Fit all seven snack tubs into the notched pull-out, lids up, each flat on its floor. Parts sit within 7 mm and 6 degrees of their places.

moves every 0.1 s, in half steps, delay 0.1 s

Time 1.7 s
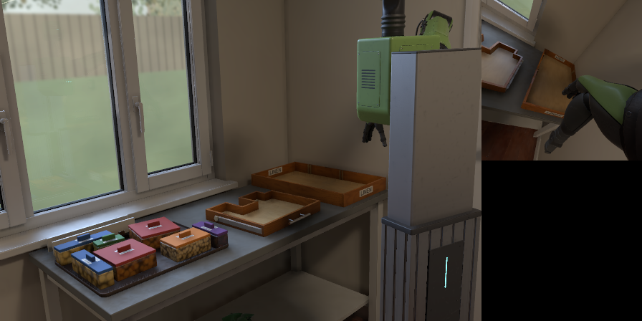C513 R636597735500600500455500589096t515488623i521606624m504606625r487607622e679485695

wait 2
Ri501500500r500489501
Ri502500500m501500500r500458494
Rm502500500r502436467
Rm502500500r503448447
Ri501500500r502477457
Rr501496478
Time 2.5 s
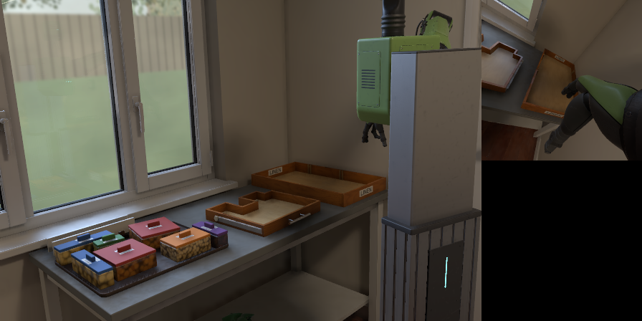C513 R636597735500600500455500589096t515488623i523606624m506606625r489543592e679485695

Rr500499493
Rt500501500i500499500m500499500r500500495
R506500500501502502500t500509501i500488501m500491500
R517498501503506503500t500511501i500485501m500488500r500501498
R532498501506512506500t500515501i500487500m500488500
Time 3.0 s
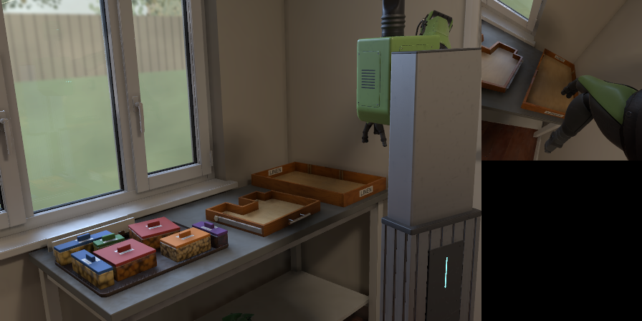C513 R637597735500600500455500590096t515490624i524602625m506604625r490540567e679486694

R544500499509516510500t500512500i500489500m500488500
R552502498510520512500t500513500i500488500m500488500
R554502498512524513500t500513500i500487500m500488500
R552504498512526513500t500513500i500488500m500488500
R550504499512526513500t500511500i500488500m500488500
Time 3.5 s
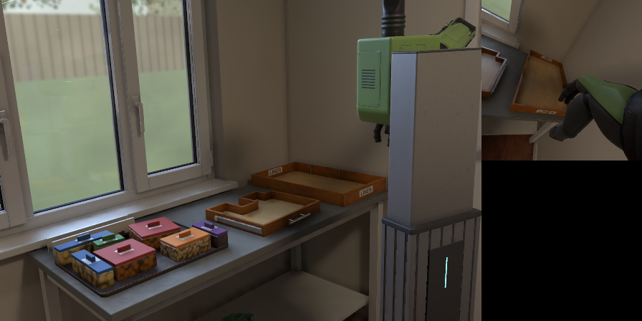C513 R647597736491599509470489595056t515511624i524580625m506584625r490540566e698494685

R546506500512524513500t500509500i500495500m500488500
R544510499512526513500t500507500i500495500m500495500
R542512499512526511500t500503500m500495500
R537512503511526509500t500499500i500499500m500499500
R533514506511526509500t500506498i500496499m500494498r500500499
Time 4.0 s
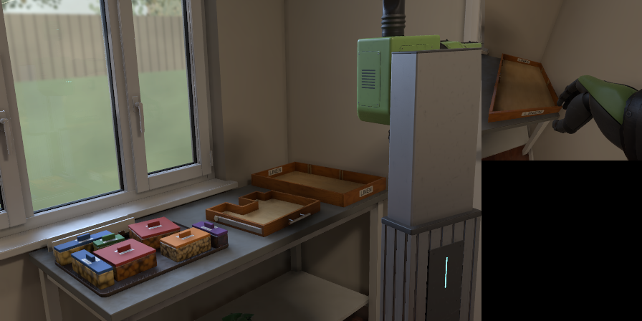C513 R659599737484596522494477597030t515524624i524568625m506570625r490540566e717514668

R528516508511528509500t500501500i500499500m500499500r500501500
R524518511509530510500t500507499i500496499m500497499r500500499
R520518517507530508500t501511498i499495499m500496499r500500497
R515520521507528508500t500499500i500502500m500501500r500499500
R510522526504528507500t500495501r500500501
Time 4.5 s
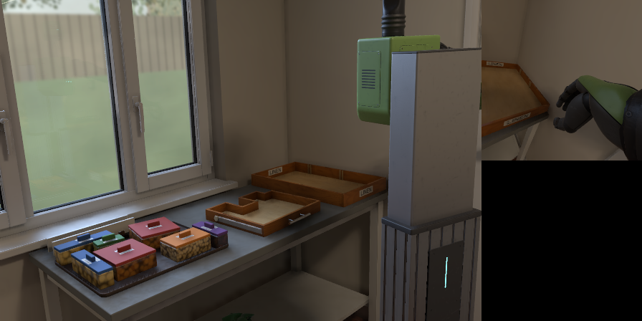C513 R667603740483592534521469593019t515531623i523564624m506565624r490540565e720541652

R506522532502530508500
R503522535499530509500
R499518538496530508500
R499516542494530506500
R495514545492528507500
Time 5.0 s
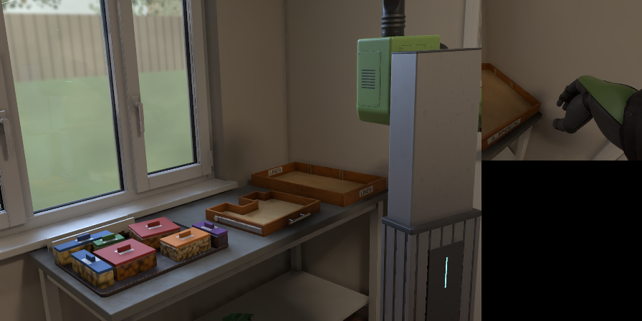C513 R668609747486591538546472584027t515526624i524568625m506567625r490540566e708566648

R495514545490528507500
R495510544488526508500
R496506541488524508500
R497504537488522508500
R495504531488518508500
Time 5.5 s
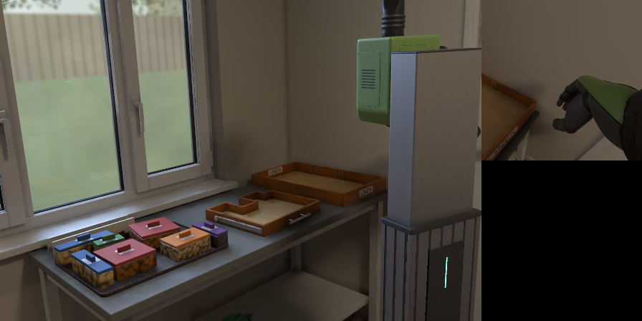C513 R666613758488594532566483573027t515526624i524568625m506567625r490540566e689578658

R495502525489514505500
R497500518493510504500
R497498511497506503500
hold
hold
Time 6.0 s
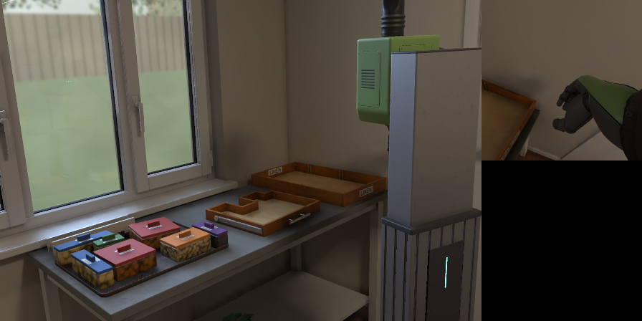C513 R665614764487596526575493565027t515526624i524568625m506567625r490540566e680578666

R501500497
hold
B499500504
B495500514
B490500529
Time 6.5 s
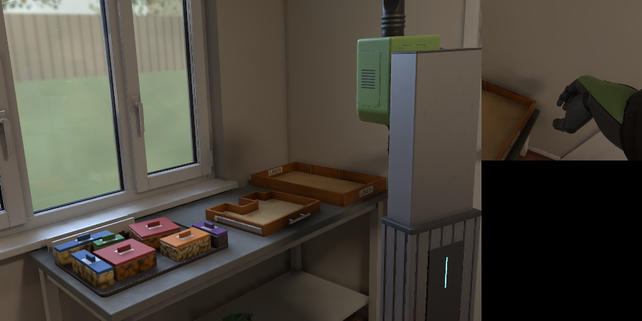C513 R665614764487596526575493566027t515526624i524568625m506567625r490540566e680578666

R497498499 B484499544
B480499557
R496498499 B476499566
B474498572
B473498578
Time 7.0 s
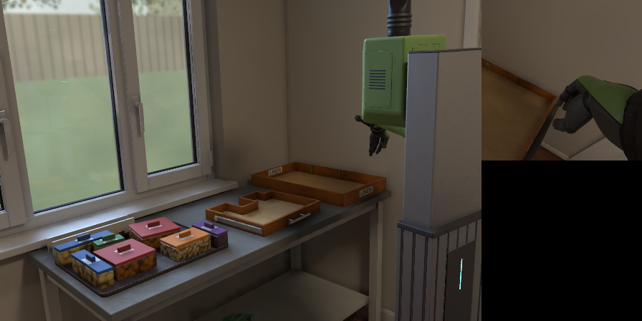C513 R640614763483596524564493577027t515526624i524568625m506567625r490540566e670578668

B473498578
B473498575
B475498570
R500500500500500500500 B478499562
R500500500 B482499551
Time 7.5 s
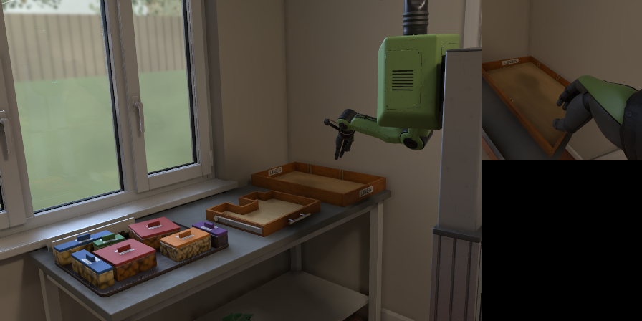C513 R599613751477596518540493591027t515526624i524568625m506567625r490540566e654578668

B486499539
B491499524
R501502502 B497500510
R503502501 B504500507
B511500515
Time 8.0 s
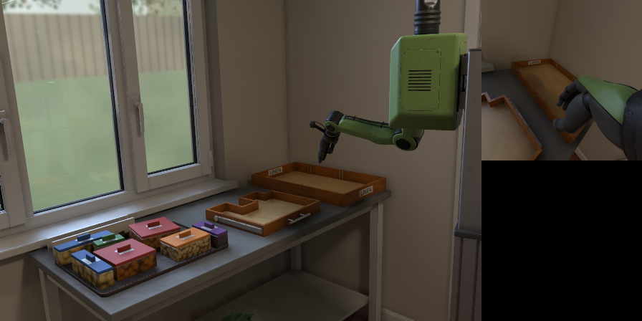C513 R582613742475596515529493595027t515526624i524568625m506567625r490540566e647578667

B518500528
B525501539
R494500500 B532501550
R494500500 B538502558
B543502566
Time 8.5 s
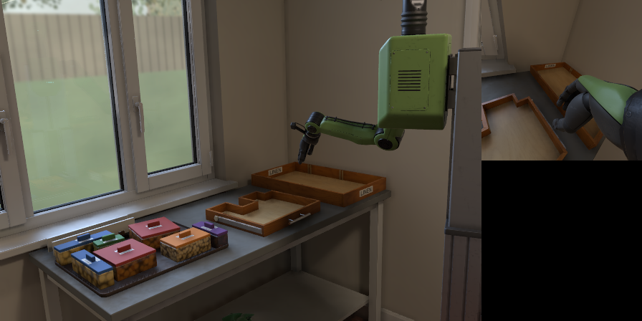C513 R556614741473596512519493598027t515526624i524568625m506567625r490540566e628578672

R496500499 B547503572
B551503577
B554504582
B555504584
B556505586
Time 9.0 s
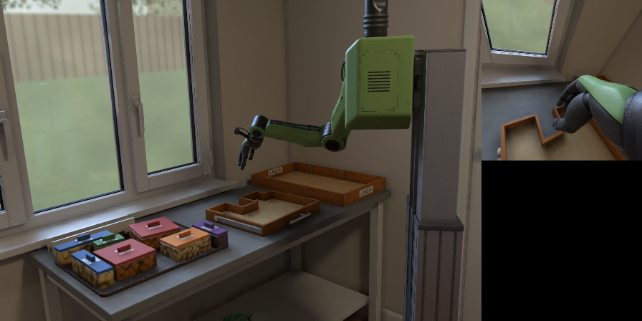C513 R491614725471596505494493600027t515526624i524568625m506567625r490540566e578578677

B555504584
B554504581
R501498497 B551504577
B548504573
B544503566
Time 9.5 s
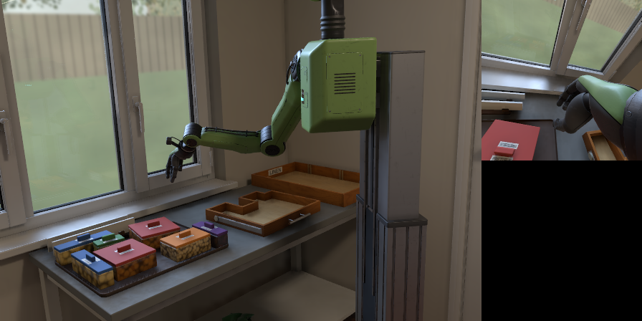C513 R424614687471596496464493593027t515526624i524568625m506567625r490540566e522578667

B539503556
B533502548
R504498501 B527502539
B520501528
R505498503 B513501518
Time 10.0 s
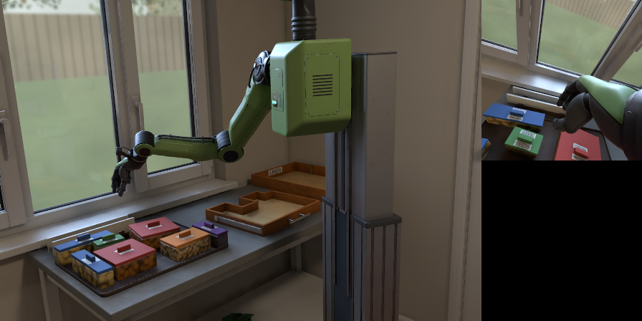C513 R387614651473596491447493584027t515526624i524568625m506567625r490540566e487578651

hold
R506498505500500500500
R503498503
hold
hold
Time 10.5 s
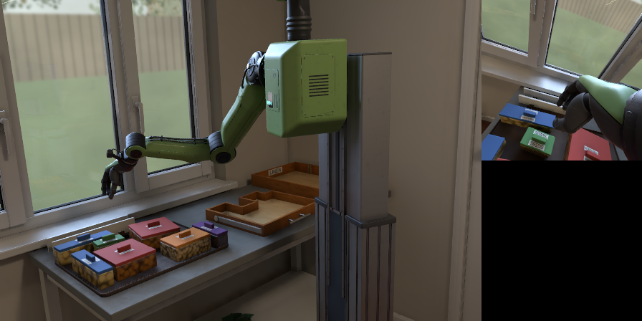C513 R383613646473596490444493583027t515526624i524568625m506567625r490540566e482578648

hold
hold
hold
B500500500
R500508500e500508500
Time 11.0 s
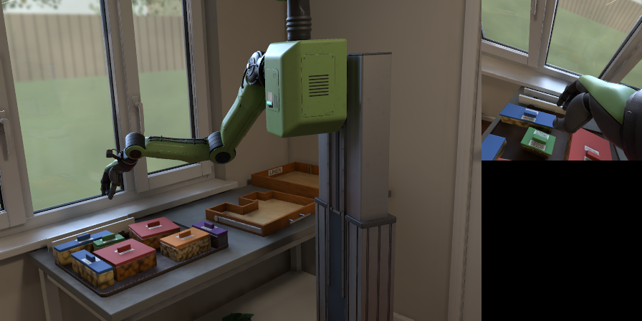C513 R382614645473596490444493583027t515526624i524568625m506567625r490540566e482578648

R500524500e500524500
R500542500e500538500
R500554500e501546497
R499554498e501548497
R499550498e500548500
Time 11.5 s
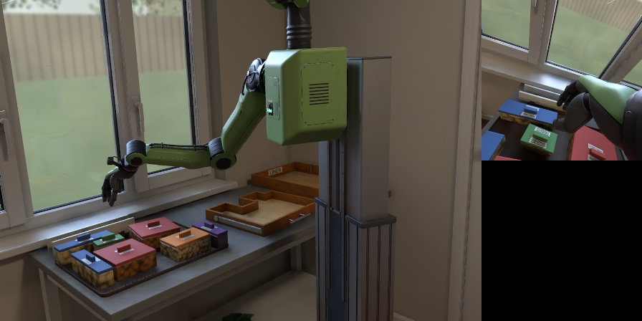C513 R382621645473596490444493582027t515526624i524568625m506567625r490540566e482585647

R499546498e500546500
R500546500e500546500
R500544500e500546500
R500534500e499544503
R499518498e499528503
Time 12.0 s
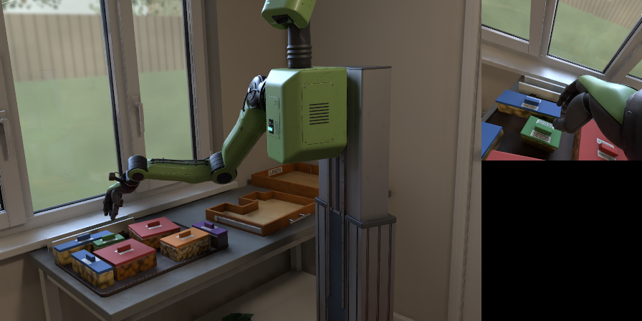C513 R382634645473596490444493582027t515526624i524568625m506567625r490540566e482597647

hold
hold
hold
hold
R497512490497498499500
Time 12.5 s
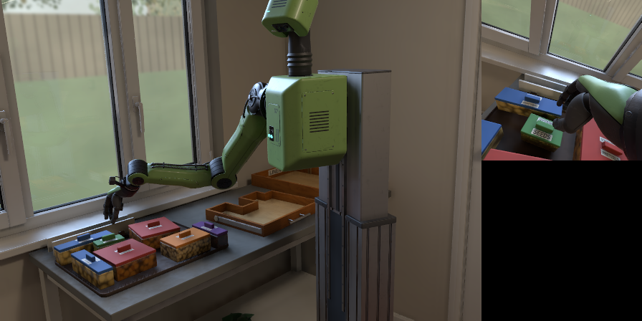C513 R382636645473596490444493583027t515526624i524568625m506567625r490540566e482601648

R492522480496496499500
R488532476494496500500
R490538480494496500500
R494540487496496499500
R497538497
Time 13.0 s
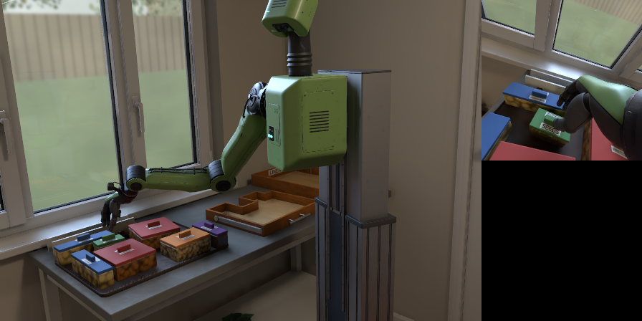C513 R380642641474595486442496581027t515526624i524568625m506567625r490540566e481603643

R500530500498498501500
R500522500498498501500
R502512499
hold
hold
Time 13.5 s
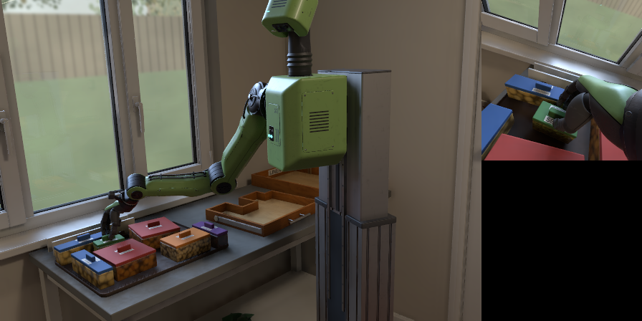C513 R380649640474595483440498580027t515526624i524568625m506567625r490540566e481604642

hold
Rt500505500i500496500m500496500
hold
Rt500505500i500496500
Rt500504500i500496500m500496500
Rt500504500i500496500m500496500
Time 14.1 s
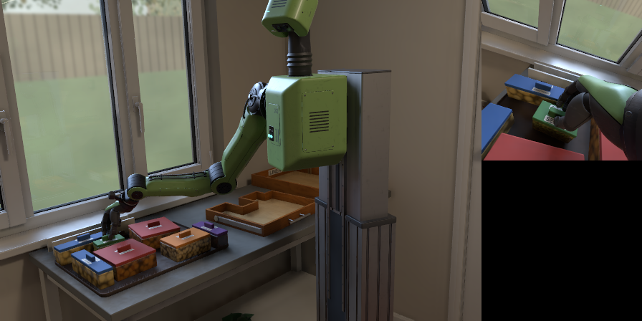C513 R380649640474595483440498580018t515531624i524564625m506564625r490540566e481604642

Rt500504500i500496500
Rt500499500i500496500m500496500
Ri500496500m500496500
Ri500499500m500496500
Rt500505499m500500499
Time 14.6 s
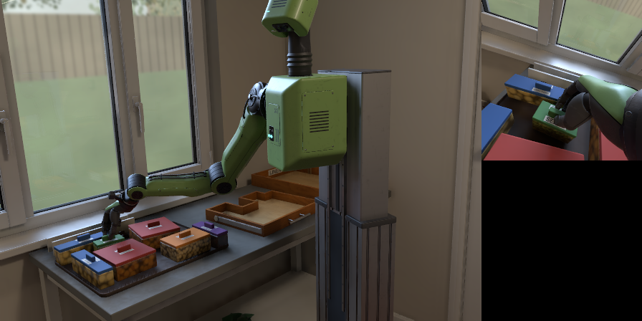C513 R380649640474595483440498580012t515531624i524558625m506558625r490540566e481604642

Rt500511498i499498499m500499499r500500498
Rt501514496i499496498m500497498r500500497
R499496498t501511497i499495498
R499486498i499494498m500494498r500500497
R499472498503500501500r500500497
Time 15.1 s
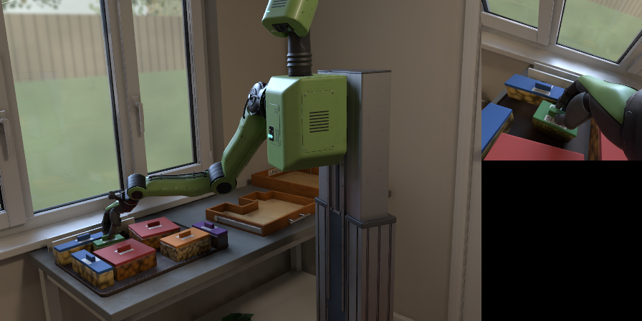C513 R380649640474595483440498580009t515535624i523559625m506559625r490540563e481604642

R499456498504500501500t501510497
R501444496504500501500r500501497
R500430494505500503500
R500428494507500502500
R500430494r500501497
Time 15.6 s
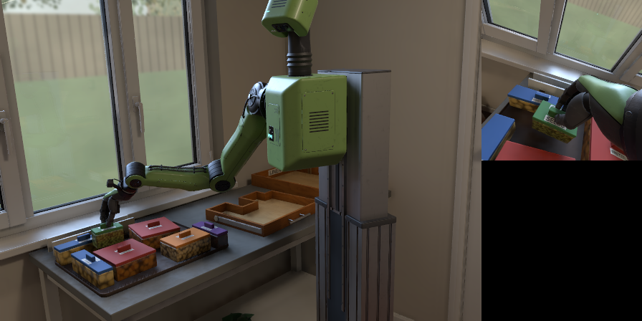C513 R380635640473595487440494580009t515535624i523558625m506558625r490541559e480602644

R500442494504502499500
R501454496504502499500
R501470497
R502486499
hold
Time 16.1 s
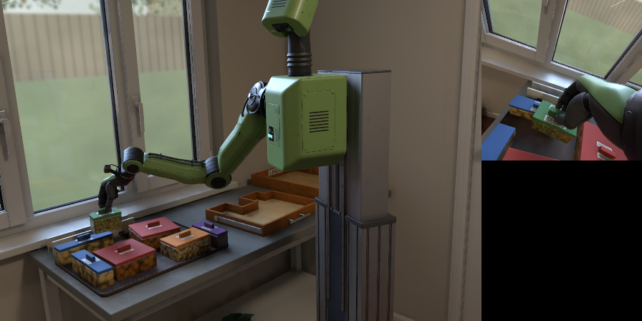C513 R380624639473596490441492580009t515535624i523558625m506558625r490542556e477599645

hold
hold
B496500495
B483500482
B467501465
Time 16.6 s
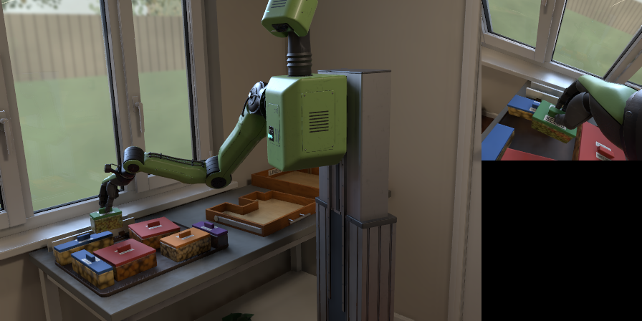C513 R381624640473596491442492581009t515535624i523558625m506558625r490542556e478599645

R510494505 B457502454
B457502454
B466501465
B482500483
R489502493
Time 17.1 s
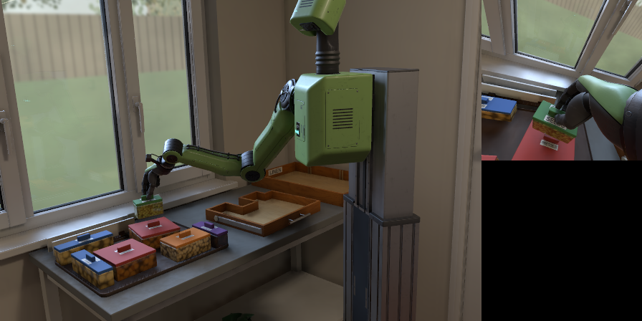C513 R412623670471596494454491588009t515535624i523559625m506558625r490542556e507599660

R490502495
hold
hold
hold
hold
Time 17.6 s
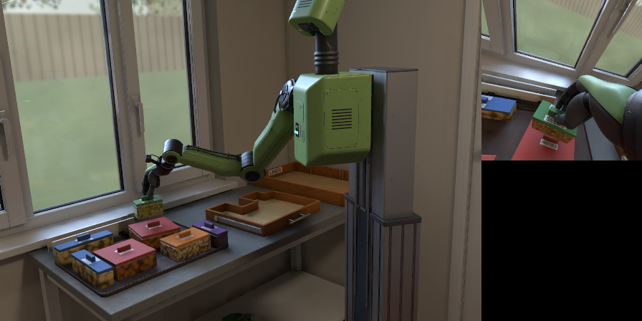C513 R411623669472596494454492588009t515535624i523558625m506558625r490542556e508599661

hold
hold
hold
R523498499501502502500
R544498499503504503500
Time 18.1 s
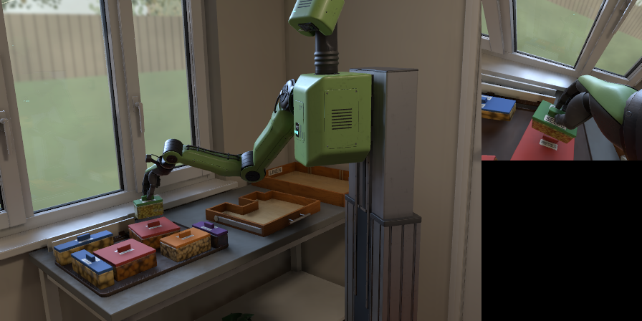C513 R412623669472596495454492588009t515535624i523558625m506558625r490542556e508599661

R571498501504506505500
R590496501504508507500
R608494504507508508500
R612492511509508510500
R607494527512504511500
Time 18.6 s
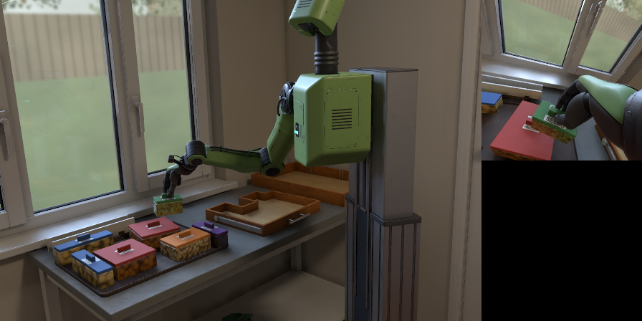C513 R433622671466594501460484590009t515535624i523558625m506558625r490542556e525598673

R593496544514500510500
R560500563516494510500
R520504578516488505500
R483510591515486502500
R460514599513484500500i500495499m499494497r500501500
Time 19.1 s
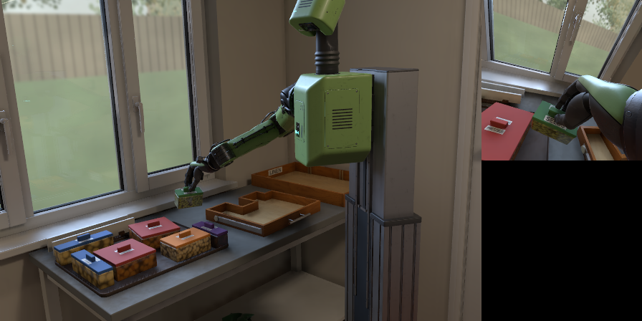C513 R448622686457590511458469585009t515535624i523559625m506558625r490542556e538567697

R453514603508486500500
R455510604506486498500
R461510609502486499500
R466508611498484501500
R476504612494484500500
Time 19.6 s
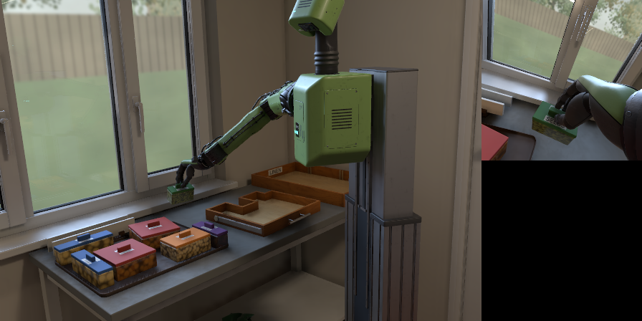C513 R436625713456589510447466578009t515535624i524559626m506558625r490543556e531551701

R489498612492484500500
R505492610490484501500
R523490606490484501500
R546492599489484497500
R568496590487486493500
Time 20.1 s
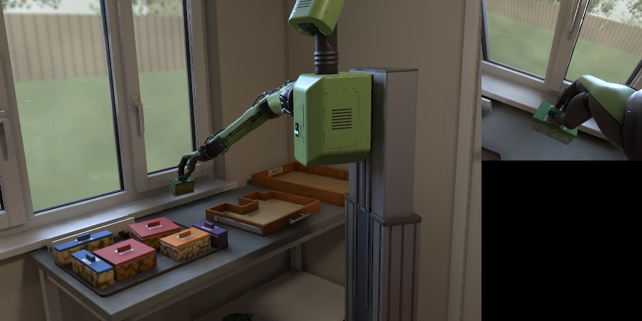C513 R437625741456590495436472571009t515535624i524559626m506558625r490543556e530550701

R583498579487488492500
R592494567486490490500
R601496556486492488500
R605496549488494487500
R607498540490496488500
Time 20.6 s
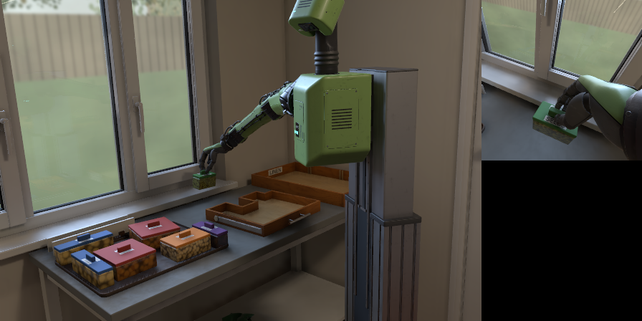C513 R460624759465592480427487567009t515535624i524559626m506558625r490543556e533551701

R609496535490498488500
R613496527491498490500
R614496523491500492500
R612496515491502492500
R606496511492502494500
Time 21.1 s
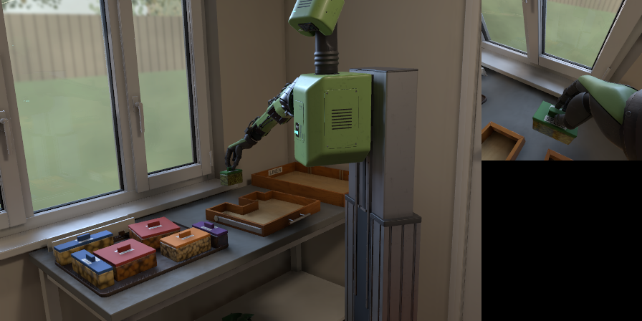C513 R489624767473592472425499567009t515535624i524559626m506558625r490543556e538555701

R595500504492502496500
R581512498494502495500
R555526495
R529542493503500497500i498494498
R511546495506500498500
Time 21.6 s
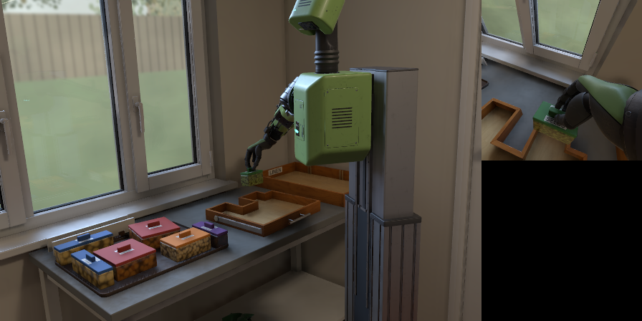C513 R509627767476592468427505568009t515535624i524558626m506558625r490543556e545559700

R502538493508500498500
R500528494
R501518496504500499500
R499508498
hold
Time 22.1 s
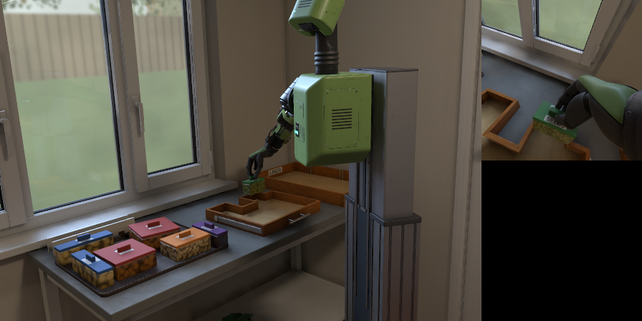C513 R510636766477593472427503568009t515535624i523559626m506558625r490543556e547563699

hold
hold
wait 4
R500496500501500502500
R501496497502498506500
R503496497500498508500
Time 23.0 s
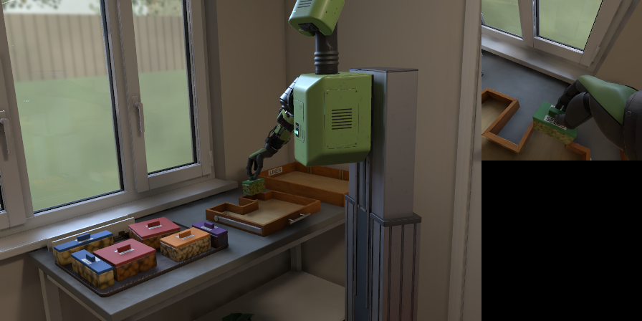C513 R510636766477593472427502568009t515535624i523559626m506558625r490543556e548563699

R503498497500498508500
R503498497500498508500
R503500495502498508500t500510497m500495498
R503500497502500506500
R501504496501500504500
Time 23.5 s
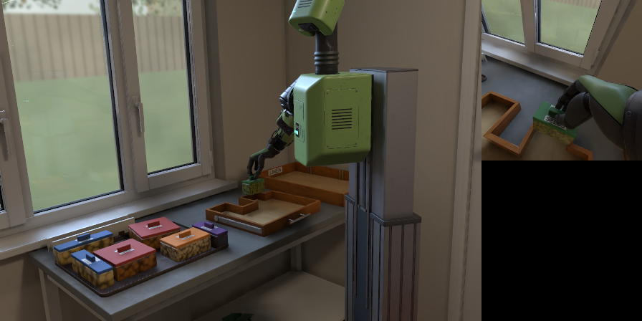C513 R510635766471592473426496567009t515535624i523559626m506558625r490543556e547567698

R501506496
R501508496503500501500
R499506498
R502504499502500499500
R502504499502500499500
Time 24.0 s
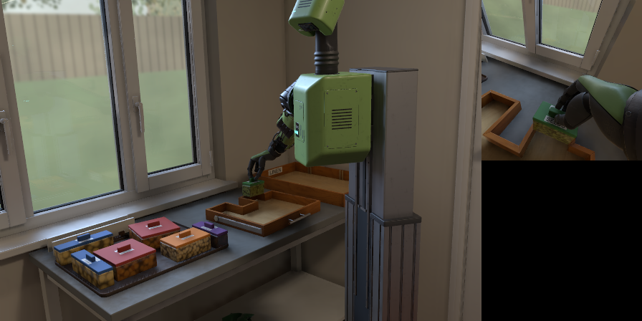C513 R510637765469592474426494566009t515535624i523558626m506558625r490543556e547569697

R503504501504500499500
R501504502
R500506500503500497500
R497508499
R497508497
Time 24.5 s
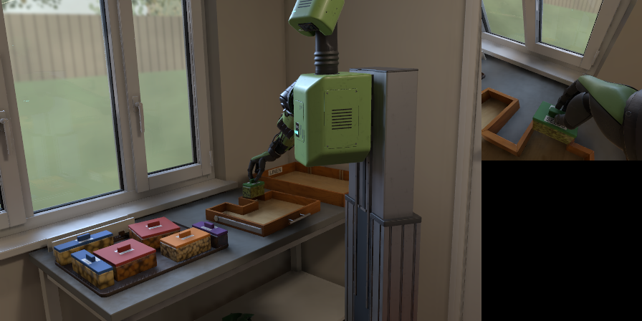C513 R511639766470592476425493566009t515535624i523558626m506558625r490543556e547569697

R497510497504500499500
R497512499
R497510499504500499500
R497510497
R497510497503500497500
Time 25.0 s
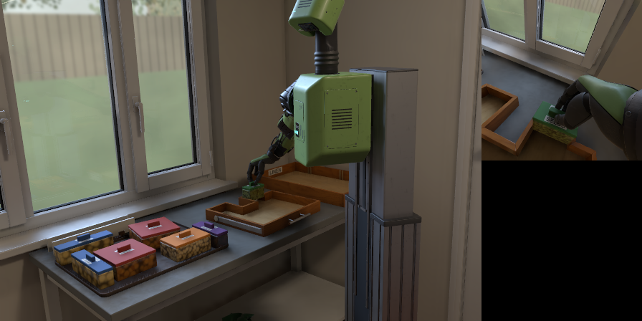C513 R510642765472593478425493566009t515535624i523558626m506558625r490543556e548569697

R497510497
R497508499504500499500
R497510497504500499500
R497510499
R497510499503500497500
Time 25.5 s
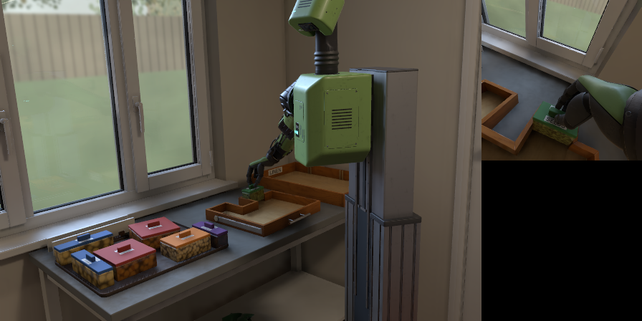C513 R509645765473594481425492566009t515535624i523558626m506558625r490543556e549570697

R497508499
hold
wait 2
R499500498t500505499i500497499m500498499
Rt500501500i500499500m500499500
Rt500499500i500502500m500502500
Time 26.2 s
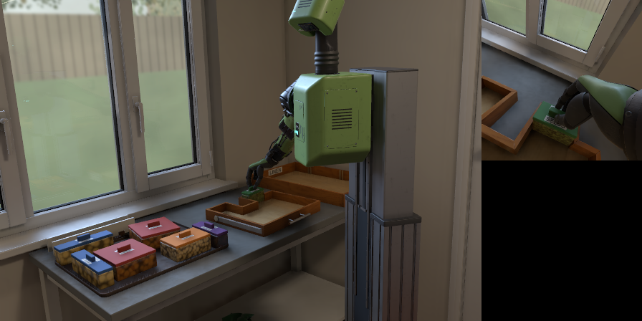C513 R509647765474595482425492566009t515534624i523558626m506558625r490543556e549570696

R500494500t500497500i500503500m500503500
R500482500496498501500t500496500i500504500m500504500
R500468500494494502500t500493500i500508500m500508500r500499502
R497456499492490502500r500499505
R494450494490486501500i500504500r500499505
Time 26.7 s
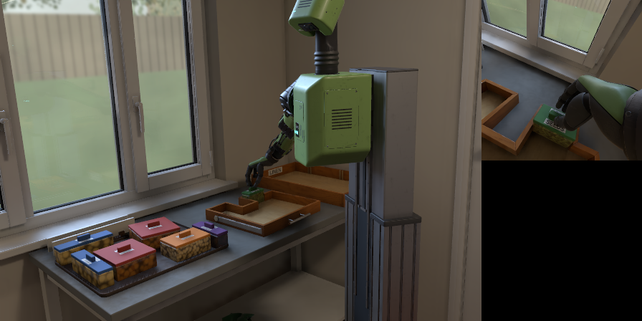C513 R509644765474594479424493564019t515529625i523564626m506563625r490543556e548569697

R486458481492482500500r500499506
R478472471491478499500r500499505
R474486464493474498500r500499504
R471494461495472497500
R473498460497474499500
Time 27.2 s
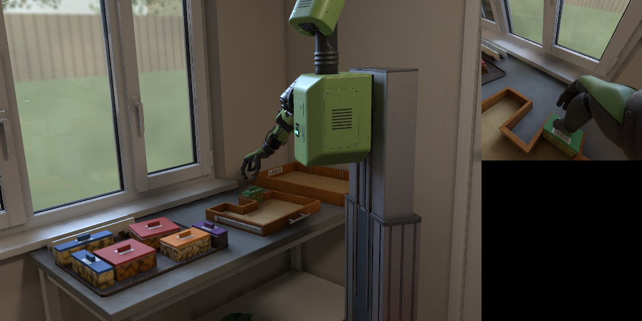C513 R505635759479593469414498551027t514526625i523568626m506568625r490541565e546563699

R473496462497476499500
R478498465497478499500
R482498470497482499500
R486498477497486499500
R490498482497490499500
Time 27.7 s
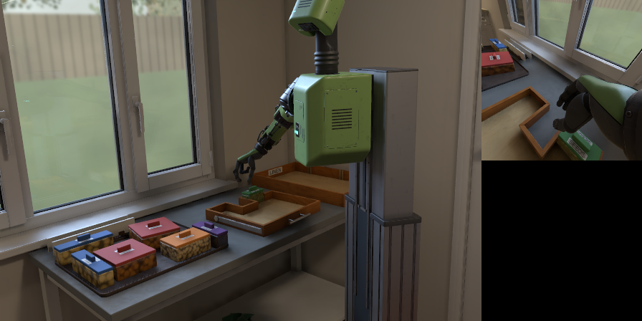C513 R499635750487592463405500532027t514526625i523568626m506568625r490541565e545560700

R495498489
hold
hold
hold
B499500502
B495500508
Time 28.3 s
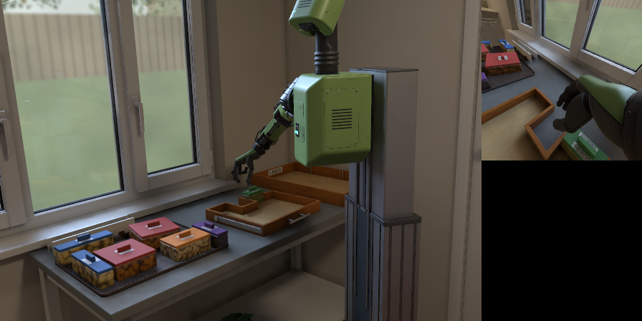C513 R498634747490592462404501528027t514526625i523568626m506568625r490541565e544559700

B488500517
B482500526
R500498500 B476499533
B470499541
R497500499 B464499548
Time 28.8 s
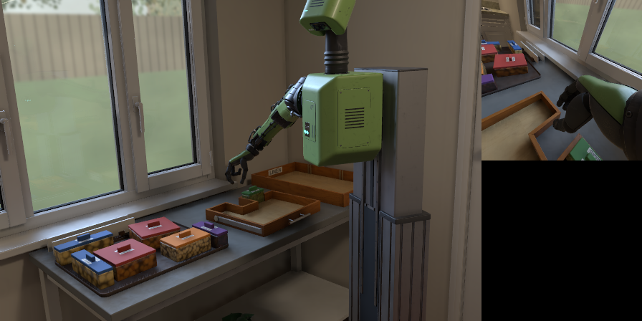C513 R490634742493592461402501519027t514526625i523568626m506568625r490541565e541559699

R501500497 B459498555
B455498564
B452497570
R499500498 B448497576
R497500499 B445496581
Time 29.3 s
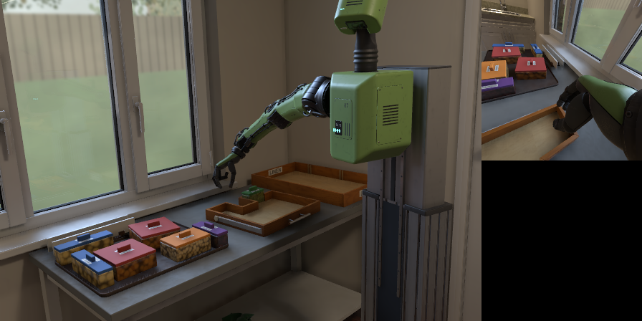C513 R478634726502592460400501497027t514526625i523568626m506568625r490541565e538559697

B443496583
B442495586
R500500500500498500500 B441495587
B442495586
B443495583
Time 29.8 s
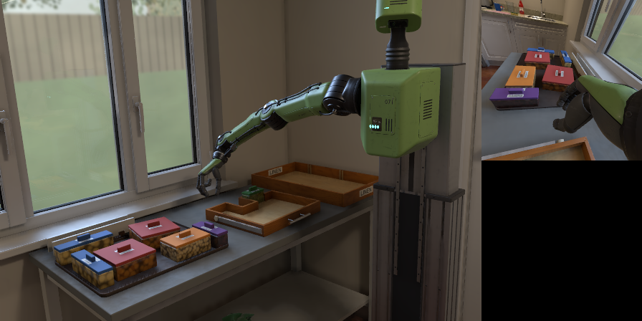C513 R466634701514592463406501466027t514526625i523568626m506568625r490541565e532559691

B443495582
B445496579
B448496574
B452496570
B456497565
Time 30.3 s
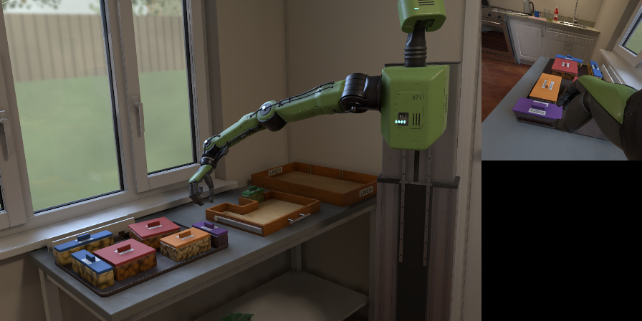C513 R463634675524592468420501440027t514526625i523568626m506568625r490541565e529558684

B461497557
B466497549
R501500502 B471498541
B476498531
R499500503500502500500 B482499521
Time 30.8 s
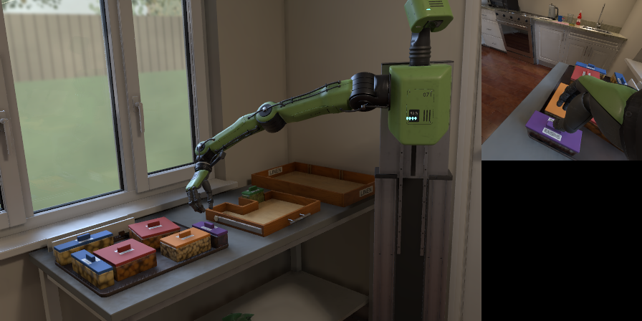C513 R465634657530592474433501426027t514526625i523568626m506568625r490541565e527558678

B489499513
R501500502 B495499505
hold
hold
hold
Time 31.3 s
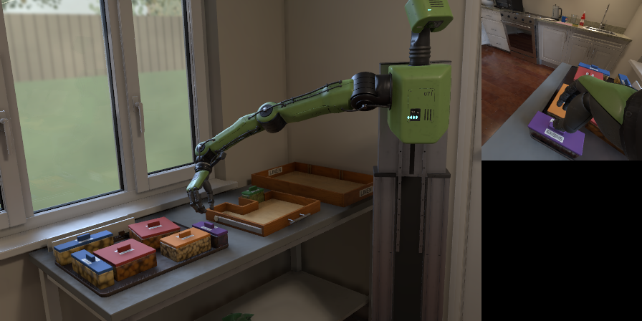C513 R465634657530592474434501425027t514526625i523568626m506568625r490541565e528559679

hold
hold
hold
hold
hold
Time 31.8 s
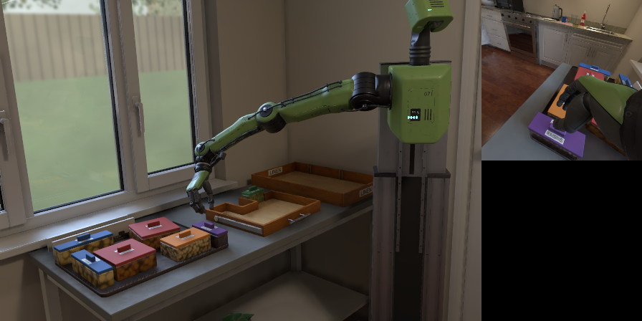C513 R465634656531592474435501424027t514526625i523568626m506568625r490541565e527559678

hold
R502514506501502502500 B500500500
R502530512502506506500
R503544516502508508500
R502548514503510510500
R502544508505510509500
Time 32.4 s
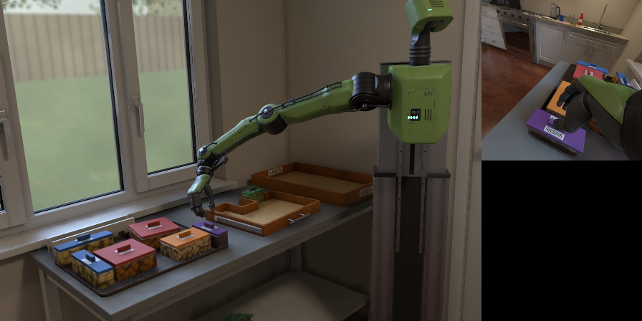C513 R466640658527593474432499427027t514526625i523568626m506568625r490541565e529561680

R503538501504508507500
R500528500502506508500
R500522500502504506500
R500512500
hold
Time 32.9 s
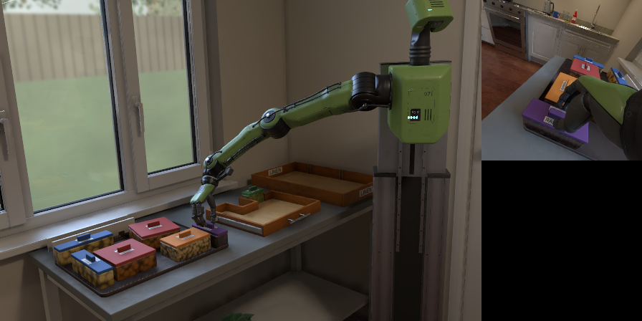C513 R465649659519595475428497431027t514526625i523568626m506568625r490541565e531565682

hold
hold
Rt501506500i500494500m500495500
hold
Rt500506500i500494500
Rt500505500i500493500m500495500
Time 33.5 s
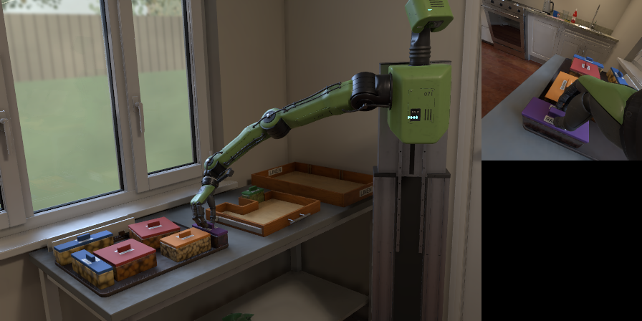C513 R466649659519595476428497431018t515530625i523563626m506563625r490541565e531565682

Rt500505500i500494500
Rt500500499i500493499m500495500
Rt500500499i500498499m500495500
Rm500495500
Rt500501500m500495500
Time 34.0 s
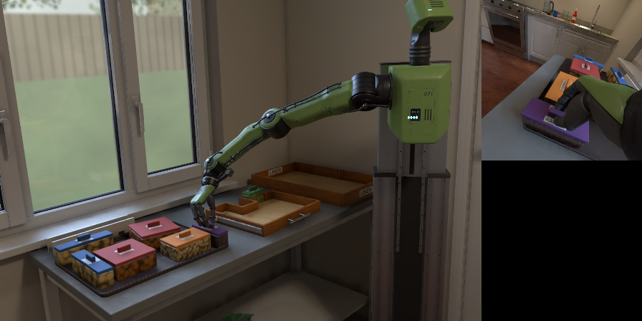C513 R465649659519595476428497431011t515531624i524557626m506557625r490541565e531565682

Rt500504499i500497499m500500499
Rt501509498i499495499m500498498r500500499
Rt501514496i499494498m500497497r500500497
R500496500499502498500t501511497m500496498
R498486501499502496500t501508498i499496499m500497499r500500497
R494472502498500494500r500500497
R490456503497500490500t501509497i499495498
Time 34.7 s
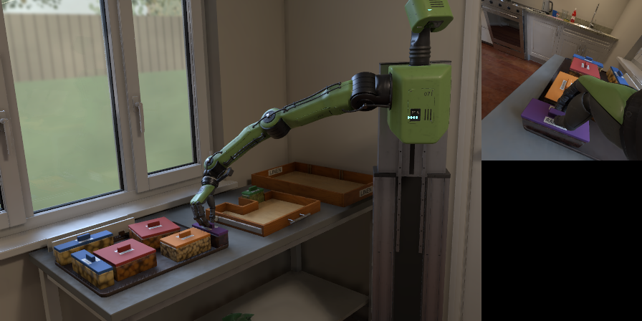C513 R465649659520595475427497432009t515532624i524556625m506557625r490541562e531565682

R489438504495500489500t501511497i499494498m500496498r500500497
R489424504493498485500t502512497m500495498r500501497
R488412508493498485500
R486404515494498487500r500501498
R485416526496504493500r500501498
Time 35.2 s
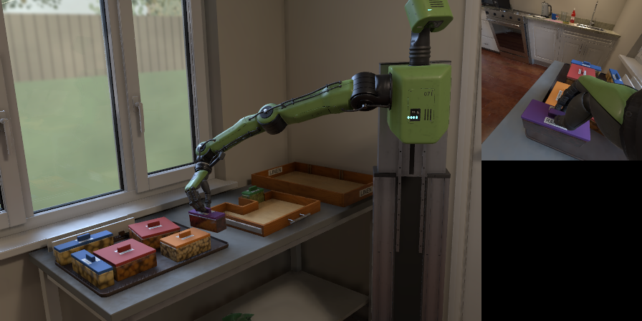C513 R463633660530591471428502431009t515533624i524556626m507557625r490542558e528560679

R485446540497512499500
R491478551500520500500
R493496550500520500500
R495502539501516502500
R496500528501512502500
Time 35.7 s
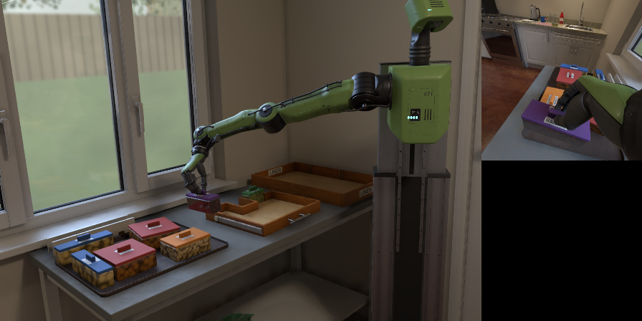C513 R459621670529590466420503439009t515533624i524556626m507557625r490542556e527559678

R498500520501508502500
R499498511500504500500
R501498502
hold
hold
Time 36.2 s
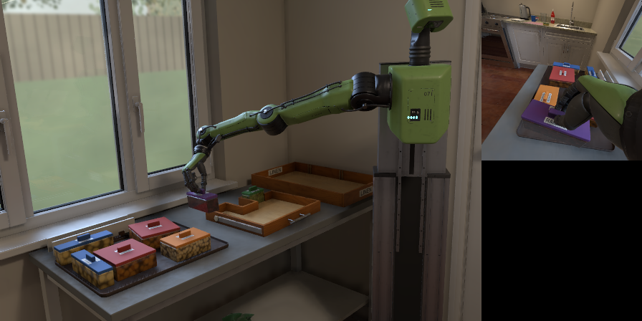C513 R458621674525590465417502445009t515533624i524556626m507557625r490542556e528561678

B503500498
R500498500500500500500 B510500491
B522500480
R502498499 B534499470
R501498497 B545499462
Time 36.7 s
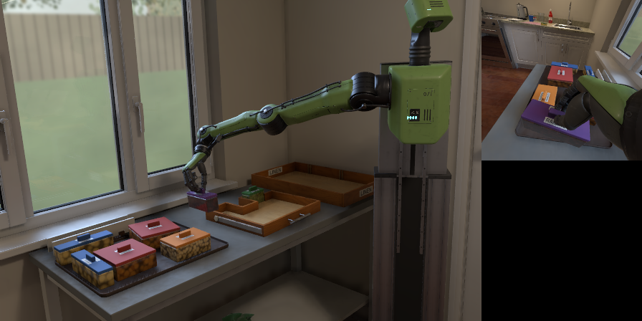C513 R458621677524590464415502447009t515533624i524556626m507557625r490542556e528561678

B554498455
R499498498 B561498448
B566497441
B569497438
R501498502 B570496437
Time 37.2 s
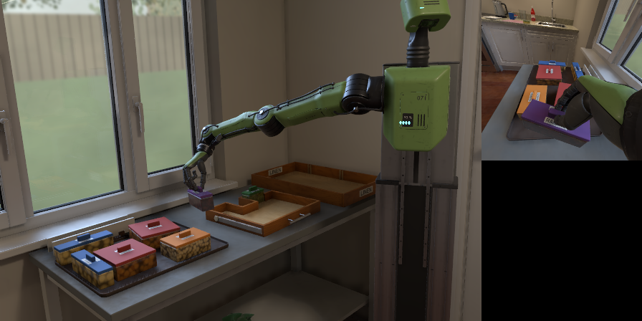C513 R456621682518590460407502463009t515533624i524556626m507557625r490542556e525561672

B568496439
B563497442
B557497449
Rt503511496i499493497r500501500 B550498455
B540498464
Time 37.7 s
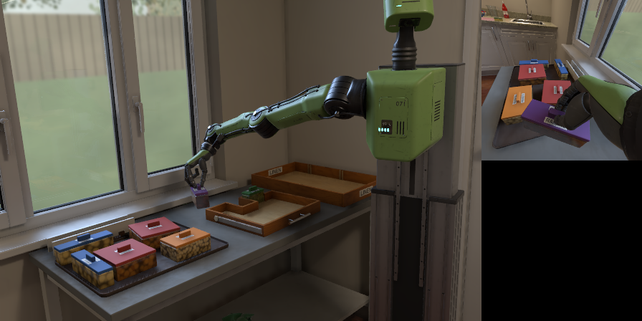C513 R455621690509590458401502483009t515533624i524556626m507557625r490542556e521561666

R500498500 B529499474
B517499485
R500496500 B506500493
R502496499 B500500488
B499500473
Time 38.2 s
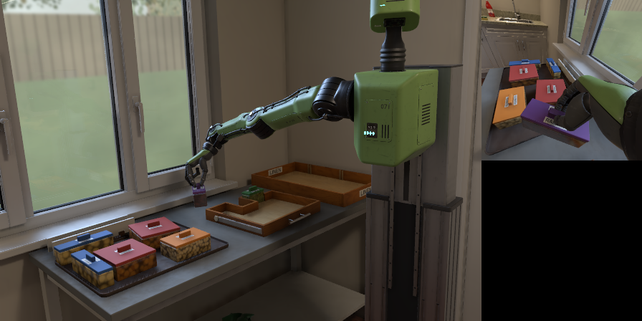C513 R454621693506590457400502491009t515532624i524555625m507556625r490543556e518561663

R505498503 B500500456
R503498503 B500500443
R503498503 B500500434
B500500427
B500500423
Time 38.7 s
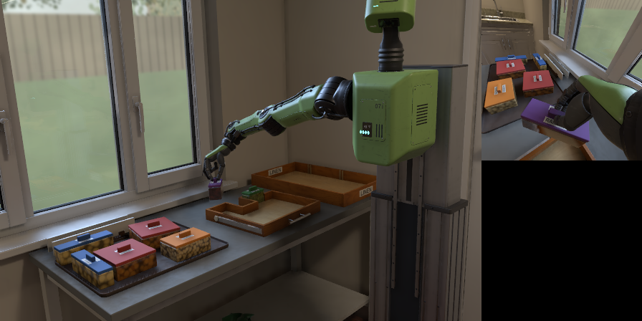C513 R473621716499590457400502507009t515532624i524555625m507556625r490543556e532561677

R502496499 B500500423
B500500426
B500500432
B500500442
B500500454
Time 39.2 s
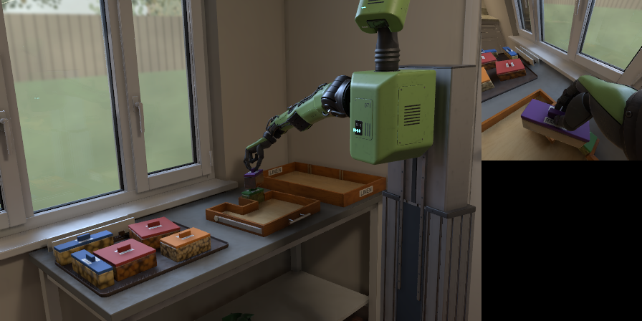C513 R513621748487590458406502533009t515532624i524555625m507556625r490543556e559561695

R497498499 B499500467
B499499483
R497498497
R495498497
hold
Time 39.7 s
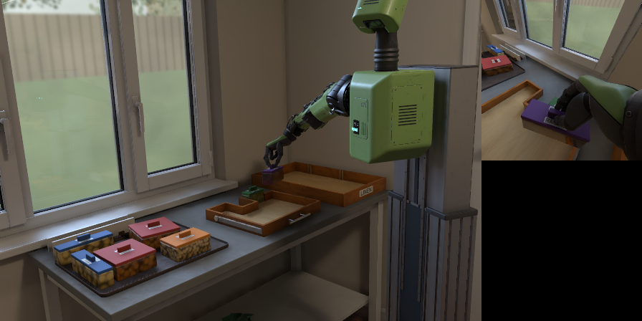C513 R531621757483590460409502542009t515532624i524555625m507556625r490543556e571561700

hold
hold
B500500500
R497496503500504500500
R490496509499510498500
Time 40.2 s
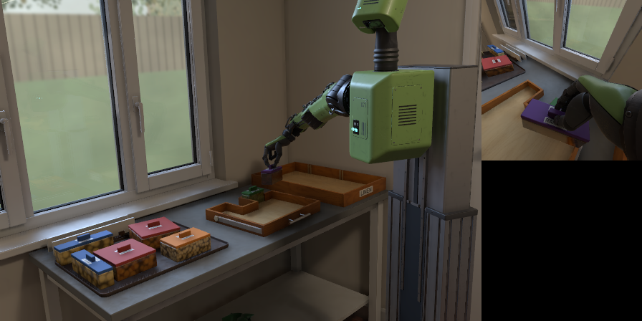C513 R530622757483590460409502542009t515532624i524555625m507556625r490543556e570561700

R486494517497518497500
R484494522497524497500
R484494524497526497500
R484494522494526495500t504512497
R485496517494524495500
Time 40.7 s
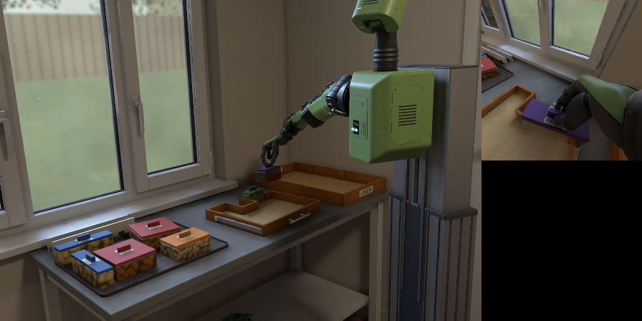C513 R526621761479590461417505556009t515532624i524555625m507556625r490543556e569559700

R486500515495522497500
R490510509497518499500
R494518506500514500500
R498528501502508499500
R499530498504504501500
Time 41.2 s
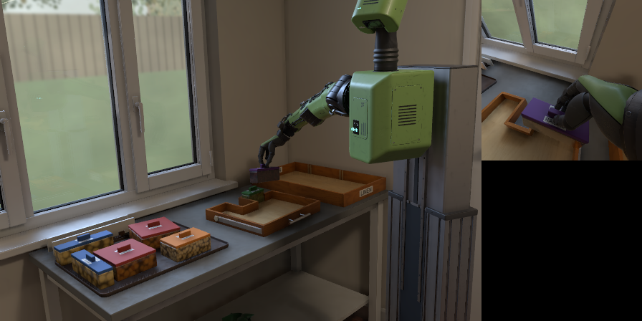C513 R523623764474589462429509569009t516532624i524556625m507556625r490543556e569558700

R501526496
R499516498
R499508498502500499500
hold
hold
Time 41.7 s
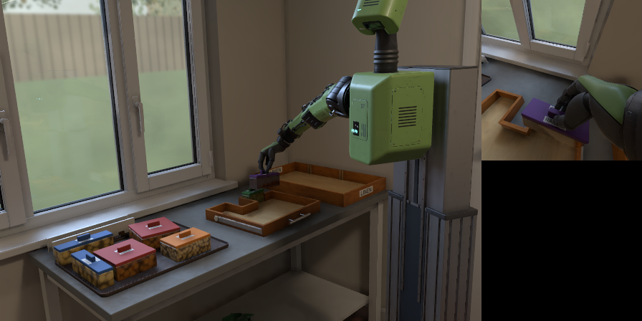C513 R523629764474589464430508571009t516532624i524556625m507556625r490543556e570561700

R501496497
R502496499
R502498499501498502500
R503498497503496503500t502512496m499496498
R503500495503494503500
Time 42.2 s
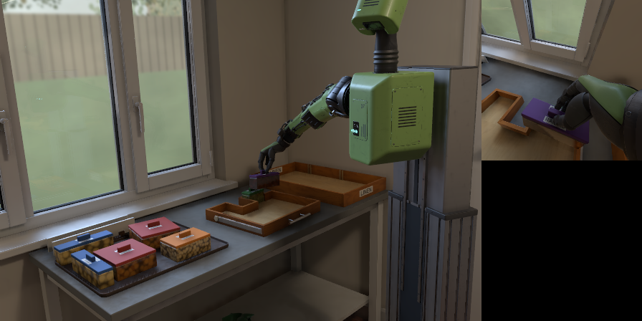C513 R523629764473590465429507570009t516532624i524556625m507556625r490543556e570561700

R503502495503494501500
R503504495
R501508496
R499508498502500499500
R499510498
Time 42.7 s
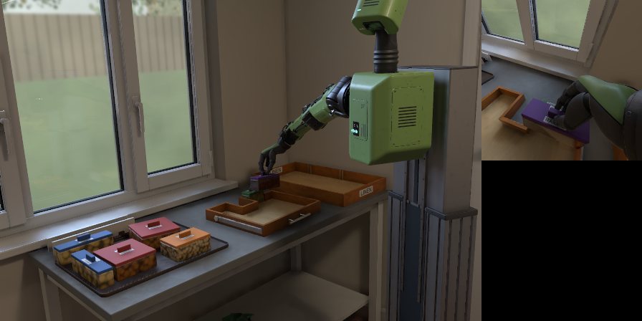C513 R523631763474590465427505568009t516532624i524556625m506556625r490543556e571562700

R501508497502500499500
R501510497503500501500
R499508498
R499510496502500499500
R499508498
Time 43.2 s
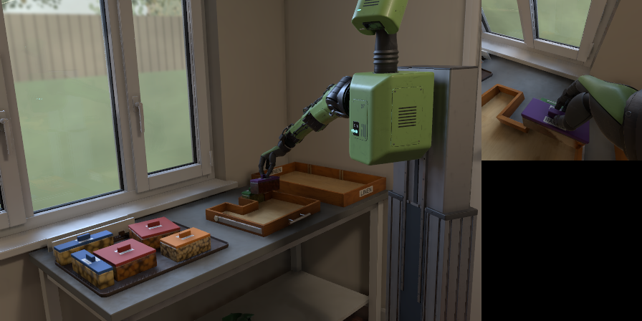C513 R523634763473591467427503568009t516532624i524556625m506556625r490543556e572563699

R501510497502500499500
R501510497502500499500
R501510497502500499500
R501508497502500499500t501512497m500497499
R501506497503500501500
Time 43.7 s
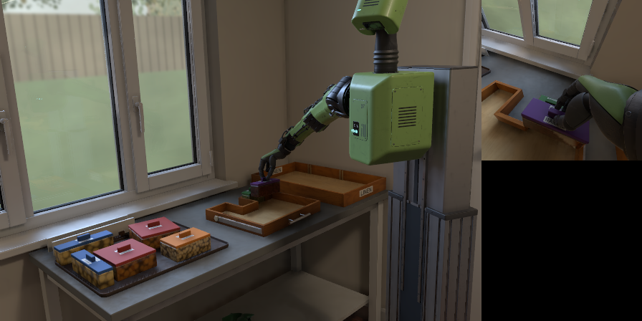C513 R523637763474591469427503568009t516532624i524556625m506556625r490543556e572564699

R500504500
R503502501504500499500
R502502499
R502502499503500501500
R502506499503500501500
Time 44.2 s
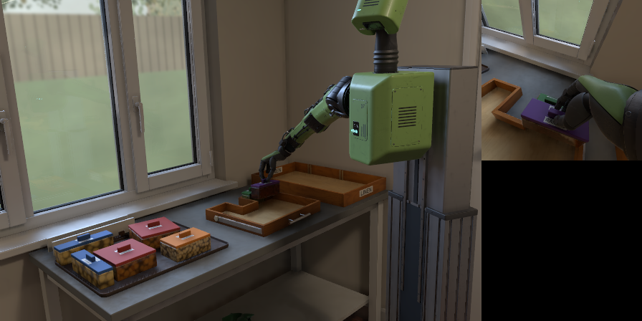C513 R523639763474592471427501568009t515532624i524556625m506556625r490543556e573564699

R499508498504500501500
R499510498
R499510498504500499500
R499508498
R499508498504500501500
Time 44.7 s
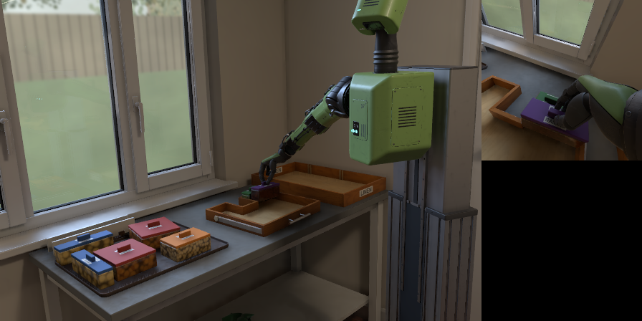C513 R523642763474593473427499568009t515532624i524556625m506556625r490543556e573566699

R499510496
R499510496504500501500
R497508497
R497508497504500499500
R499508496
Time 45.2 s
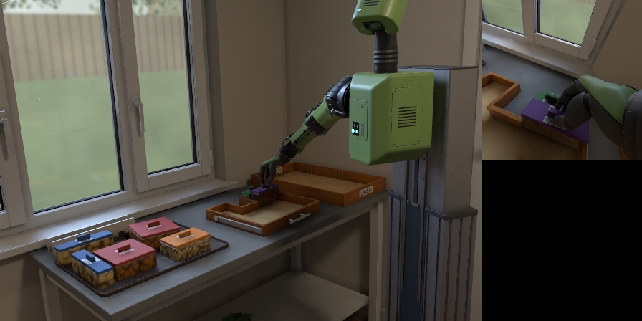C513 R522645762474594476427497568009t515532624i524556625m506556625r490543556e574567698

R499510498504500501500
R499510498
R499508498504500501500
R499504498502500499500
hold
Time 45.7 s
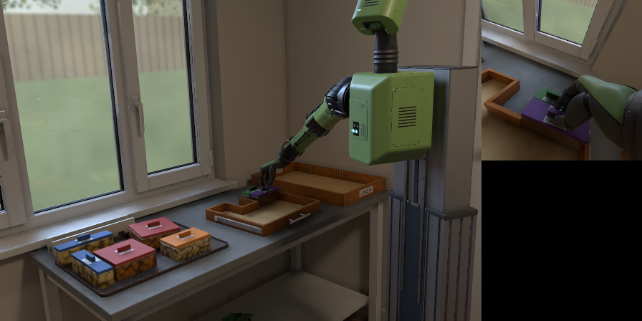C513 R522648762474594479427495568009t516532624i524556625m506556625r490543556e574569698

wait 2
R500500500t501506499i499496499m500498499
Rt499500500i500499500m500499500
R502498499t500499500i500502500m500502500
R500494500t500497500i500503500m500503500
R500482500496496499500t500497500i500504500m500504500
R501466502494494500500t500493500i500510500m500510500r500499502
R503452501491490499500t500495500r500498506
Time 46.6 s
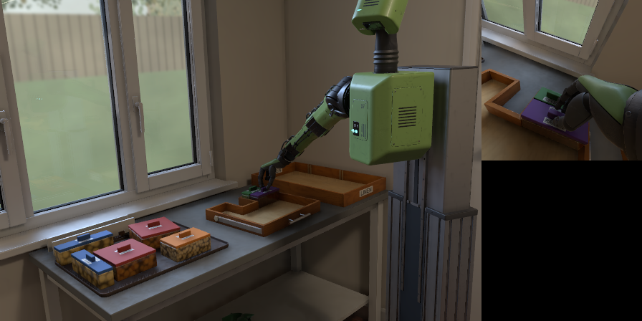C513 R522646762474594478426496567015t515529625i524559626m506559625r490543556e574568698

R503448497493484498500t500498500r500497507
R506458494497480497500i499502500r500498506
R512476492503476497500r500499504
R513488489508474498500r500500503
R513494489511474496500
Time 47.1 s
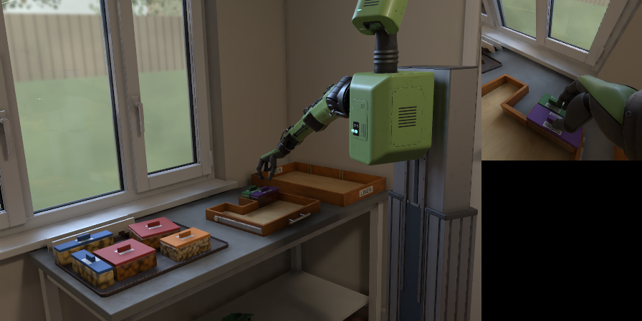C513 R524636761480594472417500556028t515525625i524568625m506568625r490540564e572563699

R513498489511474496500
R515498489511472496500
R515498489512472498500
R516498491512474498500
R516498491512474498500
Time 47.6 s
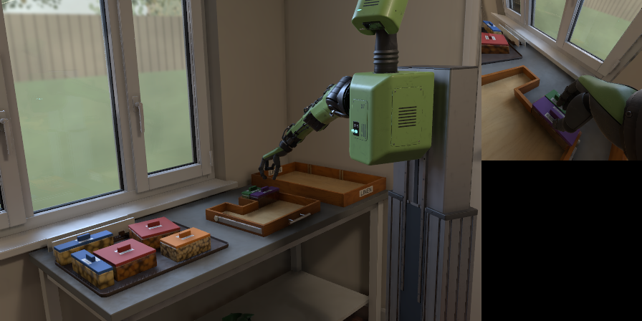C513 R528635759489597478406497534028t515525625i523568625m506568625r490540566e572563699

R516498491510474497500
R516498491510474497500
R517498493510476497500
R513498494508478500500
R511498495508482500500
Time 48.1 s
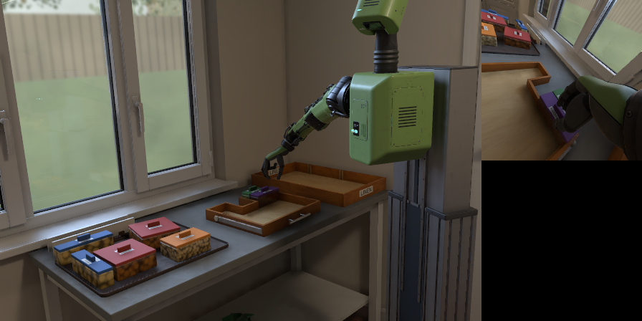C513 R532635757495599485401497511028t515525625i523568625m506568625r490540566e573562700

R509498495506486498500
R507498496504490499500
R503498497502494499500
hold
hold
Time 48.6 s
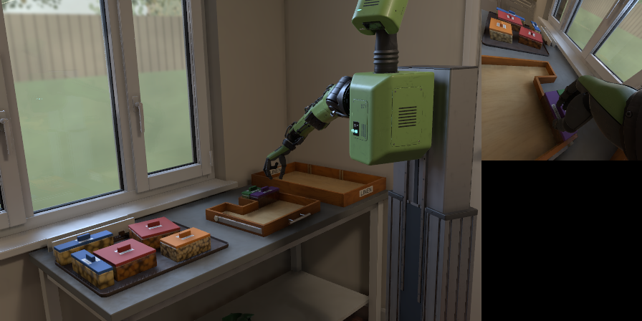C513 R534635757497599489400497500028t515525625i523568625m506568625r490540566e573562700

hold
B502500503
B507500510
B515500522
R495500497 B524501535
R492500496 B532501547
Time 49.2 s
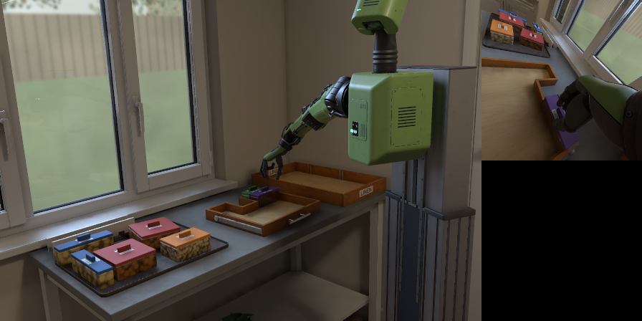C513 R528635754497599489400497497028t515525625i523567625m506568625r490540566e568562698

R492500496 B539502557
R495500497 B544503565
R497498497 B549503572
B553504576
B556504580
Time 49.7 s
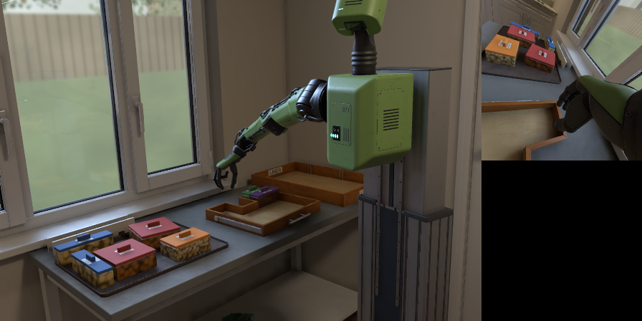C513 R475635724500599489403497476028t515525625i523567625m506568625r490540566e527562678

R499498496 B558505583
B557504581
R501498497 B556504579
B553504575
B550504572
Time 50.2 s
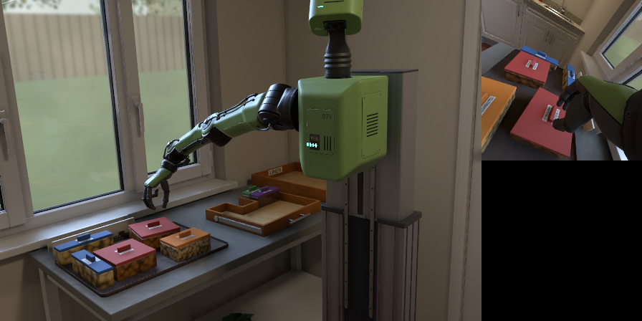C513 R414635665503599489414497450028t515525625i523567625m506568625r490540566e477562637

B545503564
R503498501 B539502554
B532502544
R506498505 B524501535
R504498505 B516501523
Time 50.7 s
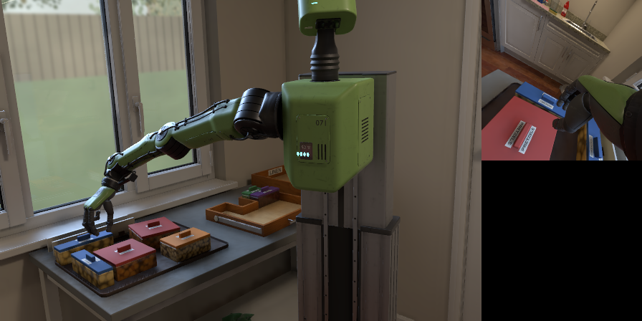C513 R381635610505599491427498432028t515525625i523567625m506568625r490540566e449562597

R504500505 B507501510
R504500507
hold
hold
hold
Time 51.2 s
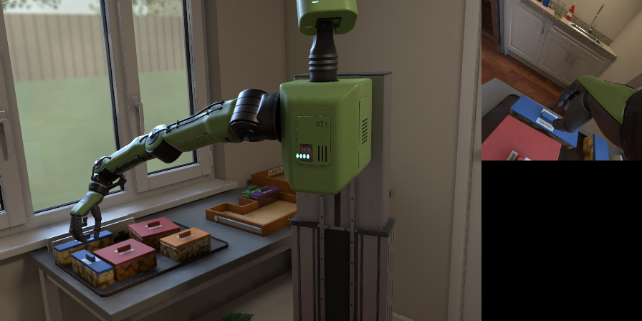C513 R377635601506599491430497429028t515525625i523567625m506568625r490540566e445562589

R500514492 B500500500
R501530489503500501500
R503544489504502505500
R501548489506502506500
R500546492506504506500
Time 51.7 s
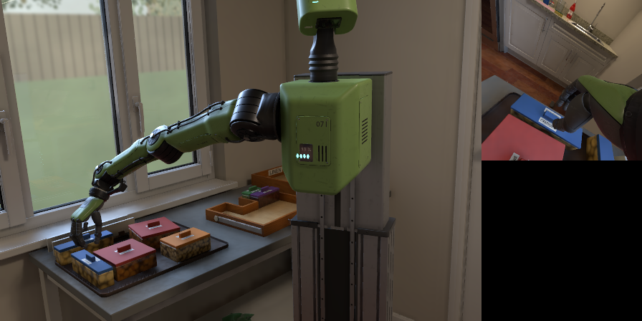C513 R377640600504600492429497429028t515525625i523567625m506568625r490540566e446563589

R501538497506504506500
R502528499504502507500
R500520500504502505500
R500510500
hold
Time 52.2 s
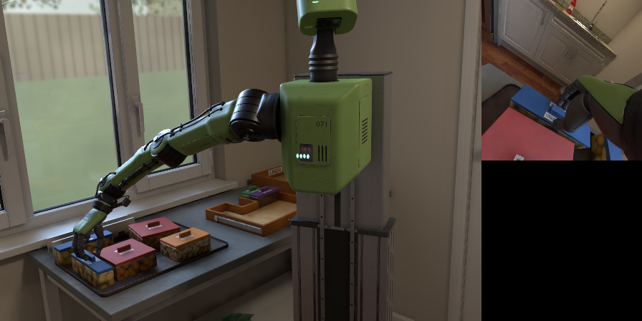C513 R377649599498600496428496431028t515525625i523567625m506568625r490540566e448566590

R500500500
hold
Rt500506500i500496500m500496500
Rt500507500i500495500m500495500
Ri500495500m500495500
Rt500500499i500494500m500495500
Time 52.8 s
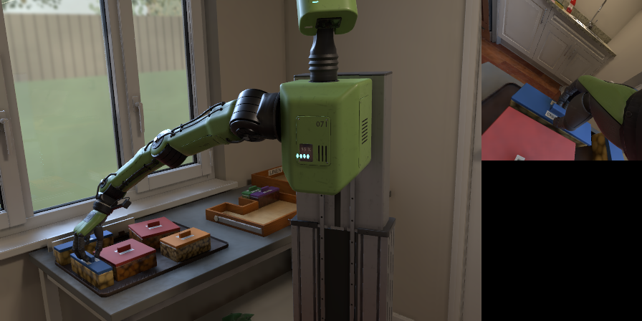C513 R377650599498600497427497431021t515529625i524564626m506564626r490540566e448566591

Rt500506498i500498499m500498499
Rt501512496i499496498m500497498r500500498
Rt501518495i499496498m500496497r500500497
Rt501512497m500496498
Ri500496499m500496499r500500497
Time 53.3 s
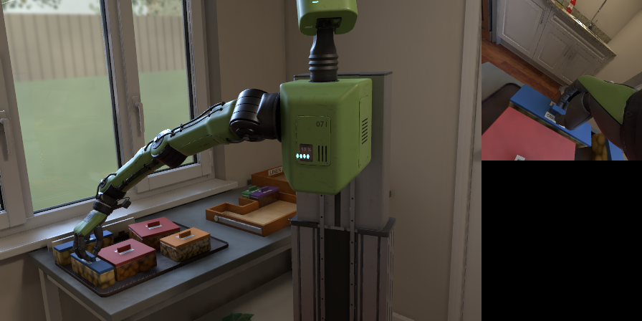C513 R377650599498600497427497431010t515537623i523561625m506561624r490540564e448566591

Rr500500497
R500498500i499495499
R498488501499500498500t501508498m499495499r500500497
R497476503497500497500i499494498m499495498
R495458504496500493500
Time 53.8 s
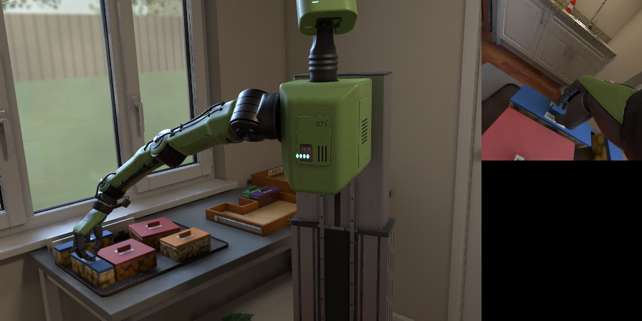C513 R377649599499600496427497431009t516537623i523561625m506561625r490540559e448566590

R494442506493500492500t501510497m500495498r500501498
R492422507491500490500
R492410509491498490500
R494404506491494492500i499495499r500501499
R501410504494488495500
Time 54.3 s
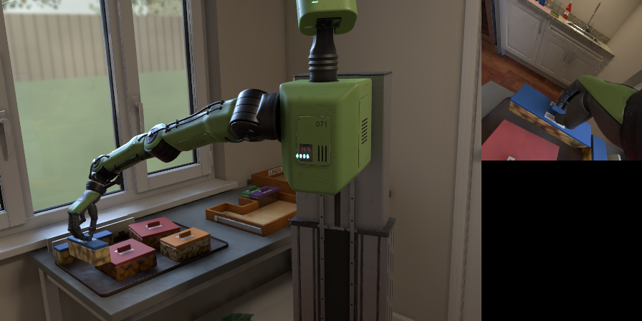C513 R375631601507599490428498431009t516536624i523560625m506560625r490541557e444561588

R511440501498480501500
R518472498501474504500
R526492496501472504500
R528498495499470504500
R530500495499468504500
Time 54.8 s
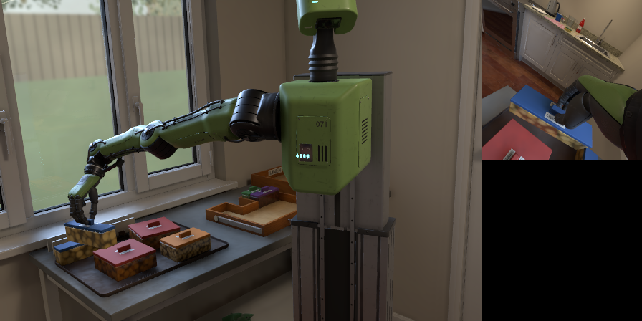C513 R378621601508599490443496418009t516536624i523560625m506560625r490542556e442558586

R532500494499468503500
R534500494499470503500
R534500494496470501500
R536498495496470499500
R538496494496470499500
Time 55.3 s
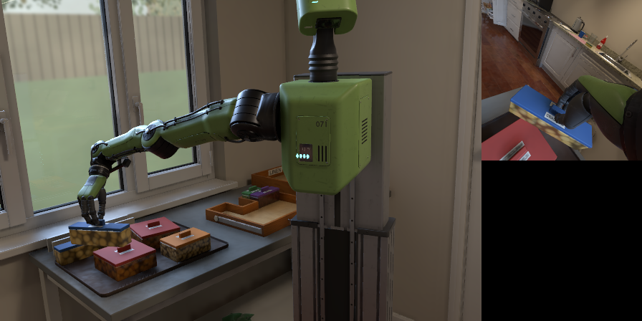C513 R386621600508599490468493405009t516536624i523560625m506560625r490542556e442558588

R537496492495470497500
R537496492493472498500
R533496492493476498500
R529496493493480498500
R523496493495484497500
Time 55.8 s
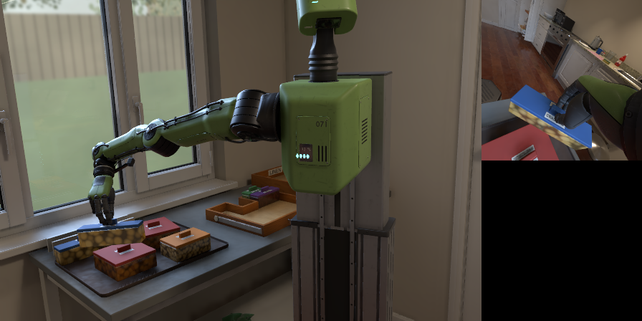C513 R395621598512598487492488401009t516536624i523560625m506560625r490542556e443557589

R517496495497488497500t500510497i500494498r500501499
R510496497
hold
R502498499
hold
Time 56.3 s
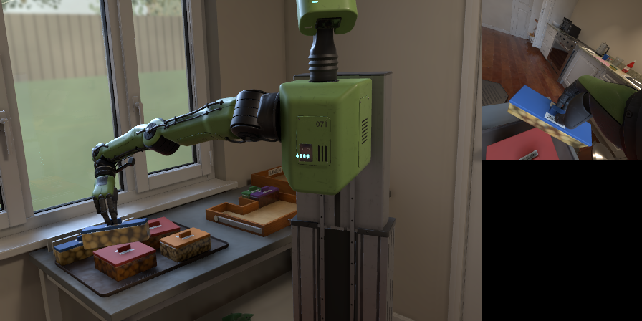C513 R398620597514598486498486401009t515536624i524560625m506560625r490543556e443557589

hold
hold
R502498499
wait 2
R502498499 B498500498
B491500491
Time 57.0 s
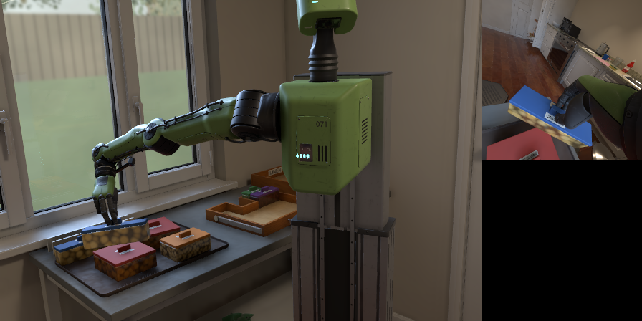C513 R398620597514598486498486401009t515536624i524560625m506560625r490543556e443557589

B481500481
R504498505498500501500 B471501471
R507498508 B462501462
B453502454
B445503446
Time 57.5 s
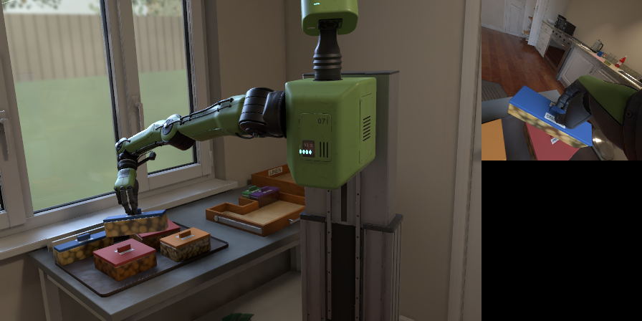C513 R412621623513598484489486402009t515536624i524560625m506560625r490543556e453557608

B439503439
R506498505 B434504436
B430504431
B428505428
R502496499 B428505428
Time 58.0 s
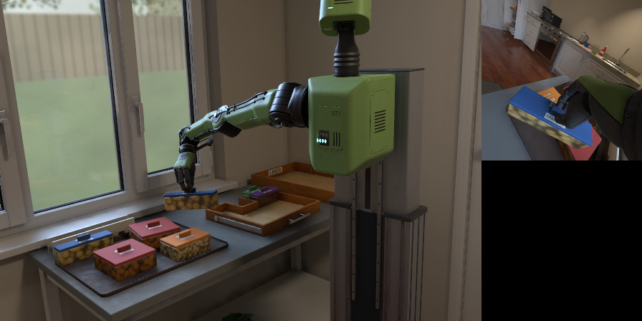C513 R454621681509598482467486407009t515536624i524560625m506560625r490543556e489557655

R502496499 B428505428
B431504432
B435504436
B440504440
B447503447
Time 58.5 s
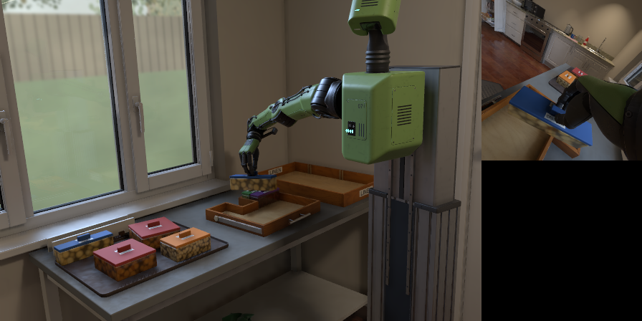C513 R514621732504598480445486418009t515536624i524560625m506560625r490543556e542557697

R497498497 B454502456
B463502464
R494498495 B472501472
R495498497t502511496i498494498 B482501483
R492498496
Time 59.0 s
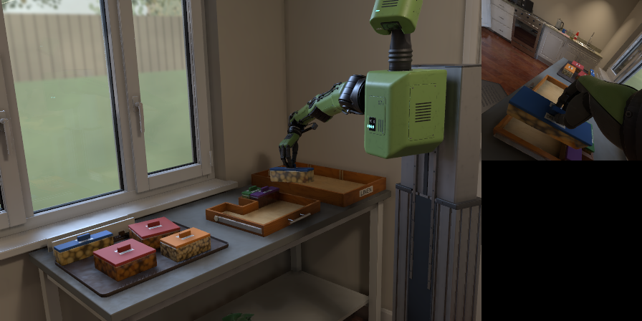C513 R552621752501598480434485426009t515536624i524560625m506560625r490543556e579557716

hold
hold
hold
hold
R506514498501502502500 B500500500
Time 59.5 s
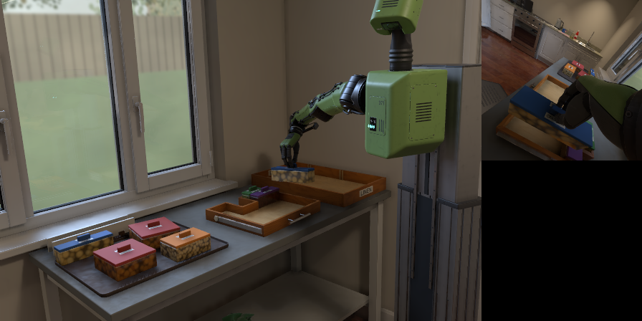C513 R552621752501598480434486426009t516537624i523560625m506560625r490543556e581557717

R506530494501504502500
R506536492501504502500
R508530493501504502500
R507522496
R505516496501502502500
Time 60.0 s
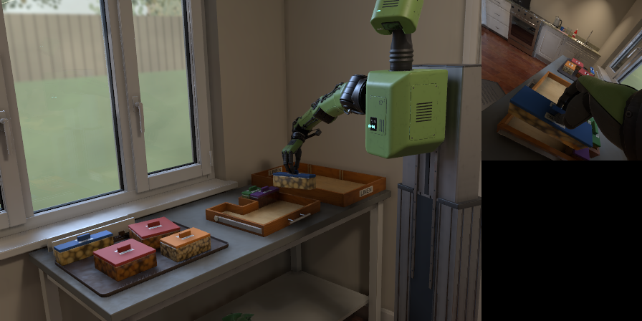C513 R554628751499598480432485428009t516537624i523560625m506560625r490543556e584559717

hold
hold
hold
hold
hold
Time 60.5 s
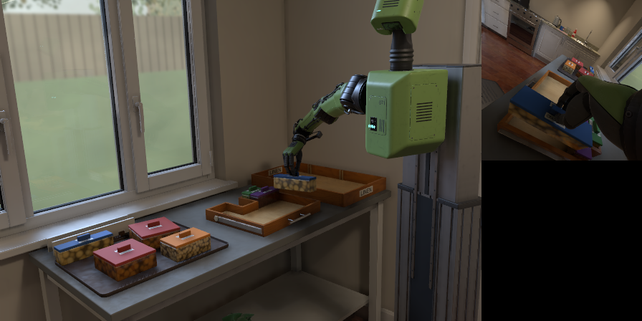C513 R554630751499598480432485429009t516537624i523560625m506560625r490543556e585559717

hold
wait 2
Rt500510497
R497502499502500499500
R497504499
R497508497
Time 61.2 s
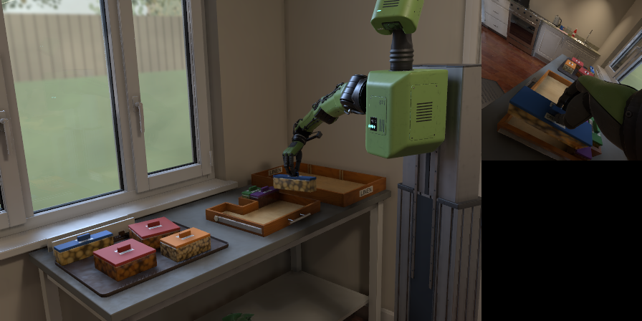C513 R554630751499598481432485429009t515536624i523560625m506560625r490543556e585559717

R499510496502500499500
R501510497
R500508500503500501500
R499508498503500501500
R499510496
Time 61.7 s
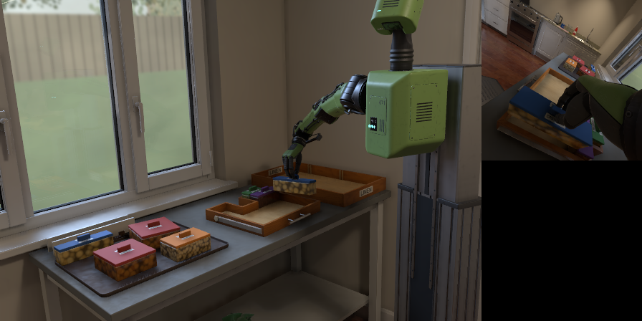C513 R554633750499598483432486428009t515536624i523560625m506560625r490543556e585559717

R499510498504500499500
R497510499
R497508497
R497510497503500501500
R499510498
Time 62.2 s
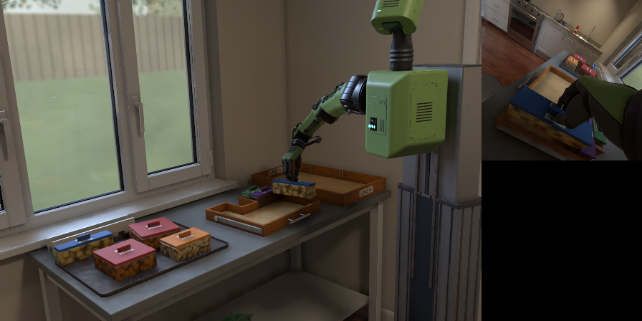C513 R553636750499599484432488428009t515536624i523560625m506560625r490543556e585559717

R499510498504500499500
R499508498
R499508498503500501500
R499510498503500501500
R501510497504500501500
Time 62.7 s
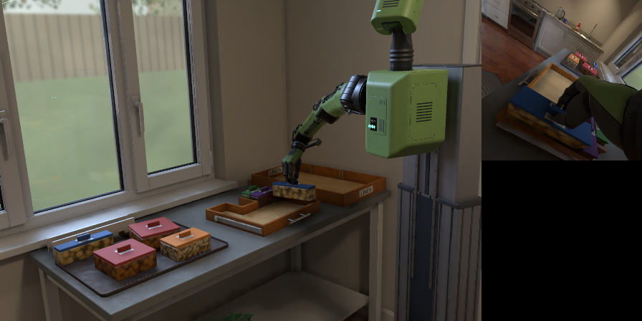C513 R553639750499599487431490428009t515536624i523560625m506560625r490543556e586559717

R502508499
R502508499
R502510499502500499500
R502510499504498499500
R501510497
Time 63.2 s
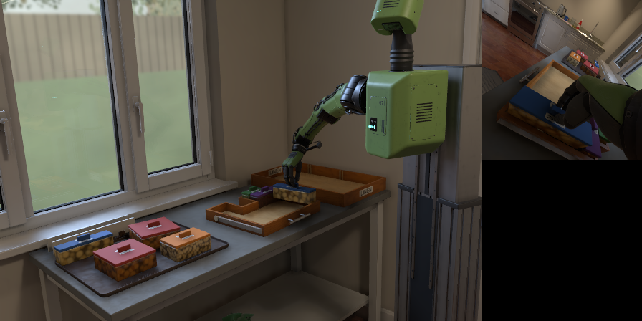C513 R553642749499599489432491428009t515536624i523560625m506560625r490543556e587560717

R501510497504500501500
R501510497
R501510497t502511496i500494498
R501510497503500501500
R502510499504500501500
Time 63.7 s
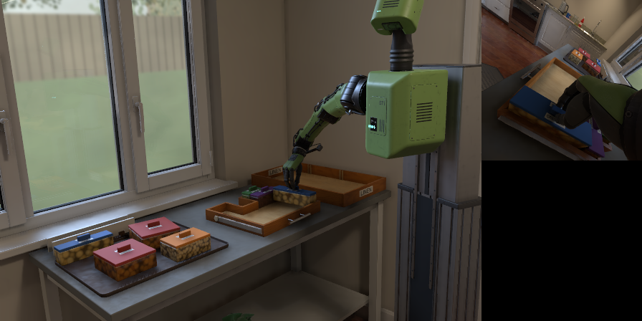C513 R554645749499600492432493427009t515536624i523560625m506560625r490543556e587560717

R502508499
R503508497504500499500
R501510497
R501508497503500501500
hold
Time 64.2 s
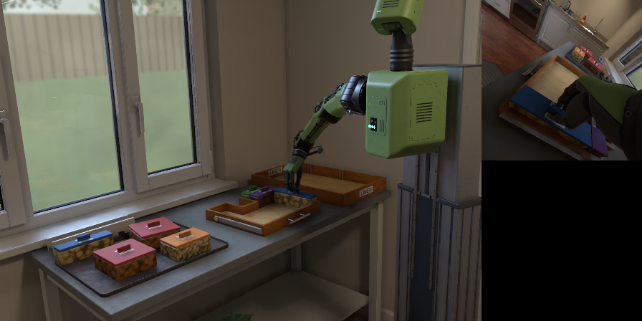C513 R554648749499600495432495427009t516537624i524560625m506560625r490543556e588560717

hold
hold
R499500498t500505498i499497499m500498499
R500500500502500499500t499500500i500499500m500499500
R500498500t500499500i500502500m500502500
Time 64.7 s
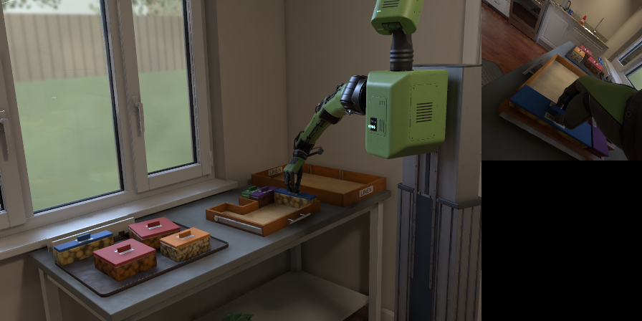C513 R554648749498600495432495427010t516536624i524560625m506560625r490543556e588560717

R500494500500500500500t500497500i500503500m500503500
R500480500496498499500t500496500i500504500m500504500
R496464501491498499500t500493500i500506500m500505500r500499502
R482450502489498497500t500493500i500504500m500504500r500498506
R464448499489500497500r500497507
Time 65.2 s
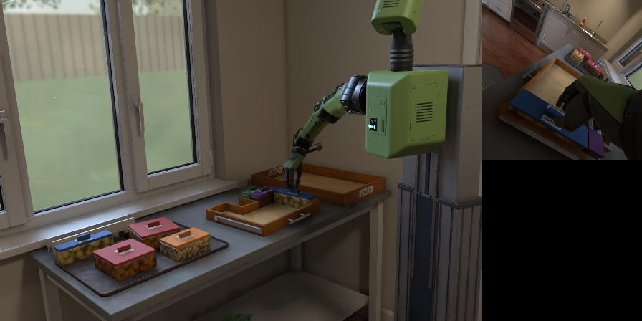C513 R553643749500600491433493426021t515530624i524566625m506566625r490543557e587559717

R432464496496506499500i500501500r500498506
R404484494503514501500t500499501r500499505
R388496491508518504500
R388500489508520506500
R390502489509522508500
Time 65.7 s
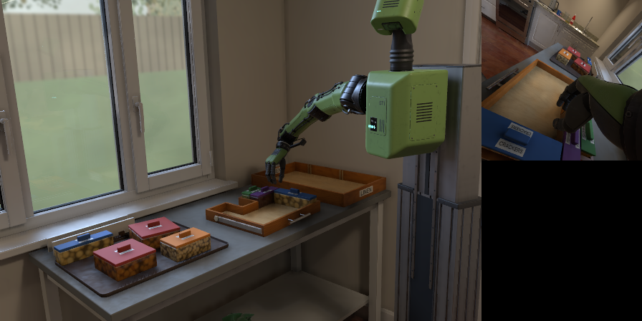C513 R532637747498600491426492433027t515526625i524568625m506567625r490540565e578556717

R391500488511522509500
R393500485511524509500
R398500482509524510500
R404500480510524512500
R407500479511524513500
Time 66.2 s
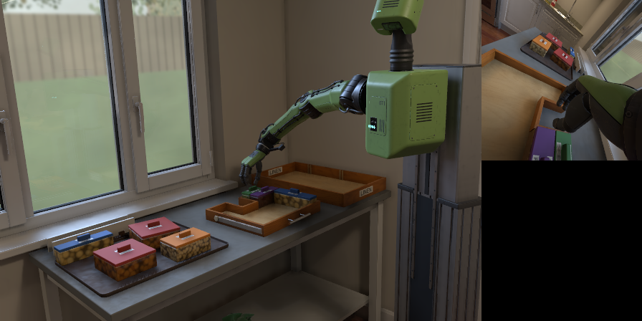C513 R505637743490600500415491449027t515526625i524568625m506567625r490540566e570553715

R413502477513526515500
R419502475513526515500
R426500473511526515500
R434500470511526515500
R444500469511526513500
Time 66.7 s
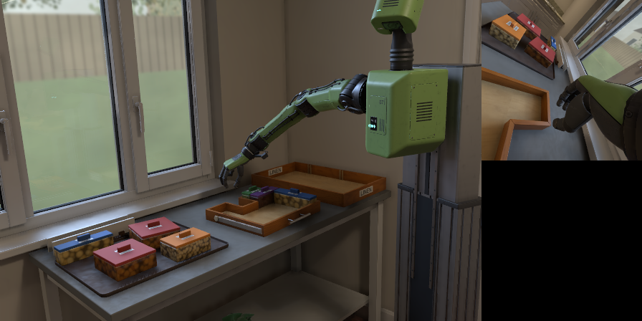C513 R483637737480597513407485468027t515526625i524568625m506567625r490540566e567551714

R454500466511524513500
R461500464511524513500
R470500463511526513500
R478500463510526512500
R484500463510526512500
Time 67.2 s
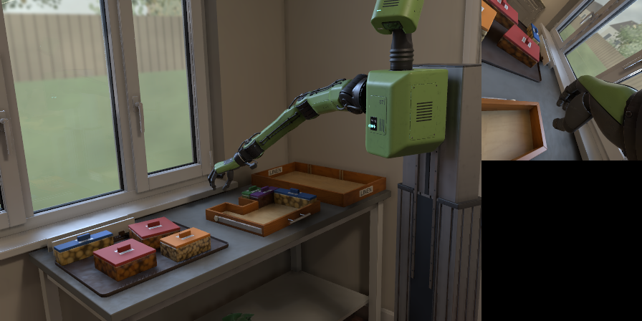C513 R473636729473593527404476488027t515526625i524568625m506567625r490540566e567554714

R489500466509528510500
R493500464509528510500
R496498466508530506500
R496498466506530505500
R496498468504530501500
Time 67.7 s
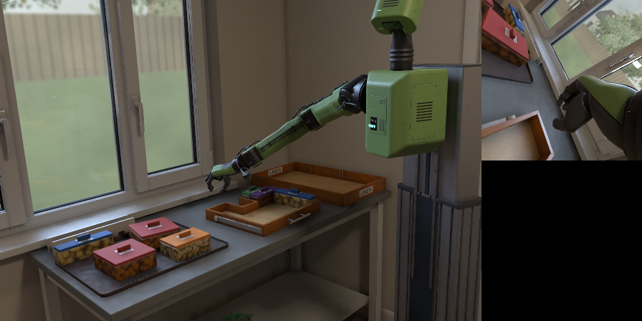C513 R471636721475588541406469510027t515526625i524568625m506567625r490540566e570565712

R496496468504530499500
R495492470501530496500
R494490475498530494500
R494490481498530492500
R495490485495530491500
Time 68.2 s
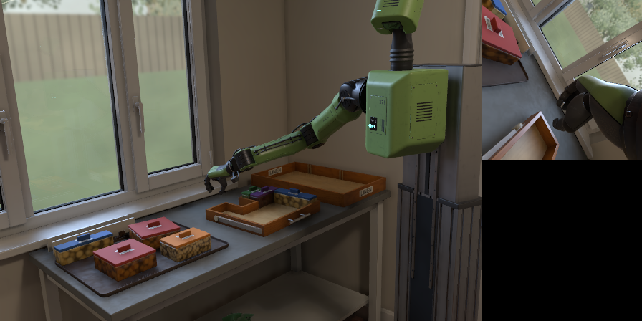C513 R470635713489588546411471535027t515526625i524568625m506567625r490540566e568581703

R495492489493528492500
R494492494493528492500
R494492500491528492500
R495494506491528492500
R495498512490528495500
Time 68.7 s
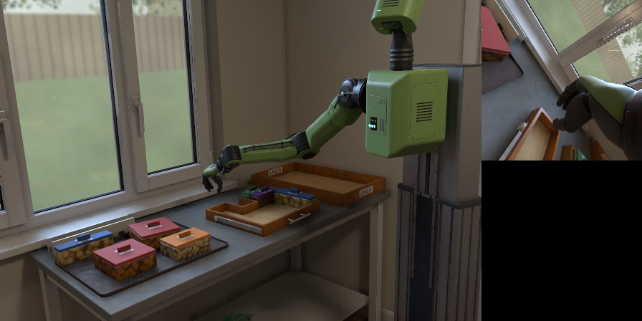C513 R469633711507591540421481558027t515526625i524568625m506567625r490540566e560589693

R497500516490528495500
R497502518490528495500
R497504518491526497500
R500504519491524499500
R501504516493520498500
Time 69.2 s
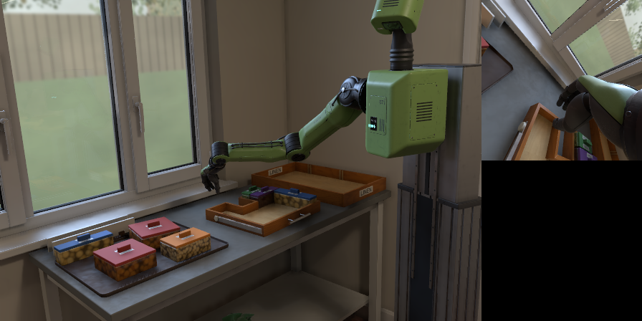C513 R469634715520594528437490577027t515526625i524568625m506567625r490540566e550589686

R502502512496514499500
R500502508496510499500
hold
hold
hold
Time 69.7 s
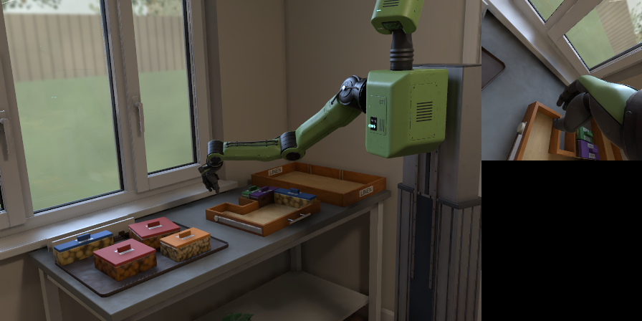C513 R469635717524595522445494583027t515526625i524568625m506567625r490540566e546587683

hold
B502500501
B508500502
B518500504
B529500506
B538500508
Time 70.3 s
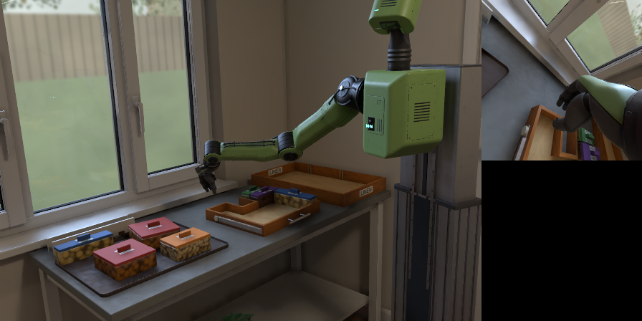C513 R464634714523595523444494583027t515526625i524568625m506567625r490540566e542587681

B547500510
B554501512
B560501513
B566501514
B570501513
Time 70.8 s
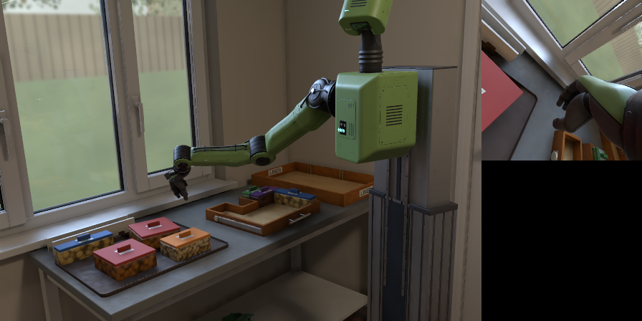C513 R435635697522595524441494581027t515526625i524568625m506567625r490540566e517587668

B572501515
B573501515
B572501515
B571501515
B567501514
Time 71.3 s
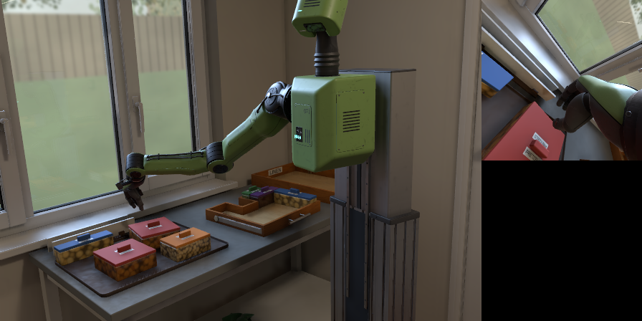C513 R396635671521595525437494577027t515526625i524568625m506567625r490540566e480587647

B562501513
B556501512
B549501510
B541500508
B532500505
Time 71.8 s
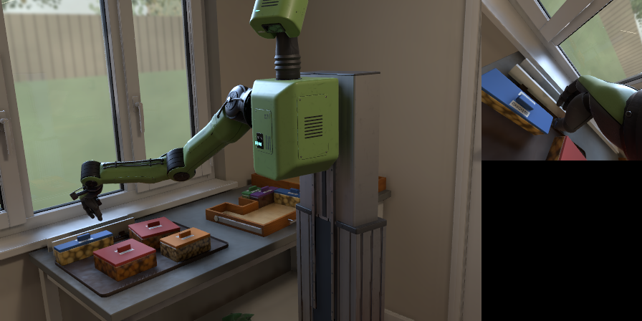C513 R366635649520594526433494574027t515526625i524568625m506567625r490540566e449587628

B522500505
B512500504
hold
hold
hold
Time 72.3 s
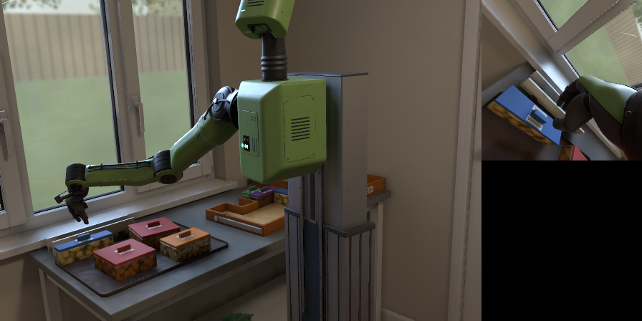C513 R358635643520594526433494574027t515526625i524568625m506567625r490540566e440587622

hold
hold
R497514497498500501500
R494528494494498502500
R492542494492498502500
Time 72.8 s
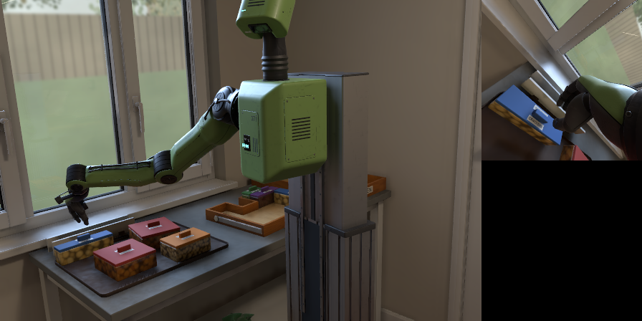C513 R358637643519595525432494574027t515526625i524568625m506567625r490540566e440587621

R492546494493498504500
R497544497495498504500
R500538500496498501500
R503528501496498501500
R499520498
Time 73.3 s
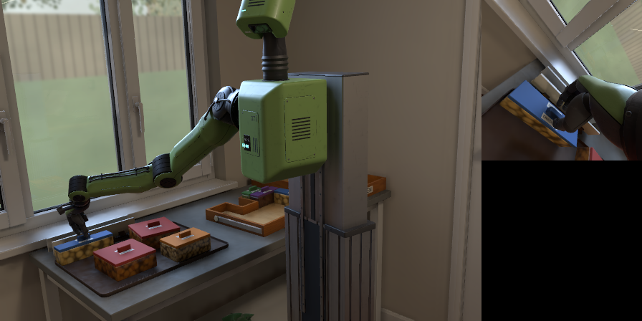C513 R357647642517596520431497573027t515526625i524568625m506567625r490540566e439589618

R499512498
R500504500
hold
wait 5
Rt500506500i500496500m500495500
hold
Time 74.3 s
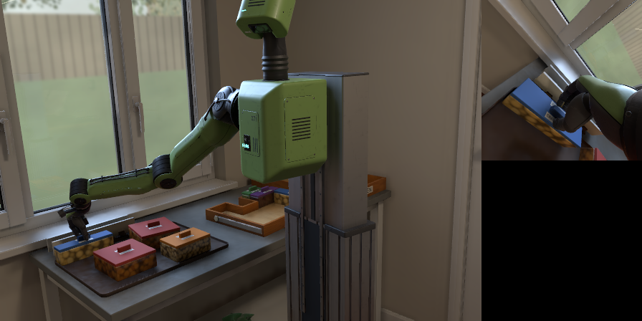C513 R357649642517597520431497572026t515526625i524568625m506567625r490540566e440590617

R500502500t500506500i500495500
Rt500505500i500495500m500495500
Rt500505500i500495500m500495500
Rt500500499i500495500m500495500
Ri500495500m500495500
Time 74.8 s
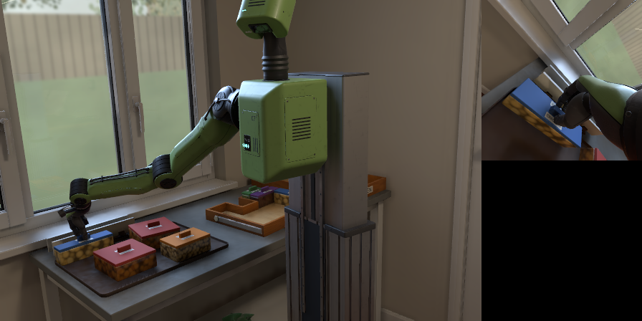C513 R357649642516597520431497572012t515533625i524560625m506559625r490540566e439590617

Ri500495500m500500499
Ri500494500m500501500
R502502499i500497500m500499500
Rt500506499i499497499m500496500
Rt501511498i499496498m500494498r500501498
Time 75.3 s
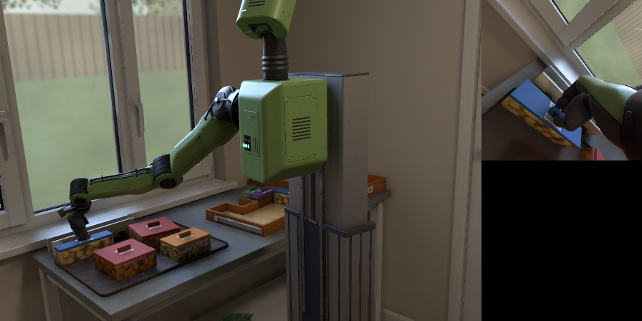C513 R357649642516597520431497572011t515531624i524556626m506558626r490540566e440590617

Rt501514496i498494497m500494497r500500497
Rr500500497
R500496500t501514496i499493497m499493497r500500497
R499486498502500499500t501513496r500500497
R497470499t501511497i499494498m499494498
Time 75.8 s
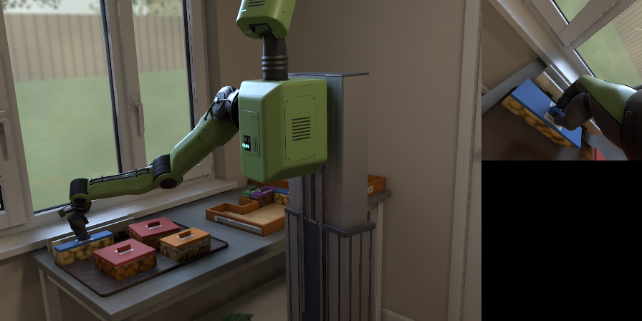C513 R357649642517597520431497572009t515533624i524556625m506556625r490540562e440590617

R497452497504500499500t501510497r500501497
R498434494506500498500
R498422492508500498500t501511497r500501497
R498418494507500496500t501513496i499493498m500494497r500501498
R496422495505502496500m500493497r500501498
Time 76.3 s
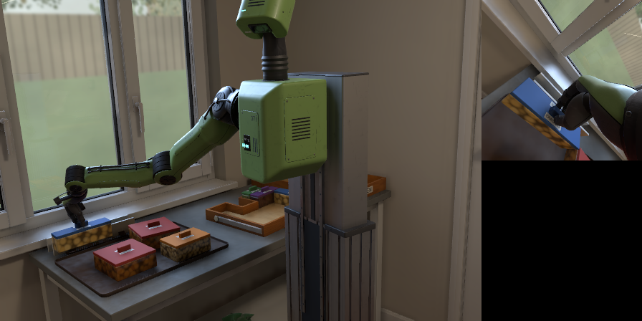C513 R356635641518595525431494572009t515533624i524556625m506556626r490541557e439587620

R497434497r500501499
R499448496501502497500r500501499
R501466497
R500482500
hold
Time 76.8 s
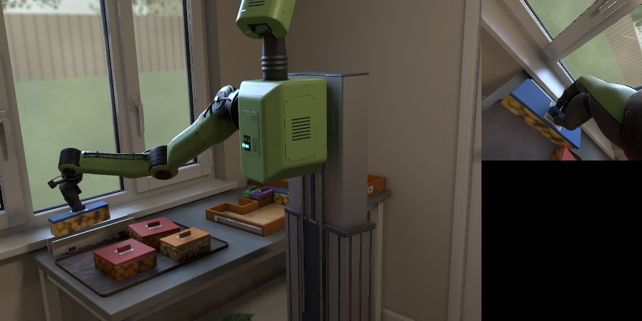C513 R356621640520594527432494573009t515533624i524556626m506556626r490543556e436583621

hold
hold
R502498499 B498500499
B493500496
B485500492
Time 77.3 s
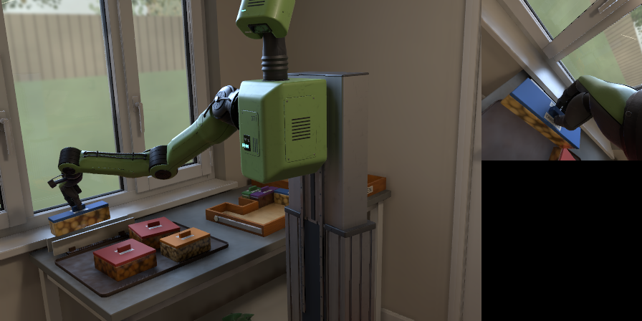C513 R356621641521594527432494573009t515533624i524556626m506556626r490543556e437583621

B476500487
B468501483
B460501479
R503496501 B453501476
R503496501501500502500 B446501474
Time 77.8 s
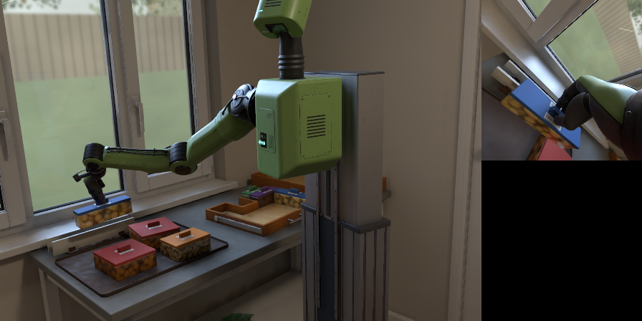C513 R374621658522594526436494577009t515533624i524556626m506556626r490543556e451583633

B441502469
B436502467
B432502466
B428502465
R501498497 B426503462
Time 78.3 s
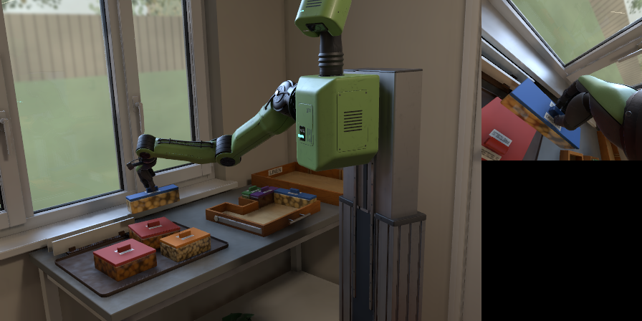C513 R416621691524594523445494584009t515533624i524556626m506556626r490543556e488583656

B425503461
B425503462
B426503464
B427503464
B430502466
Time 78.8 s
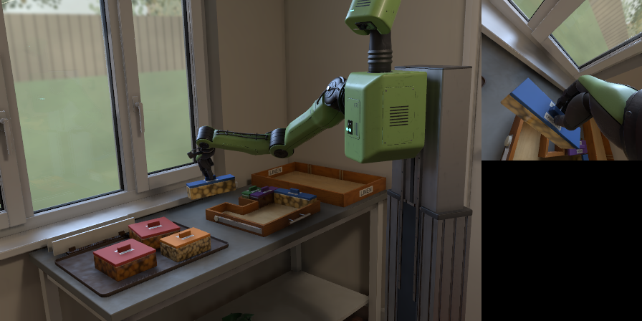C513 R470621724527594519458494590009t515533624i524556626m506556626r490543556e536583679

B433502467
B439502469
B444502471
B450501475
B456501479
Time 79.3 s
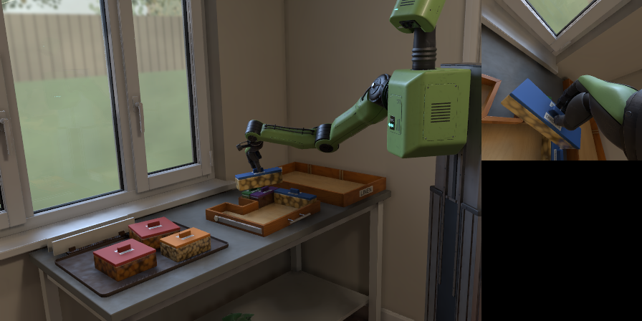C513 R518621745529594516468494595009t515533624i524556626m506556626r490543556e580583693

B464501482
R497498497 B472501485
B480501490
B488500495
hold
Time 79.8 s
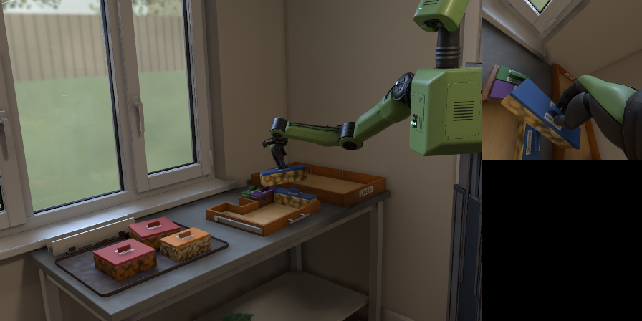C513 R542621753530594514473494596009t515533624i524556626m506556626r490543556e604583699

hold
hold
hold
hold
hold
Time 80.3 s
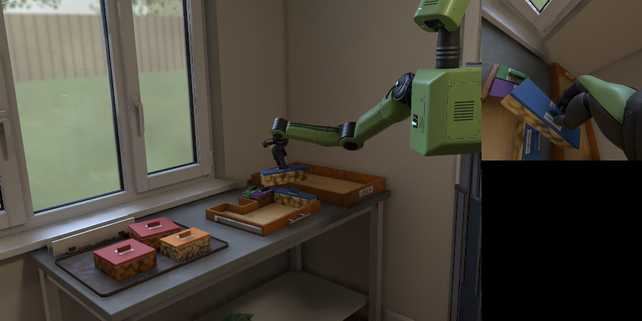C513 R542621753530594515473494596009t515533624i524556626m506556626r490543556e605583699

hold
hold
R492498494500496500500
R484498488500490500500
R473498481501482502500
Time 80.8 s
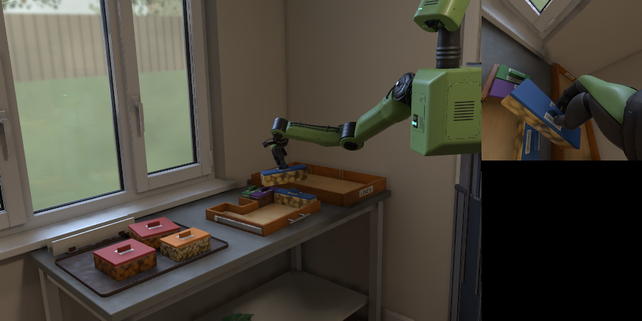C513 R541621752530594515471494596009t515533624i524556626m506556626r490543556e605583699

R466498477501478502500
R458500473501474502500
R455500470501470502500
R454498468501470502500
R456498468503470501500
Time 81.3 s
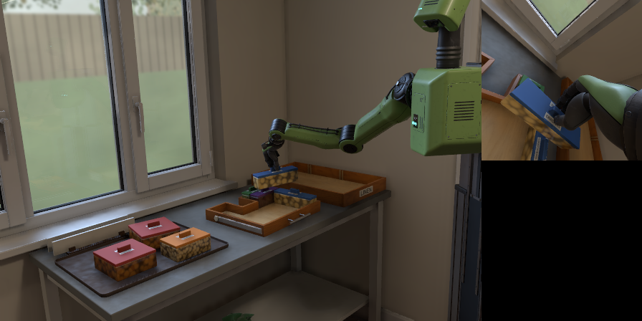C513 R532622747524595522451493587009t515533624i524556626m506556626r490543556e604585696

R457498469503472501500
R461500470503472501500
R464500473503476501500
R471506475503478501500
R478512482503484501500
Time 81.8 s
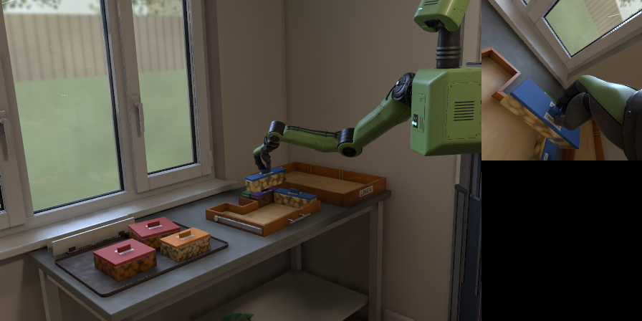C513 R522622740518594529432491573009t515533624i524556626m506556626r490543556e602588693

R485522486501488502500
R491530492498492501500
R495532497498496501500
R498526501
R500518500499500503500
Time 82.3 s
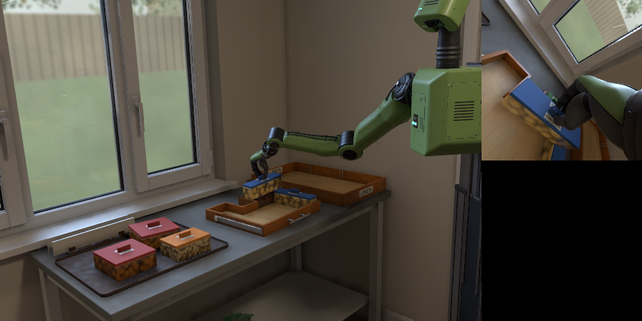C513 R519629737515594530427490567009t515533624i524556626m506556626r490543556e602590690

hold
hold
R499498498
hold
hold
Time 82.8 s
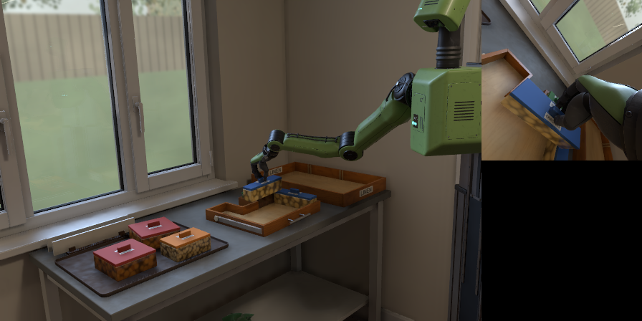C513 R518630737514595529427490567009t515533624i524556626m506556626r490543556e602591690

hold
hold
R499496496
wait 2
R502498499
hold
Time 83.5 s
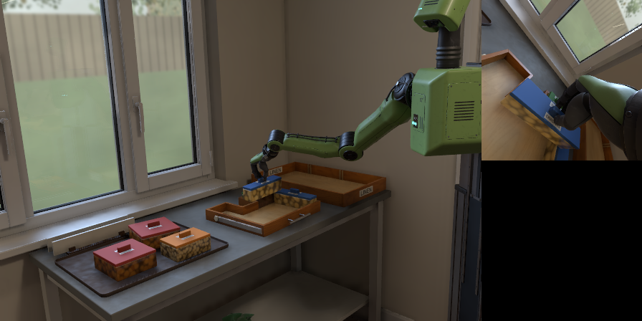C513 R518630737514595529427490567009t515533624i524556626m506556626r490543556e602591690

hold
R502500499
R502502499503498501500
R502506499501498502500
R502508499500500500500
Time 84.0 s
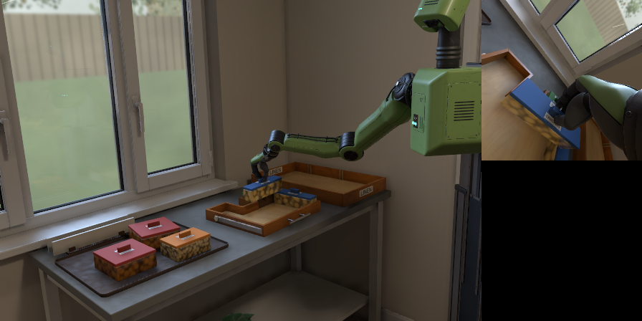C513 R519631737514594530426489567009t515533624i524556626m506556626r490543556e603591690

R501510497
R499510498
R500510500498500501500
R500510500
R500508500
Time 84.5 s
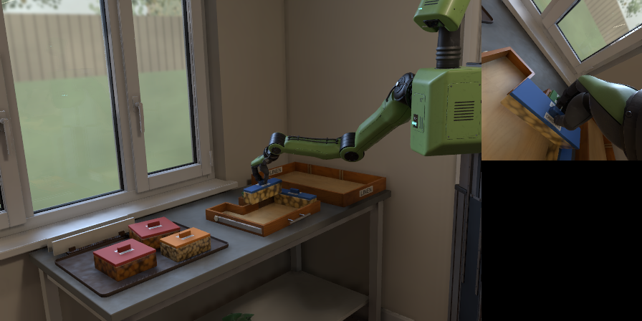C513 R519634737513595529426490567009t515533624i524556626m506556626r490543556e603592690

R500508500499500498500
R501510502
R501510502
R503508501500500500500
R502508499
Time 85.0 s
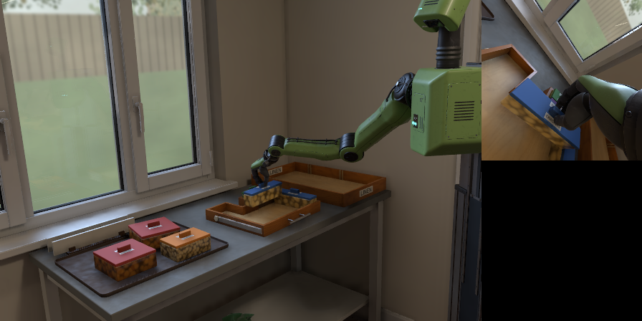C513 R519636738514595528426491567009t515533624i524556626m506556626r490543556e602592689

R500510500498500501500
R500510500
R499508503
R499510503
R499510503
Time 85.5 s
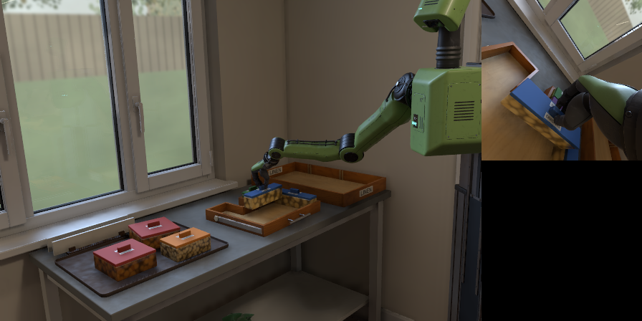C513 R519639738514595527426492567009t515533624i524556626m506556626r490543556e602592689

R500508500497500499500
R499508503
R499510503
R501510502
R501510502
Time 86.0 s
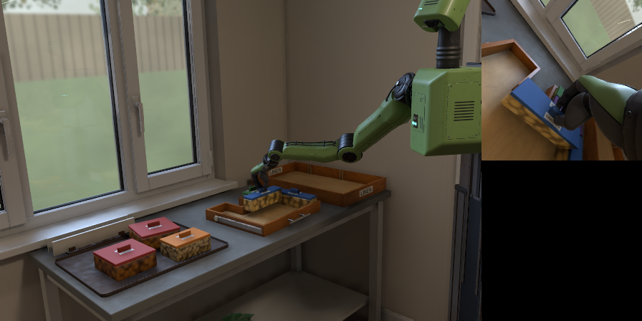C513 R519642739514595526426493567009t516533624i524556626m506556626r490543556e601592688

R501510502498500501500
R501510502
R501510502
R501508504
R501510504
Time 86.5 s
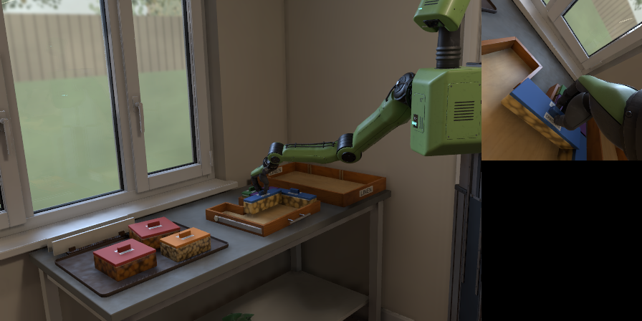C513 R518645739514596525426493567009t516533624i524556626m506556626r490543556e600592687

R501510504497500499500
R501510504
R501508504
hold
hold
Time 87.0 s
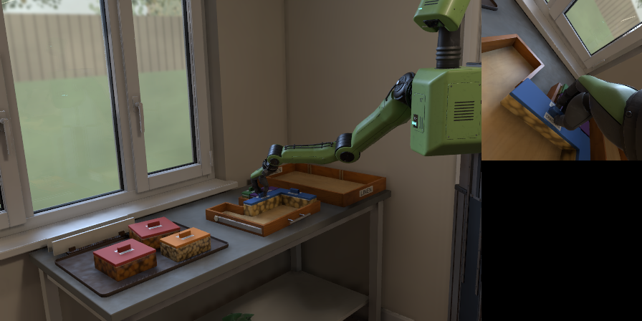C513 R518648739515596524426494567008t516532624i524556626m507556626r490543556e598592686

R503504503t500510497i499495498m499495497
Rt500503499i500498499m500498499
Rt500499500i500501500m500501500
R503498503t500498500i500503500m500502500
R503482501502502499500t500497500i500504500m500504500
R499462498502504499500t500496500i500505500m500505500
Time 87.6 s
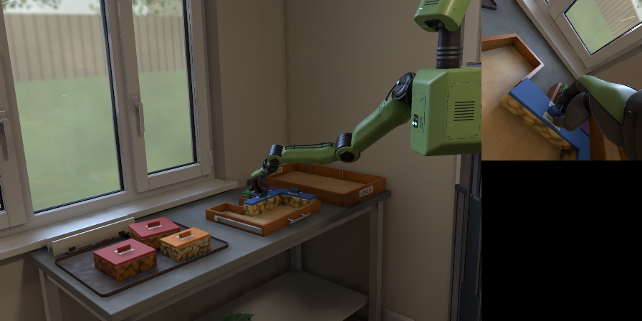C513 R518647740515596524426495567013t516530624i524557626m506557626r490543556e598592686

R497448490501506502500t499493500i500510500m500511500r500498504
R495446483500510506500t499496500m500509500r500499505
R495462472495514512500t499499500i499506500m500506500r500500506
R493478464492516515500r500499506
R492492461489518518500
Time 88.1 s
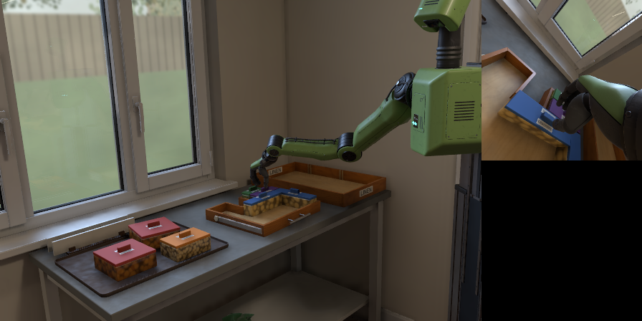C513 R517636736511597522433491573029t515525624i524568626m506568625r490542561e600592688

R492498461489518518500t500501500r500498503
R494500460487520519500r500499502
R494498460487520519500
R496498459488518521500
R496498459488518521500
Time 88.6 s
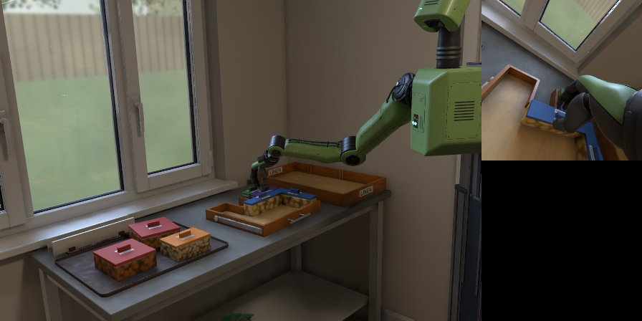C513 R515636725497599511448490585028t515526624i523568626m506568626r490540566e603595686

R496498461487518519500
R495496464488516516500
R496498468490514514500
R498498473492512513500
R498498480493508511500
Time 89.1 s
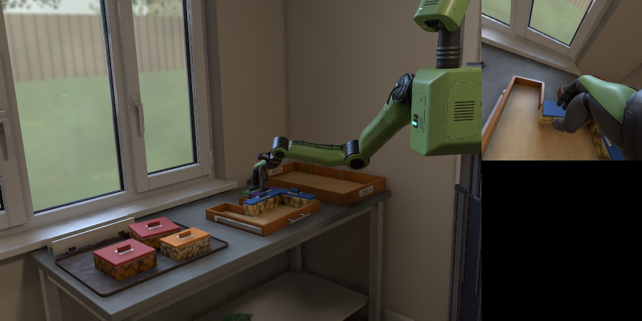C513 R514635716483598502462492592028t515526624i523568626m506568626r490540566e606598685

R499498484494506508500
R499500490
hold
hold
hold
B503500504
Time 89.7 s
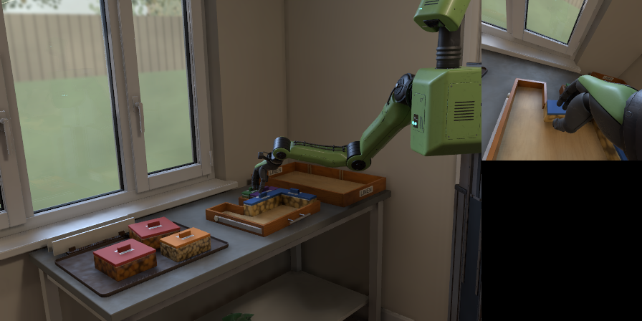C513 R514635713478598499466493594028t515526624i523568626m506568626r490540566e607599684

B510500516
B521501534
R494502495 B531501551
B540502562
R495502497 B544503569
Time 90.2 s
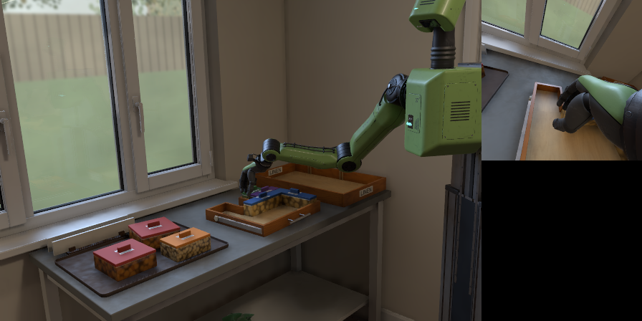C513 R497634700478597497458493591028t515526624i523568626m506568626r490540566e592600678

B546503573
B544503569
B539502559
B531502547
B520501531
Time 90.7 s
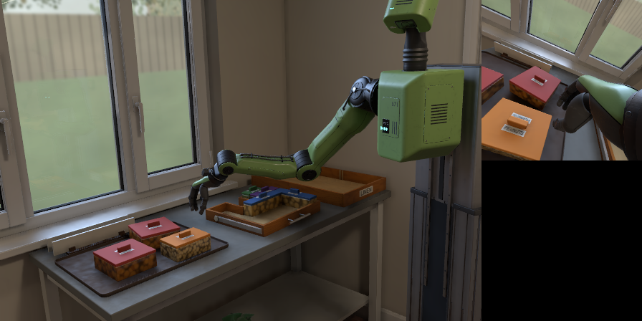C513 R454635653480598492438493578028t515526624i523568626m506568626r490540566e553599655

B509501514
R506496505
hold
hold
hold
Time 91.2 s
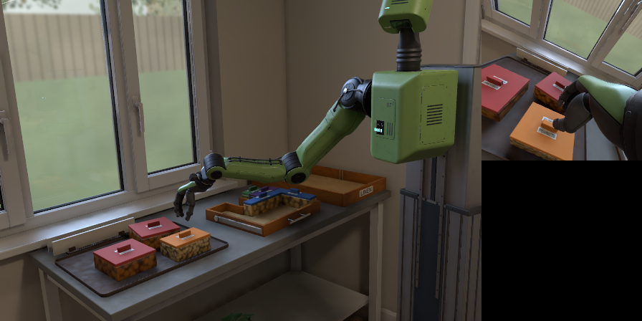C513 R447634641480598491433493574028t515526624i523568626m506568626r490540566e544599649

R499502498
hold
hold
hold
hold
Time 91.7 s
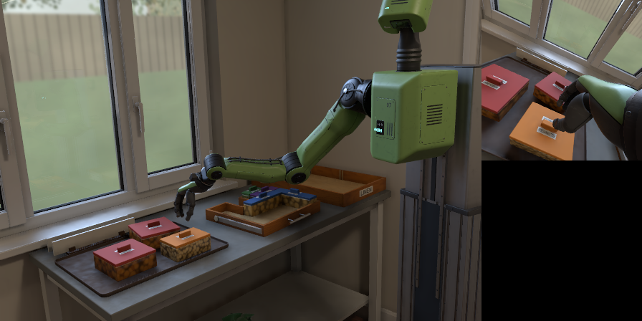C513 R447635641480598491433493574028t515526624i523568626m506568626r490540566e544599649

R499514496 B500500500
R500530494497498499500
R500544494496498499500
R499546496496498499500
R499544498
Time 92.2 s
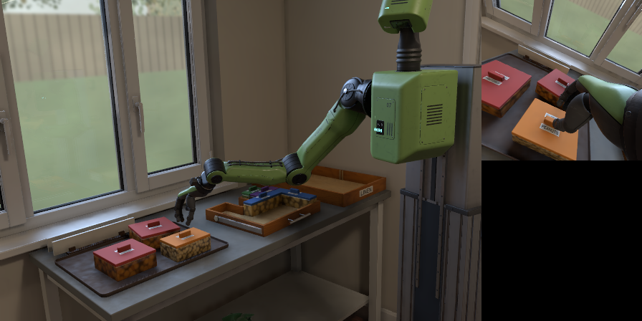C513 R447640640480597489433495574028t515526624i523568626m506568626r490540566e545601648

R500538500497498499500
R500528500498498501500
R500520500
hold
R500504500500500500500
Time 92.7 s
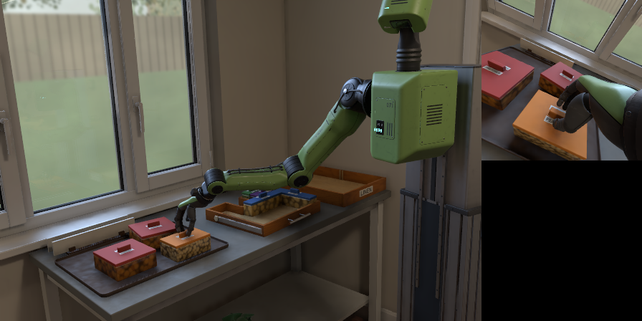C513 R447649640481597487431497573028t515526624i523568626m506568626r490540566e546602646

hold
hold
Rt500505500i500495500m500496500
Rm500495500
Rt500505500i500494500m500495500
Rt500505500i500494500m500495500
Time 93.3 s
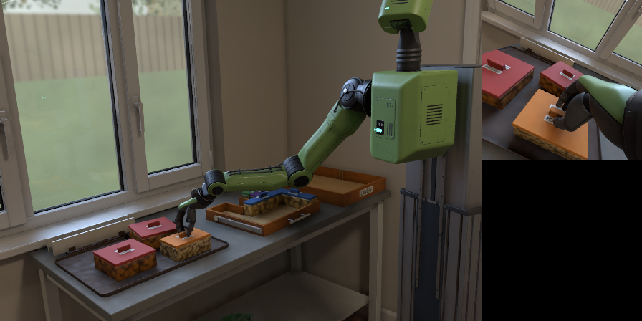C513 R447649640481597487431497573020t515530624i523564626m506564625r490540566e546602646

Rt500504500i500494500m500495500
Rt500505500i500494500m500495500
Rt500499500i500494500m500495500
Ri500499500m500495500
Rt500505499i500497499m500499499
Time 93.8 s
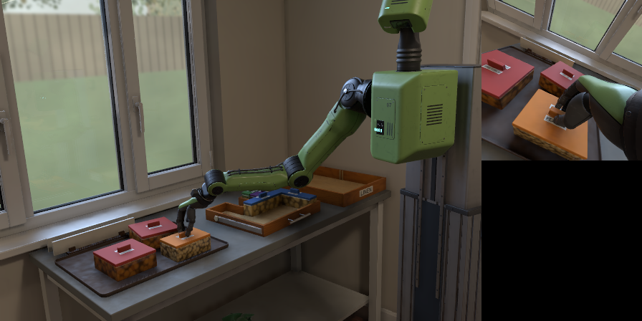C513 R447649640481597487431497573011t515532625i524557627m507558626r490540566e546602646

Rt501512497i499495498m500498498r500501499
Rt501517495i499493497m499496497r500500497
Rt501517494i498492497m499494497
R500498500t501516495i498491497r500500497
R500488500r500500497
R499476498503500501500
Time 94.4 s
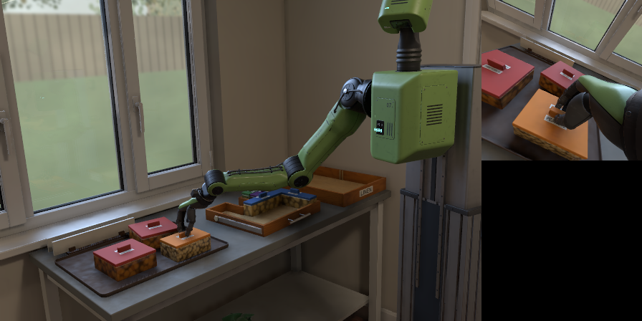C513 R447649640481597487431497573008t515534624i524557626m506558625r490540563e546602646

R499454496r500500497
R500436494505500503500
R500414494507500502500t503516495r500501497
R500406494506502500500
R499408503504508499500
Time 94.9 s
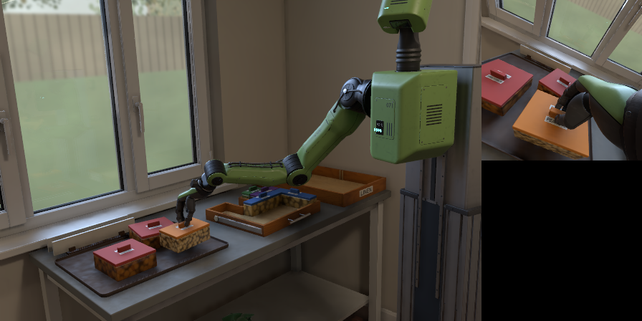C513 R447638640480598490431494573008t514534625i524557626m506558625r490540559e545600648

R498426515501514497500r500501498
R497454530497522499500
R499482542495528497500
R502498552495530497500r500501499
R504500553496530499500
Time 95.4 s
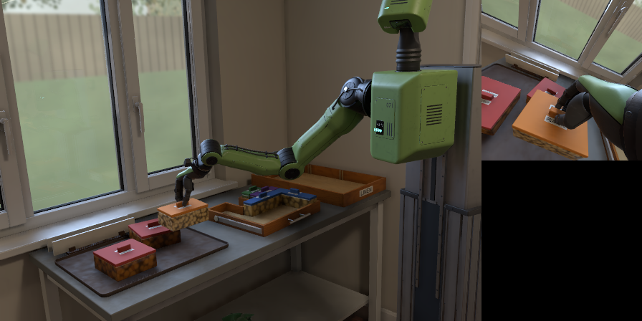C513 R446623645480598493443494582008t515534625i524557626m506558625r490542556e539595649

R507500556496532501500
R510500558497532503500
R510500560499530503500
R513500561500530500500
R515498560500532500500
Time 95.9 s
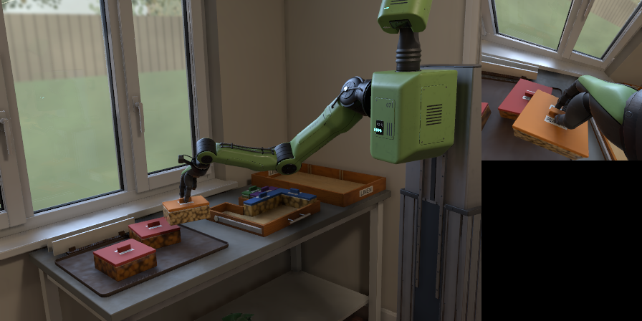C513 R447624660478597496468497595008t515534625i524557626m506558625r490543555e538591653

R517496560501532502500
R517494560501532502500
R519496559500532500500
R520494559500532500500
R522496556500530500500
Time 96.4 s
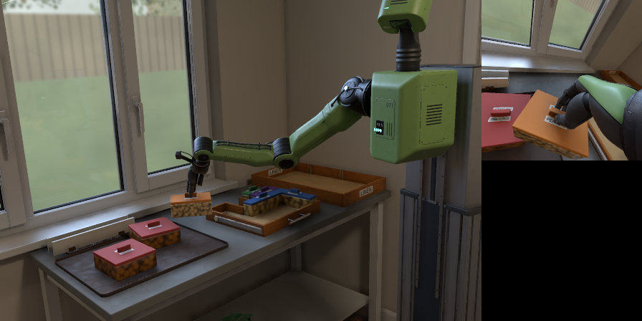C513 R450624675477597502496497600008t515534625i524557626m506558625r490543555e537587657

R524496555502530499500
R526494555500532500500
R525494553500532500500
R527494554502532499500
R531494553501530497500
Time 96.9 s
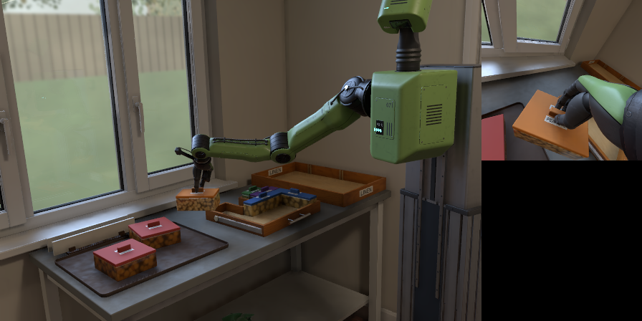C513 R456624690479597508524497597008t515534625i524557626m506558625r490543555e535583659

R535494552501530497500
R539492551501532497500
R541492552503532495500
R545492549503530495500
R546492546505528494500
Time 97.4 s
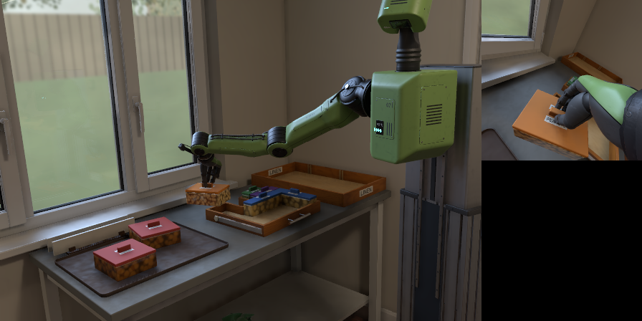C513 R464624704484598514549495587008t515534625i524557626m506558625r490543555e533578662

R544492539505524494500
R538492534503520495500
R531492526503516495500
R524492518501512497500
R515494508501506497500
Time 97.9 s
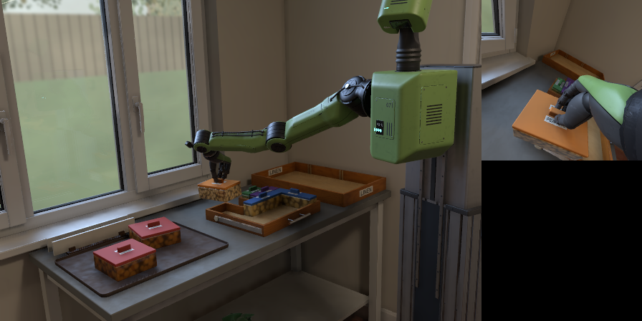C513 R475623715492598519566491575008t515534625i524557626m506558625r490543555e533574665

hold
hold
hold
Rt504516495i498490496 B497500501
B490500502
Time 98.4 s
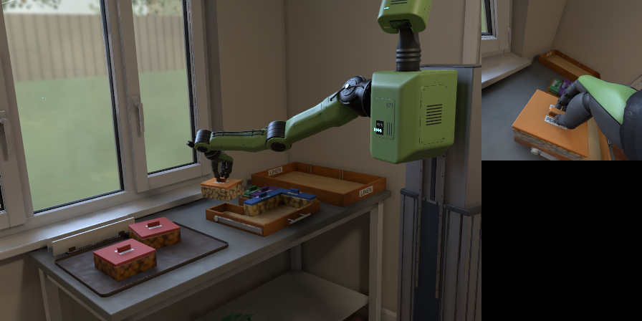C513 R476623716494598520568489573008t515534625i524557626m506558625r490543555e533574665

B484500504
B487500504
hold
hold
hold
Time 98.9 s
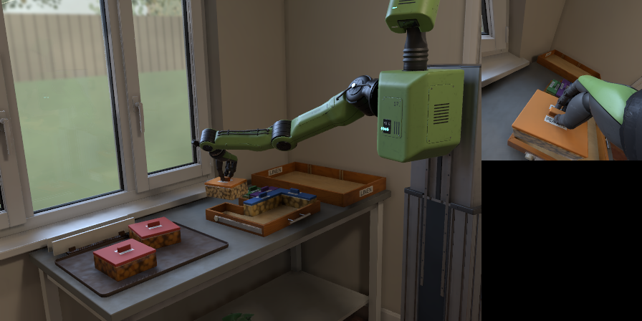C513 R481622717493598520567490574008t515534625i524557626m506558625r490543555e537574667

hold
hold
hold
hold
hold
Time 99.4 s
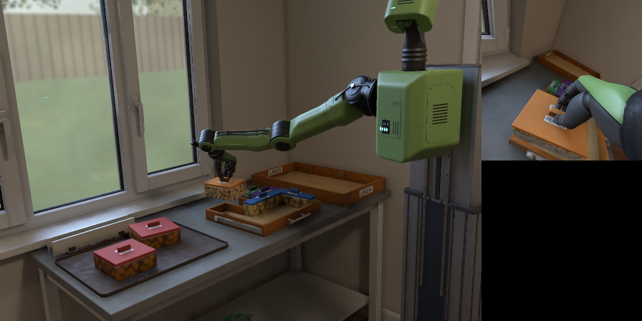C513 R480623717494598520567489574008t515534625i524557626m506558625r490543555e537574667

hold
hold
R506492498504502501500
R508490498506502500500
R512492498511504501500
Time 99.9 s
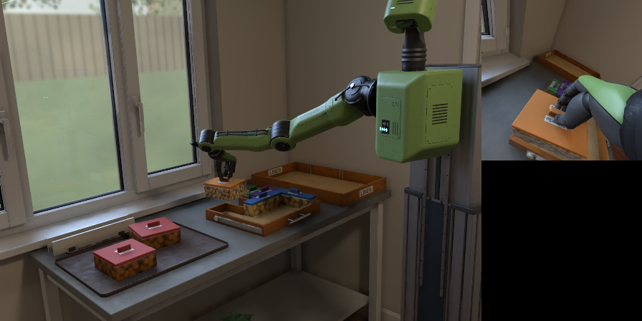C513 R480623717494598521567489573008t515534625i524557626m506558625r490543555e537574667

R515496500511504503500
R515504500511504503500
R512514498508504504500
R508522500
R506522498503502501500
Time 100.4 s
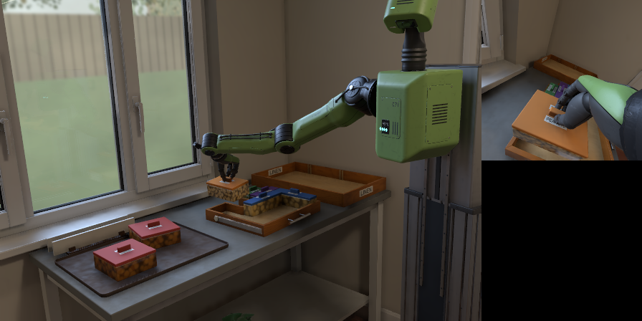C513 R483624717493595529570484570008t515534625i524557626m506558625r490543555e540577668

R506518498
R503512497501500502500
hold
R499498498
hold
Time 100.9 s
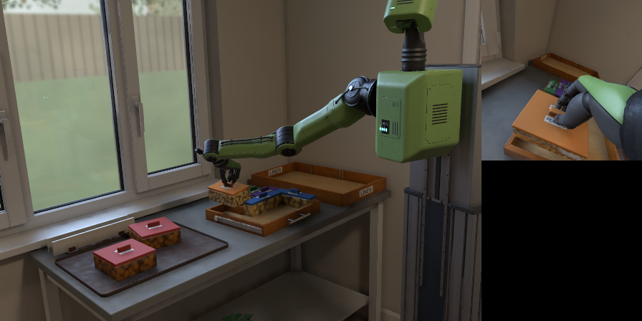C513 R484628717492595530571484569008t515534625i524557626m506558625r490543555e541579668

hold
R502496499
R501500502497500499500
R499504504496500499500t502516495
R499506504496500499500
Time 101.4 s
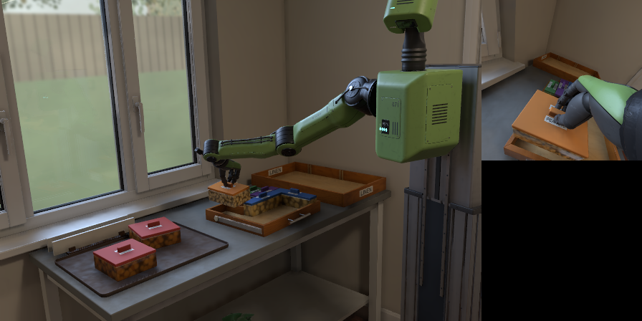C513 R483629718492595530571484569008t515534625i524557626m506558625r490543555e541579667

R499506503496498499500
R501506502
R500506500
R502508499
R502508499499500503500
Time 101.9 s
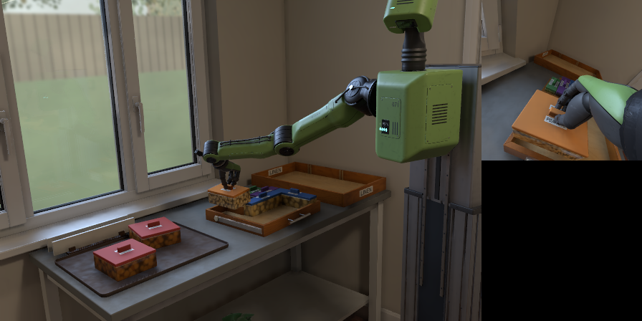C513 R483632718492596526570486570008t515534625i524556626m506558625r490543555e539578666

R503508501e497502497
R502506499498500501500
R502510499
R500506500
R502508499498500501500
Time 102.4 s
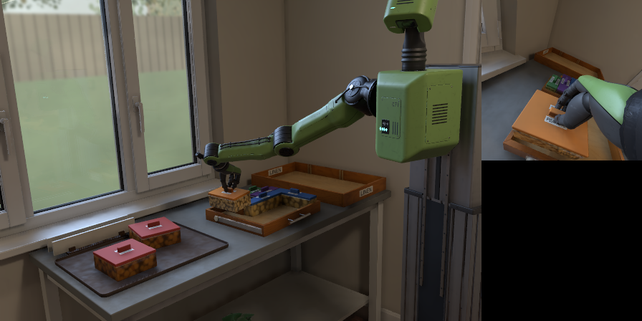C513 R483635719492596525570488570008t515534625i524556626m506558625r490543555e539579665

R504506499
R504506499
R502508499
R502506499499500503500
R499504498e497502499
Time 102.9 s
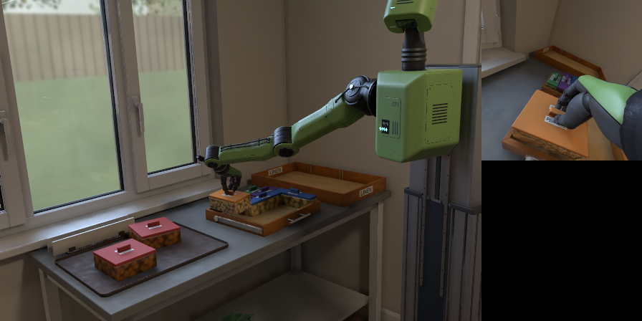C513 R484638719492597524570488570008t515534625i524556626m506558625r490543555e539579665

R499500498
R499502496
R497496499499500503500
R499500496
R499502498
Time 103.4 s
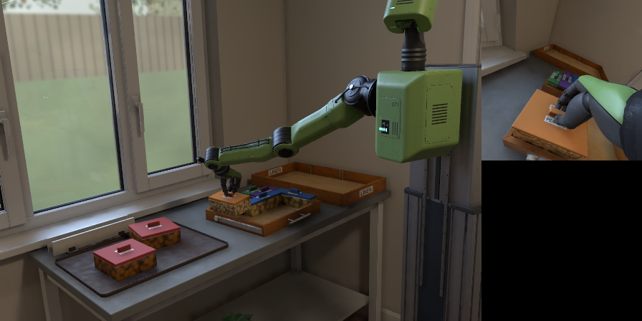C513 R484639719491597523570490570008t515534625i524556626m506558625r490543555e538579664

R500506500499500503500
R501508502
R501508502499500503500
R501508502499500503500
R503508501
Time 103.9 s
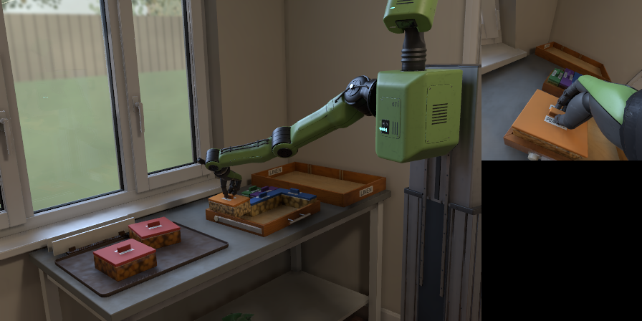C513 R483642719489597522571492570008t515534625i524556626m506558625r490543555e537579663

R503508501499500503500
R501508502
R501506502499500503500
R501506502499500503500t504516495m500495498
R503508501499500503500
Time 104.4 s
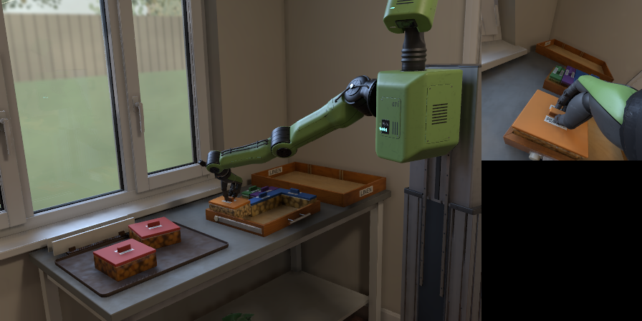C513 R484645720488597521571494570008t515534625i524556626m506557625r490543555e537579662

R503508501499500503500
R501508502499500503500
R501508502499500503500
R500506500
hold
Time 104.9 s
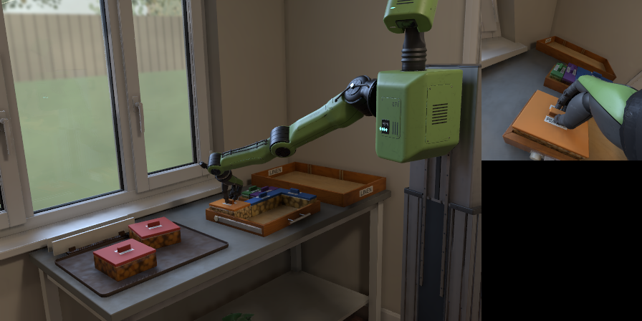C513 R484648720486597520571496570008t515534625i524556626m506558625r490543555e536578661

hold
R500502500t502511497i499493498m500497499
Rt501503500i500498500m500499500
Rt500499500i500501500m500501500
R498496501t500498500i499502500m500502500
R498480501501500496500t500497499i499504499m500504499
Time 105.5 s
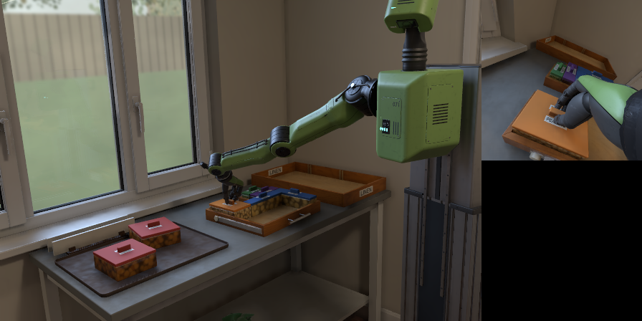C513 R484648720486597520571496570011t515532625i524558626m506559625r490543555e536578661

R496460499500502494500t500495500i500507500m500506500r500500501
R494448495501498491500t500493499i500509499m500508500r500499505
R491446490501492489500t500495500r500497506
R488462487498482488500t500498500r500497507
R483482485496476489500r500499505
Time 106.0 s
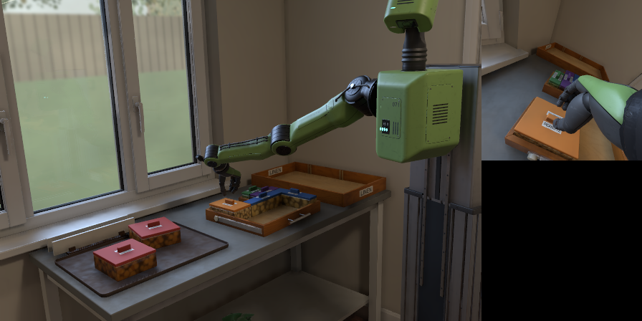C513 R482637719491598520568491573027t515526624i523567625m506567625r490541561e537577664

R481498481497472490500r500500504
R479500479495470491500
R479500479495470491500
R479500479495470491500r500500501
R481500479497470490500
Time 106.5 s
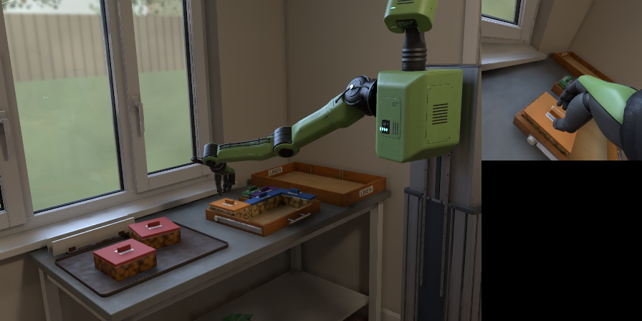C513 R478636714496599515547489588028t515526625i523568625m506568625r490540565e539579664

R481498479497470490500
R481498479497470490500
R480498477498470492500
R480500475498470492500
R480500475497470490500
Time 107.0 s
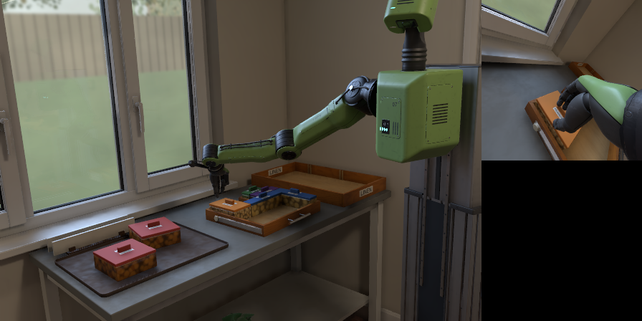C513 R473636708501599512520488597027t515526625i523568625m506568625r490540566e540582664

R481498474497470490500
R481498474497470490500
R481498474500472492500
R481498472500470492500
R483498472499470490500
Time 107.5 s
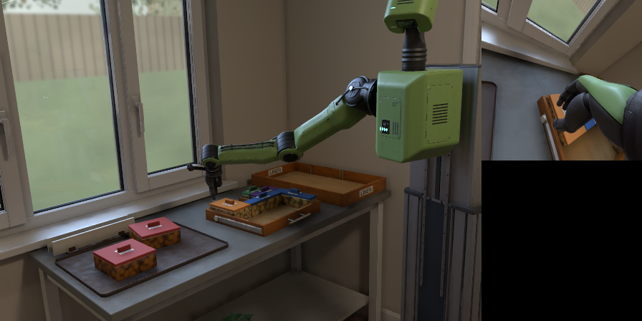C513 R468636702506599511493489599027t515526625i523568625m506568625r490540566e541584664

R483498472499470490500
R480498471500470492500
R482498470500470492500
R482498470500472492500
R485498471500472492500
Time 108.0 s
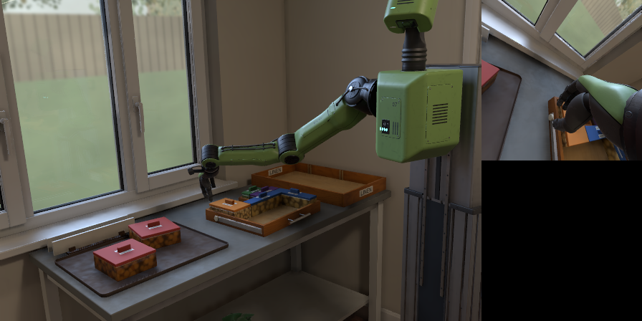C513 R464635694511598514466491594027t515526625i523568625m506568625r490540566e542585663

R485498473500476494500
R489498478500480494500
R490498482501484496500
R491498486501488497500
R496500493501492497500
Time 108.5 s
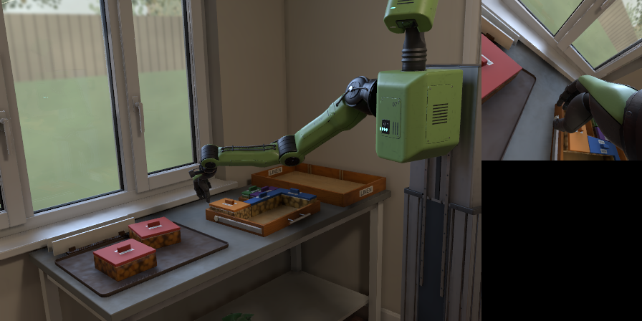C513 R461635689514598517449493586027t515526625i523568625m506568625r490540566e542587661

hold
R500500500500500500500
hold
B501500500
B507500500
B519500499
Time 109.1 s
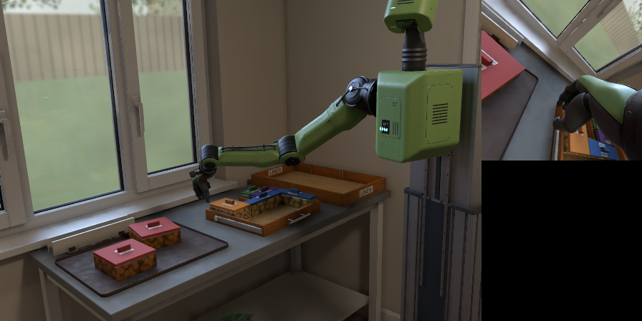C513 R461635688514597517447493584027t515526625i523568625m506568625r490540566e542587661

B534500498
R494504495 B547500496
B557500496
B563500496
B565500496
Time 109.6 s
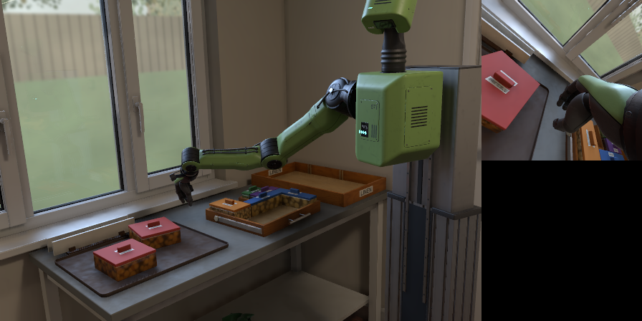C513 R442635680514598517447493585027t515526625i523568625m506568625r490540566e526587654

B563500495
B558499495
B550500496
B538500499
B524500500
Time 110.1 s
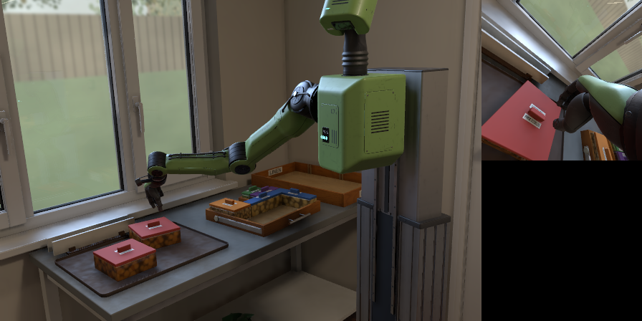C513 R416635669515597517449493585027t515526625i523568625m506568625r490540566e500587642

hold
hold
hold
hold
hold
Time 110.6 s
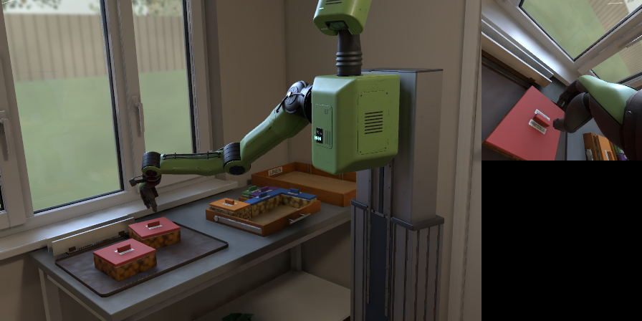C513 R414635669514598517449493586027t515526625i523568625m506568625r490540566e494587639

R497516497498500501500 B500500500
R499530498496498501500
R501542497496498501500
R499546498494498502500
R499546498
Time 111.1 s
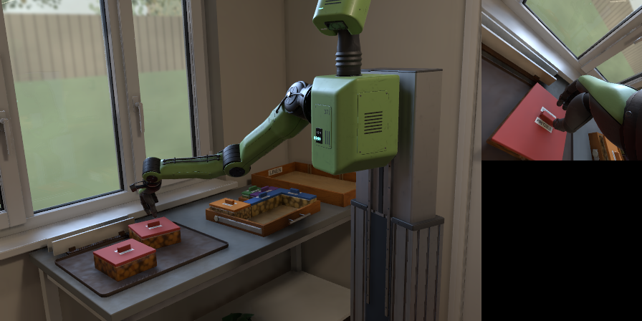C513 R413641668514598515448495585027t515526625i523568625m506568625r490540566e494588638

R499538498497498503500
R500528500497498503500
R501520502
R500512500498500501500
hold
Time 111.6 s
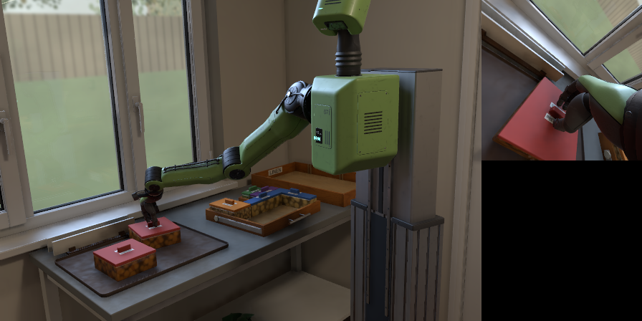C513 R413649668512599512447496585027t515526625i523568625m506568625r490540566e494590636

hold
Rt501500500
Rt501505500i500497500m500496500
Rt501506500i500496500m500495500
Rm500495500
Rt501505500i500496500m500495500
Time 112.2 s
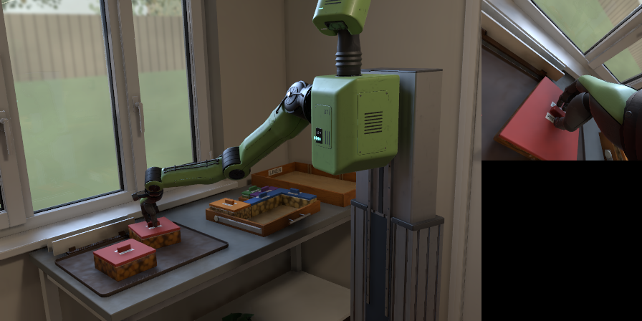C513 R413650668512599511447497585020t514530625i523565625m506564625r490540566e494590636

Rt500505500i500496500m500495500
Rt500505500i500496500m500495500
Rt500506500i500496500m500495500
Rt501501499i500496500m500500499
Ri500496500m500500499
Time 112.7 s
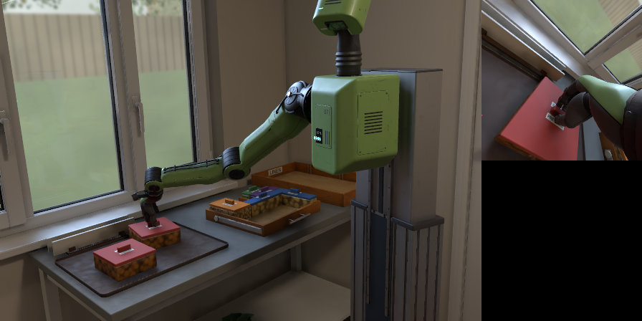C513 R413650668512599511447497585011t514534625i523560625m507559626r490540566e494590636

Rt501506499i500499500m500497499
Rt501513497i499498499m500494499r500500498
Rt502519494i499495498m499491497r500500497
R500500500t502520493i499493497m499491496
R500490500502500499500m499490495r500500497
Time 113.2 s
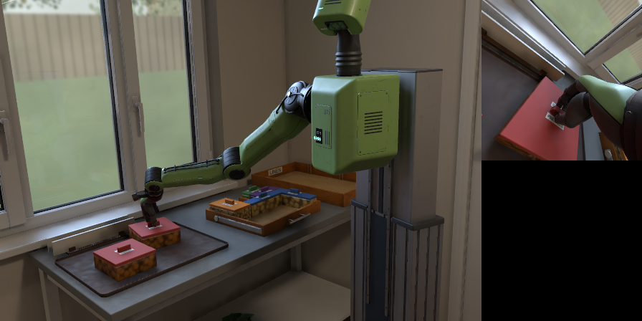C513 R413650668512599512447497585008t515535625i523559625m506559626r490540564e494590636

R498476501r500500497
R497456499504500499500
R496436495506500498500r500500497
R496416493507500496500
R495404491507500496500t501518494r500501497
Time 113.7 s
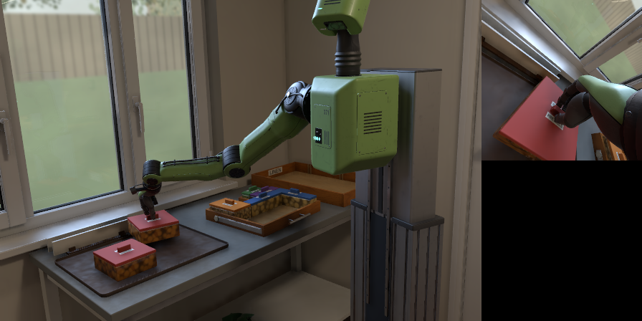C513 R413640667514598515447495585008t515536625i524559625m506558626r490540560e494589637

R493406479505496496500
R492418463503490497500
R488448443501480497500r500501499
R489478430500474500500
R491500425500470500500
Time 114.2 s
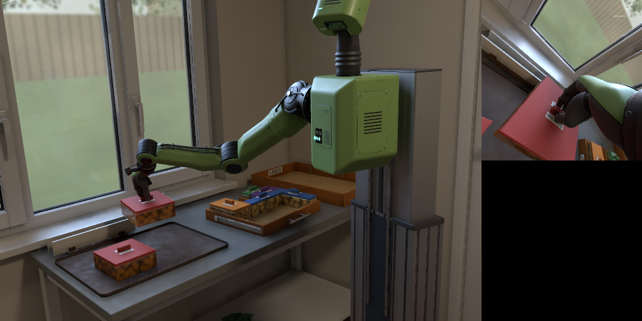C513 R411622659514597519439493579008t515536625i524559625m506558626r490542557e492585639

R492502429500470500500r500501499
R495502439500474500500
R498500446498480501500
R499498458500484500500
R499498469500488500500
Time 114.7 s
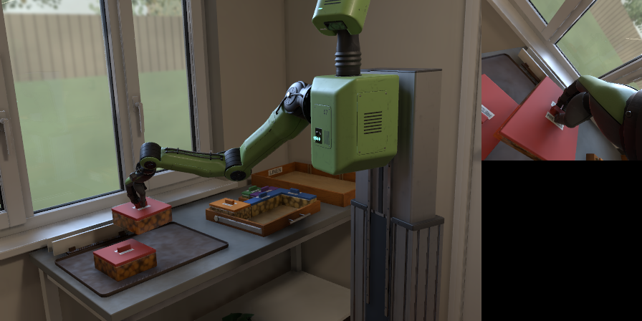C513 R409623643509597522423493563008t515536625i524559625m506558626r490543556e495591636

R499500484
R500498494500498500500
hold
hold
B498500499
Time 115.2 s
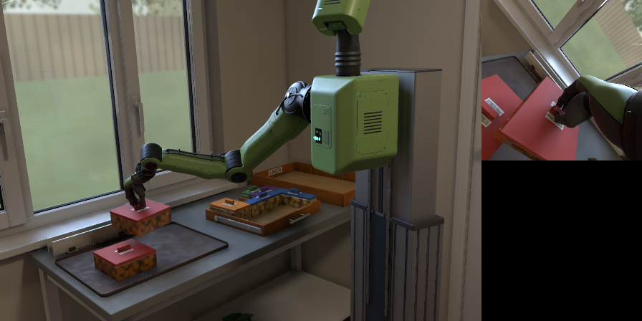C513 R409623640508597522420493560008t515536625i524559625m506558626r490543556e495592634

Rt500518494m499490495 B490500496
B478500491
B466500486
B456501481
B447501477
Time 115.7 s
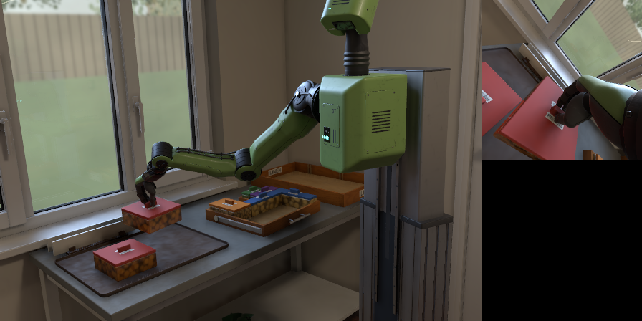C513 R420623649509597522422493562008t515536625i524559625m506558626r490543556e504592639

B440501475
R502496499 B434502474
B430502471
B429502471
B431502473
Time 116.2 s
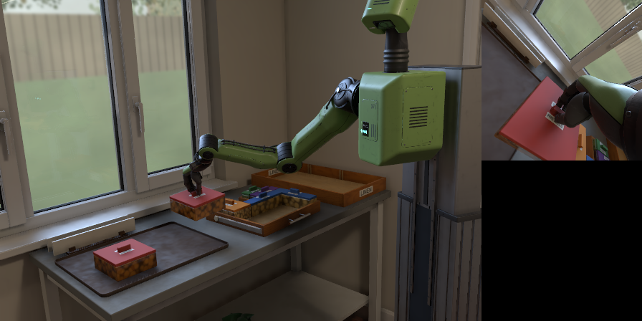C513 R459623676511597521428493569008t515536625i524559625m506558625r490543556e540592658

B434502472
B439502475
B446501479
B454501483
B465501486
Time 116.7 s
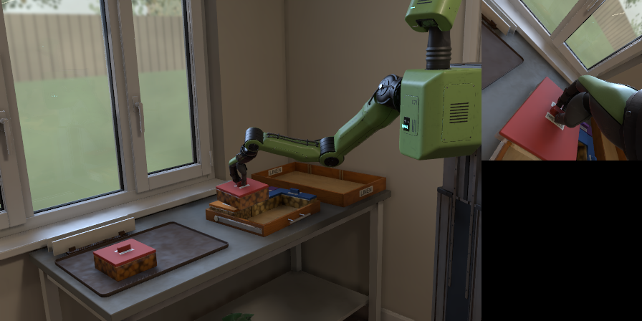C513 R500623699513597520435493575008t515536625i524559625m506558625r490543556e580592674

Rt499518494m500489495 B476500490
B488500496
hold
hold
hold
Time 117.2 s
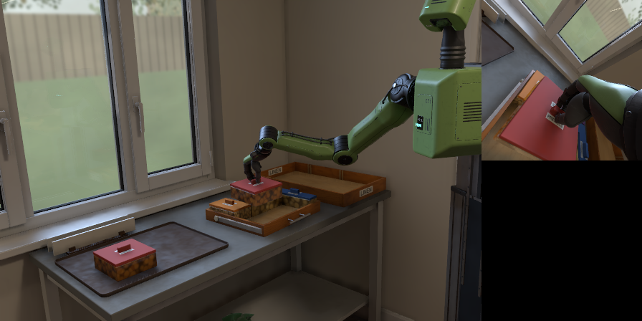C513 R510623704513597520436493577008t514535625i524558625m507558626r490543556e593592678

hold
hold
hold
hold
R503494491502496499500
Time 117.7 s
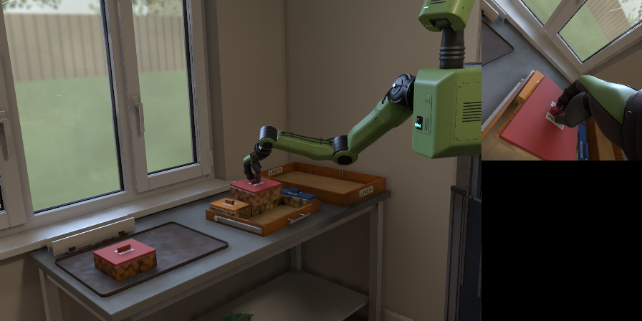C513 R510623704513597520437493577008t514535625i524558625m507558626r490543556e593592678

R510490480501494497500
R514492471503490497500
R515498466503488497500
R514512471501490497500
R510522480499494498500
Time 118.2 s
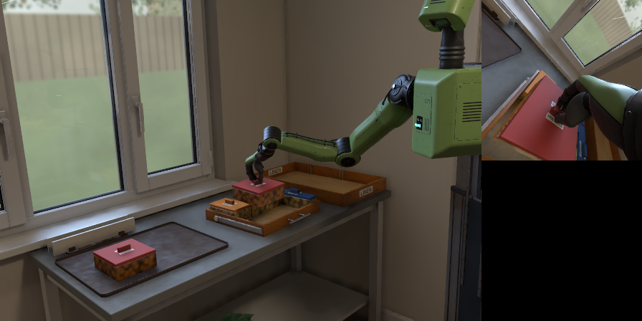C513 R513623699514596523431493572008t514535625i524558625m507558626r490543556e596594678

R507528489497496499500
R503526495
R501520497t501518493i499494498m498488493
R501514497
R501506497500500500500
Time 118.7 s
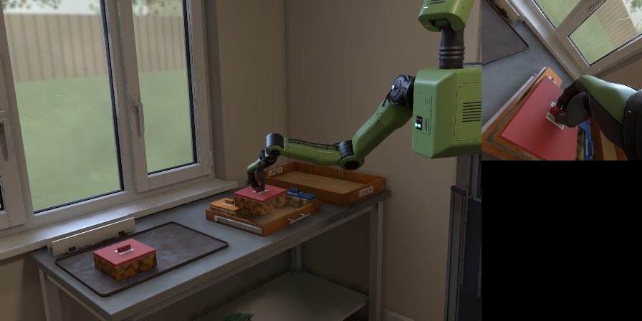C513 R514629697514597522429495570008t514535625i524558625m506558625r490543556e598597677

hold
hold
hold
R499494498500498500500
R499494498503496501500
R499496498
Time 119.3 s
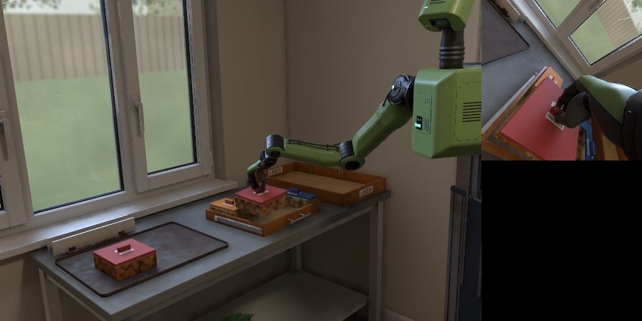C513 R515630697514597521429495570008t515535625i524559625m506558625r490543556e599597677

R501500497
R499504498500498500500
R500508500
R502510499t500518494m500489495
R502510499
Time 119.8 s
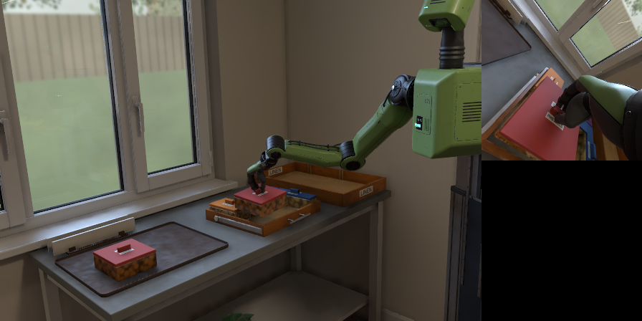C513 R514631697513597522427494568008t515535625i524559625m506558625r490543556e599597677

R502508499
R500508500500500500500
R500508500
R500508500
R501508502500500500500
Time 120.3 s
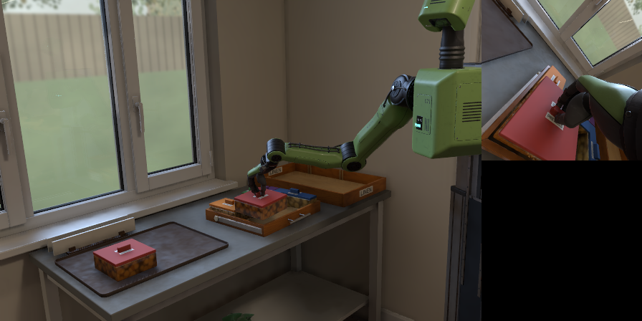C513 R514634697513597522427495568008t515535625i524558625m507558625r490543556e600598677

R499508503
R499508503
R499506503499500503500
R501508502
R500508500
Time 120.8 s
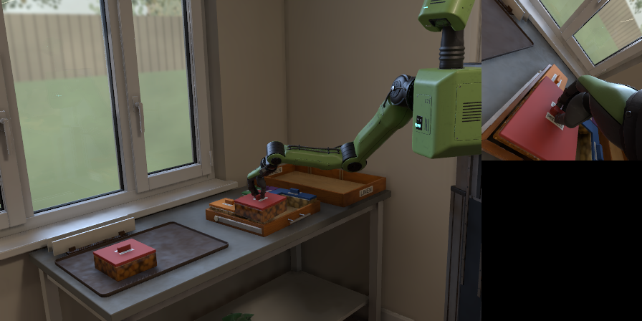C513 R514637698513597521427495568008t514535625i524558625m507558625r490543556e600598676

R499508498
R499508498498500501500
R499508498
R499508498
R500508500
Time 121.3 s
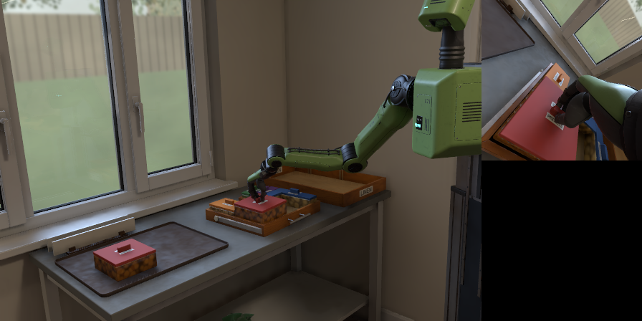C513 R514640698512597520427495568008t514535625i524558625m507558625r490543556e601599676

R500508500499500498500
R499508498
R499506498498500501500
R501508497
R501508497
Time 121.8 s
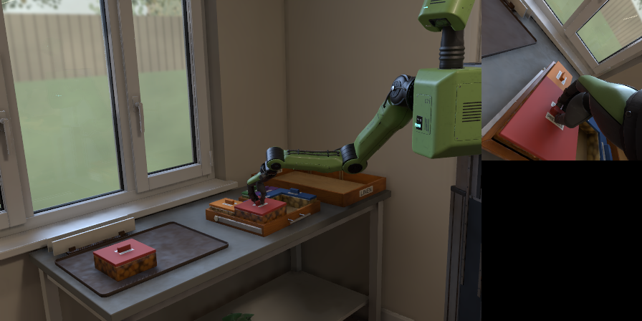C513 R514643698513597519427496568008t514535625i524558625m507558625r490543556e600600675

R499508498498500501500
R499508498
R499508498
R500508500498500501500
R500508500
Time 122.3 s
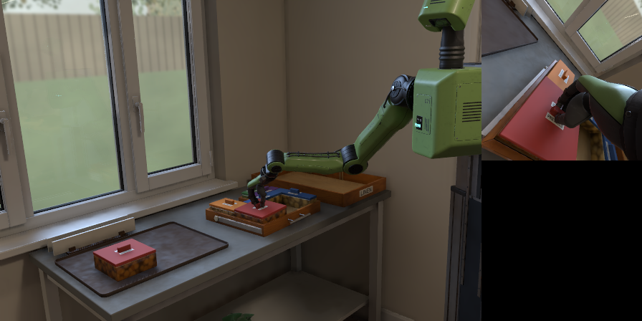C513 R514646697512598518427497568008t514535625i524558625m507558625r490543556e601600674

R499508498
hold
hold
hold
R499502498t500509497i499497499m500494497
Rt501500500i501500500m500499500
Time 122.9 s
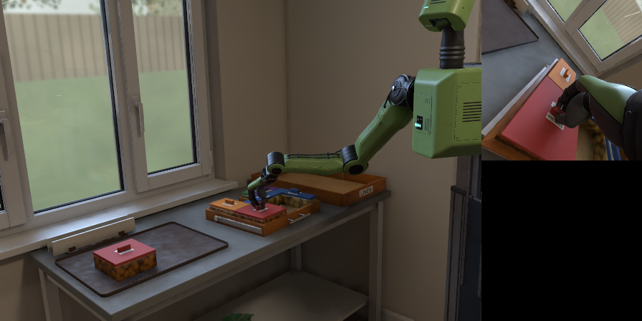C513 R514648698512598517427497568008t514535625i524558625m506558625r490543556e601601674

R499500498t500499500i500502500m500502500
R499496498t500498500i500503500m500503500
R499480496502502499500t500497500i500504500m500504500
R501462496t501491499i500508500m500507499r500499502
R505448490503506503500t501492500m500507500r500499505
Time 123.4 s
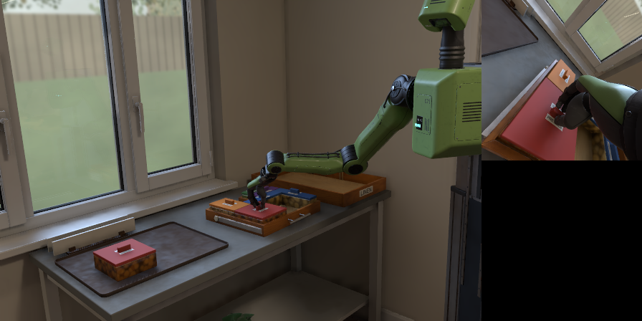C513 R513645697512598517427497569016t514532625i524562625m507562626r490543556e601600674

R509448481500508508500t501495500i500504501r500497506
R513462467496512514500r500498506
R516480457491514518500r500499505
R519492452488514521500
R520496452488514521500
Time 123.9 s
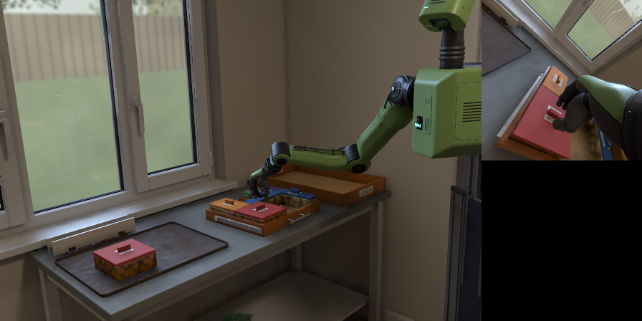C513 R516636690502599513435492575028t515525625i524568626m507568625r490540564e604600676

R521498454485514519500r500500501
R522498457487512519500
R520498462488510516500
R516496470490510514500
R511498476490508509500
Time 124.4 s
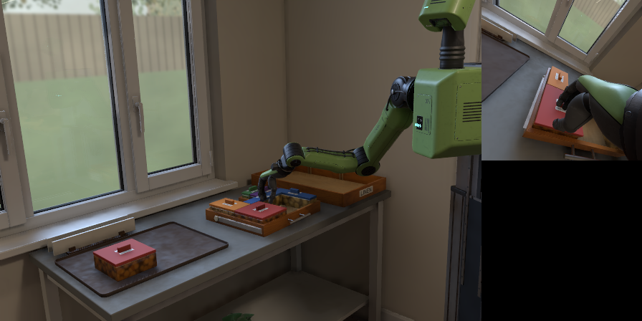C513 R521635679487599502445490583028t515525625i524568626m507568625r490540566e612603677

R509498481494506506500
R505500488495502504500
R503500495499500503500
hold
hold
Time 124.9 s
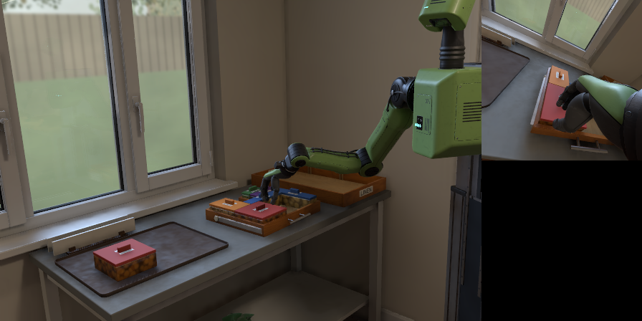C513 R523635676482598499448492585028t515525625i524568626m507568625r490540566e614604677

hold
B505500501
B513500503
B523500506
B532500509
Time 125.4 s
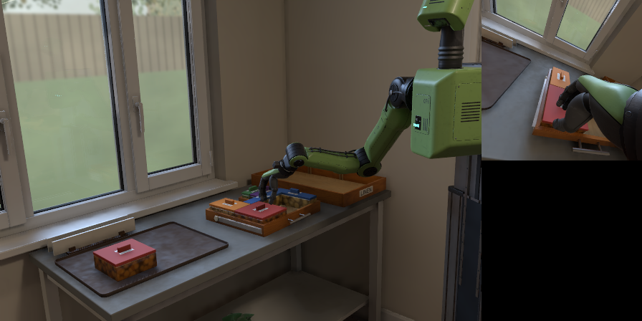C513 R520634675482598499448491585028t515525625i524568626m507568625r490540566e612604677

B541501512
B548501514
R497500499 B556501515
B562501515
B567501517
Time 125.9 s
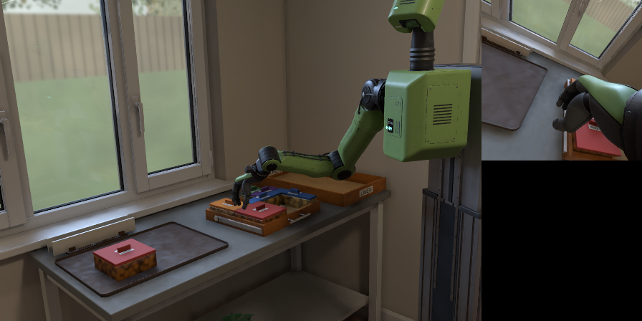C513 R492634663482598498444491582028t515525625i524568626m507568625r490540566e587604670

B570501518
B572501518
B574501519
B573501519
B571501519
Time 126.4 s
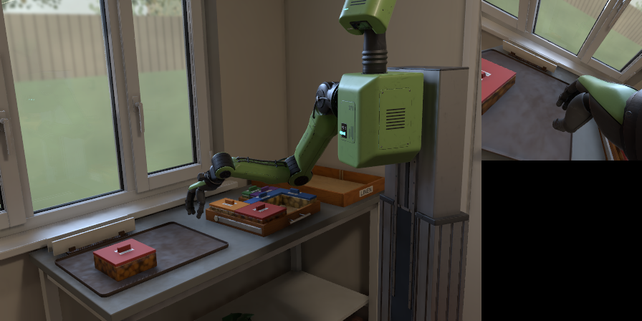C513 R452635644482598497438492578028t515525625i524568626m507568625r490540566e547604657

B568501518
B564501517
B558501516
B552501514
B544501511
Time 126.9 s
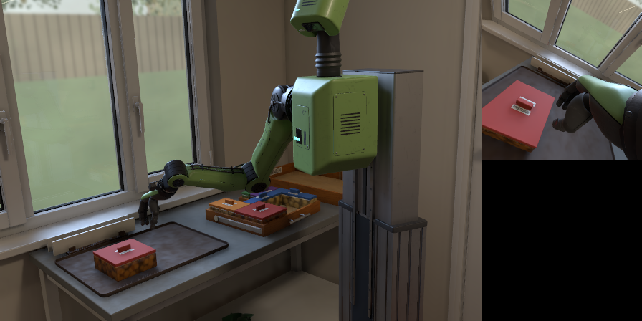C513 R416635623483598496434492574028t515525625i524568626m507568625r490540566e510604642

B536501508
B527501506
B518500503
hold
hold
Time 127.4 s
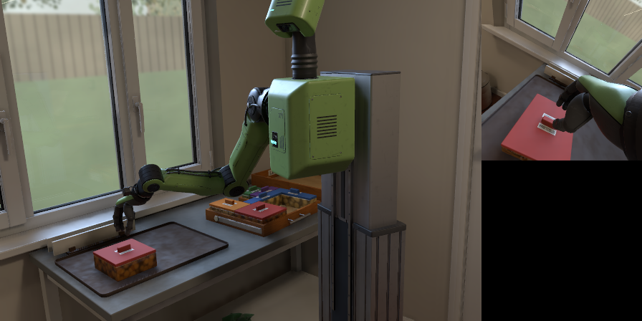C513 R401635614483598495432492573028t515525625i524568626m507568625r490540566e491604634

hold
hold
hold
hold
hold
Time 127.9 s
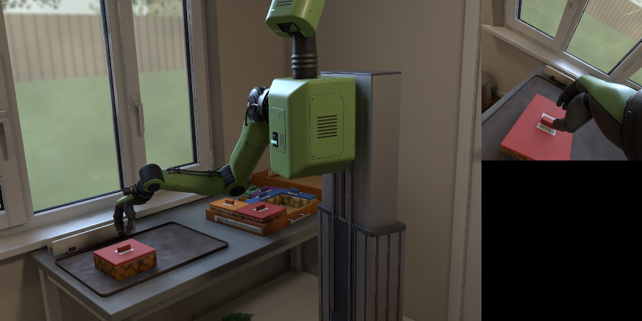C513 R401635614483598495432492573028t515525625i524568626m507568625r490540566e491604634

hold
R496514501
R492530502497498499500
R492544502495498497500
R494548502
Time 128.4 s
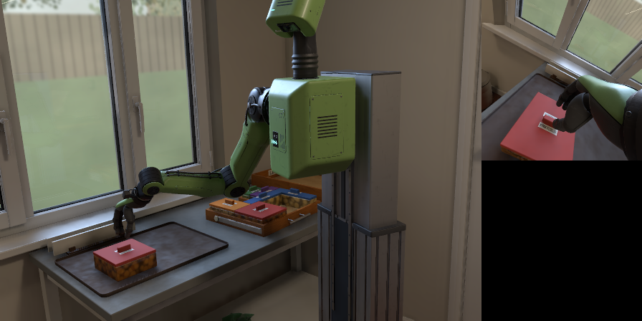C513 R400639614483598494431493572028t515525625i524568626m507568625r490540566e491604633

R496544501496498499500
R500538500496498499500
R500530500
R500522500497500499500
hold
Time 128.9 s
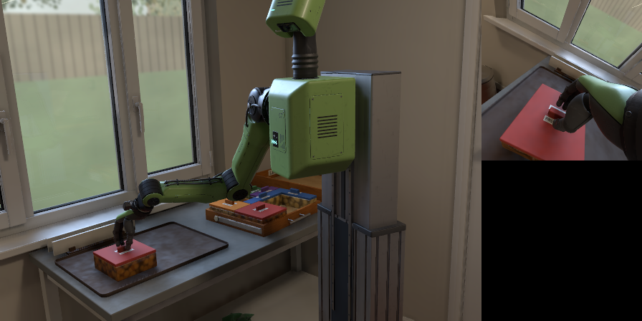C513 R400649615485598490430496572028t515525625i524568626m507568625r490540566e493607631

R500502500
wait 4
R501500502
hold
hold
hold
Rt500507500i500493500m500494500
hold
Rt500507500i500493500m500494500
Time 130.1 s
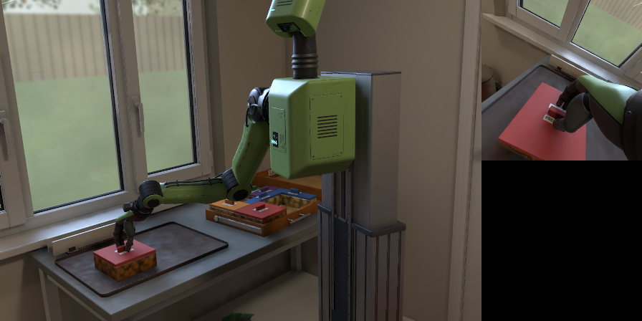C513 R400650615485598490430496572026t515526625i524566626m507567626r490540566e493607631

Rt500506499i500493499m500494499
Rt500506500i500493500m500494500
Rt500501500i500494500m500495500
Rt500500499i499499499m500495500
Rt501507498i499495498m499498499
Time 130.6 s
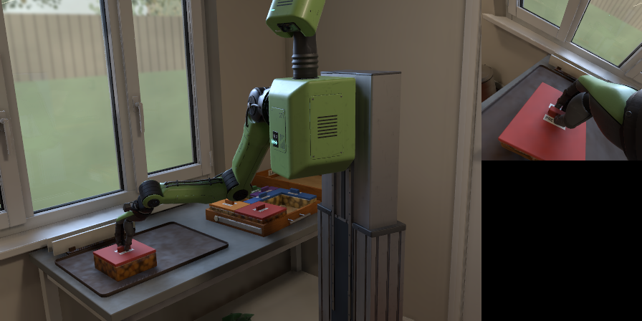C513 R400649615485598490430496572010t515533625i525557627m507558626r490540566e493607631

Rt501515495i498493497m499497497r500501498
Rt502521493i498491497m499494496r500500497
R500496500t502521493i498491497
R499484498502500499500t502519494r500500497
R499468496503500501500i498490496r500500497
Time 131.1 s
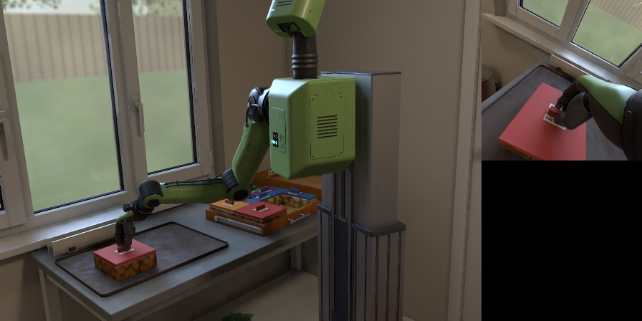C513 R400650615485598490430496572008t515534624i524557626m506557625r490540563e493607631

R500450494505500503500m500492497
R502432493507500502500r500501497
R502416493508500504500
R502408493508502504500
R504408499509506501500m499492496r500501498
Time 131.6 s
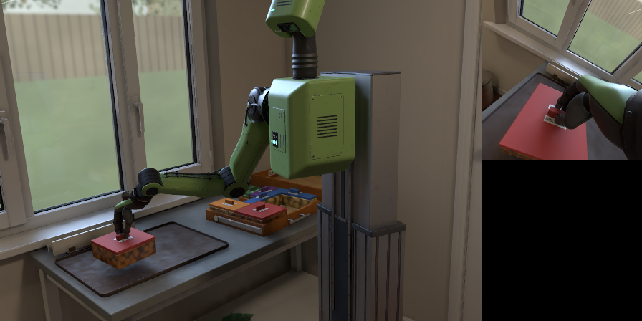C513 R400636614483598495431492572008t514534625i524556626m507558625r490541559e491604633

R505426509506514498500
R508456525502522499500
R511482534500528500500i498491497r500501498
R513494542498530501500
R511496543500530500500
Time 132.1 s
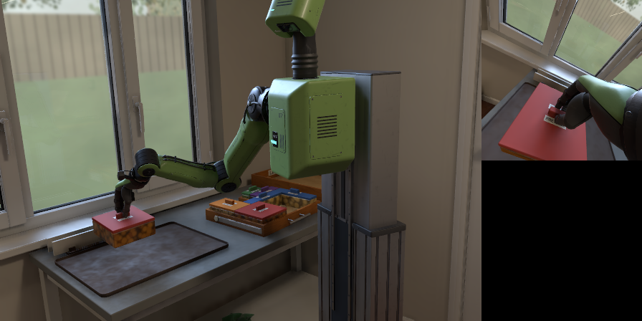C513 R401622618483598501442489580008t514534625i524556626m507558625r490542557e485600635

R513498542500528500500
R514498538503526501500
R513496534503522501500
R510496526503518501500
R508496520503514501500
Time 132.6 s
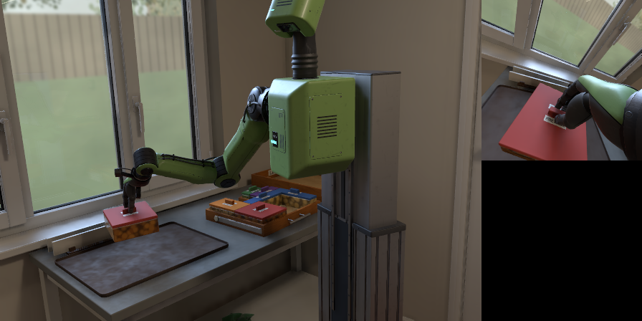C513 R404622629482598505463488592008t514534625i524556626m507558625r490543555e484597639

R506496513
R504496505502504499500
hold
hold
hold
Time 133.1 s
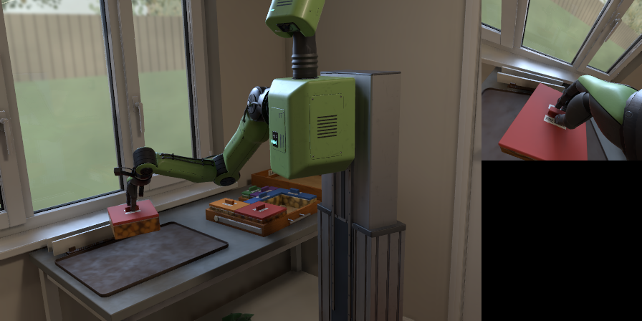C513 R405621632483598507469487594008t514534625i524556626m507558625r490543555e484596640

hold
hold
Rt504518494
R501498497500500500500
hold
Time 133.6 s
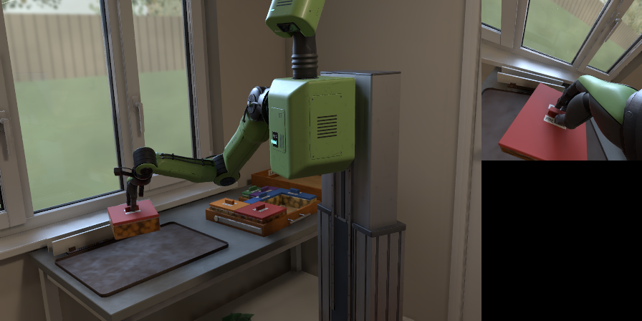C513 R405621632483598507469487594008t514534625i524556626m507558625r490543555e484596640

hold
hold
B500500498
B501500491
B501500482
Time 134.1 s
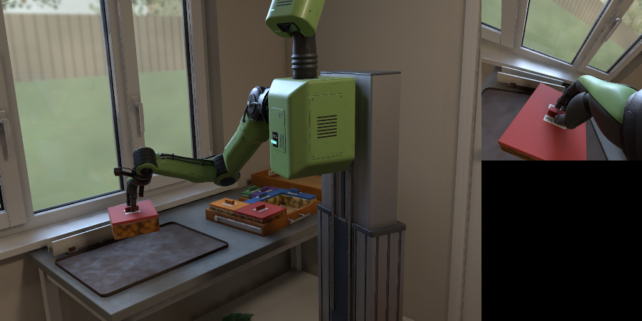C513 R405621632483598507469488594008t515534625i524557626m507557625r490543555e484596640

B502500471
B502500462
R503496501 B503500453
B504500445
B504500438
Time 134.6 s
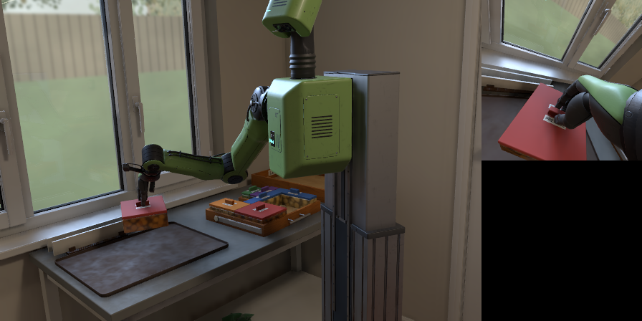C513 R413621647484598509480487597008t515534625i524557626m507557625r490543555e493596647

B504500432
B505500425
B506500421
R502498499 B505500417
B505500415
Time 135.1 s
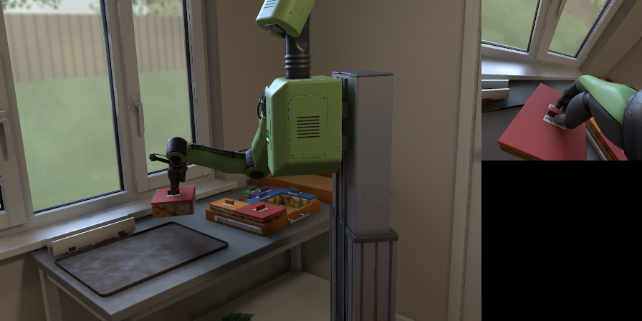C513 R438621679487598513504487599008t515534625i524557626m507557625r490543555e514596658

B506500414
B506500414
B506500415
B505500417
B505500421
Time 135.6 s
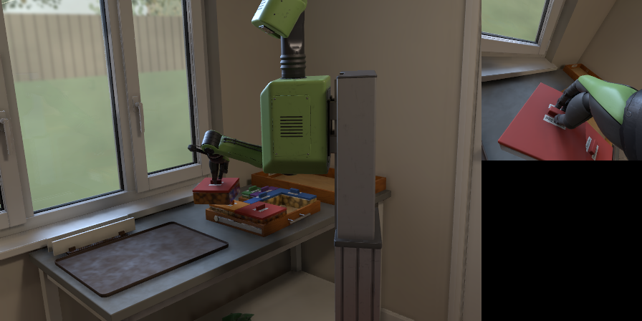C513 R477622707491598517534487593008t515534625i524557626m507557625r490543555e544596665

B505500425
B505500431
B504500437
Rm499491495 B504500444
R499496498 B503500453
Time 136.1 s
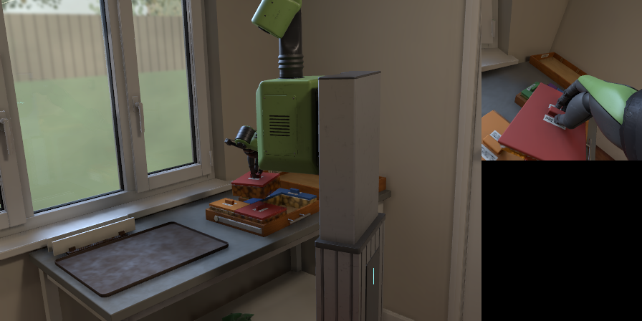C513 R515622721496598518557487581008t515534625i524557626m507557625r490543555e569596663

B503500463
R497496499 B502500472
B501500481
hold
R499496498
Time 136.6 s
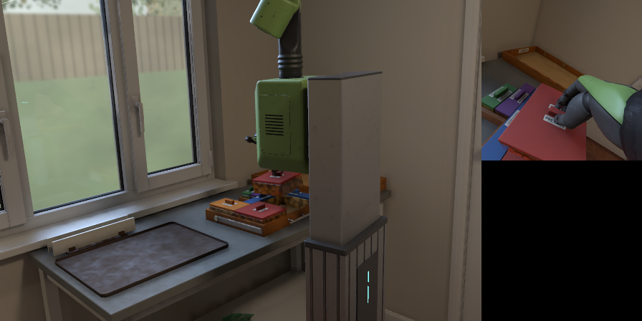C513 R535621725498598519567488573008t515534625i524557626m507557625r490543555e581596660

hold
hold
hold
hold
R510498497504502499500
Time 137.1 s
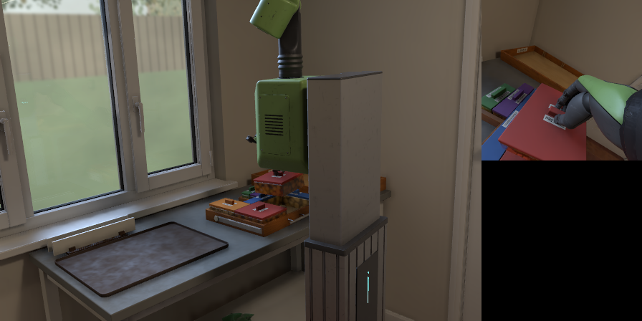C513 R535621725498598519567488573008t515534625i524557626m507557625r490543555e581596660

R518500497506502498500
R522510495506504500500t502518494m499492496
R520520496
R514528498503502501500
R508528500501500502500
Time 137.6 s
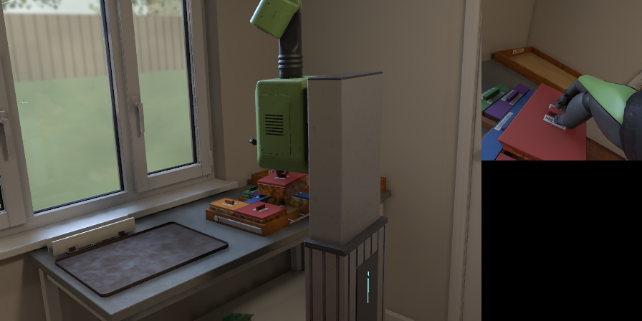C513 R539624724498598522569485571008t515534625i524557626m507557625r490543555e586595658

R502522499
R501516497499500503500
R499506498
hold
hold
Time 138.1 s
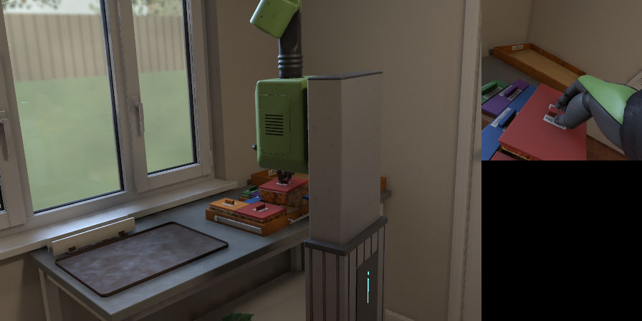C513 R541630724497598522569486571008t515534625i524557626m507557625r490543555e588596656

hold
hold
R500500500501500502500
R500502500
R502504499501500502500
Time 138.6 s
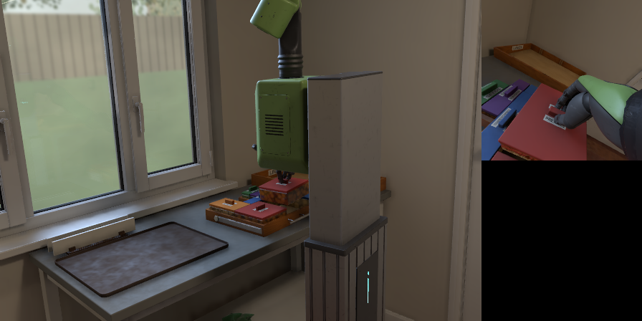C513 R541630724497597522569486571008t515534625i524557626m507557625r490543555e588596656

R501506497501500502500
R499508498
R497510499499500503500
R498510501
R498508501
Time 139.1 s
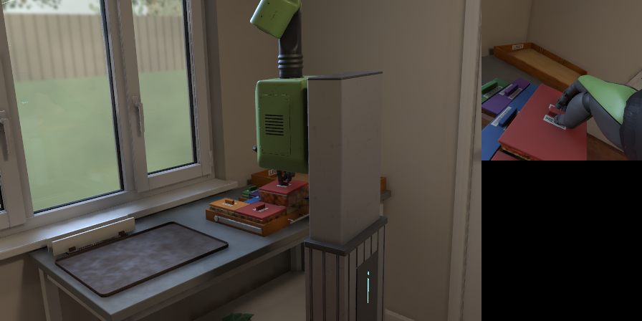C513 R541632724495597522569487571008t515534625i524557626m507557625r490543555e588597656

R497508499499500503500
R497508499
R498508501
R501508502
R498510501498500501500
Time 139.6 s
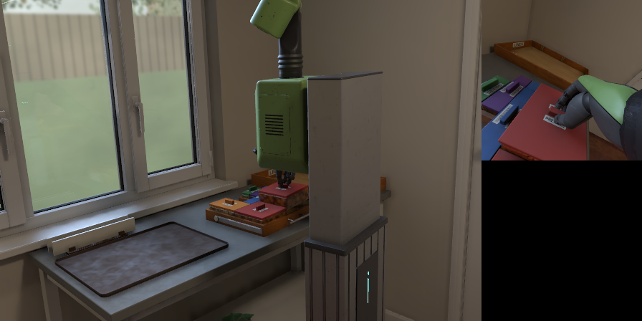C513 R540635725494598521570489571008t515534625i524557626m507557625r490543555e587598655

R498510501
R498508501501500502500t501518494
R500508500501500502500
R502508499
R502508499
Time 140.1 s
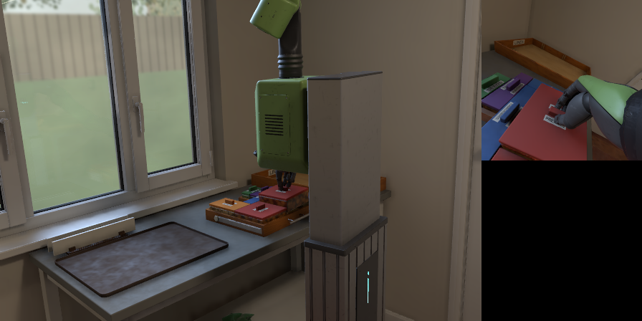C513 R540638725493598520570490571008t514534625i524557626m507557625r490543555e587598654

R499508498
R499508498498500501500
R499508498
R500510500501500502500
R500510500501500502500
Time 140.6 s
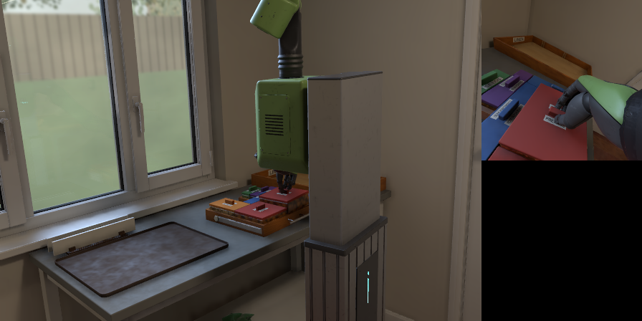C513 R541641725493598519570491571008t514534625i524556626m507557625r490543555e587599653

R501508497
R499508498498500501500
R499510498
R500508500
R502508499501500502500
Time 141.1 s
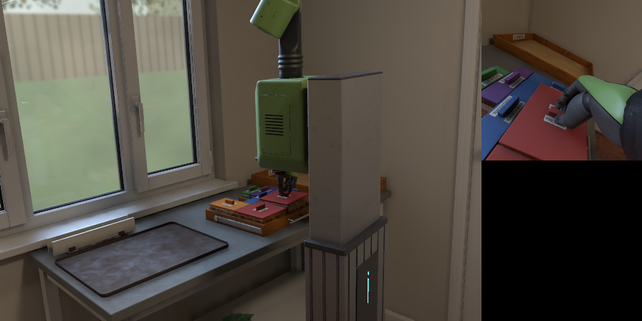C513 R541644725491598519570493571008t514534625i524556626m507557625r490543555e587600653

R500508500
R499510498
R499508498498500501500
R500508500
R500504500
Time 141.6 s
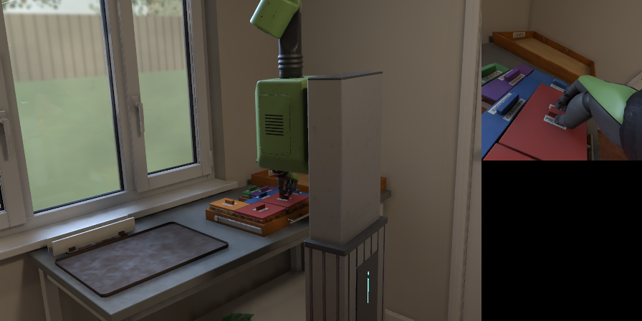C513 R541647725490598518570494571008t514534625i524556626m507557625r490543555e587601652

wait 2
R499500498t502514496i499493497m499494497
Rt501505499i500497499m500498499
Rt500499500i500501500m500501500
R499494498t500498500i499502500m500502500
R497480499502500499500t500497500i499503500m500503500
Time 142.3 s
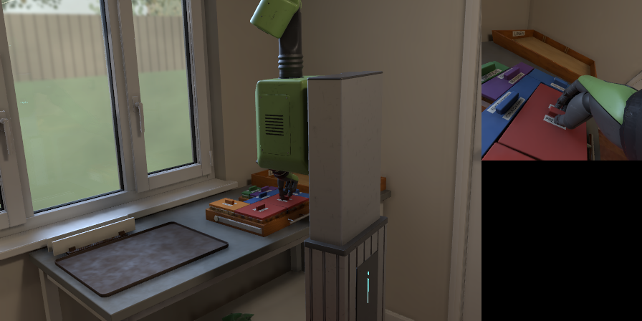C513 R541648725490598518570494571011t514533625i525558626m507559625r490543555e586601652

R499462498503502497500t500496500i500504500m500504500
R500442494505502494500t500490500i500512500m500511500r500498505
R500428487506502494500t501493499i500510499m500509500r500499505
R499422471508500493500r500499505
R501424458508498493500r500499506
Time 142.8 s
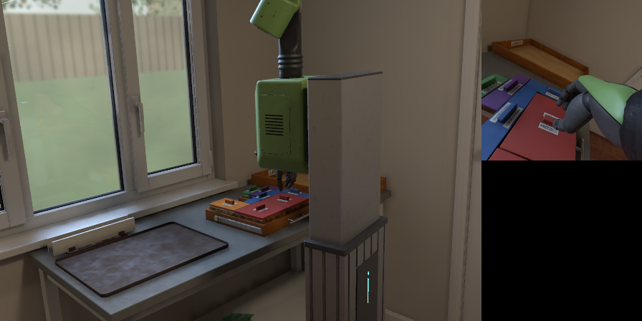C513 R541635724494597522571488570030t515524624i524569625m506569625r490542560e588598654

R502436451507498496500
R503448455505498496500r500499504
R501462464505498496500
R500472473504498499500r500500501
R501486483
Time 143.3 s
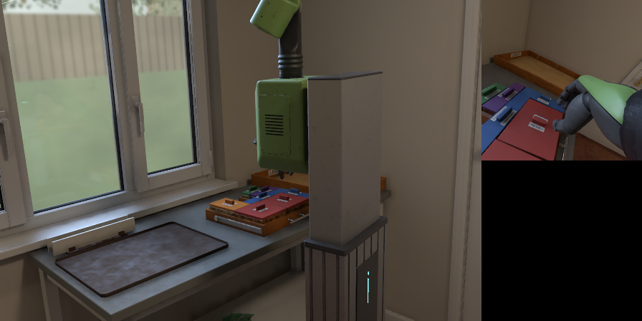C513 R542621713497596528568482571032t515524624i524570625m507570625r490540565e594593656

hold
hold
hold
hold
hold
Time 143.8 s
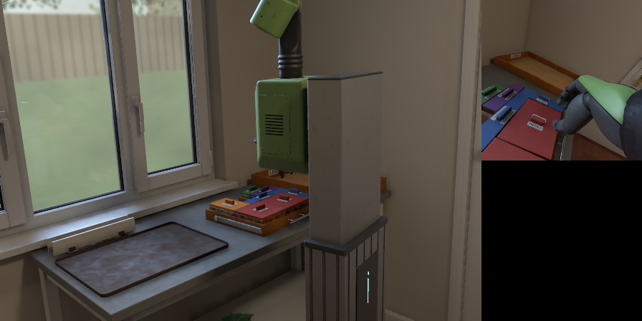C513 R542620712497596529568481571032t515524624i524570625m507570625r490540566e595592656

hold
hold
hold
hold
hold
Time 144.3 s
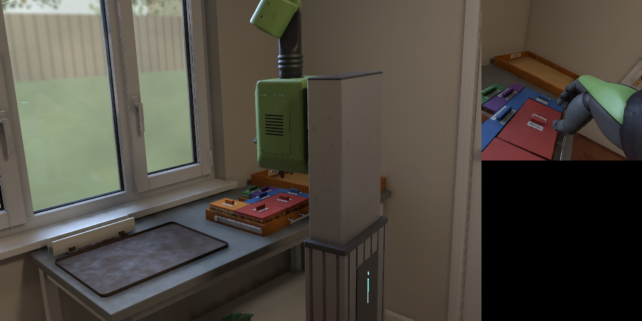C513 R542620712497596529568481571032t515524624i524570625m507570625r490540566e595593656

done
